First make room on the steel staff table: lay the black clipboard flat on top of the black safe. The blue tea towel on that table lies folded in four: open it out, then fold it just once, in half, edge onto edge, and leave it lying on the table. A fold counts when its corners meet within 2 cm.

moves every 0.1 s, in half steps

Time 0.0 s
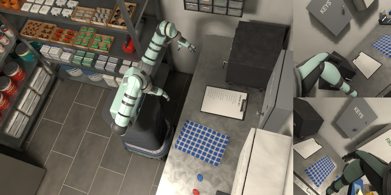C564 R447866416500600500594500467081t513490603i518589604m503590605e390864373 L488875494500600500406500533081t513510603i518411604m503410605e452886549

R496498499 L496496499
R498502498 L498502498
R502516498e514520496 L502516498e500514500
R503532495e525542493 L504532497e500530498
R507546495500500502500e535556489 L505544495500500502500e500540498
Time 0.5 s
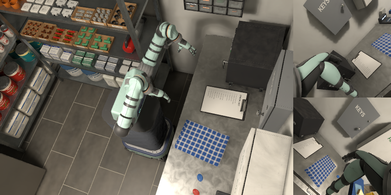C564 R448872416500600500594500467081t513490603i518589604m503590605e392869371 L489881494499600500406499533081t513510603i518411604m503411605e452890549

R523564491503500506500e544562482 L511556492501500504500e498542502
R533572487503500508500e544562480 L519564491503500504500e512548500
R530564486503500508500e539558487 L525562490503500506500e525552492
R532564485503500508500e539558487 L529564488503500508500e533554487
R533564487503500506500e538558486 L529566488503500506500e535554487
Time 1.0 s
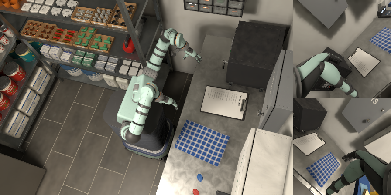C564 R458892412492600503594508467081t513490603i518589604m503590605e404885367 L497901491494600502406493533081t513510603i518411604m503411605e457904548

R531560488503500506500e537558489 L529562488503500506500e533554487
R533562487503500508500e539560488 L530566486501500508500e534556485
R534568485503500508500e543562488 L532570485503500508500e536558485
R532564485501500508500e539562490 L531564488503500508500e534556485
R523544491501500506500e528552500 L521546491e528548482
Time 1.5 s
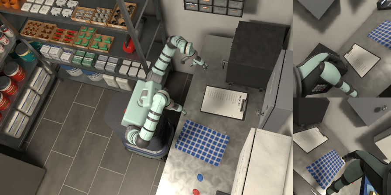C564 R468911409485599505593516467081t513490603i518589604m503590605e414902364 L506920487486599505407486533081t513510603i518411604m503410605e465920545

R508518497 L506518497500500502500e516526487
hold
hold
hold
R501502496
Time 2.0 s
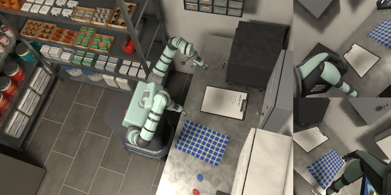C564 R468911409485599505593516467081t513490603i518589604m503590605e415905364 L505921488486599505407486533081t513510603i518411604m503411605e467923544

L507506495502500500500t500498501i500502501m500502500
R500500498 L529524479509500495500t500493501i500507501m500508500e528510484
L553544464517500489500t500489501i500511501m500512500e544516469
L564554456520500487500t500488500i500512500m500512500e547516461
L568558454522500487500t500488500i500511500m500512500
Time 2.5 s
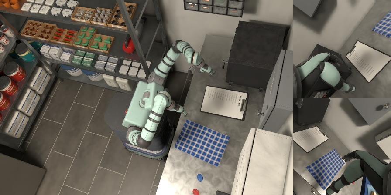C564 R468912409485599505593516467081t513490603i518589604m503590605e415905364 L519931480493598518406488531062t513498604i518424605m503423605e474925538

R498498498 L568556454522502487500t500495500i500501500m500504500
L568558455520502485500t500490500i500506500m500505500
L568558455520500485500t500497500i500501500m500502500
L568558455520500485500t500496500i500504500m500505500
L568558455522500485500t500494500i500504500m500503500
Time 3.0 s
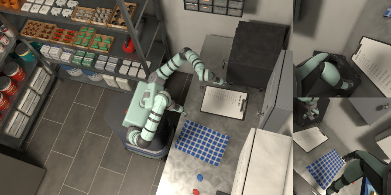C564 R468912409485599505593516467081t513490603i518589604m503590605e415905364 L539948468505593537405494530048t513490605i518429606m504430605e486930525

L568558455522500487500t501481497i500512499m500506499
L568558455520502487500t500501500i500502500m500501500
L568560457520502485500
L567562460520502487500
L565564462521502489500
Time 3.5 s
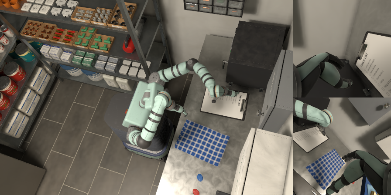C564 R468912408485599505593516467081t513490603i518589604m503590605e415905364 L559965457515582555404498530044t513489605i518433606m504432605e495940507

L565568464521500489500
L566568466519500489500
L566570466519502491500
L562570469519502491500
L551556474515502492500
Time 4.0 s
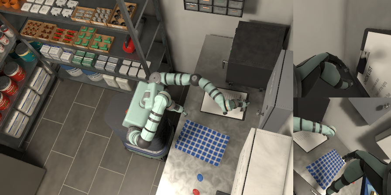C564 R469912408485599505593516467081t513490603i518589604m503590605e415905364 L578985448520570569404499529045t513490605i518432606m504432605e499954485

L536540483511502494500
L517518491
L502502500
hold
L496496503500500498500
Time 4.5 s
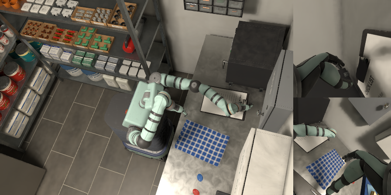C564 R468912408485599505593516467081t513490603i518589604m503590605e415905364 L582989446522567571405499530045t513490605i518432606m504432605e497960475

hold
hold
hold
hold
L489516508497500496500
L485538508497500492500
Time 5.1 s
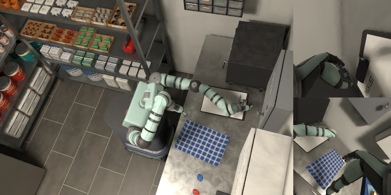C564 R468912408485599506593516467081t513490603i518589604m503590605e415905364 L581990446523567571405501530045t513490605i518432606m504432605e498960477

L487546508497500492500
L491544507
L494530503500500498500e500512498
L496516501
L494508501
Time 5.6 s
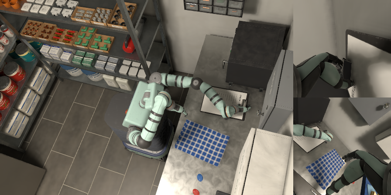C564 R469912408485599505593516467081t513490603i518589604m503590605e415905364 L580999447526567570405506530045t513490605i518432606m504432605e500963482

L494506503
hold
L498504502
Lt503501500
Lt504501500
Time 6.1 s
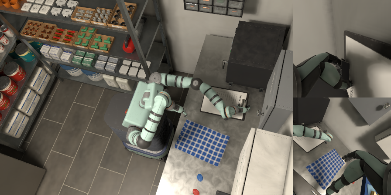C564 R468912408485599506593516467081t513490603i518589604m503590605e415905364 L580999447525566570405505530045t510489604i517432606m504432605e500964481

L499502504t504498501m500503500
L499498504t503495501m500505500
L499494504m500505500
Lt503495500m500505500
Lt502495500m500505500
Lt502495500m500505500
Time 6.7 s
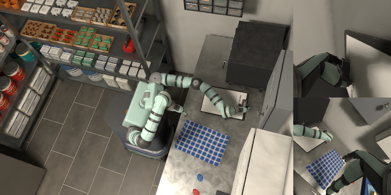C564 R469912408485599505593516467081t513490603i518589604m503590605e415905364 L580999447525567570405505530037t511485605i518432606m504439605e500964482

Lt502495500m500505500
Lt502494500m500500499
Lm500499500
Lt502493498i500504499m500504499
Lt503481494i500514498m500510498
Lt504469487i500521495m500515495
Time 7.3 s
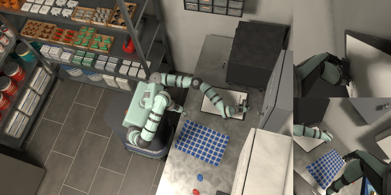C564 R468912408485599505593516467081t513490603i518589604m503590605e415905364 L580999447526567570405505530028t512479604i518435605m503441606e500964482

hold
Lt504468486i499520495m501515494
hold
Lt503471488i499519496m501513495
Lt502478492i500514497m500511496
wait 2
L496488501500500502500
L494476501t503474490i500516497m501512496
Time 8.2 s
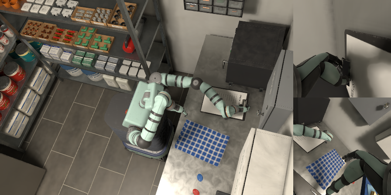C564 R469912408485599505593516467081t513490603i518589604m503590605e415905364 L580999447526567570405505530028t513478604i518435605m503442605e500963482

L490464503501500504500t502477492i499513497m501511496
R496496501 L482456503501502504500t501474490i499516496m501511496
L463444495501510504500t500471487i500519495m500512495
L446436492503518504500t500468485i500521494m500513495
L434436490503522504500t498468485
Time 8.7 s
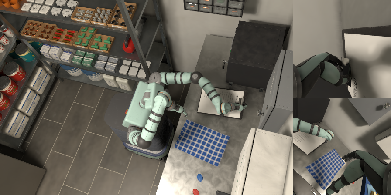C564 R469912408485599506593516467081t513490603i518589604m503590605e415905364 L572987446531567568408502540027t516478604i516434605m503443605e500955489

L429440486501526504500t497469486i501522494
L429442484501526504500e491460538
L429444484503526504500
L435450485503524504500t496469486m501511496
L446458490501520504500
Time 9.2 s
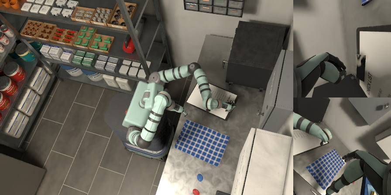C564 R468912408485599506593516467081t513490603i518589604m503590605e415905364 L554972442546567559421501561000t512456596i518451601m504451602e498944502

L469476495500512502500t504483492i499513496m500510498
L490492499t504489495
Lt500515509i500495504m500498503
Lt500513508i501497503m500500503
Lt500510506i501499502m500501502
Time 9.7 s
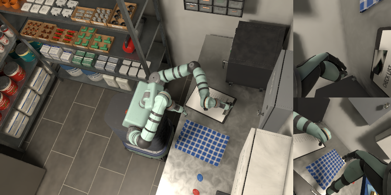C564 R469912408485599505593516467081t513490603i518589604m503590605e415905364 L552971441547567557423500564002t513465603i518448605m503453605e497943504

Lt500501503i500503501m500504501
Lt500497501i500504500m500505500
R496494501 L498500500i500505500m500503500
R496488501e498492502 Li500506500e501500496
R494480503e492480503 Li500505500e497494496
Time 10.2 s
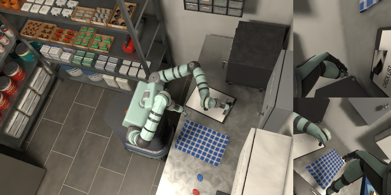C564 R468910408485599506593516467081t513490603i518589604m503590605e414904364 L552971441547567557423500564000t513464605i518454606m503457606e497943504

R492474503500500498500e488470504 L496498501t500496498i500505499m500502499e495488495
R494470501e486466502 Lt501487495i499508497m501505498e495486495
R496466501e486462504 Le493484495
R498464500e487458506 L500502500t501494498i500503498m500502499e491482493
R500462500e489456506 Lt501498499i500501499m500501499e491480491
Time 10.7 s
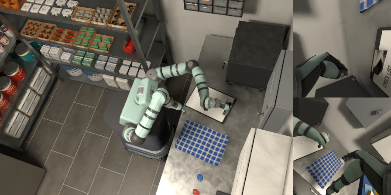C564 R467901409485599505593516467081t513490603i518589604m503590605e409893366 L552971441547567557423500563000t513462604i518455605m504459605e494937503

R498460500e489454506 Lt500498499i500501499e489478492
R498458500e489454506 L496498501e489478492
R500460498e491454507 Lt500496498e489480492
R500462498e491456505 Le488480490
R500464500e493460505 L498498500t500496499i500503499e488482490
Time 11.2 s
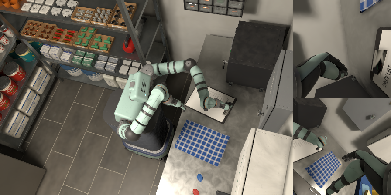C564 R467890409485599505593516467081t513490603i518589604m503590605e404880368 L552971441547567558423500563000t513463604i518454605m504458605e491929501

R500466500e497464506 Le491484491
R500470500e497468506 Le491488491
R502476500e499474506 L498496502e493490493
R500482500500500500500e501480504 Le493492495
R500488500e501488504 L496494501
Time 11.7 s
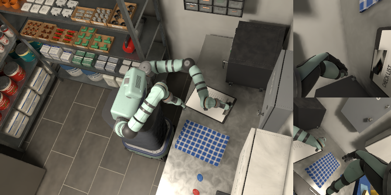C564 R468884408485599505593516467081t513490603i518589604m503590605e402871370 L552971441547567557423500564000t513463604i518455605m504458605e488925500

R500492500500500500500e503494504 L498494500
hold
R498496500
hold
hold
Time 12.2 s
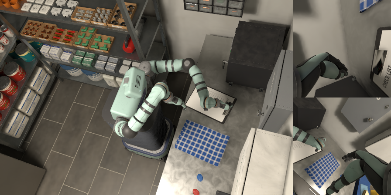C564 R469884408485599505593516467081t513490603i518589604m503590605e402870370 L552971441547567557423500564000t513463604i518455605m504458605e488925500

L496502503489498508500
L496512503476494513500t500501500i500499500m500497500
L497516505472492516500t500513501i500489501m500491501
L497516505472494518500t501520501i500485501m500477501
L499516504472494518500t500525500i500480500m500480500
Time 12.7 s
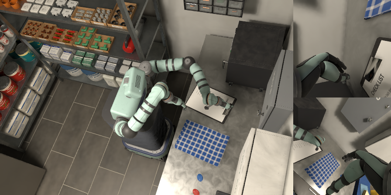C564 R469884408485599505593516467081t513490603i518589604m503590605e402870370 L551976441534584543419503559020t513476605i518443606m504444606e489927504

L499516504474494516500
L497518505474494516500m500492499
L497520505472494518500
L499532506472496518500t500501500
L501542508472496516500
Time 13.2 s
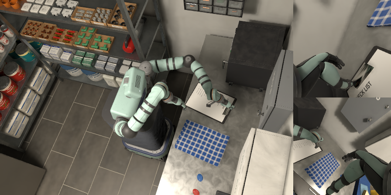C564 R469884408485599505593516467081t513490603i518589604m503590605e402870370 L551985442517596520416504554045t513490605i518432605m504432605e489932511

L501542508478498513500
L501532506483500510500
L498516502491500505500
hold
hold
L496496501
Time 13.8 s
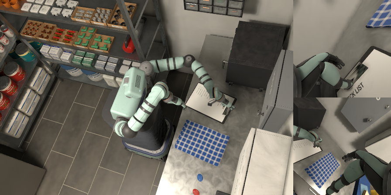C564 R469884408485599505593516467081t513490603i518589604m503590605e402870370 L551991442511599510415504553045t513489605i518432605m504432605e489938514

L498500500
L498512500
L498524500
L498528500e501512492
L496528501
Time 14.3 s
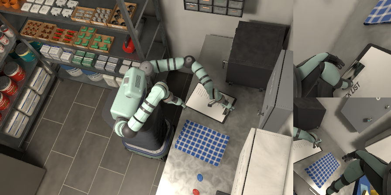C564 R469884408485599505593516467081t513490603i518589604m503590605e402870370 L551997442511599510415504553045t513489605i518432605m504432605e489940514

L496520501
L498512500
L498508500
L496504499
L496504501
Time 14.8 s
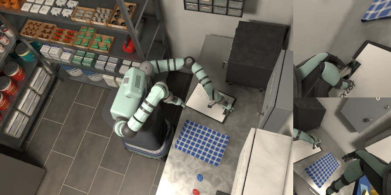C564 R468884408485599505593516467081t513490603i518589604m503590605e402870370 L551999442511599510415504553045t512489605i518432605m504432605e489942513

L498504500
hold
Lt502501500
Lt502497500i500503500m500503500
L498500502t502495500i500505500m500505500
L498496502i500505500
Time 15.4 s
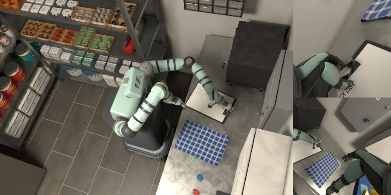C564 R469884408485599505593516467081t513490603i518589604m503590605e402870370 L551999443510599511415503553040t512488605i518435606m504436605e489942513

Lt501495500i500505500m500505500
Lt500495500i500506500m500505500
Li500506500m500505500
Lt500495500i500506500m500505500
Lt501495500i500500499m500499500
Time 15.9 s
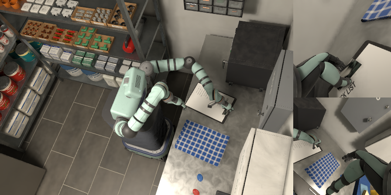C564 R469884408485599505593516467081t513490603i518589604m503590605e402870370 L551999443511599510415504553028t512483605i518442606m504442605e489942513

Lt501495500i500499500
Lt501493498i499507498m500503499
Lt502481495i499517496m500509498
Lt503470488i499525491m500513496
Lt504466486i499525490m500512496
Lt504465485m500512496
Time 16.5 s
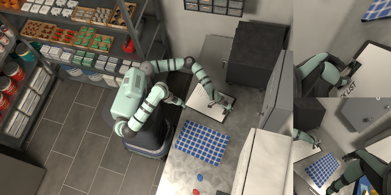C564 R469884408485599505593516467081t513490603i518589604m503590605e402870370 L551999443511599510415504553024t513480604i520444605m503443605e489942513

hold
hold
Li496524490
hold
hold
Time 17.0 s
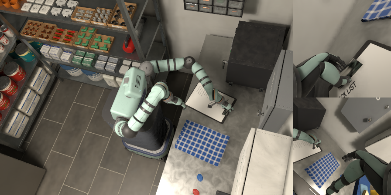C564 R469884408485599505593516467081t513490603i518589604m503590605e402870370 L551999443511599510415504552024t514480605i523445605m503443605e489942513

hold
hold
L496496501
L496494501
hold
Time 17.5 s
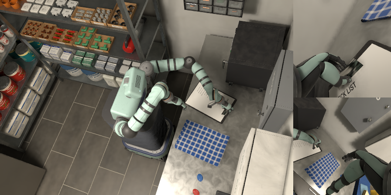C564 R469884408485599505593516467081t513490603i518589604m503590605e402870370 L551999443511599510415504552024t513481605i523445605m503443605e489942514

hold
L496490499
L496482499500500502500
L496472499
L494466499501502504500t504465484i493524489m501512495
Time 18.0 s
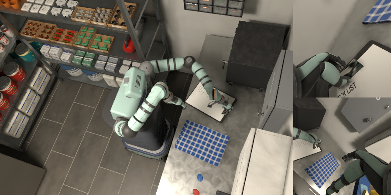C564 R469884408485599505593516467081t513490603i518589604m503590605e402870370 L551997442510599510415503553024t513481605i523446605m503443605e489940514

L494462499503502504500
L496462499503500504500
L496476499
L496488501502500502500t505463484i496522490m500510496
hold
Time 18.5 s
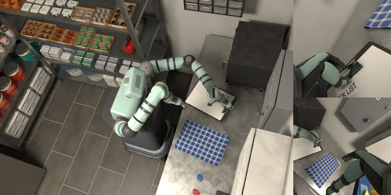C564 R469884408485599505593516467081t513490603i518589604m503590605e402870370 L550991442508599511415501553024t511482605i515446605m504445604e489937514

L498496500
L496494501i504520493m501509497
L494484499501500504500
L492472499
L490462497501502506500t500463484i501523491m500507498
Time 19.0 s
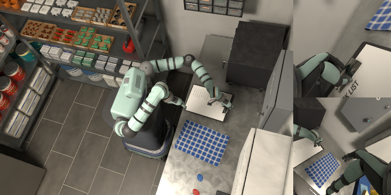C564 R469884408485599505593516467081t513490603i518589604m503590605e402870370 L550988442506599511415499553024t516481605i517445605m505446604e489935514

L487456496501504508500
L488452498501502508500
L488456498501502508500t500463484m500508497
L492470499
L496488501
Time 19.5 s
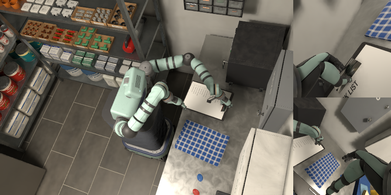C564 R469884408485599505593516467081t513490603i518589604m503590605e402870370 L547979441502599511417495555024t514481605i515445605m504445605e489931514

hold
hold
L493498495500504502500t500464484
L490500489500510502500
L487502482500516502500
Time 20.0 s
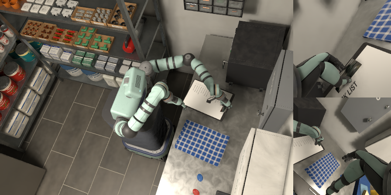C564 R469884408485599505593516467081t513490603i518589604m503590605e402870370 L547979440502599511420495559024t512481605i515445605m504445605e489931513

L485504476500522502500
L478508469500528502500
L471510466500534502500
L469510466499536504500e502516484
L467510464499536504500e500516484
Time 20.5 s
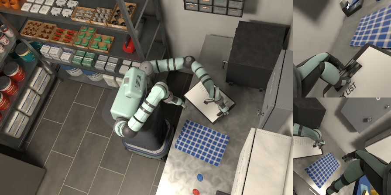C564 R469884408485599505593516467081t513490603i518589604m503590605e402870370 L540983430503600509441495581024t510481605i515445605m504444605e490935511

L463510469500536502500e502520484
L462510471501536504500e500522484
L460510473501538504500e498522486
L461508477501536504500e498520486
L457504480501536504500e498518488
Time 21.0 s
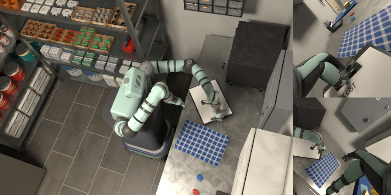C564 R469884408485599505593516467081t513490603i518589604m503590605e402870370 L530987423504600506473495596024t510481604i515445605m504444605e490941508

L457498484500536502500e500514488
L458496488500536502500e499512490
L456498492502538502500
L455496496502538500500
L455498498502536500500
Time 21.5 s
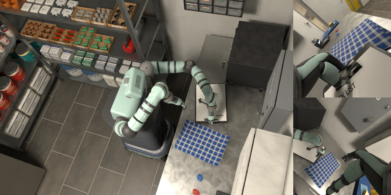C564 R469884408485599505593516467081t513490603i518589604m503590605e402870370 L519987420506600504509496599024t510481604i515445605m505444605e490944507

L456498502502536502500
L456496504502536502500
L457496508502536500500
L457498512502536500500
L459496514502536500500
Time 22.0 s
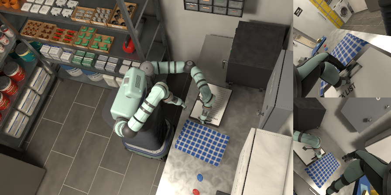C564 R469884408485599505593516467081t513490603i518589604m503590605e402870370 L507988422506600502543496590024t510481604i515445605m505444605e489947508

L462496515502536500500
L464498519502536500500
L467496521502536500500t505465484m499510496
L469496524502536500500
L471496526502536500500
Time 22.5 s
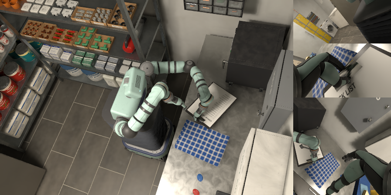C564 R469884408485599505593516467081t513490603i518589604m503590605e402870370 L498988427507600499572496569024t510481604i515445605m503444605e489949510

L474498530502536500500
L477498536502536500500
L479496539502536500500
L484498543502536498500t506464484m500509497e500490512
L488500544502536498500
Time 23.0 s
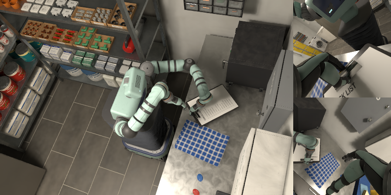C564 R469884408485599505593516467081t513490603i518589604m503590605e402870370 L493988438506600496592496540024t510481604i515445605m503444604e489949514

L492504545504536497500
L496508547504538497500
L502508546502538500500
L505508548502536500500
L507508548502534498500
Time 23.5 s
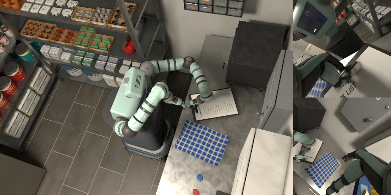C564 R469884408485599505593516467081t513490603i518589604m503590605e402870370 L493992451504600495600496505024t511481605i515445605m503444604e488948518

L508506543502532498500
L507506537502526498500
L506504527502520498500
L505502522502516498500
L504506512
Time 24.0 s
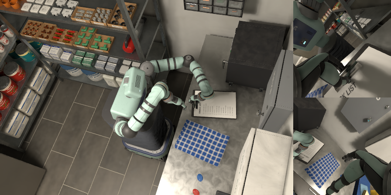C564 R469884408485599505593516467081t513490603i518589604m503590605e402870370 L496994459502600494599497484024t511481605i515445605m503444604e488948521

L500512502500502498500
L498514500t503464483i502524490
L498514500
L498514498
L498512498t504464484i500522491
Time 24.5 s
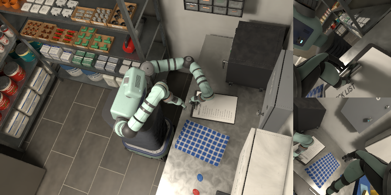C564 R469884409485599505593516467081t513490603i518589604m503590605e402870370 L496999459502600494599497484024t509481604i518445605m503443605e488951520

L498506500500500500500
L498498500i497519492m500511496
Li493515494
hold
L498496500t508473491i497513496m501510497
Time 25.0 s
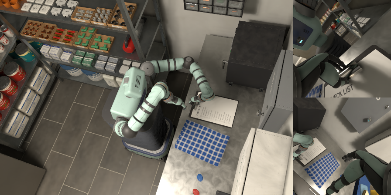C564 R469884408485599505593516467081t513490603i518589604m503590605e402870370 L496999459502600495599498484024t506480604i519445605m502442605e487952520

Lt503490498i500505499m501503499
Lt500501500i502501500m501500500
Lt499501500i502500500m500499500
Lt499501500i501499500m500498500
Lt500501500i501498500m500497500
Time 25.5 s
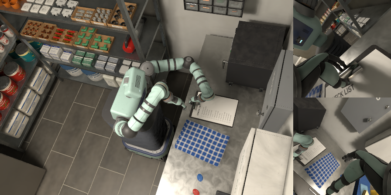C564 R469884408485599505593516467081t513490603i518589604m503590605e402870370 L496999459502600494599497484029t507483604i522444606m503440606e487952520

Lt501505500i500494500m500494500
Lt504509500i499489500m500490500
Lt504507500i497490500m500493500
Lt504503500m501497500
Li497498499
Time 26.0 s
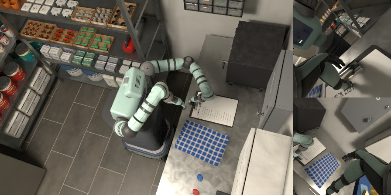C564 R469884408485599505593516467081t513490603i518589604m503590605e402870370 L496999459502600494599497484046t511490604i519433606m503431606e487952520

Li498499500
Lt501499500
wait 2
L498486500500492502500
L498474498500484502500
L496468499502474502500
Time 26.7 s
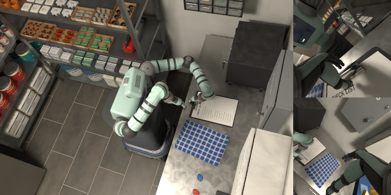C564 R469884408485599505593516467081t513490603i518589604m503590605e402870370 L496998459502600495599498490046t512490604i518432606m504431606e487950521

L496468501504468501500
L494472503506466503500
L492478503506462503500
L492486501504440501500
L496494501500416502500
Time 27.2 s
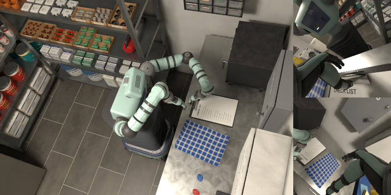C564 R469884408485599505593516467081t513490603i518589604m503590605e402870370 L495992459501600500595499531046t512490604i518432606m504431606e486947529

L498496502498408500500
L498496502500406500500
L498498500500404500500
L498498498498404500500
L498498498498406500500
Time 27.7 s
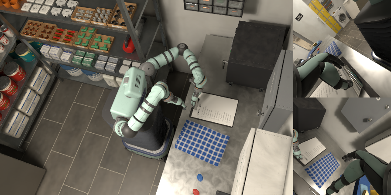C564 R469884409485599505593516467081t513490603i518589604m503590605e402870370 L495992460500600501534499594046t512490604i518432606m504431606e478946547

L496498501498406500500
L496498501498406498500
L496496499500406500500
L498496498500406500500
L500496498500404500500
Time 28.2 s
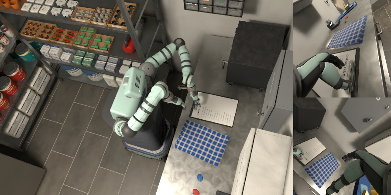C564 R469884409485599505593516467081t513490603i518589604m503590605e402870370 L495992460500600501447499585046t512490604i518432606m504431606e474940553

L500496498498402500500
L500496498500410498500
L500494498500446498500
L498496498500482498500
hold
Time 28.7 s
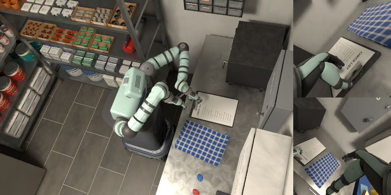C564 R469884408485599505593516467081t513490603i518589604m503590605e402870370 L495992459500600499408501538046t512490604i518432606m504431606e480941544

L496498501502500500500
hold
hold
L499510496500498500500
L501524496500494500500
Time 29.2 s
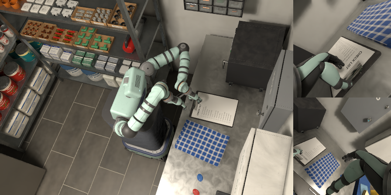C564 R469884408485599505593516467081t513490603i518589604m503590605e402870370 L495993459500600500407500538046t512490604i518432606m504431606e480942543

L501530496500494500500
L501528496500494500500
L499520496
L499514496500498500500
L498508498500498500500
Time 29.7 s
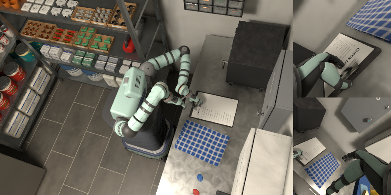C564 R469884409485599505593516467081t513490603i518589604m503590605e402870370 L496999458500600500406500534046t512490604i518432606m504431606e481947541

L498504498
hold
L498500500
R498498498
hold
Lt501497500i500503500m500503500
L498498500t501495500i500505500m500505500
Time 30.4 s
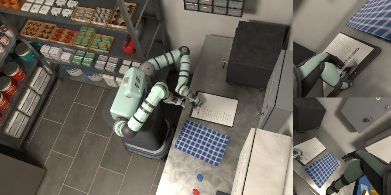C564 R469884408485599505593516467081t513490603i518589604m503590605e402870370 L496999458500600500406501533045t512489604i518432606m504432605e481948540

L498496500
Lt500496500i500505500m500505500
Lt500496500i500506500m500505500
Li500506500m500505500
Lt500496500i500506500m500503500
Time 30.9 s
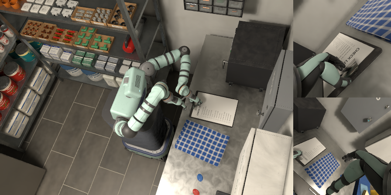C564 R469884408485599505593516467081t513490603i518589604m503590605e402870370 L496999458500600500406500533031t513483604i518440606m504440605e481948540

Li500507500m500499500
Lt500501500i500507500
Lt501488497i500509497m500505498
Lt502474492i499517494m500510497
Lt504464485i499522490m500513495
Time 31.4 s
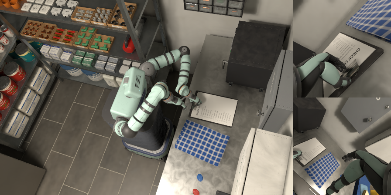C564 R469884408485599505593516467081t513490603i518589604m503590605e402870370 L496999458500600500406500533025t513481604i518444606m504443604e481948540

Lm500510497
Lt504465485i500524490m500511496
hold
hold
hold
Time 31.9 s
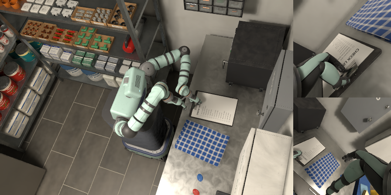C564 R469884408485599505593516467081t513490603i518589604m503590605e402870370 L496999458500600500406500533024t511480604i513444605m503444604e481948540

L498490500500498498500
L498482500499498496500
L498470500497500492500
L498458502496500488500
L498452502496500486500
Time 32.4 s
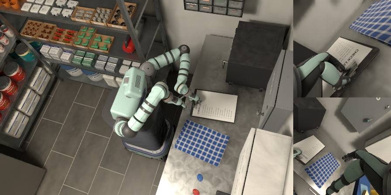C564 R469884408485599505593516467081t513490603i518589604m503590605e402870370 L496994459506600498406506533024t513479604i513443605m503443605e481945541

L498454502496500488500
L498472500t502467486i504526489
L498488498499500496500
hold
hold
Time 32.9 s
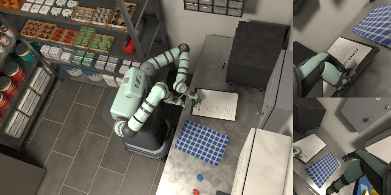C564 R469884408485599505593516467081t513490603i518589604m503590605e402870370 L497990459509599497406510533024t513479604i514443606m503443605e481942542

L498480498
L498464498
L499448496499500496500
L501432494e501456496
L503416492t501467486
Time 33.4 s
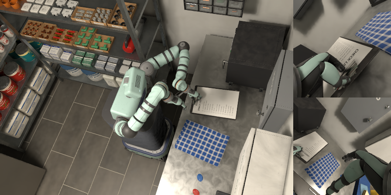C564 R469884409485599505593516467081t513490603i518589604m503590605e402870370 L497977458510599496406511533024t513479604i514443606m503443605e481935542

L503406492500502498500
L503402492
L503400492499502496500
L503400492
L505402493
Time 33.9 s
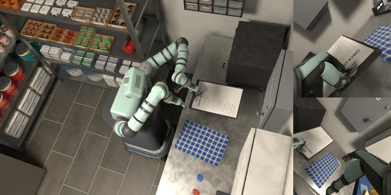C564 R469884408485599505593516467081t513490603i518589604m503590605e402870370 L499950456511599496407511534024t510479604i514443606m503443605e479920540

L510404499
L513404504499502496500
L516404512
L521408519497502496500
L526412529498504498500
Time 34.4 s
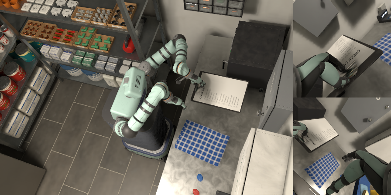C564 R469884408485599505593516467081t513490603i518589604m503590605e402870370 L504925459511599495407512536024t510479604i514443606m503442605e476910540

L531418536
L539430547499502496500i503526489m501513495
L544444559
L546464568
L549482574500502498500t505468487i500525490
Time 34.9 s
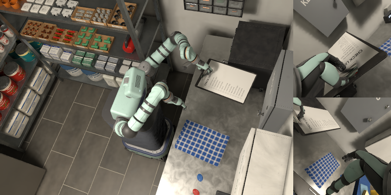C564 R469884408485599505593516467081t513490603i518589604m503590605e402870370 L517911475511599495408512538024t508479603i518444606m503442606e472909545

L549492578
L549498578t508468487i498522491m500515494
L547498576t510467487i493518493m500516493
L547496576t514467487i492516493m500517492
L547498576t516467487
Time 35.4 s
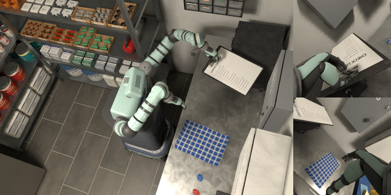C564 R469884409485599505593516467081t513490603i518589604m503590605e402870370 L531911497511599495409512539023t505479603i520445606m503441606e467914554

L549498576499500496500i496521491
L549498576
L547498576t509467486i498525490m501514494
L547498576502500498500
L549496574t502466486i500526489m500510496
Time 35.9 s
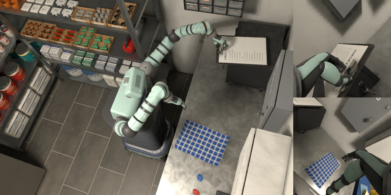C564 R469884409485599505593516467081t513490603i518589604m503590605e402870370 L546912520511599495409512539024t519480604i519443606m503445604e467916556

L548502572t499466486
L546510570
L543516563t500465485i493523490m501507497
L537520549
L527516537
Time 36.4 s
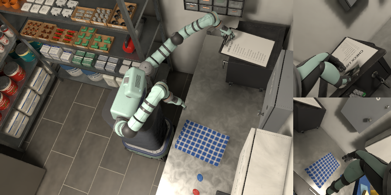C564 R469884409485599505593516467081t513490603i518589604m503590605e402870370 L559918537512599495409513539022t513479604i515447605m503444604e472917550

L517512524t503464484i500523490m501514496
L505504509
L498498500
hold
hold
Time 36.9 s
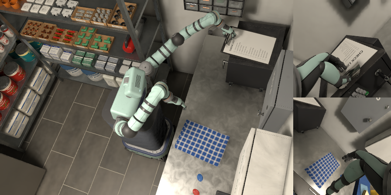C564 R469884409485599505593516467081t513490603i518589604m503590605e402870370 L561919540513599495409514539021t514479604i519447605m504445605e473917548

L495496497501500504500
hold
L497500496
L502506498503500504500
L506512497503500506500
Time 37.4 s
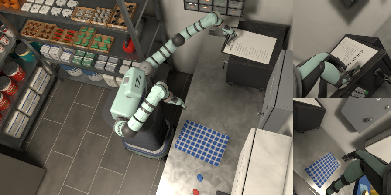C564 R469884409485599505593516467081t513490603i518589604m503590605e402870370 L562920540510599496409511539016t513476604i519449605m504446605e474917546

L507512495501500506500
L506512497t503480489i498514493m500509496
L506512497502498502500t504485492i498514493m500506498
L504510497502498502500t501510507i499495504m500499504
L500506498t502508506i500495504m500499503
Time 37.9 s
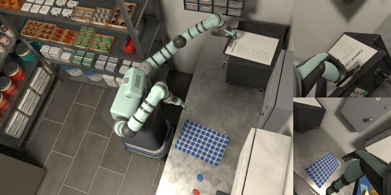C564 R468884408485599505593516467081t513490603i518589604m503590605e402870370 L564923539508600497408508538000t510461601i517458603m503455603e477916542

L496498499500500500500t503505505i500496504m500500503
Lt502501502i500501501m500503501
Lt503499500i500502499m500501500
Lt504484493i499513494m501506497
Lt506472484i498520489m501510494
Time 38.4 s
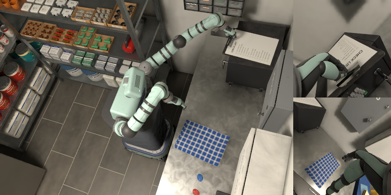C564 R468884408485599505593516467081t513490603i518589604m503590605e403870370 L564923539508600496408508538000t511460603i518458604m504456605e477916542

L498500500t507470482i498522488m501512494
L494482501
L483466496i498517489
L458464475500498500500i498517489
L438472458502496502500t507474483
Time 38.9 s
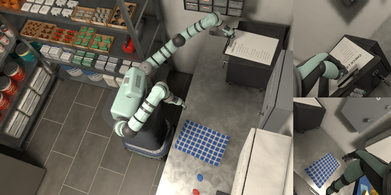C564 R469884408485599505593516467081t513490603i518589604m503590605e402870370 L559917536507600497408508537000t510457602i517462603m503457605e475915545

L426482450503496504500i498517490
L426488444501496504500
L428492443501496506500t506478486i498514492m502509495
L436494448501496506500t504484491i499510495m501507496
L461496469t502492495i500505498m500504498
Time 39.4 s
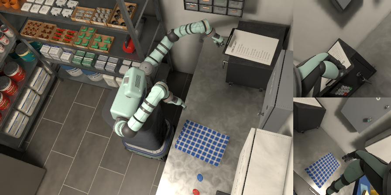C564 R469884408485599505593516467081t513490603i518589604m503590605e402870370 L541915523504600500406504533000t511458602i517462604m504456605e466917557

L484496490t501499499i501500501m498502500
L496496499498500502500t501504500i502497501m500500501
Lt500503500
hold
L495496497
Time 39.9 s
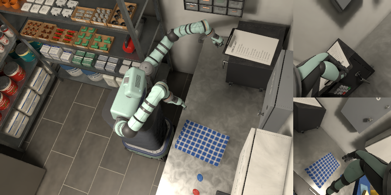C564 R469884409485599505593516467081t513490603i518589604m503590605e402870370 L540915522503600499406503533000t510462602i519461604m503456606e465917557

Li501497501
Lt500501500i502494502
Lt499512503i502484504m500506493
Lt499531504i501467503m501511477
Lt499536503i498460500m502508464
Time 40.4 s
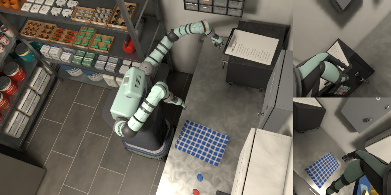C564 R469884409485599505593516467081t513490603i518589604m503590605e402870370 L540915522503600499406503533014t510479606i521440609m504466591e465917557

Lt501535499i495467497m501501468
Lt502523497i496480496
Li496489497
Lt501508498i497495498m500499497
Lm500499497
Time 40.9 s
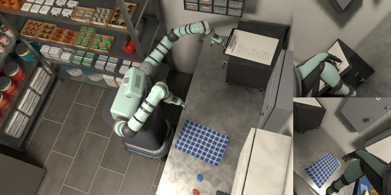C564 R469884409485599505593516467081t513490603i518589604m503590605e402870370 L540915522503600499406503533059t512509603i515412604m505464564e465917557

hold
Li499499500
Lt501500501i499500500
hold
hold
hold
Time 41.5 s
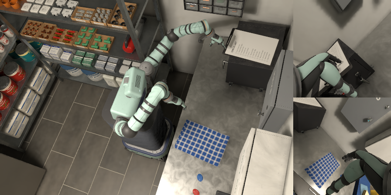C564 R469884409485599505593516467081t513490603i518589604m503590605e402870370 L540915522503600499406503533060t513510603i513412604m505463563e465917557

hold
hold
R498502502504500501500
R501510508512500502500
R502516512519498505500e514512488
R502522518528498510500e516516484
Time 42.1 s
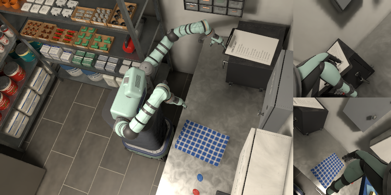C564 R469887412481597516593523470081t513490603i518589604m503590605e404872368 L540915522503600499406503533060t513510603i513412604m505463563e465917557

R504526526536500513500e521522479
R502528532545504516500e524528472
R499526538555506521500e528536466
R498518543564508528500e529542462
R496506541571514535500e529546460
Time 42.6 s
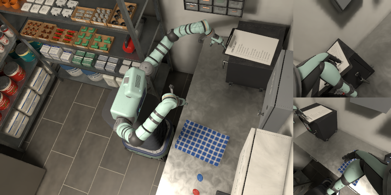C564 R470893424466571561583553485081t513490603i518589604m503590605e410880360 L540915522503600499406503533060t513510603i513412604m505463563e465917558

R495492537578518542500e526554454
R496478529584522551500e524560452
R500460516589526562500e520564451
R510444497593530574500
R522436471595530588500
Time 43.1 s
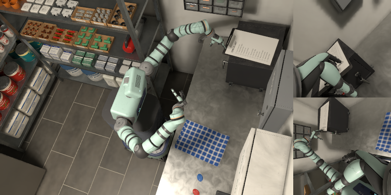C564 R472880429472481594540587530081t513490603i518589604m503590605e415896347 L540915522503600499406503533060t513510603i513412604m505463563e465917558

R537434442596526598500
R553442414597524606500
R565458388597518616500
R573482367599510620500e480576454
R575514356599504622500e476582459
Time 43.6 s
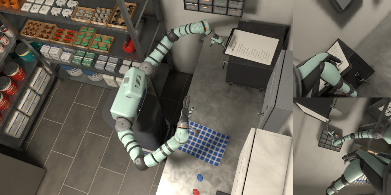C564 R492869399551423539476531592081t513490603i518589604m503590605e411915334 L540915522503600499406503533060t513510603i513412604m505463563e465917558

R573546353602496623500
R563574358603490619500
R549598370605486615500e458562471
R531614389606482609500e456560476
R512624412603480603500e455548480
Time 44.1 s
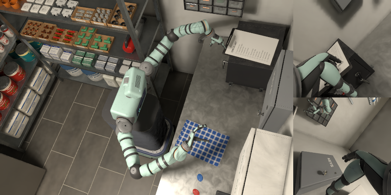C564 R508897363600499507495420560081t513490603i518589604m503590605e400932325 L540915522503600499406503533060t513510603i513412604m505463563e465917558

R497626432600480595500e451540482
R483620452595482588500e456534488
R473618465590484585500e456530490
R464626473584488585500e456528492
R455630480576492584500e459526494
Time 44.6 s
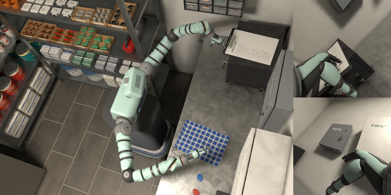C564 R501934353569554548566426487081t513490603i518589604m503590605e386941321 L540915522503600499406503533060t513510603i513412604m505463563e465917558

R448622487569494579500e465524497
R445600493562494570500e469520498
R445576499553496559500e476516499
R452558503541498549500e478510499
R460540503531498538500e486508500
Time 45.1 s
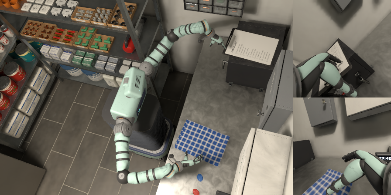C564 R486958353535551579593488466081t513490603i518589604m503590605e376946320 L540915522503600499406503533060t513510603i513412604m505463563e465917558

R470526504522498525500
R480514503512498514500
hold
R496498501500500502500
hold
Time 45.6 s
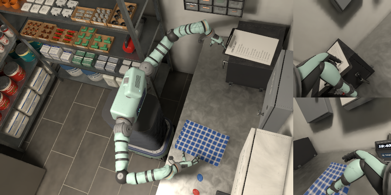C564 R482961354529547583594500467081t513490603i518589604m503590605e374946320 L540915522503600499406503533060t513510603i513412604m505463563e465917558

hold
hold
hold
R496494501
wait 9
Rt500504501i500496501m500496500 L473508465500496500500t500491501i499505501
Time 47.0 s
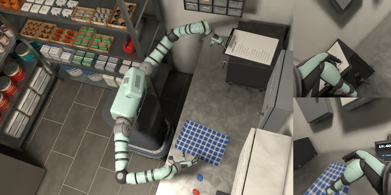C564 R482961354529547583594500467081t513490603i518589604m503590605e373946320 L540915522503600499406503533060t513510603i513412604m505463563e465917558

Rt500510501i500490501m500490500 L448518430500494502500t500486501i499510501
Rt500511501i500488501m500488500 L438520420501492504500t500485501i500512501
Rt500513500i500488500m500488500 L438522418501492504500t500488500i500509499
Rt500511500i500489500m500488500 L442526419500492502500t500488500i500508499
Rt500504500i500498500m500498500 L445532421498490502500t500494500i500510500
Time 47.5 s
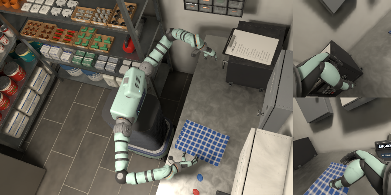C564 R482961354529547583594500467056t513505605i518573606m503574605e373946320 L525922501502600501403502526034t513492605i513427605m505463563e464916559

Rt501516499i500490499m500494499 L447538422498488502500t500495500i500505500
Rt500504500i500497500m500496500 L451546424500488502500t500497500i500505500
Rt500512499i500493500m500494500 L455552425498488502500i500504500
Rt499496500i500501500m500498500 L458556429498488502500t500501500i500501500
L458558431500486502500t501492499i501509499m501500499
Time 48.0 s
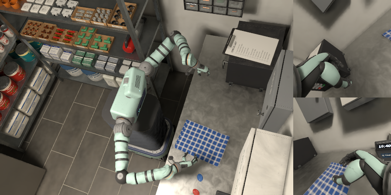C564 R482961354529547583594500467038t513516604i518565605m504568605e373946320 L513936479501600500401501514025t513486605i513435605m505463563e470916552

L460560433500486502500t500499500i500502500m501500500
L462562432498486500500t500492499i500508499m500500499
Ri500501500 L460562433498484500500t499502500i499497500m500501500
L460560433498484500500t500502500
L462560432498486500500m500500501
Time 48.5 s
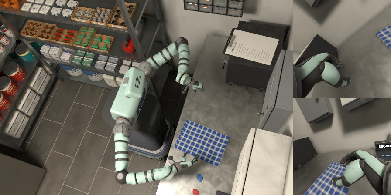C564 R482961354529547583594500467045t512510604i518568605m504568605e373945320 L502954460500600500400500499020t513483604i513438605m505464562e481916535

L462562432500486500500
R498496502 L460562433500486500500
L460560433498486500500
L462560432498484500500
L462560432498484500500e508522400
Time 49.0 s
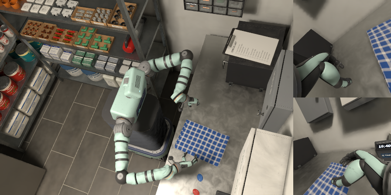C564 R482961354529547583594500467045t512510604i518568605m504568605e373945320 L492972440500600501401501485022t513485604i512437605m505463563e487917508

L460562433498486500500e498514397
L459562433498486502500e474472386
L461558437498486500500e451440380
L468546446498488498500e443448393
L476536459498492500500e450472416
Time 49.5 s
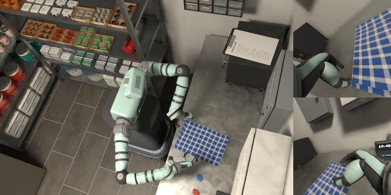C564 R482961353529547583594500467045t512510604i518568605m504568605e373945320 L482990422501600501404501471022t513485604i512437605m505463563e478909477

L487518480498496500500e472488455
L497504496
hold
L499496504
hold
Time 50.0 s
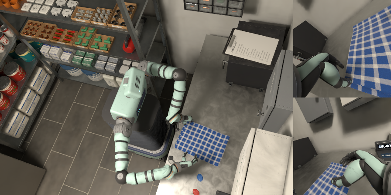C564 R482961354529547583594500467045t512510604i518568605m504568605e373945320 L481993419500600500405500470022t513485604i512437605m505463563e474907471

hold
hold
hold
hold
L500506502500504500500
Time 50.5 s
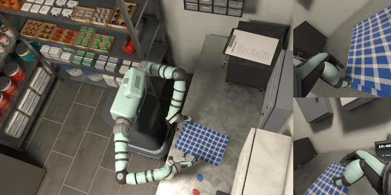C564 R482961354529547583594500467045t512510604i518568605m504568605e373945320 L480993419500600500405500470022t513485604i512437605m505463563e474907471

L500518500500510500500
L502522498500510500500
L502520498500510500500
L500516500500510500500
L500510502
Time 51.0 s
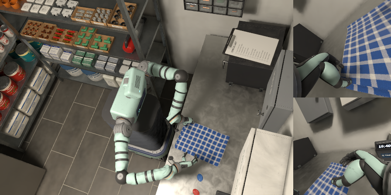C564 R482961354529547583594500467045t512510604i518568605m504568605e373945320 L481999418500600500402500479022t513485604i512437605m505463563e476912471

L500504502498502500500
hold
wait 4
L500498502
hold
hold
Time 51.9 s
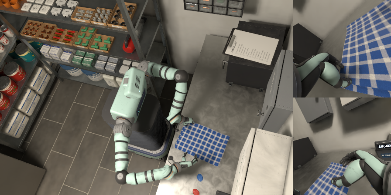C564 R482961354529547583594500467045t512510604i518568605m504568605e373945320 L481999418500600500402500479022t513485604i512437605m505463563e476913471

L499496504
hold
hold
L500500502
L500502502
L498502502
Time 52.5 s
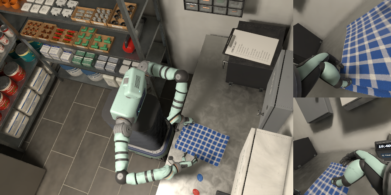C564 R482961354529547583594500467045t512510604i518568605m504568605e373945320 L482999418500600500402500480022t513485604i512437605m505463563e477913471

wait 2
L498496502
Lt500497500i500502500
Lt500495500i500504500
Li500504500
Lt500496500i500504500
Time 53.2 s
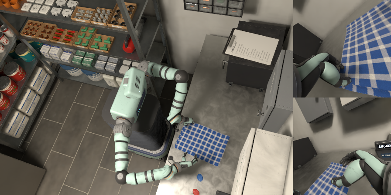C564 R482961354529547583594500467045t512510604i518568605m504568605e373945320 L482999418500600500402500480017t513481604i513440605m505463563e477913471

Lt500496500i500504500
Li500504500
Lt500497500i500504500
Lt499496500i500504500
Li500504500
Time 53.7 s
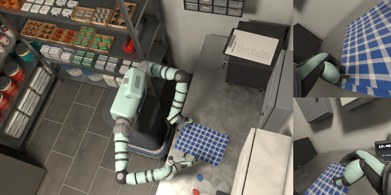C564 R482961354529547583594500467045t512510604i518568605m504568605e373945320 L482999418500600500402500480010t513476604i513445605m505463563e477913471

Lt500496500i501504500
Lt500496500i500504500
Lt500496500i500504500
Lt500496500i500504500
Lt500496500i501505500
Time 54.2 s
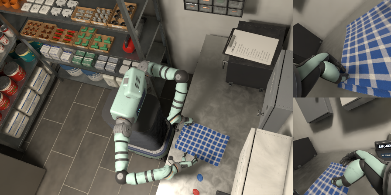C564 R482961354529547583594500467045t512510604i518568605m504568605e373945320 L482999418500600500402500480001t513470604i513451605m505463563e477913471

Lt500496500i501505500
Lt500496500i501505500
Lt500496500i500504500
Lt500498500
Lt500496498i500506498m500500498
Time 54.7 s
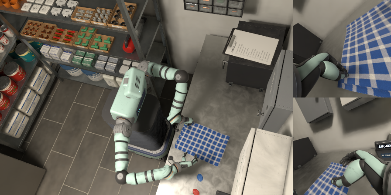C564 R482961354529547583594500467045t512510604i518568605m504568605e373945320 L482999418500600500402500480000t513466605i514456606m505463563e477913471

Lt500495498i501506498m500500497
hold
Lm500500497
hold
Lm500500498
hold
Lm500500499
hold
Li501504499
hold
Lt501496499
hold
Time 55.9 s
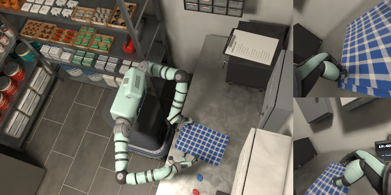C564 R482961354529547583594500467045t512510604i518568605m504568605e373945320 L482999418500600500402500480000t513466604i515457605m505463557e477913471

hold
L496494501t500498499i500501499
L496490499t500507500i499492501m500500502
L498492498t500517500i499482501m500500504
Lt500518500i498478501m500500505
Li499481500
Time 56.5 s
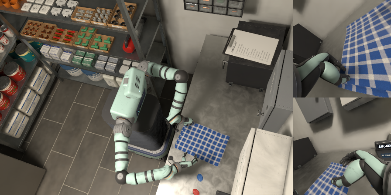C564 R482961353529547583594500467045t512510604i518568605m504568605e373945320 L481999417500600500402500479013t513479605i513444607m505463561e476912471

Li499491499
hold
L498496502
Li500501499
Lt500499500
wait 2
L498502502
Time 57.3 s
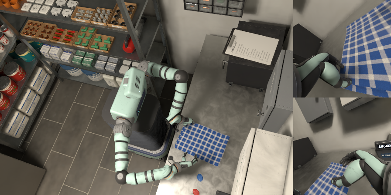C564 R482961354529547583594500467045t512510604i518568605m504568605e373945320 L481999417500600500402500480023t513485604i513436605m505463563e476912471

L498506502
L498504502
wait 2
Lt500497500i500502500
Lt500495500i500505500
hold
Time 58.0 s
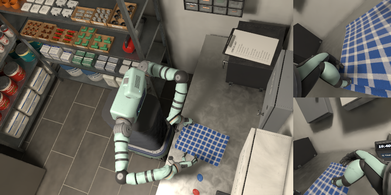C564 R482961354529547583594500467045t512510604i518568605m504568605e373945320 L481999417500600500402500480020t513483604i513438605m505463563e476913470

Lt500496500i500505500
Lt500496500i500505500
Lt500496500i500505500
Lt500496500i500505500
Lt500496500i500505500
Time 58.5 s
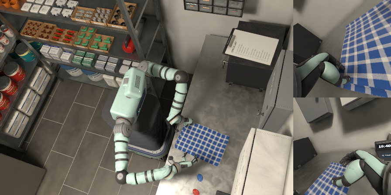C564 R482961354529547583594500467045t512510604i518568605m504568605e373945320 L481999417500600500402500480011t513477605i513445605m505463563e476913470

Lt500496500i500505500
Lt500495500i501505500
Lt500495500i501505500
Lt500495500i501505500
Lt500495500i500505500
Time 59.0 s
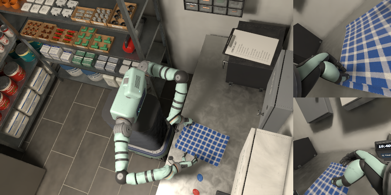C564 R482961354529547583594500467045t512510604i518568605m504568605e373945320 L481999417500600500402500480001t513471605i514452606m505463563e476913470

Lt500495500i501505500
Lt500495500i501505499
Lt500494500i501506499
Lt500494500i501505499
Lt500493499i500505498
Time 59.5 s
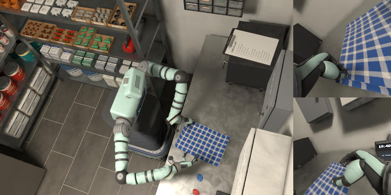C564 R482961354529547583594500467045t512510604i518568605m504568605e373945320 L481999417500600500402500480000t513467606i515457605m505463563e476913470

Lt500494498i500504499m500500499
Lt500492497i500506498m500500498
Li501506498m500500497
Lm500500497
Lm500500497
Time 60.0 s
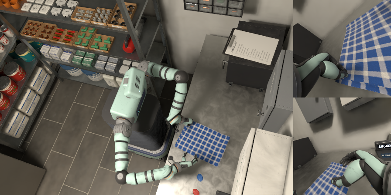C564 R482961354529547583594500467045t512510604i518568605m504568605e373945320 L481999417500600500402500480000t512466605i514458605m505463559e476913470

hold
hold
Lm500500499
hold
hold
hold
hold
hold
Lt501492498
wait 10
L501486504500506500500t501494498i500503499
L503476504500512500500t501505500i499493501m500500502
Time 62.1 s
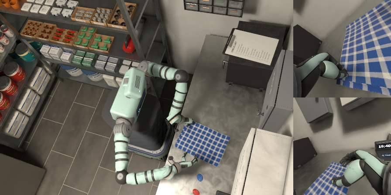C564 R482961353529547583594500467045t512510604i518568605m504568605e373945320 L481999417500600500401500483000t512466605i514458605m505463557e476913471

L505482505500520500500t501518500i499480502m500500504
L507492507500528500500t501520500i498476501m500500505
L507496505500530500500t500519499i499477500
L507498505500530500500i500486498
L509498505500530500500i500494498
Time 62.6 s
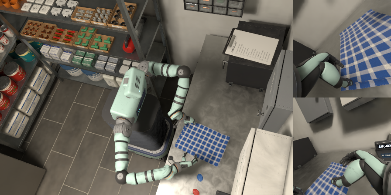C564 R482961354529547583594500467045t512510604i518568605m504568605e373945320 L484997418500600500400500509028t512488605i513432606m505463562e481913479

L509496505500532500500i500499499
L507496507500532500500
L507496507498530500500
L509498505498530500500
L507498505500528500500
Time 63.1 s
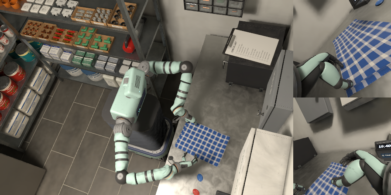C564 R482961354529547583594500467045t512510604i518568605m504568605e373945320 L486997419500600500408500538030t512490605i513432606m505463562e485917490

L503498504500518498500
hold
L498496502
hold
hold
hold
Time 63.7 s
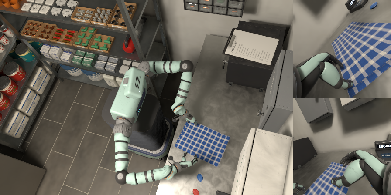C564 R482961353529547583594500467045t512510604i518568605m504568605e373945320 L487997419501600500410501543030t512490605i513432606m505463562e486918492

L498504502500504500500
L498510502500508502500
L500510502500508500500
L500508500498508500500
L498504500
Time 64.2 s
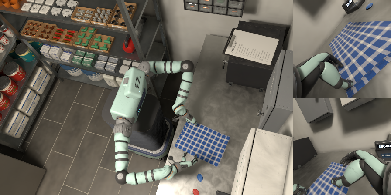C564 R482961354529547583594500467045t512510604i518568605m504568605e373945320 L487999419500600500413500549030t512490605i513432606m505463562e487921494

hold
hold
L498498502
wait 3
L498498502t500495500i500505500
hold
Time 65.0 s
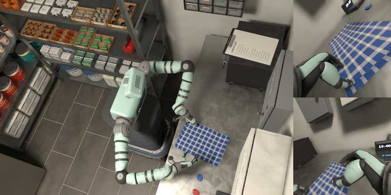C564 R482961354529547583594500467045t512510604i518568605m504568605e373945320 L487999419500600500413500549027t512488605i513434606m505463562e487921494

Lt500495500i500505500
Lt500495500i500506500
Lt500495500i500506500
Li500506500
Lt500495500i500506500
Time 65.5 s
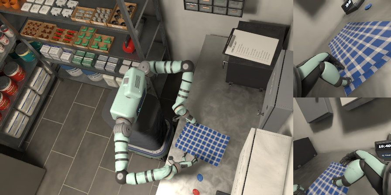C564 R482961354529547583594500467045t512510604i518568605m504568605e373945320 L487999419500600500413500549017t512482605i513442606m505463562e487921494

Lt500495500i500507500
Lt500494500i500507500
Lt500494500i500507500
Lt500494500i501507500
Lt500494499i501508499
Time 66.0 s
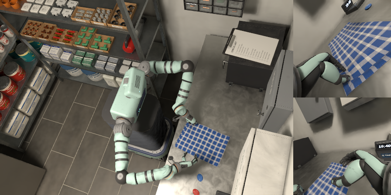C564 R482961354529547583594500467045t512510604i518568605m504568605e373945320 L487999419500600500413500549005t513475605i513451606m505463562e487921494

Lt500494500i501508499
Lt500494500i501507499
Lt500495500i501506499
Lt500493499i501506498
Lt500492499
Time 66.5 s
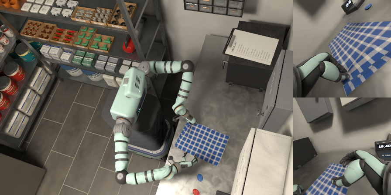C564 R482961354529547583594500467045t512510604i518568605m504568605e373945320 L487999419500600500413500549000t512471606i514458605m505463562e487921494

Lt500495498i500503499
Lt501491497i501506498m500500498
Lm500500497
hold
Lm500500497
hold
Lm500500498
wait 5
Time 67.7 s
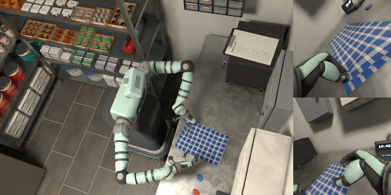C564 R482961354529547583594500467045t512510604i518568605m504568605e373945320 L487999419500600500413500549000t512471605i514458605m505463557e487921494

L501486504500502498500t501487496i502510496
L503472504500504498500t502482494i503514494m500500498
L506454503497506496500t502481494i503515494
L508438503497510496500i503515493m500500498
L511416505497514494500m500500498
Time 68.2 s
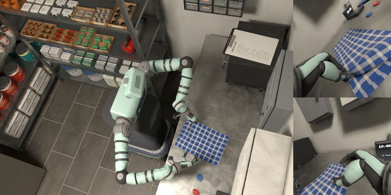C564 R482961354529547583594500467045t512510604i518568605m504568605e373945320 L489989419503600498416503555000t512470605i514457605m505463555e486916498

L515400506497518490500m500500498
L517394508498522486500
L517394510500524482500m500499498
L518398512501526480500
L518402514503526477500
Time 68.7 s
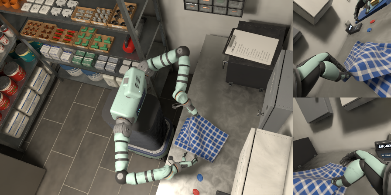C564 R482961354529547583594500467045t512510604i518568605m504568605e373945320 L494960421518598496432516572000t512469605i514457606m505462553e481903511

L520404513505526475500
L520406513505528475500
L518406516503528475500
L518406516503528475500
L518406516505528475500e482484529
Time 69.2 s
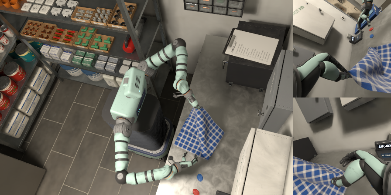C564 R482961354529547583594500467045t512510604i518568605m504568605e373945320 L501934424539592492459526588000t513469605i514457606m505462552e476897522

L518406516506526473500e481482525
L516406516506524473500
L514408516508524473500
L513408518510524472500
L511410519510522472500
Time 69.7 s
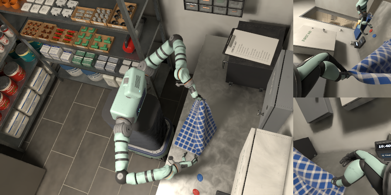C564 R482961354529547583594500467045t512510604i518568605m504568605e373945320 L506909428559580487488525596000t513469605i514457606m505462552e472893528

L509410519510522470500
L509412519512520470500
L507414521514518470500
L505416522514516470500
L503416522516514468500e489482491
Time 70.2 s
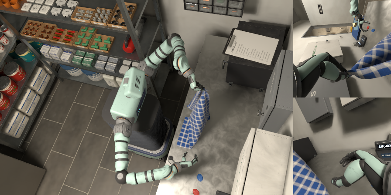C564 R482961354529547583594500467045t512510604i518568605m504568605e373945320 L509884433576562484511512599000t513469605i514457606m505462552e469890528

L503420520516514468500e488480487
L501422520516514470500
L501422522516512470500
L501422522516510468500
L499422522516512468500
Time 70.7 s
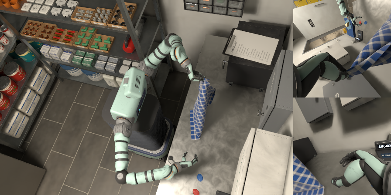C564 R482961354529547583594500467045t512510604i518568605m504568605e373945320 L510862438590540481524491597000t513469605i514457606m505462552e466885525

L499422522516512468500
L501424522516512468500
L501424522516512468500
R501500508502500500500 L501422524516510468500
R511512537506498497500 L501422524516510468500e482474470
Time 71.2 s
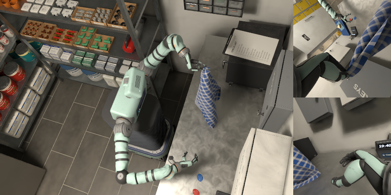C564 R483962355529546584594500467045t512510604i518568605m504568605e374946320 L511840443595515475529468590000t513469605i514457606m505462552e463880518

R521526568512496496500 L501424522516510470500e477474467
R525532581514496496500 L501432520514510472500
R525532581511498494500 L502444518513508476500
R522524570509498495500 L500456516509506481500
R515516552508498497500 L498468512506504487500
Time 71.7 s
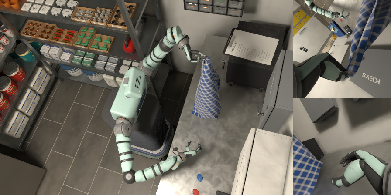C564 R490970375528535589595500470045t512510604i518568605m504568605e383955322 L512825447594498467528451582000t513469605i514457606m505462552e457874509

R506508529 L497482506501502492500
R499500510502500500500
hold
hold
hold
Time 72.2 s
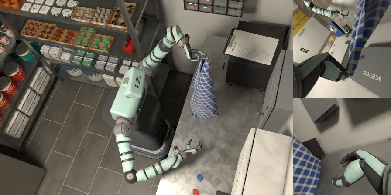C564 R490971377528534590595500470045t512510604i518568605m504568605e385956322 L512824447594496467527450582000t513469605i514457606m505462552e457874509

L499496504
hold
hold
L496498503
hold
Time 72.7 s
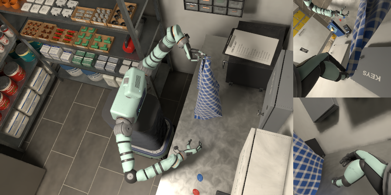C564 R490971377528534590595500470045t512510604i518568605m504568605e385956322 L512824447594496467527450582000t513469605i514457606m505462552e457874508

hold
hold
hold
hold
hold
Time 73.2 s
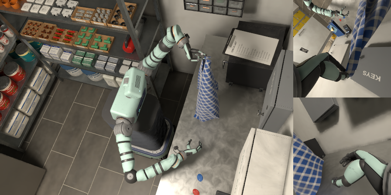C564 R490971377528534590595500470045t512510604i518568605m504568605e385956322 L512824447594496467527450582000t513469605i514457606m505462552e457874508

hold
hold
hold
hold
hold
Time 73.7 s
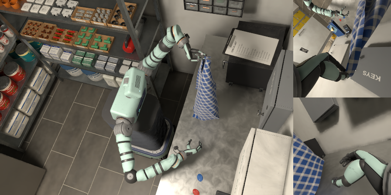C564 R490971377528534590595500470045t512510604i518568605m504568605e385956322 L512824447594496467527450582000t513469605i514457606m505462552e457874508

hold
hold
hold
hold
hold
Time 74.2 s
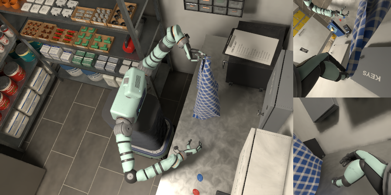C564 R490971377528534590595500470045t512510604i518568605m504568605e385956322 L512824447594496467527450582000t513469605i514457606m505462552e457874508

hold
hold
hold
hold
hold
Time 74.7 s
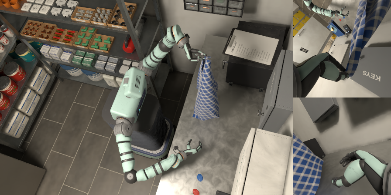C564 R490971377528534590595500470045t512510604i518568605m504568605e385956322 L512824447594496467527450582000t513469605i514457606m505462552e457874508

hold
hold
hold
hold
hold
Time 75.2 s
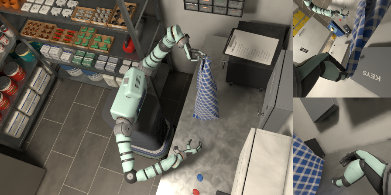C564 R490971377528534590595500470045t512510604i518568605m504568605e385956322 L512824447594496467527450582000t513469605i514457606m505462552e457874508

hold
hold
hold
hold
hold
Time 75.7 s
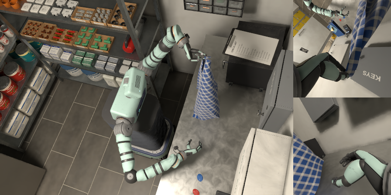C564 R490971377528534590595500470045t512510604i518568605m504568605e385956322 L512824447594496467527450582000t513469605i514457606m505462552e457874508

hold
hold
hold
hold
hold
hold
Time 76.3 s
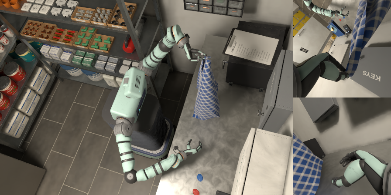C564 R490971377528534590595500470045t512510604i518568605m504568605e385956322 L512824447594496467527450582000t513469605i514457606m505462552e457874508

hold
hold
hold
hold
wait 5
L496496503493500505500
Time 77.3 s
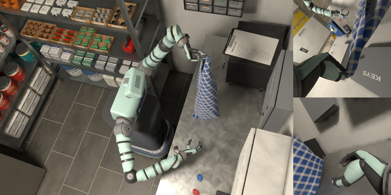C564 R490971377528534590595500470045t512510604i518568605m504568605e385956322 L512824447594496467527451583000t513469605i514457606m505462552e457874508

L496492503481500509500
L499492504473500510500
L499492506469500512500
L499492504468500515500
L496490503467500513500
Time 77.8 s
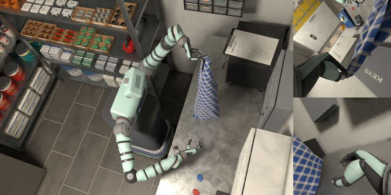C564 R490971377528534590595500470045t512510604i518568605m504568605e385956322 L512822447595499468531479593000t513469605i514457606m505462552e460876513

L496490503467500513500
L496490503468502515500e509512523
L496490503468502515500e507512521
L496492503467500513500e509512519
L498494502468498515500
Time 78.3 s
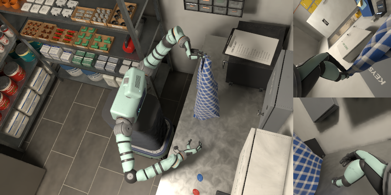C564 R490971377528534590595500470045t512510604i518568605m504568605e385956322 L512820447595502468532513594000t513469605i514457606m505462552e462880520

R500496502 L498492502468498515500
L496492503468498515500
L496494501468498515500
L496494501470498516500
L496496501470498516500
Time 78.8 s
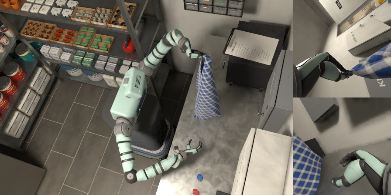C564 R490971377528534590595500470045t512510604i518568605m504568605e385956322 L512819447595507469525545586000t513469605i514457605m505462552e463881524

L496496501468496517500
L498496500468496517500
L496496501470496518500
L496498501470494518500e494494501
L496498501470494518500
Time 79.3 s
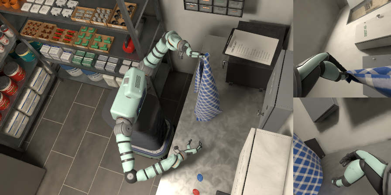C564 R490971377528534590595500470045t512510604i518568605m504568605e385956322 L512820446595514471511571569000t512469605i514457605m505462552e461881526

L496498501470494520500
L496500499470494520500
L496500499470492520500
L496500499472494520500
L496498501472494520500
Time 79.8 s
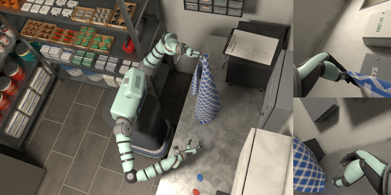C564 R490971377528534590595500470045t512510604i518568605m504568605e386956322 L511821445593524471492588547000t512469605i514457605m505462552e461880524

L496500501470492520500
L496500501470494520500
L498498500474494518500
L498498500478494515500e494492487
L496500503484496512500
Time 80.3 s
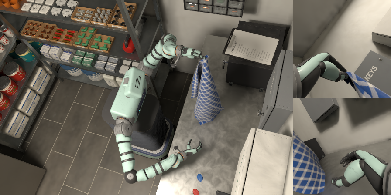C564 R490971377528534590595500470045t512510604i518568605m504568605e386956322 L511821445589533469474594524000t511469605i514457605m505462552e460878520

L497498505487496508500
hold
hold
hold
hold
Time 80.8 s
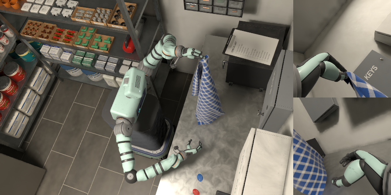C564 R490971377528534590595500470045t512510604i518568605m504568605e385956322 L511822445589534469471594520000t511469605i514457605m505462552e460878519

hold
hold
hold
hold
hold
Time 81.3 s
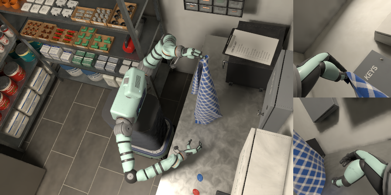C564 R490971377528534590595500470045t512510604i518568605m504568605e385956322 L511822445589534469471594520000t511469605i514457605m505462552e460878519

hold
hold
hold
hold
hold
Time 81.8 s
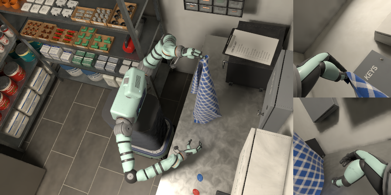C564 R490971377528534590595500470045t512510604i518568605m504568605e385956322 L511822445589534469471594520000t511469605i514457605m505462552e460878519

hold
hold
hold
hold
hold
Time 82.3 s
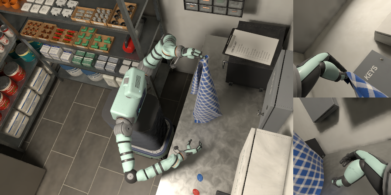C564 R490971377528534590595500470045t512510604i518568605m504568605e385956322 L511822445589534469471594520000t511469605i514457605m505462552e460878519

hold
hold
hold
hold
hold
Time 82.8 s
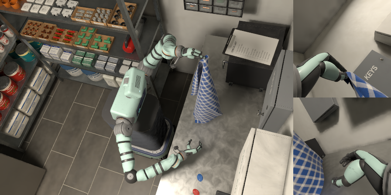C564 R490971377528534590595500470045t512510604i518568605m504568605e385956322 L511822445589534469471594520000t511469605i514457605m505462552e460878519

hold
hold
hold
L493504507501500510500
L488510514503496520500
L484512518504494528500
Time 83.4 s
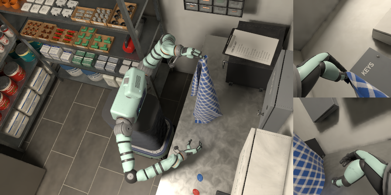C564 R490971377528534590595500470045t512510604i518568605m504568605e385956322 L510824446586543471462590520000t511469605i514457605m505462552e459877519

L483516521507492533500
L483518523507492533500
L483518523507492533500
L483520523507492535500t503482493
L483518523507492535500
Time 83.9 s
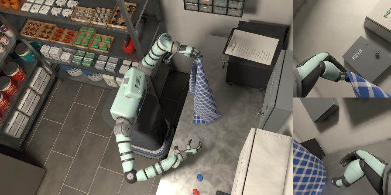C564 R490971377528534590595500470045t512510604i518568605m504568605e386956322 L505831452568570481433571522000t511470605i514458605m505462552e454873515

L483518521507492533500
L483518521507492533500
L485520522505490534500
L485518522502486532500
L487512520498482529500
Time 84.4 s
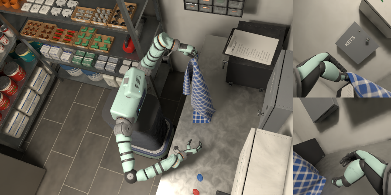C564 R490971377528534590595500470045t512510604i518568605m504568605e386956322 L501837457544589489412546516000t511470605i514459605m505462552e449869509

L490508517491476523500
L494504513486472514500
L497498508482472504500
L501492506482472498500
L503490504481470495500
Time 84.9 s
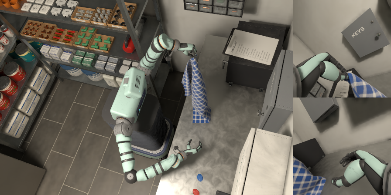C564 R490971377528534590595500470045t512510604i518568605m504568605e386956322 L500838459540590486409538486000t511470605i514459605m505462552e445867504

L502488502481472491500
L502484500480474487500
L504478497479478481500e507504491
L503474494481484476500e515506492
L503470492482488474500e516508498
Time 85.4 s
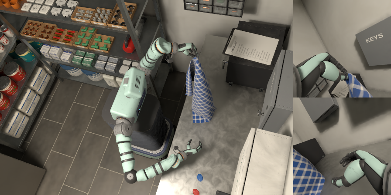C564 R490971377528534590595500470045t512510604i518568605m504568605e386956322 L502832457558579479422547460000t510470605i514459605m505462552e445867502

L503466492482492470500e516508502
L501464492485496468500e519510503
L501464492487500467500e521512503
L501466492490500469500
L503472494490500473500
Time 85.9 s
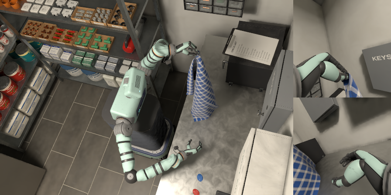C564 R490971377528534590595500470045t512510604i518568605m504568605e386956322 L504822453579556473439562451000t510470605i514460605m505462552e449869503

L501478496491500479500
L500484498494500485500
L498490500
hold
L497496505500500498500
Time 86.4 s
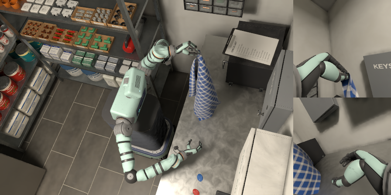C564 R490971377528534590595500470045t512510604i518568605m504568605e385956322 L505819452583547471445566449000t510470605i514460605m505462552e450869504

hold
hold
hold
hold
hold
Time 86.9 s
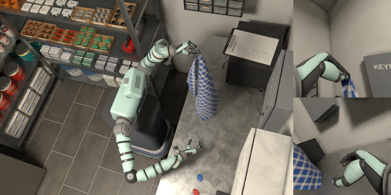C564 R490971377528534590595500470045t512510604i518568605m504568605e386956322 L505819452584547471445566449000t510470605i514460605m505462552e450869504

L497500506
hold
hold
hold
hold
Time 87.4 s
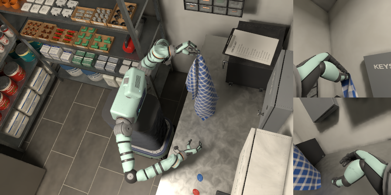C564 R490971377528534590595500470045t512510604i518568605m504568605e386956322 L505820453584547471445566449000t509470605i514460605m505462552e451869505

hold
hold
hold
hold
hold
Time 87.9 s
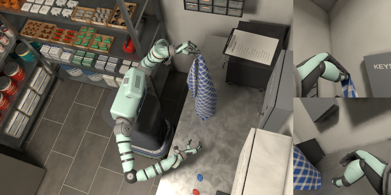C564 R490971377528534590595500470045t512510604i518568605m504568605e386956322 L505820452583547471445566449000t509470605i514460605m505462552e451869505

hold
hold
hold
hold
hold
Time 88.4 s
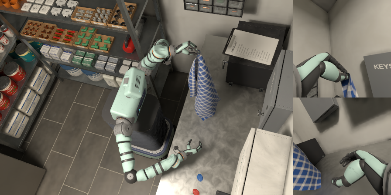C564 R490971377528534590595500470045t512510604i518568605m504568605e386956322 L504820452583547471445566449000t509470605i514460605m505462552e451869505

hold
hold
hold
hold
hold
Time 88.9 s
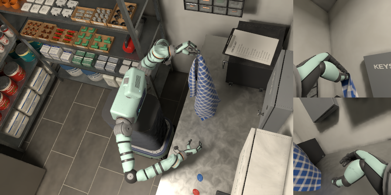C564 R490971377528534590595500470045t512510604i518568605m504568605e386956322 L505820452583547471445566449000t509470605i514460605m505462552e451869505

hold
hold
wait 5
L498494500490498497500
L499492494481496495500
L501492490475496493500
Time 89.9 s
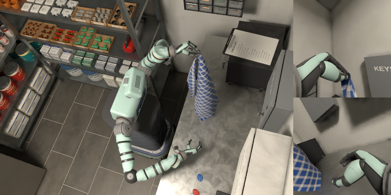C564 R490971377528534590595500470045t512510604i518568605m504568605e386956322 L505819452585543469447563443000t509470605i514460605m505462552e450869504

L500492488469496492500
L500492488466496490500
L500490488466496488500
L500490488466494489500e510510470
L500492488466494490500e510510466
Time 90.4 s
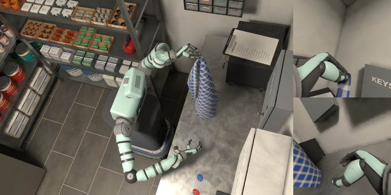C564 R490971377528534590595500470045t512510604i518568605m504568605e386956322 L506816447589524462455547424000t509470605i514460604m505462552e451870498

L500492488466496490500e508510467
L500490488466496490500e507512463
L500490488466494490500e506512457
L500492488466494490500e502512455
L502492488466494489500e498514454
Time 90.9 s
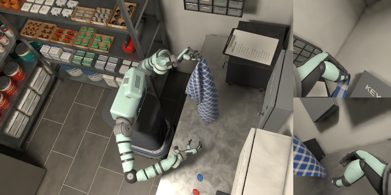C564 R490971377528534590595500470045t512510604i518568605m504568605e385956322 L506814442592504461462523410000t509470605i514460604m505462552e452873488

L502492488466494488500e493512452
L501492490471496492500e490510457
L499492492477496493500e490512459
L497494496483498494500t505482494e493512463
L498496498489498495500
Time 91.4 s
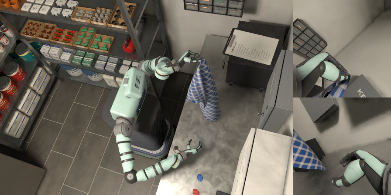C564 R490971377528534590595500470045t512510604i518568605m504568605e386956322 L507812438593488466466502406000t509469605i514460604m505462552e450876477

L500498502494498497500
hold
hold
hold
L497498505
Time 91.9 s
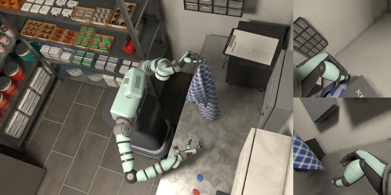C564 R490971377528534590595500470045t512510604i518568605m504568605e386956322 L507812438593485467467500406000t509469605i514460604m505462552e449876475

Le503506492
L497498505
hold
L497498505
hold
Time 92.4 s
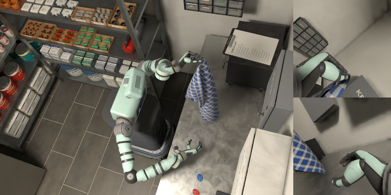C564 R490971377528534590595500470045t512510604i518568605m504568605e386956322 L507812438593486467467500406000t509469605i514460604m505462552e449877475

hold
hold
hold
hold
hold
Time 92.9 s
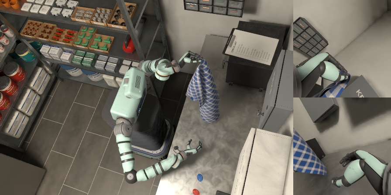C564 R490971377528534590595500470045t512510604i518568605m504568605e386956322 L507812438593486467467500406000t509469605i514460604m505462552e449877475

hold
hold
hold
hold
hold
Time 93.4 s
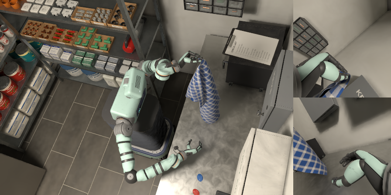C564 R490971377528534590595500470045t512510604i518568605m504568605e386956322 L507812438593486467467500406000t509469605i514460604m505462552e449877475

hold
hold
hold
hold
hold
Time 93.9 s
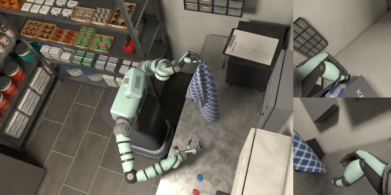C564 R490971377528534590595500470045t512510604i518568605m504568605e386956322 L507812438593486467467500406000t509469605i514460604m505462552e449877475

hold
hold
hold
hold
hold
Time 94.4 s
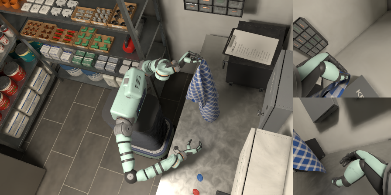C564 R490971377528534590595500470045t512510604i518568605m504568605e386956322 L507812438593486467467500406000t509469605i514460604m505462552e449877475

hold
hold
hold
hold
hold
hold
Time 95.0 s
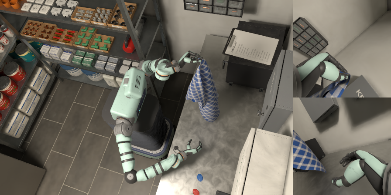C564 R490971377528534590595500470045t512510604i518568605m504568605e386956322 L507812438593486467467500406000t509469605i514460604m505462552e449877475

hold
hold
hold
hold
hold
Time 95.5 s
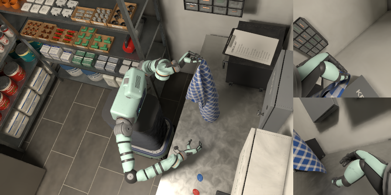C564 R490971377528534590595500470045t512510604i518568605m504568605e386956322 L507812438593486467467500406000t509469605i514460604m505462552e449877475

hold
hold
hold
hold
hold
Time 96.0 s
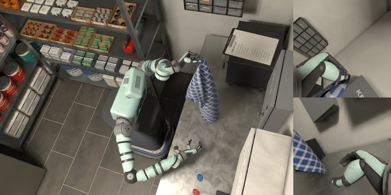C564 R490971377528534590595500470045t512510604i518568605m504568605e386956322 L507812438593486467467500406000t509469605i514460604m505462552e449877475

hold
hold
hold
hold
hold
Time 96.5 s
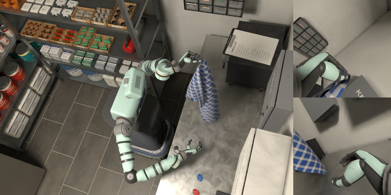C564 R490971377528534590595500470045t512510604i518568605m504568605e386956322 L507812438593486467467500406000t509469605i514460604m505462552e449877475

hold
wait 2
Re506480497
Re507460495
Re510458497
Re510464499
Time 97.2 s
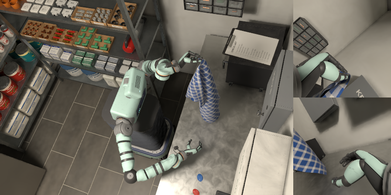C564 R490971377528534590595500470045t512510604i518568605m504568605e386949321 L507812438593486467467500406000t509469605i514460604m505462552e449877475

Re508470499
R499500510498506500500
R498506531500518500500
R496508543502530500500e536426509
R494508545502534498500e544432514
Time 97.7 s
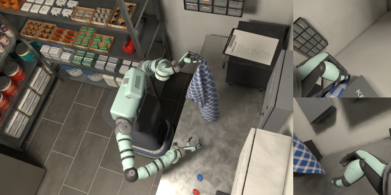C564 R491972382540533586591500458045t512510604i518568605m504568605e391935322 L507812438593486467467500406000t509469605i514460604m505462552e450877475

R494514543500536500500
R496514543500536500500
R498514543500538500500
R502514542500536500500
R504514544500536500500
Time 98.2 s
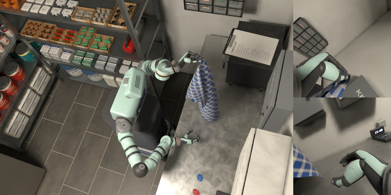C564 R491977393566532567571500430045t512510604i518568605m504568605e407932328 L507812438593486467467500406000t509469605i514460604m505462552e450877475

R506512546500536498500
R510512545502536498500
R512512543502538498500
R516510542502538498500
R518510544502536498500
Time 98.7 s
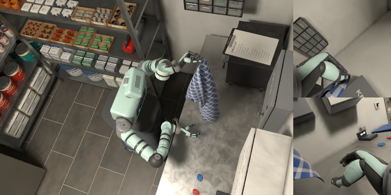C564 R495981404586531541543500410045t512510604i518568605m504568605e430940344 L507812438593486467467500406000t509469605i514460604m505462552e450877475

R518512544501536496500
R520512542501536496500
R517510538502534498500
R512506531502528498500
R507504521500518498500
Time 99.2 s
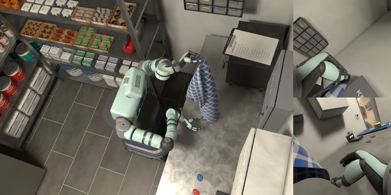C564 R501985414595528513513500401045t512510604i518568605m504568605e446942369 L508812439593486467467500406000t509469605i514460604m505462552e450877475

R501500510500508500500
hold
hold
hold
L496498503
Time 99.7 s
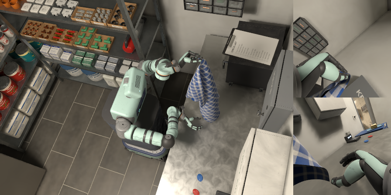C564 R501985415596528510510500400045t512510604i518568605m504568605e447942372 L507812438593486467467500406000t509469605i514460604m505462552e450877475

hold
hold
hold
hold
hold
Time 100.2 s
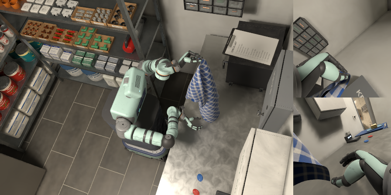C564 R501985415596528510510500401045t512510604i518568605m504568605e447942372 L507812438593486467467500406000t509469605i514460604m505462552e450877475

hold
hold
hold
R519502503
R539508507
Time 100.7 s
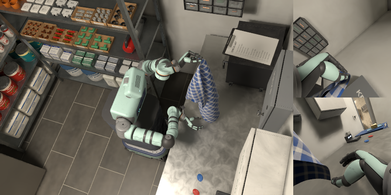C564 R503986415596528510510500400045t512510604i518568605m504568605e447943372 L507812439593486467467500406000t509469605i514460604m505462552e450877475

R545510506
R545510506e499532508
R544510508e500532512
R542508508e497542510
R535506507e495542509
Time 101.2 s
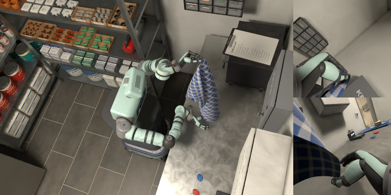C564 R516989417596528509510500400045t512510604i518568605m504568605e447953375 L507812439593486467467500406000t509469605i514460604m505462552e449877474

R525504505e495534507
R512500502e495522505
hold
hold
hold
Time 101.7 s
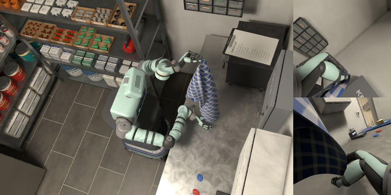C564 R520990417596528510510500400045t512510604i518568605m504568605e446957376 L507812439593486467467500406000t509469605i514460604m505462552e450877475

hold
R498498500
hold
Rt500501500i500499500
R494494501t500505500i500495500m500495500
R492492501
R492492501t500505500i500495500
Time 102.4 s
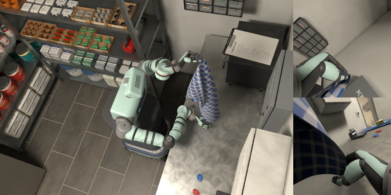C564 R519990417596528510510500401037t512514604i518564605m504564605e446957375 L507812438593486467467500406000t509469605i514460604m505462552e450877475

Rt500504500i500495500m500496500
Rt500504500i500495500m500496500
R498496500t500504500i500495500m500496500
Rt500504500i500495500m500496500
Rt500504500i500495500m500496500
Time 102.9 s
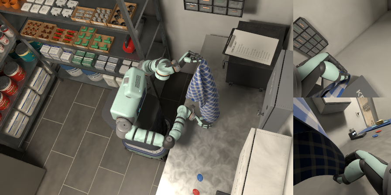C564 R519990417596528510510500401025t513520605i518557605m504558605e446956375 L507812438593486467467500406000t509469605i514460604m505462552e450877475

Rt500504500i500495500m500496500
Rt500505500i500495500m500496500
Rt500505500i500495500m500496500
Rt500505500i500495500m500496500
Rt500505500i500495500m500496500
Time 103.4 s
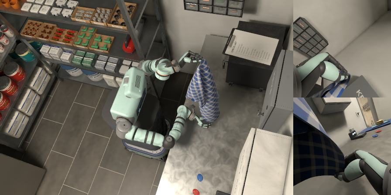C564 R519990417596528510510500400012t513526605i518549605m504552605e446956375 L507812438593486467467500406000t509469605i514460604m505462552e450877475

Rt500505500i500495500m500496500
Rt500505500i500494500m500496500
Rt500505500i500495500m500496500
Rt500505500m500496500
Rt500505500i500495499m500495500
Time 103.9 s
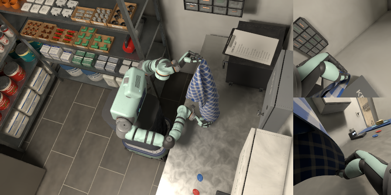C564 R519990417596528510510500400000t513532605i518544606m504546605e446956375 L507812438593486467467500406000t509469605i514460604m505462552e450877475

Rt500506500i500494498m500495500
Rt500507499m500495500
Rt500503499m500495500
Rt500506498i499497499m500498499
Rt501512496i498493497m500498498
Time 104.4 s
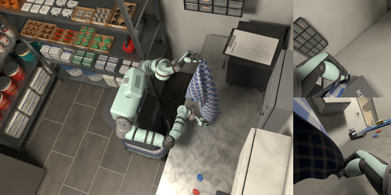C564 R519990417596528510510500400000t513532606i518543606m503542606e446956375 L507812438593486467467500406000t509469605i514460604m505462552e450877475

Rt501518494i498490496m500497497
Rt502520493i498488495m500495497
hold
hold
hold
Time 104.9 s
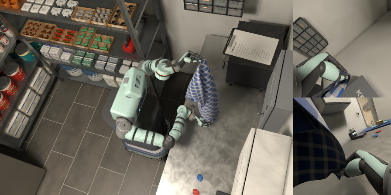C564 R519990417596528510510500400000t511533605i514544606m503542605e446956375 L507812438593486467467500406000t509469605i514460604m505462552e450877475

hold
hold
hold
hold
hold
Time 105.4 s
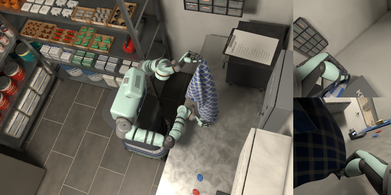C564 R519990417596528510510500400000t511533605i514544606m503542605e446956375 L507812438593486467467500406000t509469605i514460604m505462552e450877475

hold
hold
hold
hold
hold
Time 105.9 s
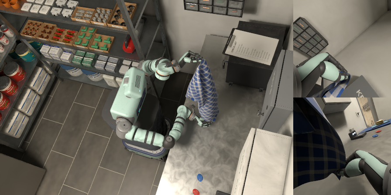C564 R519990417596528510510500400000t511533605i514544606m503542605e446956375 L507812438593486467467500406000t509469605i514460604m505462552e450877475

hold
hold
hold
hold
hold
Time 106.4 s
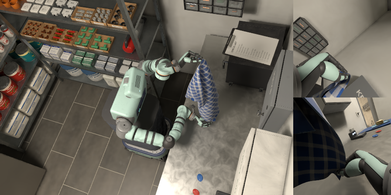C564 R519990417596528510510500400000t511533605i514544606m503542605e446956375 L507812438593486467467500406000t509469605i514460604m505462552e450877475

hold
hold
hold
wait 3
R493494495500496500500 L497500505508500501500
R490490489500490500500 L497502508518500500500e530516512
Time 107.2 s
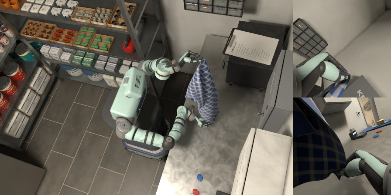C564 R518989416595528512512500401000t511534605i514544606m503542605e445956374 L507812439593487466467505406000t509469605i514460604m505462552e451877475

R488486484498484502500 L498506512526500496500
R485484480498480502500 L500508516532498496500
R483482478500480502500 L498508518536498495500
R483482478500480502500 L498506516536500497500
R481482478498478502500 L498506516536498497500
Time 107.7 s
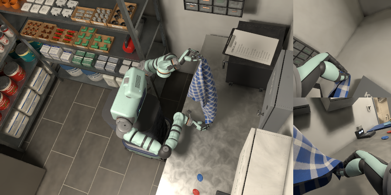C564 R514986411591530529531500405000t511534605i514544606m503542605e440955359 L508815443593495464468535412000t508469605i514460604m505462552e462882485

R481482476498478502500e468488446 L498508516536498495500
R482480474498476502500e464484444 L498508516536500497500
R482480470498474502500e455486440 L498508516536500499500e517504550
R478478469500474502500e449484440 L498508516536502497500
R478476469500474500500 L497510519536502499500
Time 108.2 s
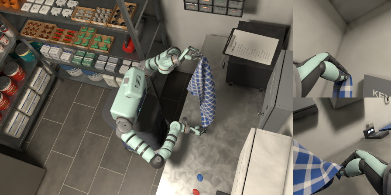C564 R509981404581533549552500415000t511534605i514544606m503542605e428950343 L508819447593505465470565430000t508469605i514460604m505462552e468884498

R478476469498472500500 L499512520536504501500
R477476467498472502500 L501510520536504501500
R477474465500472502500 L499512520536506501500
R477474463500472500500 L497512521536506501500
R477472463500472500500e445448469 L497514523535506503500
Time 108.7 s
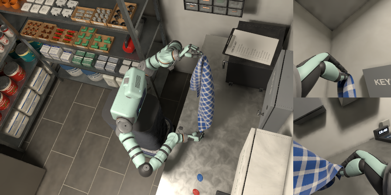C564 R502974394564534568573500431000t511534605i514544606m503543605e411943329 L508823452592519465467585459000t508469605i514460604m505462552e470886511

R476472461500472500500e450438477 L499514522535508505500
R476472461500472500500e449452481 L499514522535510505500
R474472459500472500500e447464483 L499516522535510505500
R474468457498470500500e447476485 L499516522535508507500
R471468453498468500500e450496487 L499518524533508508500
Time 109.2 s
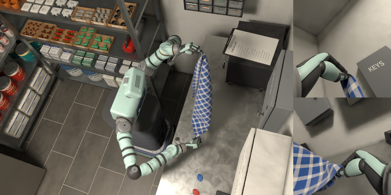C564 R495967383544534583589500454000t511534605i514544606m503543605e396930324 L509829458587536467460591492000t507468605i514460604m505462552e469888522

R469462450496468501500 L498520527534510510500
R467458448490472503500 L500524528534512512500
R462450447486474504500e455512492 L501530534532512514500
R461444449482478504500e461506495 L501536540530512516500e491510538
R461440451475484507500e466488501 L502540542529512520500
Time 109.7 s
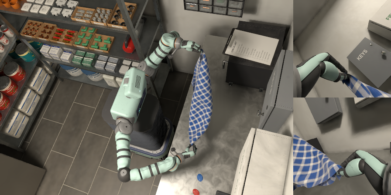C564 R485954367522546586597499475000t511534605i514544606m503543605e381931321 L509839466578556471450583525000t507468605i514460604m505462552e467890532

R461432453471488506500 L500542546525514523500
R458426455469492506500 L501550548522514525500
R456418458467494507500 L501554548518512528500
R456412462466498505500 L500558546512508531500
R457408468470502502500 L499560540505506534500
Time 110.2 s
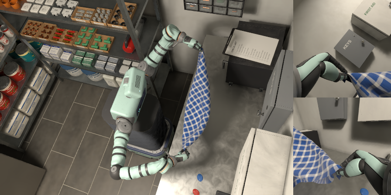C564 R473934354515571568598498480000t511534605i514544606m503543605e372920323 L509856479557578474435562543000t507468604i514460604m505462552e465895543

R456404476474506500500 L499560535499504535500
R459406481475508497500 L496558531493500535500
R464412487479508497500 L496558527489498536500
R466416488481508497500 L497558525487498534500
R468418490483508496500 L497558525487498534500
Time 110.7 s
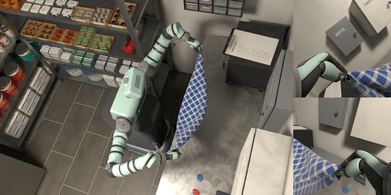C564 R463910348522583551596491473000t511534605i514544606m503543605e367914325 L508874486529589466418542539000t507468604i514460605m505462552e461901553

R468420490483508496500 L498558527487498536500
R468420490483510496500 L498558527487498536500
R468422490483510496500 L495554525486498532500
R473436494486506498500 L495544519489498526500
R481454495490504497500 L496532515493498519500
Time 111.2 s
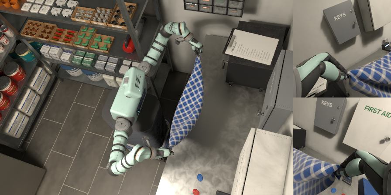C564 R456890345528589536593483468000t511534605i514544606m503543605e371910326 L507889492504590456408520533000t507468605i514460605m505462552e456907562

R490476497 L499514508495498511500
hold
hold
hold
L496498501
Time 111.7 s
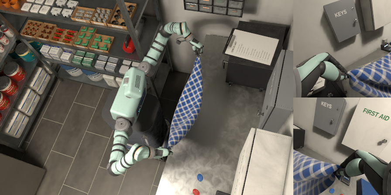C564 R455889345529589535593482467000t511534605i514544606m503543605e372909326 L507890492501589455407518532000t507468605i514460605m505462552e455908563

R496496501
hold
hold
hold
hold
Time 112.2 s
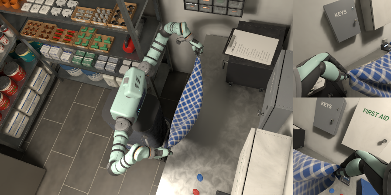C564 R455889345529589535593482467000t511534605i514544606m503543605e372909326 L507890492501589455407518532000t507468605i514460605m505462552e454908563

hold
hold
hold
hold
hold
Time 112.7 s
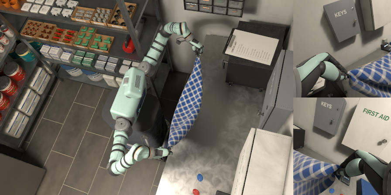C564 R455889345529589535593482467000t511534605i514544606m503543605e372909326 L507890492501589455407518532000t507468605i514460605m505462552e454908563

hold
hold
hold
hold
hold
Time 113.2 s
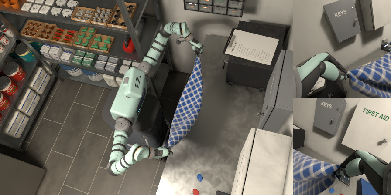C564 R455889345529589535593482467000t511534605i514544606m503543605e372909326 L507890492501589455407518532000t507468605i514460605m505462552e455908563

hold
hold
hold
R479508509506500501500 L478508505497502505500
R458522518512498502500 L457522512491502509500
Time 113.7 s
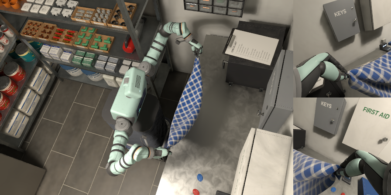C564 R453891346528588538593484467000t511534605i514544606m503543605e370910326 L504892492499588453407516533000t507468605i514460605m505462552e453909564

R437536525518498502500 L434534517486502514500
R427550526523498503500 L422550521484504516500
R439568523522496501500e391512531 L438570517484504514500
R461586513520496499500 L461586509486502512500
R490596501514498500500 L490596503489502510500e436516521
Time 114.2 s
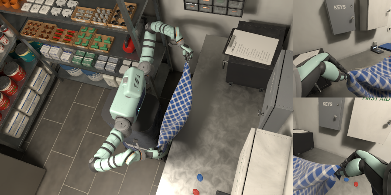C564 R438910352527579554594490467000t511534605i514544606m503543605e342913333 L489911496488580441406510533000t507468605i514460605m505462552e429913576

R511600494508500499500 L514600496495500505500e465516511
R531594490500500498500 L531594490502498500500
R544586484492500499500 L543584486507496495500
R556576480486502500500 L554574480515494490500
R562566479482504500500 L561566475518492487500
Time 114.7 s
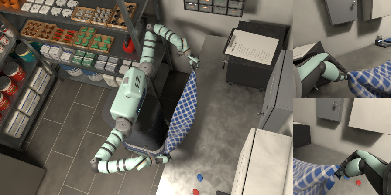C564 R450935348528582550594488467000t511534605i514544606m503543605e342914333 L501936492492584446405511531000t507468605i514460605m505462552e429914576

R568564479480504501500 L567564473520492487500
R572564478480502501500 L569564472522492487500
R572562478480504501500 L571562472522490485500
R571562476480504499500 L571562472520490485500
R569562476479504497500 L569562472520490485500
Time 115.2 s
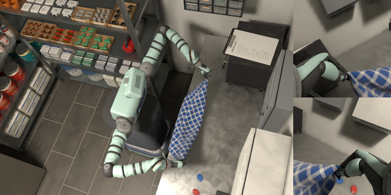C564 R471954341528590534593483467000t511534605i514544606m503543605e361916325 L521955484506593463405517527000t507468605i514460605m505462552e451917569

R570562478481504497500 L569562472518490485500e575524457
R572562478481504497500 L569562474516490486500
R571562476483504496500 L569562474516490484500
R571564476485504494500e578532495 L571564472516490484500
R571564476485506492500 L571562472514490484500
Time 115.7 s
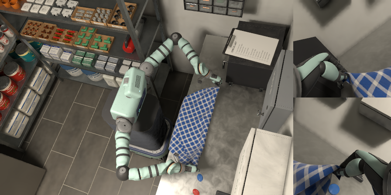C564 R491973334532593519591475468000t511534605i514544606m503542605e381925322 L541974477520596479406525522000t507468605i514460605m505462552e470926556

R571562476485506492500 L571562474512488484500
R571562476487504492500 L571562474510488484500
R571564476487504492500 L571564474510488484500
R569562476487504492500 L567562475510490484500
R556548480491504491500 L556548478508492487500
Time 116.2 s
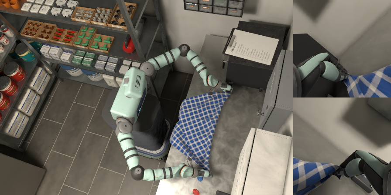C564 R510992327538592507589466470000t511534605i514544606m503542605e400939324 L560993470533594492408534517000t507468605i514459605m505462552e482941540

R541534486493504493500 L540532484505492489500e520532451
R519514493 L519514493
hold
R498494500498502498500
hold
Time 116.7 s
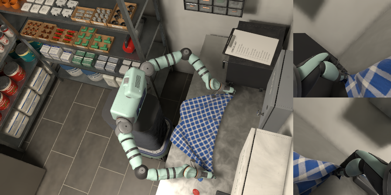C564 R514995326540591504588463469000t511534605i514544606m503542605e404944326 L564996469537593494408537515000t507468605i514459605m505462552e484945534

hold
hold
hold
L500494500
R498494502 L502494500
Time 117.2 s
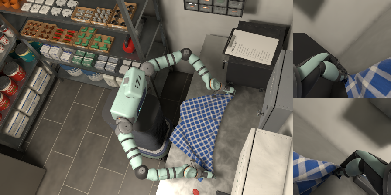C564 R514995326540591504587463469000t511534605i514544606m503542605e404945326 L565996468537593494408537515000t507468605i514459605m505462552e484945534

hold
L498496500
hold
hold
Li502512495
Lt506493499i501500500m500502507
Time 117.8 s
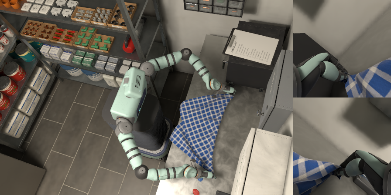C564 R515995326540591504587463469000t511534605i514544606m503542605e405945326 L565996468537593494408537515000t508468605i515460605m505462553e485945534

Lt505513503i500478504m499500525
Lt505530502i501459502m498477547
Lt504540498i502457498m498456544
Lt501531496i503472496m499449527
Lt501518496
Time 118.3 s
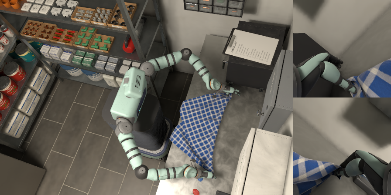C564 R515995326540591504587463469000t511534605i514544606m503542605e405945326 L565996468537593494408537515074t513505605i517417606m503420606e485945534

Lt500508498i501492498m500484500
Lm500494499
hold
hold
L490476501t500499500i500504501m500501500
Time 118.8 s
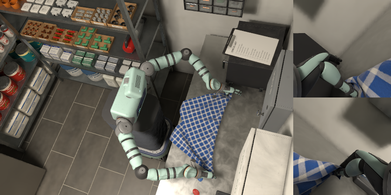C564 R515995326540591504587463469000t511534605i514544606m503542605e405945326 L565996468537593494408537515081t513510603i518411604m503411605e485945534

L478452501t500494501i500510501m500507500
L456440500500498498500t500488501i500514501m500512500
L433440497501494496500t500485501i500512500m500512500
L414464490501488494500t500487500i500504500m500512500e494486515
R498498500 L401492483501486490500t500495500i500505500m500505500e499502504
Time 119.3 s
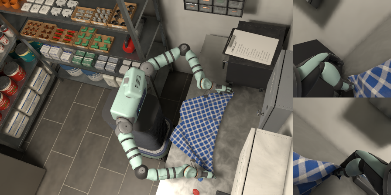C564 R514995326540591504587463469000t511534605i514544606m503542605e405945326 L548984467541591496409541510056t513494605i518426605m503426605e482939540

L396506480501484490500t500497500m500505500
L394510480501484492500t500495500m500501500
L395512482501484492500t500498500m500502500
L395510482501482490500t500496500i500502500e515544460
L392508480501482490500t500501500i500500499
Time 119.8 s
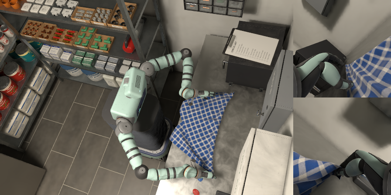C564 R515995325540591504587463469000t511534605i514544606m503542605e405945326 L520986462550586504414550496049t513490605i518430605m503429605e484947535

L396508480501486490500i500499500m500501500e499602446
L421506481501492492500i500499500e472646457
L442504476499498494500e423702456
L457504494499494496500e386706451
L461506509501488496500e405634458
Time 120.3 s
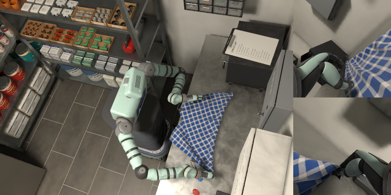C564 R515995325540591504587463469000t511534605i514544606m503542605e405945326 L502988458554584507417554490050t513492605i518429605m503429605e469990522

L456506504501490494500e439570466
L437506497501494492500e434562463
L411510496501494492500e413568457
L397512498501494492500e404562463
L393510501503496490500e408548476
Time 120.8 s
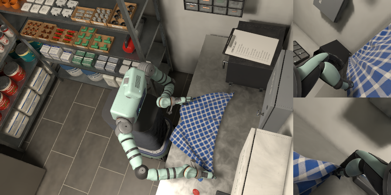C564 R515995325540591504587463469000t511534605i514544606m503542605e405945326 L481990457560579511422561485050t513492605i518429605m503429605e447999512

L395516502503498492500e416538489
L399522502501500494500e421530497
L423526500e434520505
L451528499e453512509
L475518497500500500500e475506506
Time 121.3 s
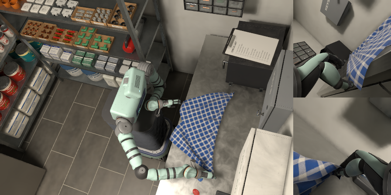C564 R514995325540591504587463469000t511534605i514544606m503542605e405945327 L460997457563577512425564486050t513492605i518429605m503429605e427999511

L492506501
L498500502
hold
hold
R508456499504498497500
R520416495508496497500
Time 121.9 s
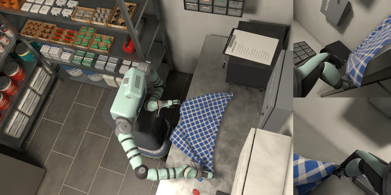C564 R516992325541591506587462469000t511534605i514544606m503542605e405942327 L460997457563577512425564486050t513492605i518429605m503429605e426999512

R521404493510496497500
R521404493510496497500
R521404493510496497500
R520406495510496497500
R518418496508496497500
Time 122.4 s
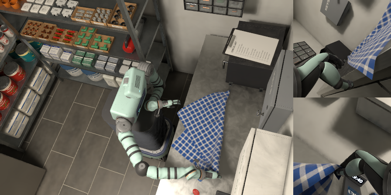C564 R522966323543589516587463469000t511534605i514544606m503542605e409930329 L460997457563577512425564486050t513492605i518429605m503429605e426999512

R516432496508496497500
R510448499506498497500
R506462501504498497500
R502478502
R500492502
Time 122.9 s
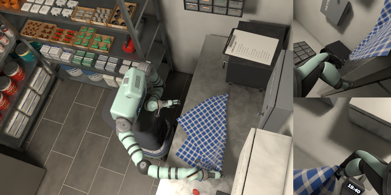C564 R525954322544587521588463470000t511534605i514544606m503542605e413929331 L460997457563577512425564486050t513492605i518429605m503429605e426999512

hold
hold
hold
hold
R497496505
hold
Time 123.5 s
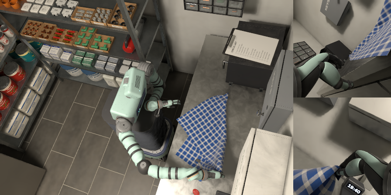C564 R525954322545587521587462469000t511534605i514544606m503542605e413929331 L460997457563577512425564486050t513492605i518429605m503429605e426999512

R497496505
hold
hold
hold
L493502481
L488506457
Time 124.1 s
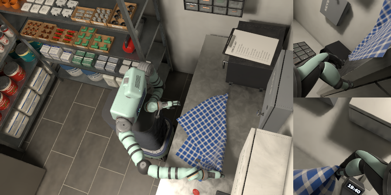C564 R525954322545587521587462469000t511534605i514544606m503542605e412929331 L459998454563577512425564486050t513492605i518429605m503429605e425999510

L487506449e480502454
L487506449
L487508451
L490508453
L493508452
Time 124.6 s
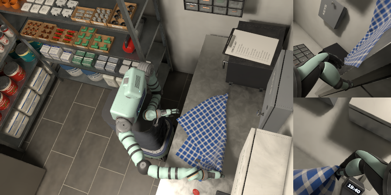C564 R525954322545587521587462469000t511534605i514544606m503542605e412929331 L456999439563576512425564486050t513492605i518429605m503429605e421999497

L500506454
L517506465
L536504481e539492487
L533500491e542492494
L524496499e530494496
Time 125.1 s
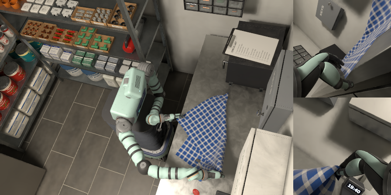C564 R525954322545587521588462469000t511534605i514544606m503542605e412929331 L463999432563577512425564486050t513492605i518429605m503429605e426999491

L512486500e518494496
L502476502e511494490
L500472502
L503472504
L508478501
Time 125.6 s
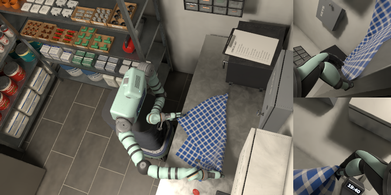C564 R525954322545587521587462469000t511534605i514544606m503542605e412929331 L465997431563577512425564486050t513492605i518429605m503429605e428999489

L514488500
L514494500
L512496500
L508496499
hold
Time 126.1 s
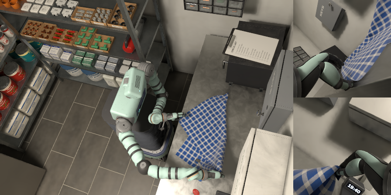C564 R525954322545587521587462469000t511534605i514544606m503542605e412929331 L468996431563577512425564486050t513492605i518429605m503429605e431999488

L498498502
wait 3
L499498504
hold
hold
L498502502499500504500t500497500i500503500m500503500e506498497
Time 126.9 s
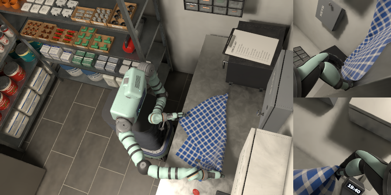C564 R525954322545587521587462469000t511534605i514544606m503542605e412929331 L468996431563577512424564486050t513492605i518429605m503429605e431999488

L500506502497500510500t500492500i500509500m500508500e503498495
L500504502498500514500t500488500i500512500m500512500
L498502502498500514500t500489500i500512500m500512500
L496502503498500512500t500490500
L496502503498500512500t500497499i500503499m500501499
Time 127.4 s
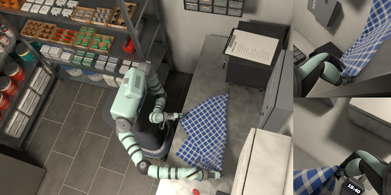C564 R525954322545587521587462469000t511534605i514544606m503542605e412929331 L468998431552585510417553485022t513478605i518444605m503443605e429999487

L496502503496500513500t499500500i500502500m500502500e497498492
L496502503496500513500t500499500m500501500
L496502503498500512500t500495499i500503500m500502500
L496502501498500512500t500498500i500501500m500502500
L496500501497500510500t500498500i500502500m500501500
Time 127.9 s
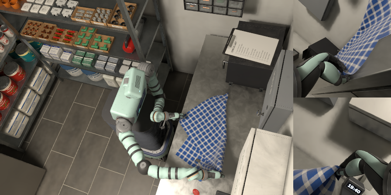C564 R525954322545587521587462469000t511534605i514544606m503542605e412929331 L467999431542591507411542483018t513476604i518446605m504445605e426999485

L496498503499500508500t500494499i500504499m500502499e499498494
Lt500499500i500501500m500501500
Lt500495498i500503499m500502499
Lt500502501i500498501m500500501
hold
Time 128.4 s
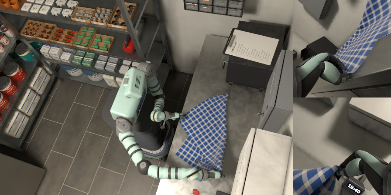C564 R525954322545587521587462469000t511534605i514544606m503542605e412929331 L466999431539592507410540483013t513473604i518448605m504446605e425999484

Lt500503501
hold
Lt500501500
L500498502499506506500
L500498502498514514500e515498504
L500498502498520518500
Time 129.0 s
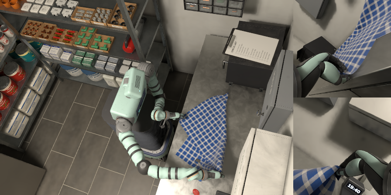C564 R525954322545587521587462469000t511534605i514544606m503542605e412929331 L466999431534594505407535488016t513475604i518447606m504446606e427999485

L502498500498520518500
L502500500500520518500e517498504
L502500502499522520500
L502498502498516514500
hold
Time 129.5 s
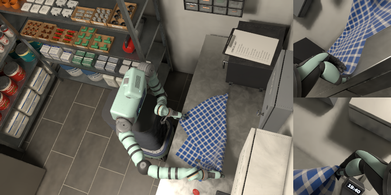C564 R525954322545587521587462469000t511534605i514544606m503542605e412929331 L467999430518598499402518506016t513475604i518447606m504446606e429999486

hold
L498496502500500500500t500499500i500502500m500501500
Lt500495500i500506500m500506500
L498498502
Lt500495500i500507500m500506500
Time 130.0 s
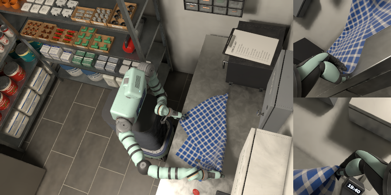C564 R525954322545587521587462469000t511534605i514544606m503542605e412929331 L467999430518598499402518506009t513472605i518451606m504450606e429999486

Lt500495500i500507500m500506500
Lt500496500i500507499m500506499
Lt500495500i500507498m500506499
L496498503t500494499i500506498m500506499
Lt500493500m500506500
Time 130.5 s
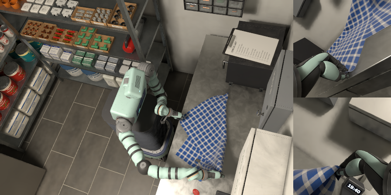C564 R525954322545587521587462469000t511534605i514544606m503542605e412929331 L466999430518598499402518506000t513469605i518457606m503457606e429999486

Lt500493498i499504499m500502499
L496498503t501487495i499508497m500504497
Lt502481493i498512495m501506496
Lt502480493m501507497
Lt502481493
hold
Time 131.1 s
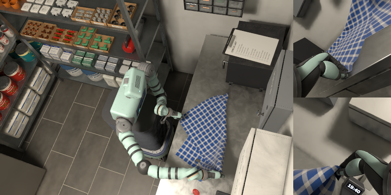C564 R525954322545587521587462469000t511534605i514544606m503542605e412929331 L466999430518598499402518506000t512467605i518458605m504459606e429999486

hold
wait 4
R491490507 L511486509500502498500
R483486510500500502500 L528470514499504496500
R476482515501500504500 L545454522499508492500e554486509
R468476520501500504500 L561440530498512488500e569480515
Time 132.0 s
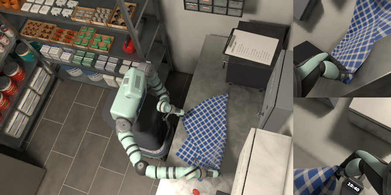C564 R521952324543588521588464469000t511534605i514544606m503542605e409927330 L474994433522598498403522511000t512467605i517458605m504459606e435999486

R467472521503500504500 L567436535496514488500e565480517
R464472519503500504500 L566438541497514490500e564478522
R462468519503500504500e471474494 L565440546495512493500e565476529
R460464520 L567442549491510495500e568470539
R457458522503498504500 L568444553492510497500e569468547
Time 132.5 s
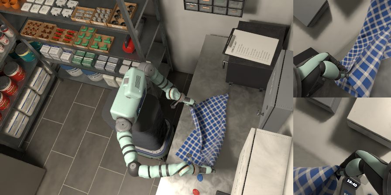C564 R511944328541588522589467468000t511534605i514544606m503542605e400920327 L494977445527596489406529521000t512467605i517458605m504459606e452999493

R455456524503498504500 L566444556492512499500e563466548
R455456524505498503500 L564442556492512499500e557464545
R455456522505498503500 L560438554492510499500e550462540
R457456522503500504500 L552434553490510499500e549458534
R457456522503500504500 L546428554490508499500e558444557
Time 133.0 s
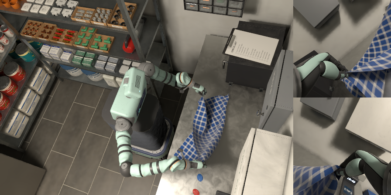C564 R499932334538589525590471468000t511534605i514544606m503542605e389914326 L511961459525594478409530529000t512467605i517458605m504459606e467995503

R456454520503498504500 L536422554490508501500e563424588
R456450520503498504500 L525414553490508503500e555406604
R454450520503498504500 L513410551491506505500e541402595
R456452518503498504500 L501408548493504505500e528402585
R458450516505500503500 L492408544493504505500e517406568
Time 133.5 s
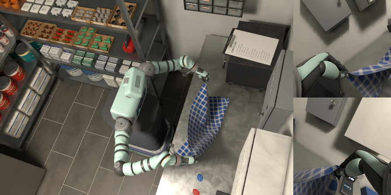C564 R487920339535589528591474468000t511534605i514544606m503542605e381911326 L516937472519593470410529531000t512467605i517458605m504459606e480969529

R456448516 L485408538493504507500e511412551
R450440517503500504500 L481406537493504507500e505414540
R446434520505498503500 L477406537493502507500e499416536
R442432522505498503500 L475406538493502507500e494418531
R442430520503500504500 L477408536493502507500e491422523
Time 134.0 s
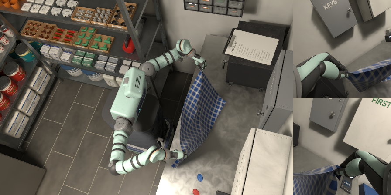C564 R473903344533589531592478467000t511534605i514544606m503542605e374907327 L510912482511592463409524532000t512467605i517458605m504459606e481943542

R444430520503500504500 L479408535493502507500e488424518
R444432520503498504500 L479408535491502507500e484426516
R444432520505498503500 L477408536493502507500e480424515
R444434520505500503500e501490506 L477410536493502507500e472424518
R452444517503500504500e505484507 L480426529495502505500e474440514
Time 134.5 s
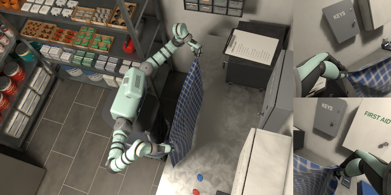C564 R458885350530589534592481467000t511534605i514544606m503542605e371903329 L504887492504590457408520533000t512467605i517458605m504459606e475921548

R465458513e503484508 L485444522494502503500
R483476506 L493470511
L499492504
L500498500
hold
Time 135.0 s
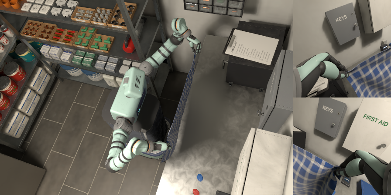C564 R455881351529589534593482467000t511534605i514544606m503542605e372901330 L503882493502589455408519533000t512467605i517458605m504459606e472915549

hold
hold
L496496501
R496498501 L496496501
R496498499
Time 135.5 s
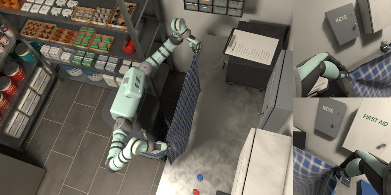C564 R454881351529589534593482467000t511534605i514544606m503542605e371901330 L503882493503589455408519533000t512467605i517458605m504459606e472915549

hold
hold
hold
hold
hold
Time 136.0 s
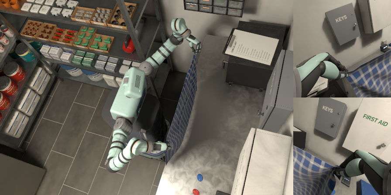C564 R454881350529589534593482467000t511534605i514544606m503542605e371901330 L503882493503589455408519533000t512467605i517458605m504459606e472915549

hold
hold
hold
hold
hold
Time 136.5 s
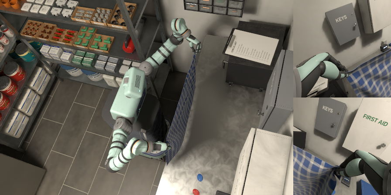C564 R454881350529589534593482467000t511534605i514544606m503542605e371901330 L503882493503589455408519533000t512467605i517458605m504459606e472915549

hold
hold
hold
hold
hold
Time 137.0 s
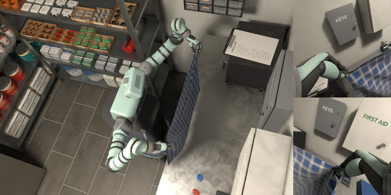C564 R454881350529589534593482467000t511534605i514544606m503542605e371901330 L503882493503589455408519533000t512467605i517458605m504459606e472915549

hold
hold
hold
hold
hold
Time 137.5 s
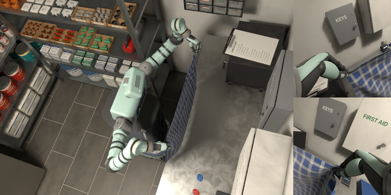C564 R454881350529589534593482467000t511534605i514544606m503542605e371901330 L503882493503589455408519533000t512467605i517458605m504459606e472915549

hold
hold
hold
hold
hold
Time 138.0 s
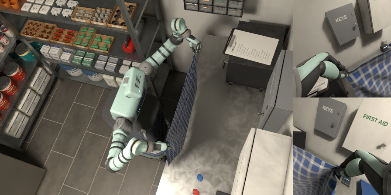C564 R454881350529589534593482467000t511534605i514544606m503542605e371901330 L503882493503589455408519533000t512467605i517458605m504459606e472915549

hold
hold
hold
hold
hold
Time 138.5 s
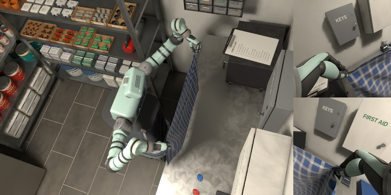C564 R454881350529589534593482467000t511534605i514544606m503542605e371901330 L503882493503589455408519533000t512467605i517458605m504459606e472915549

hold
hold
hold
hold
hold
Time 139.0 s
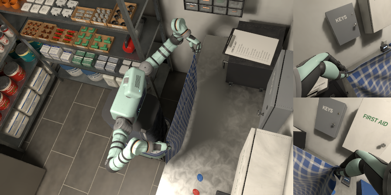C564 R454881350529589534593482467000t511534605i514544606m503542605e371901330 L503882493503589455408519533000t512467605i517458605m504459606e472915549

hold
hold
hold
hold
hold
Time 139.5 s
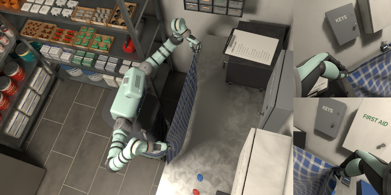C564 R454881350529589534593482467000t511534605i514544606m503542605e371901330 L503882493503589455408519533000t512467605i517458605m504459606e472915549

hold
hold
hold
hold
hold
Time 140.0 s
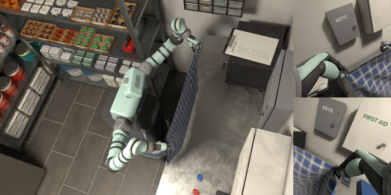C564 R454881350529589534593482467000t511534605i514544606m503542605e371901330 L503882493503589455408519533000t512467605i517458605m504459606e472915549

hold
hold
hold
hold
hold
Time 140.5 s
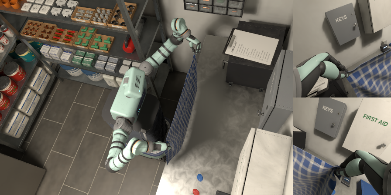C564 R454881350529589534593482467000t511534605i514544606m503542605e371901330 L503882493503589455408519533000t512467605i517458605m504459606e472915549

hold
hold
Le493496507
L496498501e477488523
L496496501e466480531
L496496503500500500500e462478531
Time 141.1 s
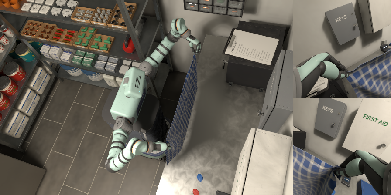C564 R454881350529589534593482467000t511534605i514544606m503542605e371901330 L503882493503589455408519533000t512467605i517458605m504459606e467912553

Le461476528
L498496500e463476523
Le466478519
Le474484514
hold
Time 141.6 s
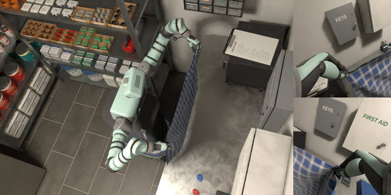C564 R454881350529589534593482467000t511534605i514544606m503542605e371901330 L503882493502589455408519533000t512467605i517458605m504459606e458906559

hold
hold
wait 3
R475500511501500504500 L477500511497500505500
R453504523499500506500 L457506524491500509500
R430510532497500508500 L436512535488502514500
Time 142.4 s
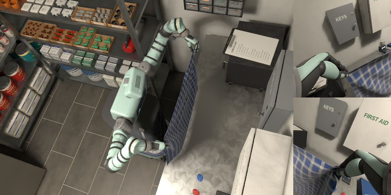C564 R450882353527590534593484467000t511534605i514544606m503542605e369902330 L499883495500588452407517532000t512467605i517458605m504459606e453907563

R414518538499500510500 L423520541484504518500
R424542535501500510500 L430542538484504518500
R443568524505500509500 L448566529486502518500
R471586510509498507500 L474584516490502514500
R496594499509498505500 L499594504493500509500e424522522
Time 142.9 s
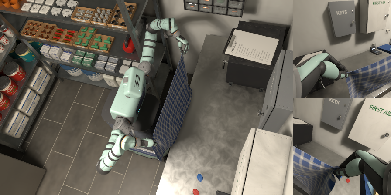C564 R433897361521591536594492467000t511534605i514544606m503543605e353912329 L483898503486580441406508533000t512467605i517458605m504459606e427913576

R517594492504498501500 L518596498499498504500
R533592487498498500500 L533592491504496499500
R546584484492498499500 L544582486511494494500
R556576482488498498500 L554576482517492490500
R562572479485500496500 L560572480518490487500
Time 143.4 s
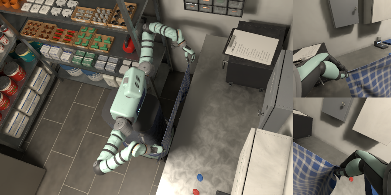C564 R443923357520592534594491468000t511534605i514544606m503543605e348916329 L493923500490583446405508529000t512467605i517458605m504459606e424914577

R565570477483500496500 L563568477518490487500
R565570477483500496500 L563566477518490487500
R565570477483500496500 L563568475518490485500
R565570477481498497500 L563568475520490485500
R566570479481498497500 L563566477520488487500
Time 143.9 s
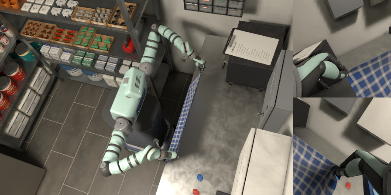C564 R462944350522596519595484472000t511534605i514544606m503542605e359914326 L512944494504592461404514523000t512467605i517458605m504459606e439914573

R568568479483500494500e563492491 L565566477518488485500
R567566477483500494500 L569568474516488486500
R567562477483500494500 L569566474516488486500e579526459
R569564476483502494500 L571564474516488486500
R571562476483502492500 L573560474514486486500
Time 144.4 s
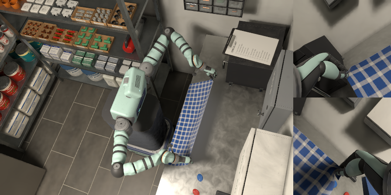C564 R481963343525597505594477475000t511534605i514544606m503542605e378914325 L532963487518596478404522516000t512467605i517458605m504459606e460921564

R571560476483500490500 L575560474512486486500
R571558476481500491500 L577558475510486486500
R573556474481502491500 L577556475510484486500
R575554474483502490500 L579554473508484487500
R577554473483502490500e579544517 L581554473506486487500
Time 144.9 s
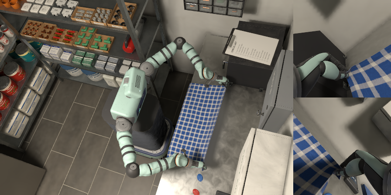C564 R502980336532594489592467480000t511534605i514544606m503542605e398924326 L553981480530595491405531506000t512467605i517458605m504459606e477933548

R577554473482502488500 L581554473508484485500
R575550476482502488500 L579550475506484485500e539550418
R563544477484502490500 L568542479504488487500
R550534481487502492500 L554532482505490489500
R537522487489502493500 L539522489503490492500
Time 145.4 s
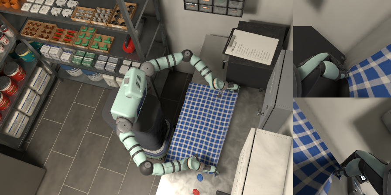C564 R521995329539589476589457485000t511534605i514544606m503542605e414937331 L574995474540592500408540498000t512467605i517458605m504459606e486946529

R525512491493502495500 L525514492501492494500
R514504496 L512504496501496496500
R504498499498500498500
hold
L498496502
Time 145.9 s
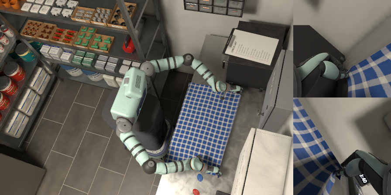C564 R525997328540587472588455486000t511534605i514544606m503542605e418941333 L577997472542591502409542496000t512467605i517458605m504459606e487948524

hold
hold
hold
hold
hold
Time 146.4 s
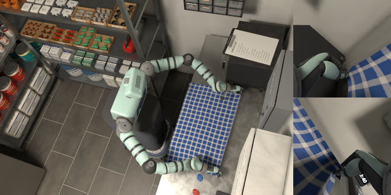C564 R525997328540587472588455486000t511534605i514544606m503542605e418941333 L577997472542591502409542496000t512467605i517458605m504459606e487949524

hold
hold
hold
hold
hold
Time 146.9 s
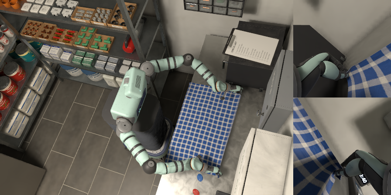C564 R525997328540587472588455486000t511534605i514544606m503542605e418941333 L577997472542591502409542496000t512467605i517458605m504459606e487948524

hold
hold
hold
hold
hold
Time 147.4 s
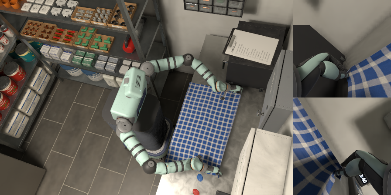C564 R525997328540587472588455486000t511534605i514544606m503542605e418941333 L577997472542591502409542496000t512467605i517458605m504459606e487948524

hold
hold
R508498497 L506498499
R517498492500500498500 L516498496
R523498491 L518500496500500498500
R523500491500500498500 L518500496
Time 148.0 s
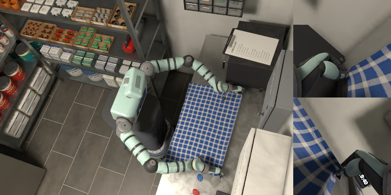C564 R528997326541587472588454486000t511534605i514544606m503542605e421942336 L580998472542591502410542496000t512467605i517458605m504459606e488949521

R521498491 L518498496502500498500
R517498492500500498500 L516496496
R509496495 L508496499500500498500
R502496500500500498500
R496496501
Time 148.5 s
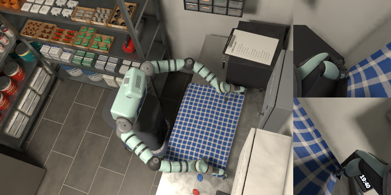C564 R533998324542587472587453486000t511534605i514544606m503542605e424944339 L584998470543590502410543496000t512467605i517458605m504459606e488950517

hold
hold
hold
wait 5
R498498498 L502500500
R500500498 L508502499
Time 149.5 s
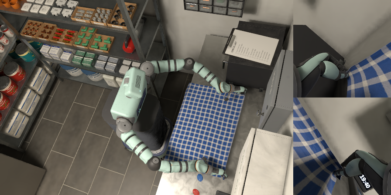C564 R533998324542586472587453486000t511534605i514544606m503542605e424944339 L585998470543590502410543496000t512467605i517458605m504459606e488951516

R498502498 L510502499
R497502496 L508502499
hold
hold
L499498504
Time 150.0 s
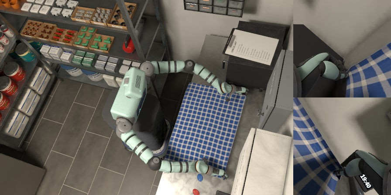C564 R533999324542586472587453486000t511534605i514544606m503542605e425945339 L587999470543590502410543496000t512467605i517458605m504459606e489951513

hold
hold
R500496500m501496498 L500498502
R502494500t503510496i503493497m501501499 L502496502t501490496i500504498m500500498
R502494500t502496499i503505500m501511501 L503494504t501504499i501489502m500489500
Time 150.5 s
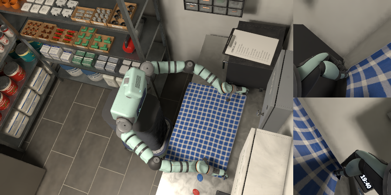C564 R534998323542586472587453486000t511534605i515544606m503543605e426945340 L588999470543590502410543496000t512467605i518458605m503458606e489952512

R502494500t502485499i502511499m501513500 L503494504t500514499i500482500m500482499
R502492502t501483500i501516500m500517501 L502494502t500516499i499482500m500486499
R502492502t500486500i501514500m500511500 L502494502t500513500m500489500
R502494500t500494500i501508500m500506500 L502492502t500506500i500495499m500495500
R500492502i500502500m500501500 L500490500t500501500
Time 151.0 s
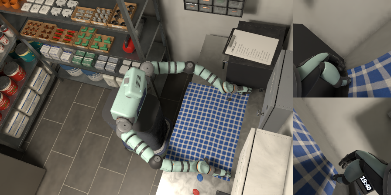C564 R536997323542586472587453486030t513518605i518561606m504561605e427944341 L590998470543590502410543496030t513482604i517439606m503440605e489951510

R495476505506502503500 L492474499500504502500
R488458504513504504500e507448505 L484458498501508504500
R482450504515504506500e503440506 L482450498501508504500e501468520
R483454506515504506500e503448506 L482454498499508504500e500470516
R488472504 L488472500
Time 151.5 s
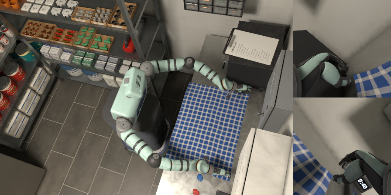C564 R534988324538590480588458478031t513517605i518561606m504561605e427932341 L587989469541591500409541501030t513482604i518439605m503439605e489945516

R494490503504502501500 L494490501
hold
hold
L496496501
hold
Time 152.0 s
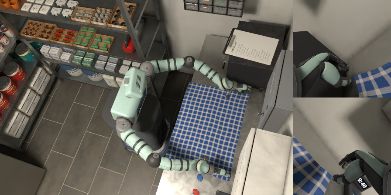C564 R533987324537591482588459477031t513517605i518561606m504561605e427931341 L587988469540591499409540502030t513482604i518439605m503439605e489944516

Le499512492
Le497530492
Le497542492
Le495546491
L498498500e494546487
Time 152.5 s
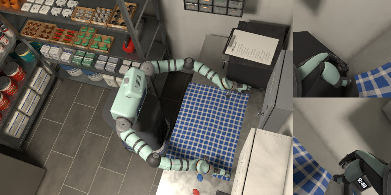C564 R533987324537591482588459477031t513517605i518561606m504561605e427931341 L586988469540592499408540502030t513482604i518439605m503439605e488951516

Le494544483
Le493542481
L496496501e491536479
Re500520498 Le494522483
Re495538491
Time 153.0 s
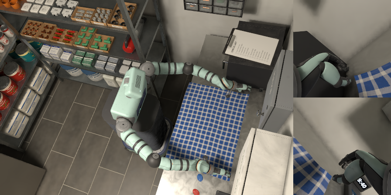C564 R533987324537591482588459477031t513517605i518561606m504561605e426932340 L587988469540592499408540502030t513482604i518439605m503439605e486961514

Re495544491
Re493548493
Re493552495
Re496552499
Re499552504 L496496503
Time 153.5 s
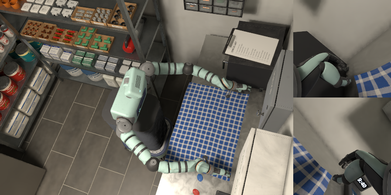C564 R533987324537591482589460477031t513517605i518561606m504561605e423944337 L586988469540592499408540502030t513482604i518439605m503439605e486962514

R498496502e501552508
Re504552512
Re504554516
R484494504t500496500i500504500m500505500e493546507 L487494506500504498500t500505500i500495500m500495500
R461494509500498498500t500491500i500510500m500510500e468530484 L462494515500510498500t500510500i500490500m500490500
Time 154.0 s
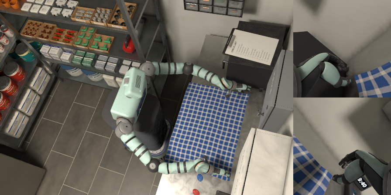C564 R532987324537591482589460477032t513517605i518561606m504562605e421958338 L586988469541591499409541503032t512483604i518438605m503438605e486962516

R436490517501496496500t500491500 L433490525500514498500
R414488524503496495500 L410488535500520498500
R402486524503496495500 L401488540497524496500
R401488526503494495500 L399488540497524496500
R401492526503494495500 L398490538500524498500
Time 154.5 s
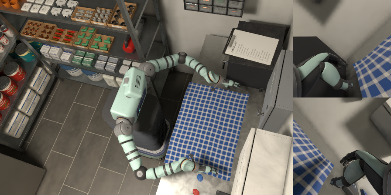C564 R510985330541590485588456480050t513508605i518570606m504570605e398961327 L563985478543590490412544519050t512492604i518429605m503429605e475966544

R400492524506494497500 L398492538500524498500
R398492524506494497500 L399492540500526498500e438458591
R397494526503490495500 L399492540498526498500e433446586
R395498527503486494500 L399496542497526496500e424444579
R393500527505484493500 L399500542497526494500e421434569
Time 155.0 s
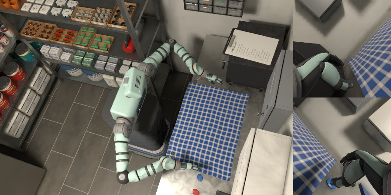C564 R482983336547588490586452486050t513508605i518571606m504571605e370953321 L535984489543588479421548538050t512492604i518429605m503429605e456955569

R395504527503482492500 L401502542495528495500e415434560
R401508528503478492500 L404506537493528495500
R403510529503474492500 L406510537493528495500
R401514530503472492500 L405512541493528493500
R397514530501472490500 L403512542493530491500
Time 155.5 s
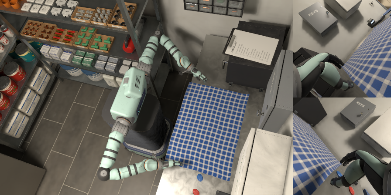C564 R455986344555583503583444503050t513508605i518571606m504571605e341944326 L509986499541583463436555554050t512492604i518429605m503429605e430945583

R395516531500472488500 L401514540492528489500
R400524534502474486500 L402522534490524489500
R409534543504478485500 L403534526489522491500
R508484487500508502500 L491478493502498498500
R552470465
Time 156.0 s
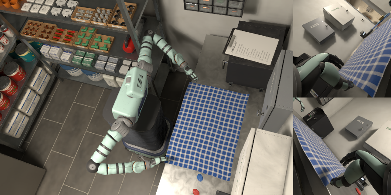C564 R441989350560579510578439515050t513508605i518571606m504571605e324948336 L496989504540579454448561560050t513492604i518429605m503429605e414945586

R506484487500504502500 L497490496502496502500
R479494497
L494492499
L498492498500500498500
R492496497 L502492498
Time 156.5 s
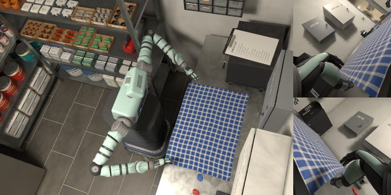C564 R442988349559580509579440513050t513508605i518571606m504571605e327946334 L497988504540580456446560560050t513492604i518429605m503429605e416945586

L506494497
L508494499
hold
hold
hold
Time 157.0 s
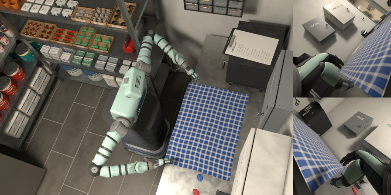C564 R441988348560580509579440513050t513508605i518571606m504571605e328946333 L498988503541580455447560559050t513492604i518429605m503429605e418945585

hold
E504499
E522496
E550491
E582484
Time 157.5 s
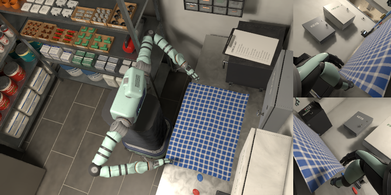C564 R441988348560580509579440513050t513508605i518571606m504571605e328946333 L499988503541580456447560560050t513492604i518429605m503429605e419945585

E611479
E634474
E647472
E649472
E640474
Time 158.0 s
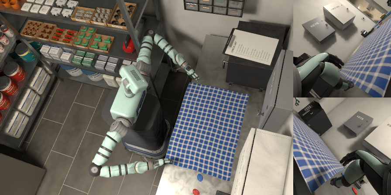C564 R442988348560580509579440513050t513508605i518571606m504571605e328946333 L499988503541580456447560560050t513492604i518429605m503429605e419945585

E621477
E593482
E559489
hold
hold
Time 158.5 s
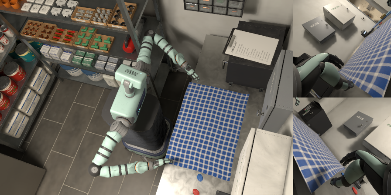C564 R442988348560580509579440513050t513508605i518571606m504571605e328946333 L499988503541580456447560560050t513492604i518429605m503429605e419945585

hold
hold
hold
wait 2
E490501
E468506
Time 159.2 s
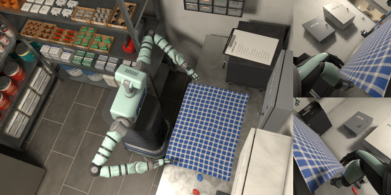C564 R442988348560580509579440513050t513508605i518571606m504571605e328946333 L499988503541580456447560560050t513492604i518429605m503429605e419945585

E437512
E406518
E379523
E360527
E351528
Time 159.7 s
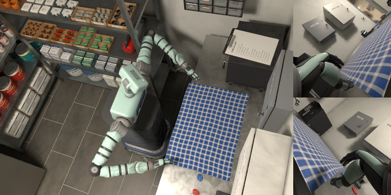C564 R442988348560580509579440513050t513508605i518571606m504571605e328946333 L499988503541580456447560560050t513492604i518429605m503429605e419945585

E353528
E366525
E389521
E420515
E454509
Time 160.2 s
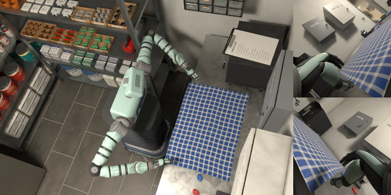C564 R442988348560580509579440513050t513508605i518571606m504571605e328946333 L499988503541580456447560560050t513492604i518429605m503429605e419945585

hold
hold
hold
hold
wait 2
R492502503499492504500t500498500i500502500m500502500 L491502505502508502500t500502500i500498500m500498500
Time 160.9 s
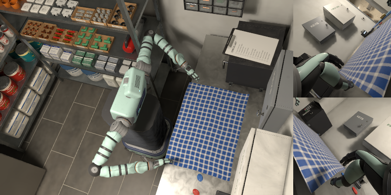C564 R442988348560580509579440513050t513508605i518571606m504571605e328946333 L499988503541580456447560560050t513492604i518429605m503429605e419945585

R486506504497482508500 L481508509507518505500
R480510505497476510500 L475512511511524507500
R478514505498472512500 L473512512511528507500
R478514505496470515500 L471514512511530509500
R481516507498472512500 L473518512511528509500e519468491
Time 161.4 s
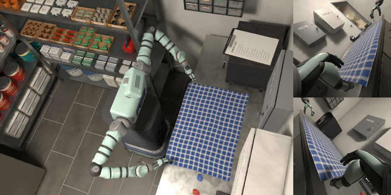C564 R436992350547586519579449533053t513506605i518572606m504572605e334932330 L492992506525586456459551576054t512494604i518427605m503427605e424930583

R487528508497480508500e525494489 L480528505507520505500e516498496
R493538509499488506500e521514489 L488538498505512503500e522516497
R502540512 L493540491e524522497
R508538515 L496536484
R515524522 L496524472
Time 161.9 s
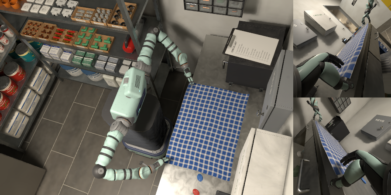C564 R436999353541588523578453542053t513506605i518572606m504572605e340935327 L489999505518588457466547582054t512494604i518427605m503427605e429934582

R520510530 L497512464
R518500528 L498502468
R511494519 L497496480
R503488510 L497486490
R501480504 L498478498
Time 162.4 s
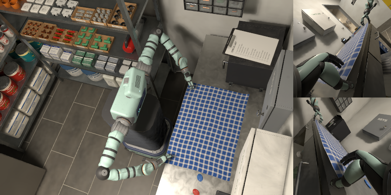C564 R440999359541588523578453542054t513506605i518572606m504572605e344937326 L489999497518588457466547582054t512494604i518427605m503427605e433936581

R500476500 L498476500
R500476498 L500476500
R502480500 L504480497
R506484501 L505484495
R510488499 L507488495
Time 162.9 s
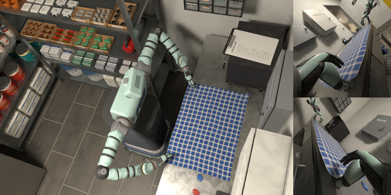C564 R441998359541588523578453542054t513506605i518572606m504572605e345933326 L490998497518588457466547582054t512494604i518427605m503427605e434932580

R512492498 L509492493
R512494500 L509496493
R510496501 L509496493
hold
R500496500
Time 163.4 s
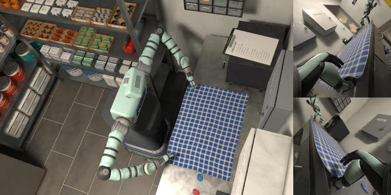C564 R445997358541588523578453542054t513506605i518572606m504572605e348933325 L492997495518588457466547582054t512494604i518427605m503427605e437932579

hold
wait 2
R498498500
hold
L500498500
hold
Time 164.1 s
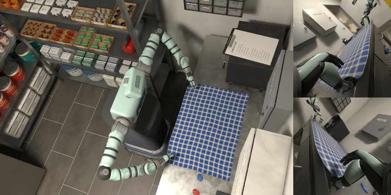C564 R445997358541588523578453542054t513506605i518572606m504572605e348933325 L492998495518588457466547582054t512494604i518427605m503427605e437932579

hold
hold
hold
Le491520507
Le485534510
Le483536510
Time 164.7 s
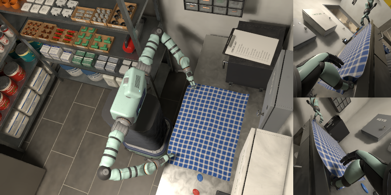C564 R445997358541588523578453542054t513506605i518572606m504572605e348933325 L493998495518588457466547582054t512494604i518427605m503427605e435936580

Le485534508
Le485536508
Le483542506
Le478550505
Le478558503
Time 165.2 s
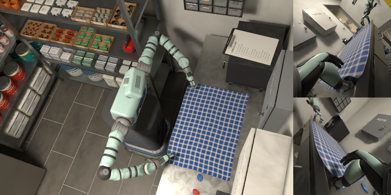C564 R445998358541588523578453542054t513506605i518572606m504572605e348933325 L492998495518588457466547581054t512494604i518427605m503427605e430947582

Le476568499
Le473586492
Le469600482
Le472608470
Le476612457
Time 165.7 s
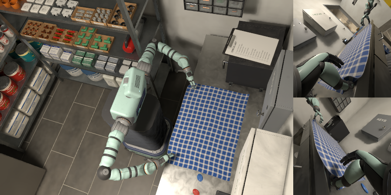C564 R445997358541588523578453542054t513506605i518572606m504572605e348933325 L492997495518588456466547581054t512494604i518427605m503427605e422972579

Le480610444
R498498500498500502500t500505500i500497500m500495500 L498498502504500499500t500494500i500506500m500505500e489578451
R496500501495502507500 L498500502508498503500e501528480
R496502499495504509500i500496500m500495500 L498502502511496505500i500506500m500505500
R496500499495504509500t500504500i500496500m500495500 L499502504511496505500t500496500i500505500m500505500
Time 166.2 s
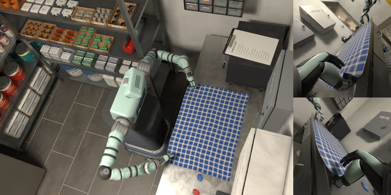C564 R444998358537590520580457542046t513510605i518569606m504568605e350930325 L492998495517591461464542583044t513489604i518433605m503432605e420988570

R496500501493504511500t500504500i500496500m500495500 L499502504511496505500t500496500i500505500m500505500
R496500501493504511500t500504500i500495500m500495500 L499502504511496505500t500496500i500505500m500505500
R496500499495504511500t500504500i500495500m500495500 L497500505511496505500t500496500i500504500m500505500
R495500497495504511500t500504500i500494500m500495500 L496500503509496505500t500496500i500504500m500505500
R496500501495502511500t500504500i500494500m500495500 L498500502509496505500t500496500i500504500m500505500
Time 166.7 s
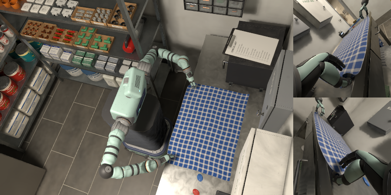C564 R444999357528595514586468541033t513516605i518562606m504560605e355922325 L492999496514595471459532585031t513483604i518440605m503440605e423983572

R494500501495502511500t500505500i500494500m500495500 L499500504511496505500t500496500i500504500m500505500
R494500497495504509500t500505500i500494500m500495500 L499500504511496505500t500496500i500504500m500505500
R494498497495506509500t499505500i500493500m500495500 L497500505511496505500t500496500i500504500m500505500
R494498499495504511500t499505500i500493500m500495500 L497500505511498505500t500496500i500504500m500505500
R494498499495504511500t500505500i500493500m500495500 L497500505511498505500t500495500i500504500m500505500
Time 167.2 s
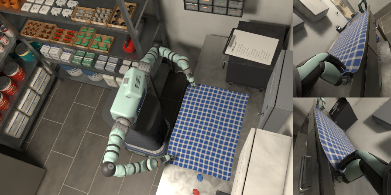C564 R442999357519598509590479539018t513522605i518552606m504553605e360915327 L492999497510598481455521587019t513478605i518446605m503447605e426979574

R494498499495502509500t500505500i500493500m500495500 L497500505507496505500t500495500i500504500m500505500
R494498499t500506500i500493500m500495500 L497498505t500495500i500504500m500506500
R492498497t500506500i500493499m500495500 L495498505500500500500t500495500i500504500m500506500
R492496497t500506500i500492498m500495500 L495498505t500495500i500504500m500506500
R492496497t500506500i500493498m500495500 L495498505t500495500i500504500m500506500
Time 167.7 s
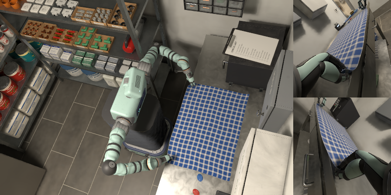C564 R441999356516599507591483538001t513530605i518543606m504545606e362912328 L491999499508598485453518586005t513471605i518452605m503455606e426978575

Rt500507500m500494500 L497498505t500495500i500505500m500506500
R496498499t500508499m500494499 L499498504t500495500i500505500m500505499
Ri499497499m500499499 Lt500494500i500505500
R496496501t501511496i499493497m500498498 Lt500492499i500506499
Rt501516494i498489496m500496498 Lt500497499i500507498
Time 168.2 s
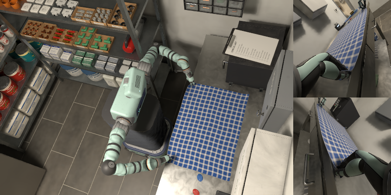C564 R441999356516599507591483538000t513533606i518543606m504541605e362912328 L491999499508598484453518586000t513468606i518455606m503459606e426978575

Rt501519493i498487495m500495498 Lt500490497i499507498m501505498
Lt501484495i498509497m501507497
Lt501480492i498511495m501508496
Rm501496498 Lt502480493
hold
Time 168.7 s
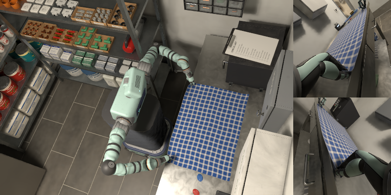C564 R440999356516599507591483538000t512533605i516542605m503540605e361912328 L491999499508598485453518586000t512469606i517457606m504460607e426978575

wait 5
R498496498
hold
R498498500
hold
R498496500 Le503488506
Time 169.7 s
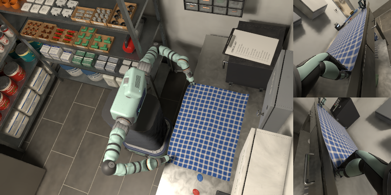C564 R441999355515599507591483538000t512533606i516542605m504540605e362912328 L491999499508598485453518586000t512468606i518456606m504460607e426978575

Le509456519
Le514426528
Le516414526
Le519410520
Le520408513
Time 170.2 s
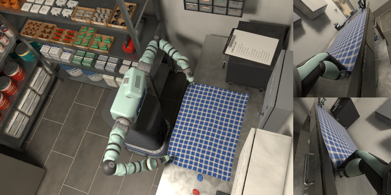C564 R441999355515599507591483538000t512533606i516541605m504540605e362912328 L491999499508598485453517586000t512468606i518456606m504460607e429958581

Le525408505
Le526408496
Le529410488
Le528416482
Le525426478
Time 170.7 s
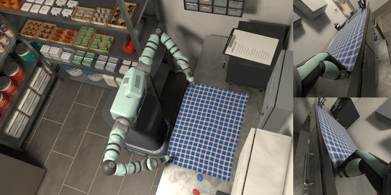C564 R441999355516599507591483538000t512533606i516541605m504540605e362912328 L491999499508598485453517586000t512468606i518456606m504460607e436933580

Le521442479
Le516462484
L496498501
hold
R502490498500504498500 L502492500498500500500
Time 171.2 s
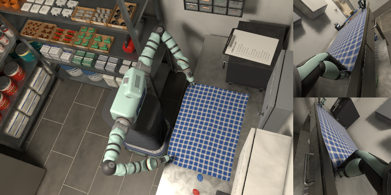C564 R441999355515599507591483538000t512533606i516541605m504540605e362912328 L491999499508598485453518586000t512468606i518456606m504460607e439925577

R512480496501508494500 L512482496494498501500
R521470493503512492500 L523468493490494499500
R531458488502518488500 L533456489486492498500
R540448484502522486500 L543448488482492498500
R548440483504526483500 L550440485480490499500
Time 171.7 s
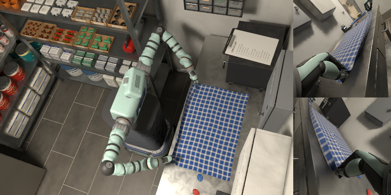C564 R449992353525597506593474525000t512533606i516541605m504540605e359913328 L499992497509596474448527581000t512468606i518456606m504460607e440927577

R554436481503528481500 L556436482478488499500
R556434480503528481500 L558434482480486499500
R556434478506530483500e493580475 L556436482482486498500
R558434478506528485500e501614466 L556438480482486498500
R556436482507524489500e526596472 L554434480484484498500
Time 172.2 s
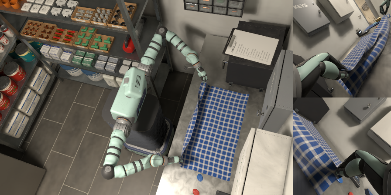C564 R466974347541591501591459497000t512533606i516541605m504540605e358927323 L516975491514590458439541568000t512468606i518456606m504460607e445928575

R560436482507526489500 L554438482486484500500
R550446485507522493500 L546448486488486500500e528508486
R531466492503514495500 L533466489492490499500e524494485
R519478493501508496500 L521474491496494499500e518480485
R513482492502506498500 L517476492496494499500e518466481
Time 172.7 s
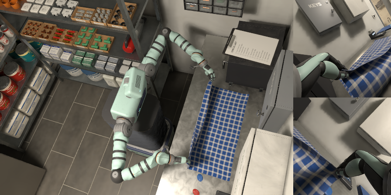C564 R478963343546589499587455480000t512533606i516541605m504539605e368939320 L528964486518586452432547557000t513468606i518456606m504460607e452927571

R513482492502506498500 L517478494496492501500e513460480
R515484494501508496500 L520478495496492501500e514466482
R517486494502508498500 L519482493496494501500e515468480
R519486493502508498500 L521486493498492500500e519458473
R523490493502508498500 L521488493500490500500e518458471
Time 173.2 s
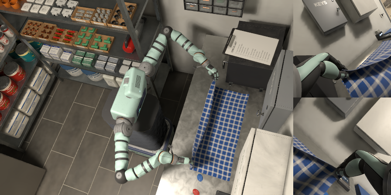C564 R483959341547588497585454474000t512533606i516541605m504539605e374943320 L534959484521584450428548550000t513468606i518456606m504460607e455917566

R523490493502510498500 L521488493500490500500e518462471
R523490493502510498500 L523490493500490500500
R523490493502508500500 L524490495500490498500
R527494490500510500500 L525494491500490500500
R546506486500516498500 L544506482502482500500
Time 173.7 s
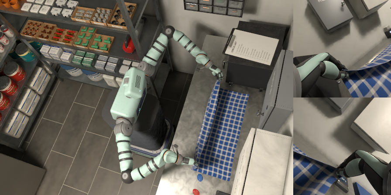C564 R491958338547588495582454465000t512533606i516541605m504539605e384947321 L541957481526583451424548543000t513468606i518456606m504460607e460907558

R566526479498520500500 L563522475506472497500e553446404
R569544476496520503500 L567540475510466497500e559466397
R565554477494520503500 L561554475514466498500e559492401
R560558482492518503500 L557560476514468498500e557510403
R556558484492516503500 L555560476514468496500e556528406
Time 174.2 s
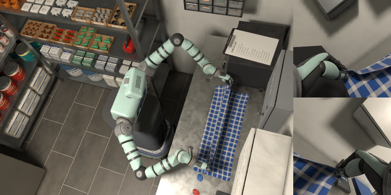C564 R509970332543589483576455453000t512533606i516541605m504539605e403958328 L560969475539587468415547524000t513468606i518456606m504460606e475901533

R556558482494516503500 L555562476514468496500e554544406
R556560482494516503500 L555564474512470498500e548556411
R548550483494516503500 L547554475510474499500e538558426
R539540489494512503500e530510526 L536546481510478499500e529558444
R527528492494508501500e537508531 L525534489508484499500e521554461
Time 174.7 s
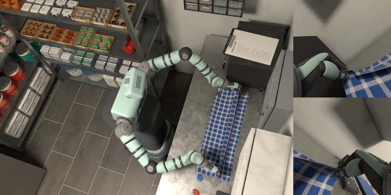C564 R524986327536589474570455445000t512533606i516541605m504539605e417964337 L575985470546588489412547506000t513468606i518456606m504460606e485913513

R519518493496506501500 L515522492504488499500e515544476
R508506497 L506508497
R498502500500502500500
L498498500
L498498500
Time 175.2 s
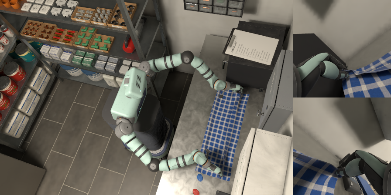C564 R527989326535589471569455443000t512533606i516541605m504539605e421966341 L577989469547588493412547502000t513468606i518456606m504460606e487918510

hold
hold
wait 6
R505502495500502502500 L506502503506492503500e505516479
R515508490503504504500 L517508504511488507500
R521514489 L520516499507490505500e508536469
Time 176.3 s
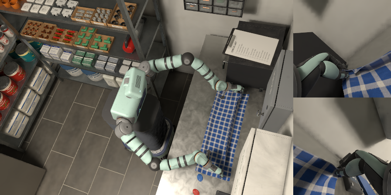C564 R529990325533590472569456442000t512533606i516541605m504539605e423965343 L579990469544590499410544500000t513468606i518456606m504460606e488920507

R521518491502502502500 L520518495503494504500e510548483
R520518495 L518518496500496502500e508550487
R518514496500502502500 L514516496500496500500e506546485
R510506497 L506508499500496500500
hold
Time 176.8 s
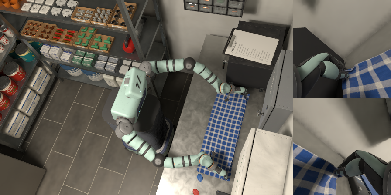C564 R534995323531591472569458440000t512533606i516541605m504539605e429964348 L584995468542591502409542496000t513468606i518456606m504460606e489930504

hold
hold
hold
L498498502
hold
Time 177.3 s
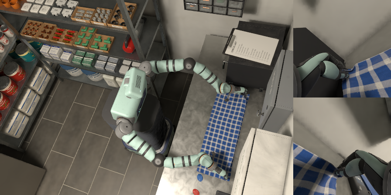C564 R534995323531591472569458440000t512533606i516541605m504539605e429964348 L584995468542591502409542496000t513468606i518456606m504460606e489930504

hold
hold
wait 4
R498504502 L498502500
R502510502 L500508498e501526494
R504510501 L500512498e501532496
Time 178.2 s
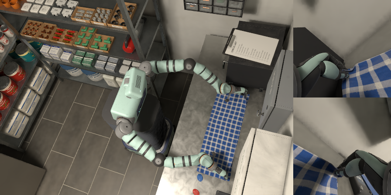C564 R535997322531591472569458440000t512533606i516541605m504539605e429964349 L585996467542591502409542496000t513468606i518456606m504460606e490932503

R503508504 L500512500e499528496
R499504504 L498506500
hold
hold
hold
hold
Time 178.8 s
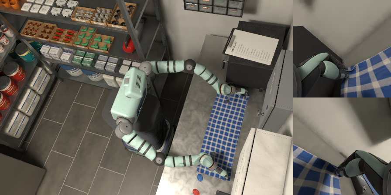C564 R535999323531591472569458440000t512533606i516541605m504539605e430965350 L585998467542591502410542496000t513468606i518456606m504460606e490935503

hold
hold
L494496503
hold
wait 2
R500496500t502515494i501490496m500499498 L500496502t501483494i499510496m500504497
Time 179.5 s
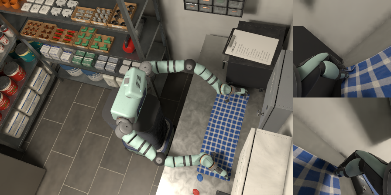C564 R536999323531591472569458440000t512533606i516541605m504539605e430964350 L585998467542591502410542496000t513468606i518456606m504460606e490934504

R502494498t501503498i501502500m500508500 L502496502t500496497i500499499m499494499
R503494495t500490499i501514502m500514501 L504494501t500509499i500488500m499486500
R503494495t500486499i500520501m500517501 L504494501t500514499i500484500m500484500
R502492498t501485499i500521499m500514500 L502494502t500516499i500484499m500487499
R500494498t500491500i500511498m500509500 L502494502t500509499i500492499m500490499
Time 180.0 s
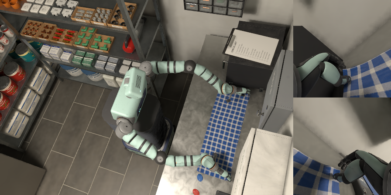C564 R537998321531591472569458440026t513519604i517559606m504557605e432963352 L587998467542591502409542496026t513480604i518440605m503444605e490936502

R502494498 L502494502t500504500
R502494498 L502494502
R500494498t500501500
Rt500501500i500499500
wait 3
R494496503
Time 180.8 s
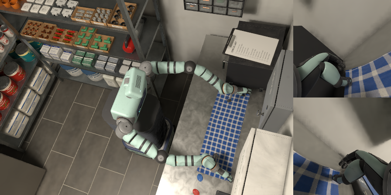C564 R538998320531591472569458440030t513518605i517560605m504560605e433962353 L588997467542591502409542496031t513483605i518439605m503439605e490937501

hold
R494496503
hold
hold
R493472505t500498500i500503500m500503500 L490474499500502500500t500503500i500497500m500497500
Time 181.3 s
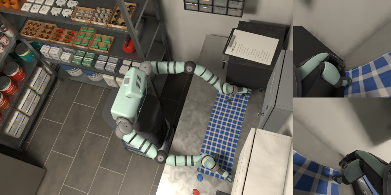C564 R538997321531591472569458440030t513518605i517560605m504560605e433962353 L588997467542591502409542496031t513483605i518439605m503439605e490937501

R489448510500498500500t500492500i500508500m500508500 L484448498500504500500t500508500i500491500m500491500
R478430517500494500500t500487500i500513500m500513500 L471430498500506500500t500514500i500486500m500486500
R467422523500492500500t500483500i500516500m500516500 L457422498500508502500t500517500i500483500m500483500e490432534
R452430531502490500500t500482500i500518500m500518500 L439430498500508502500t500518499i500484500m500483500e482428545
R436444537502490502500t500487500i500512500e453496454 L425444500500510502500e481438551
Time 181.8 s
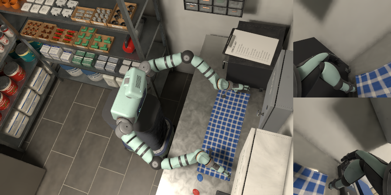C564 R529979327533591475572458445072t513497605i518583606m504581606e425960343 L577979466542591499409542502073t513503604i518417605m503418605e487919512

R429454542503488504500t500493499i500506499e452494456 L417454501501512504500t500507500i500495500e477446554
R427456544503488504500e452494462 L413458502501512504500e475452550
R427460544503488504500 L414460504501510504500e472458548
R427460544503490504500t500499500 L415460502499510506500e470460545
R427458544503490504500 L415460502501512506500
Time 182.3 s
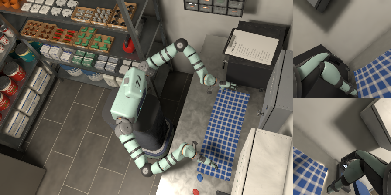C564 R510968339533592479579461452078t513493604i517582606m504585605e411958332 L554968466539592495409539512080t513507604i518415605m503414605e479905527

R429460542503488504500 L417462501501512504500
R440466536503490504500 L430466502501510504500
R455474528502492502500 L446474501501506504500
R476486515 L470486500
hold
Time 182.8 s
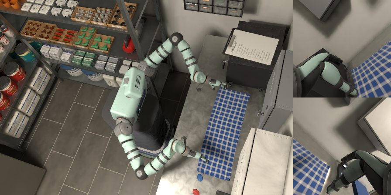C564 R498961346534593483582462458078t513493604i517582606m504585605e403955327 L540961466537593493409538518080t513507604i518415605m503414605e473900537

R498498500500500502500
L500498500500502500500
hold
hold
hold
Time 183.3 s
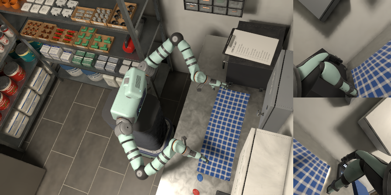C564 R498962346533593483583463458078t513493604i517582606m504585605e403955327 L540962466537593492409537519080t513507604i518415605m503414605e472901537

hold
R500498500 L500498500
R502498500 L502496500
L500496500
hold
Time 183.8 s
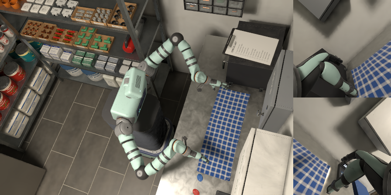C564 R498962346533593483583463458078t513493604i517582606m504585605e404955327 L541962466537593492409537519080t513507604i518415605m503414605e473901536

hold
hold
hold
hold
hold
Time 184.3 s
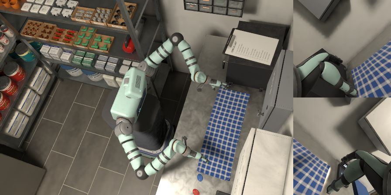C564 R498962346533593483583463458078t513493604i517582606m504585605e404955327 L541962466537593492409537519080t513507604i518415605m503414605e473901536

hold
hold
hold
hold
hold
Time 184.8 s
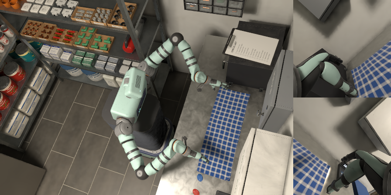C564 R498962346533593483583463458078t513493604i517582606m504585605e404955327 L541962466537593492409537519080t513507604i518415605m503414605e473901536

done
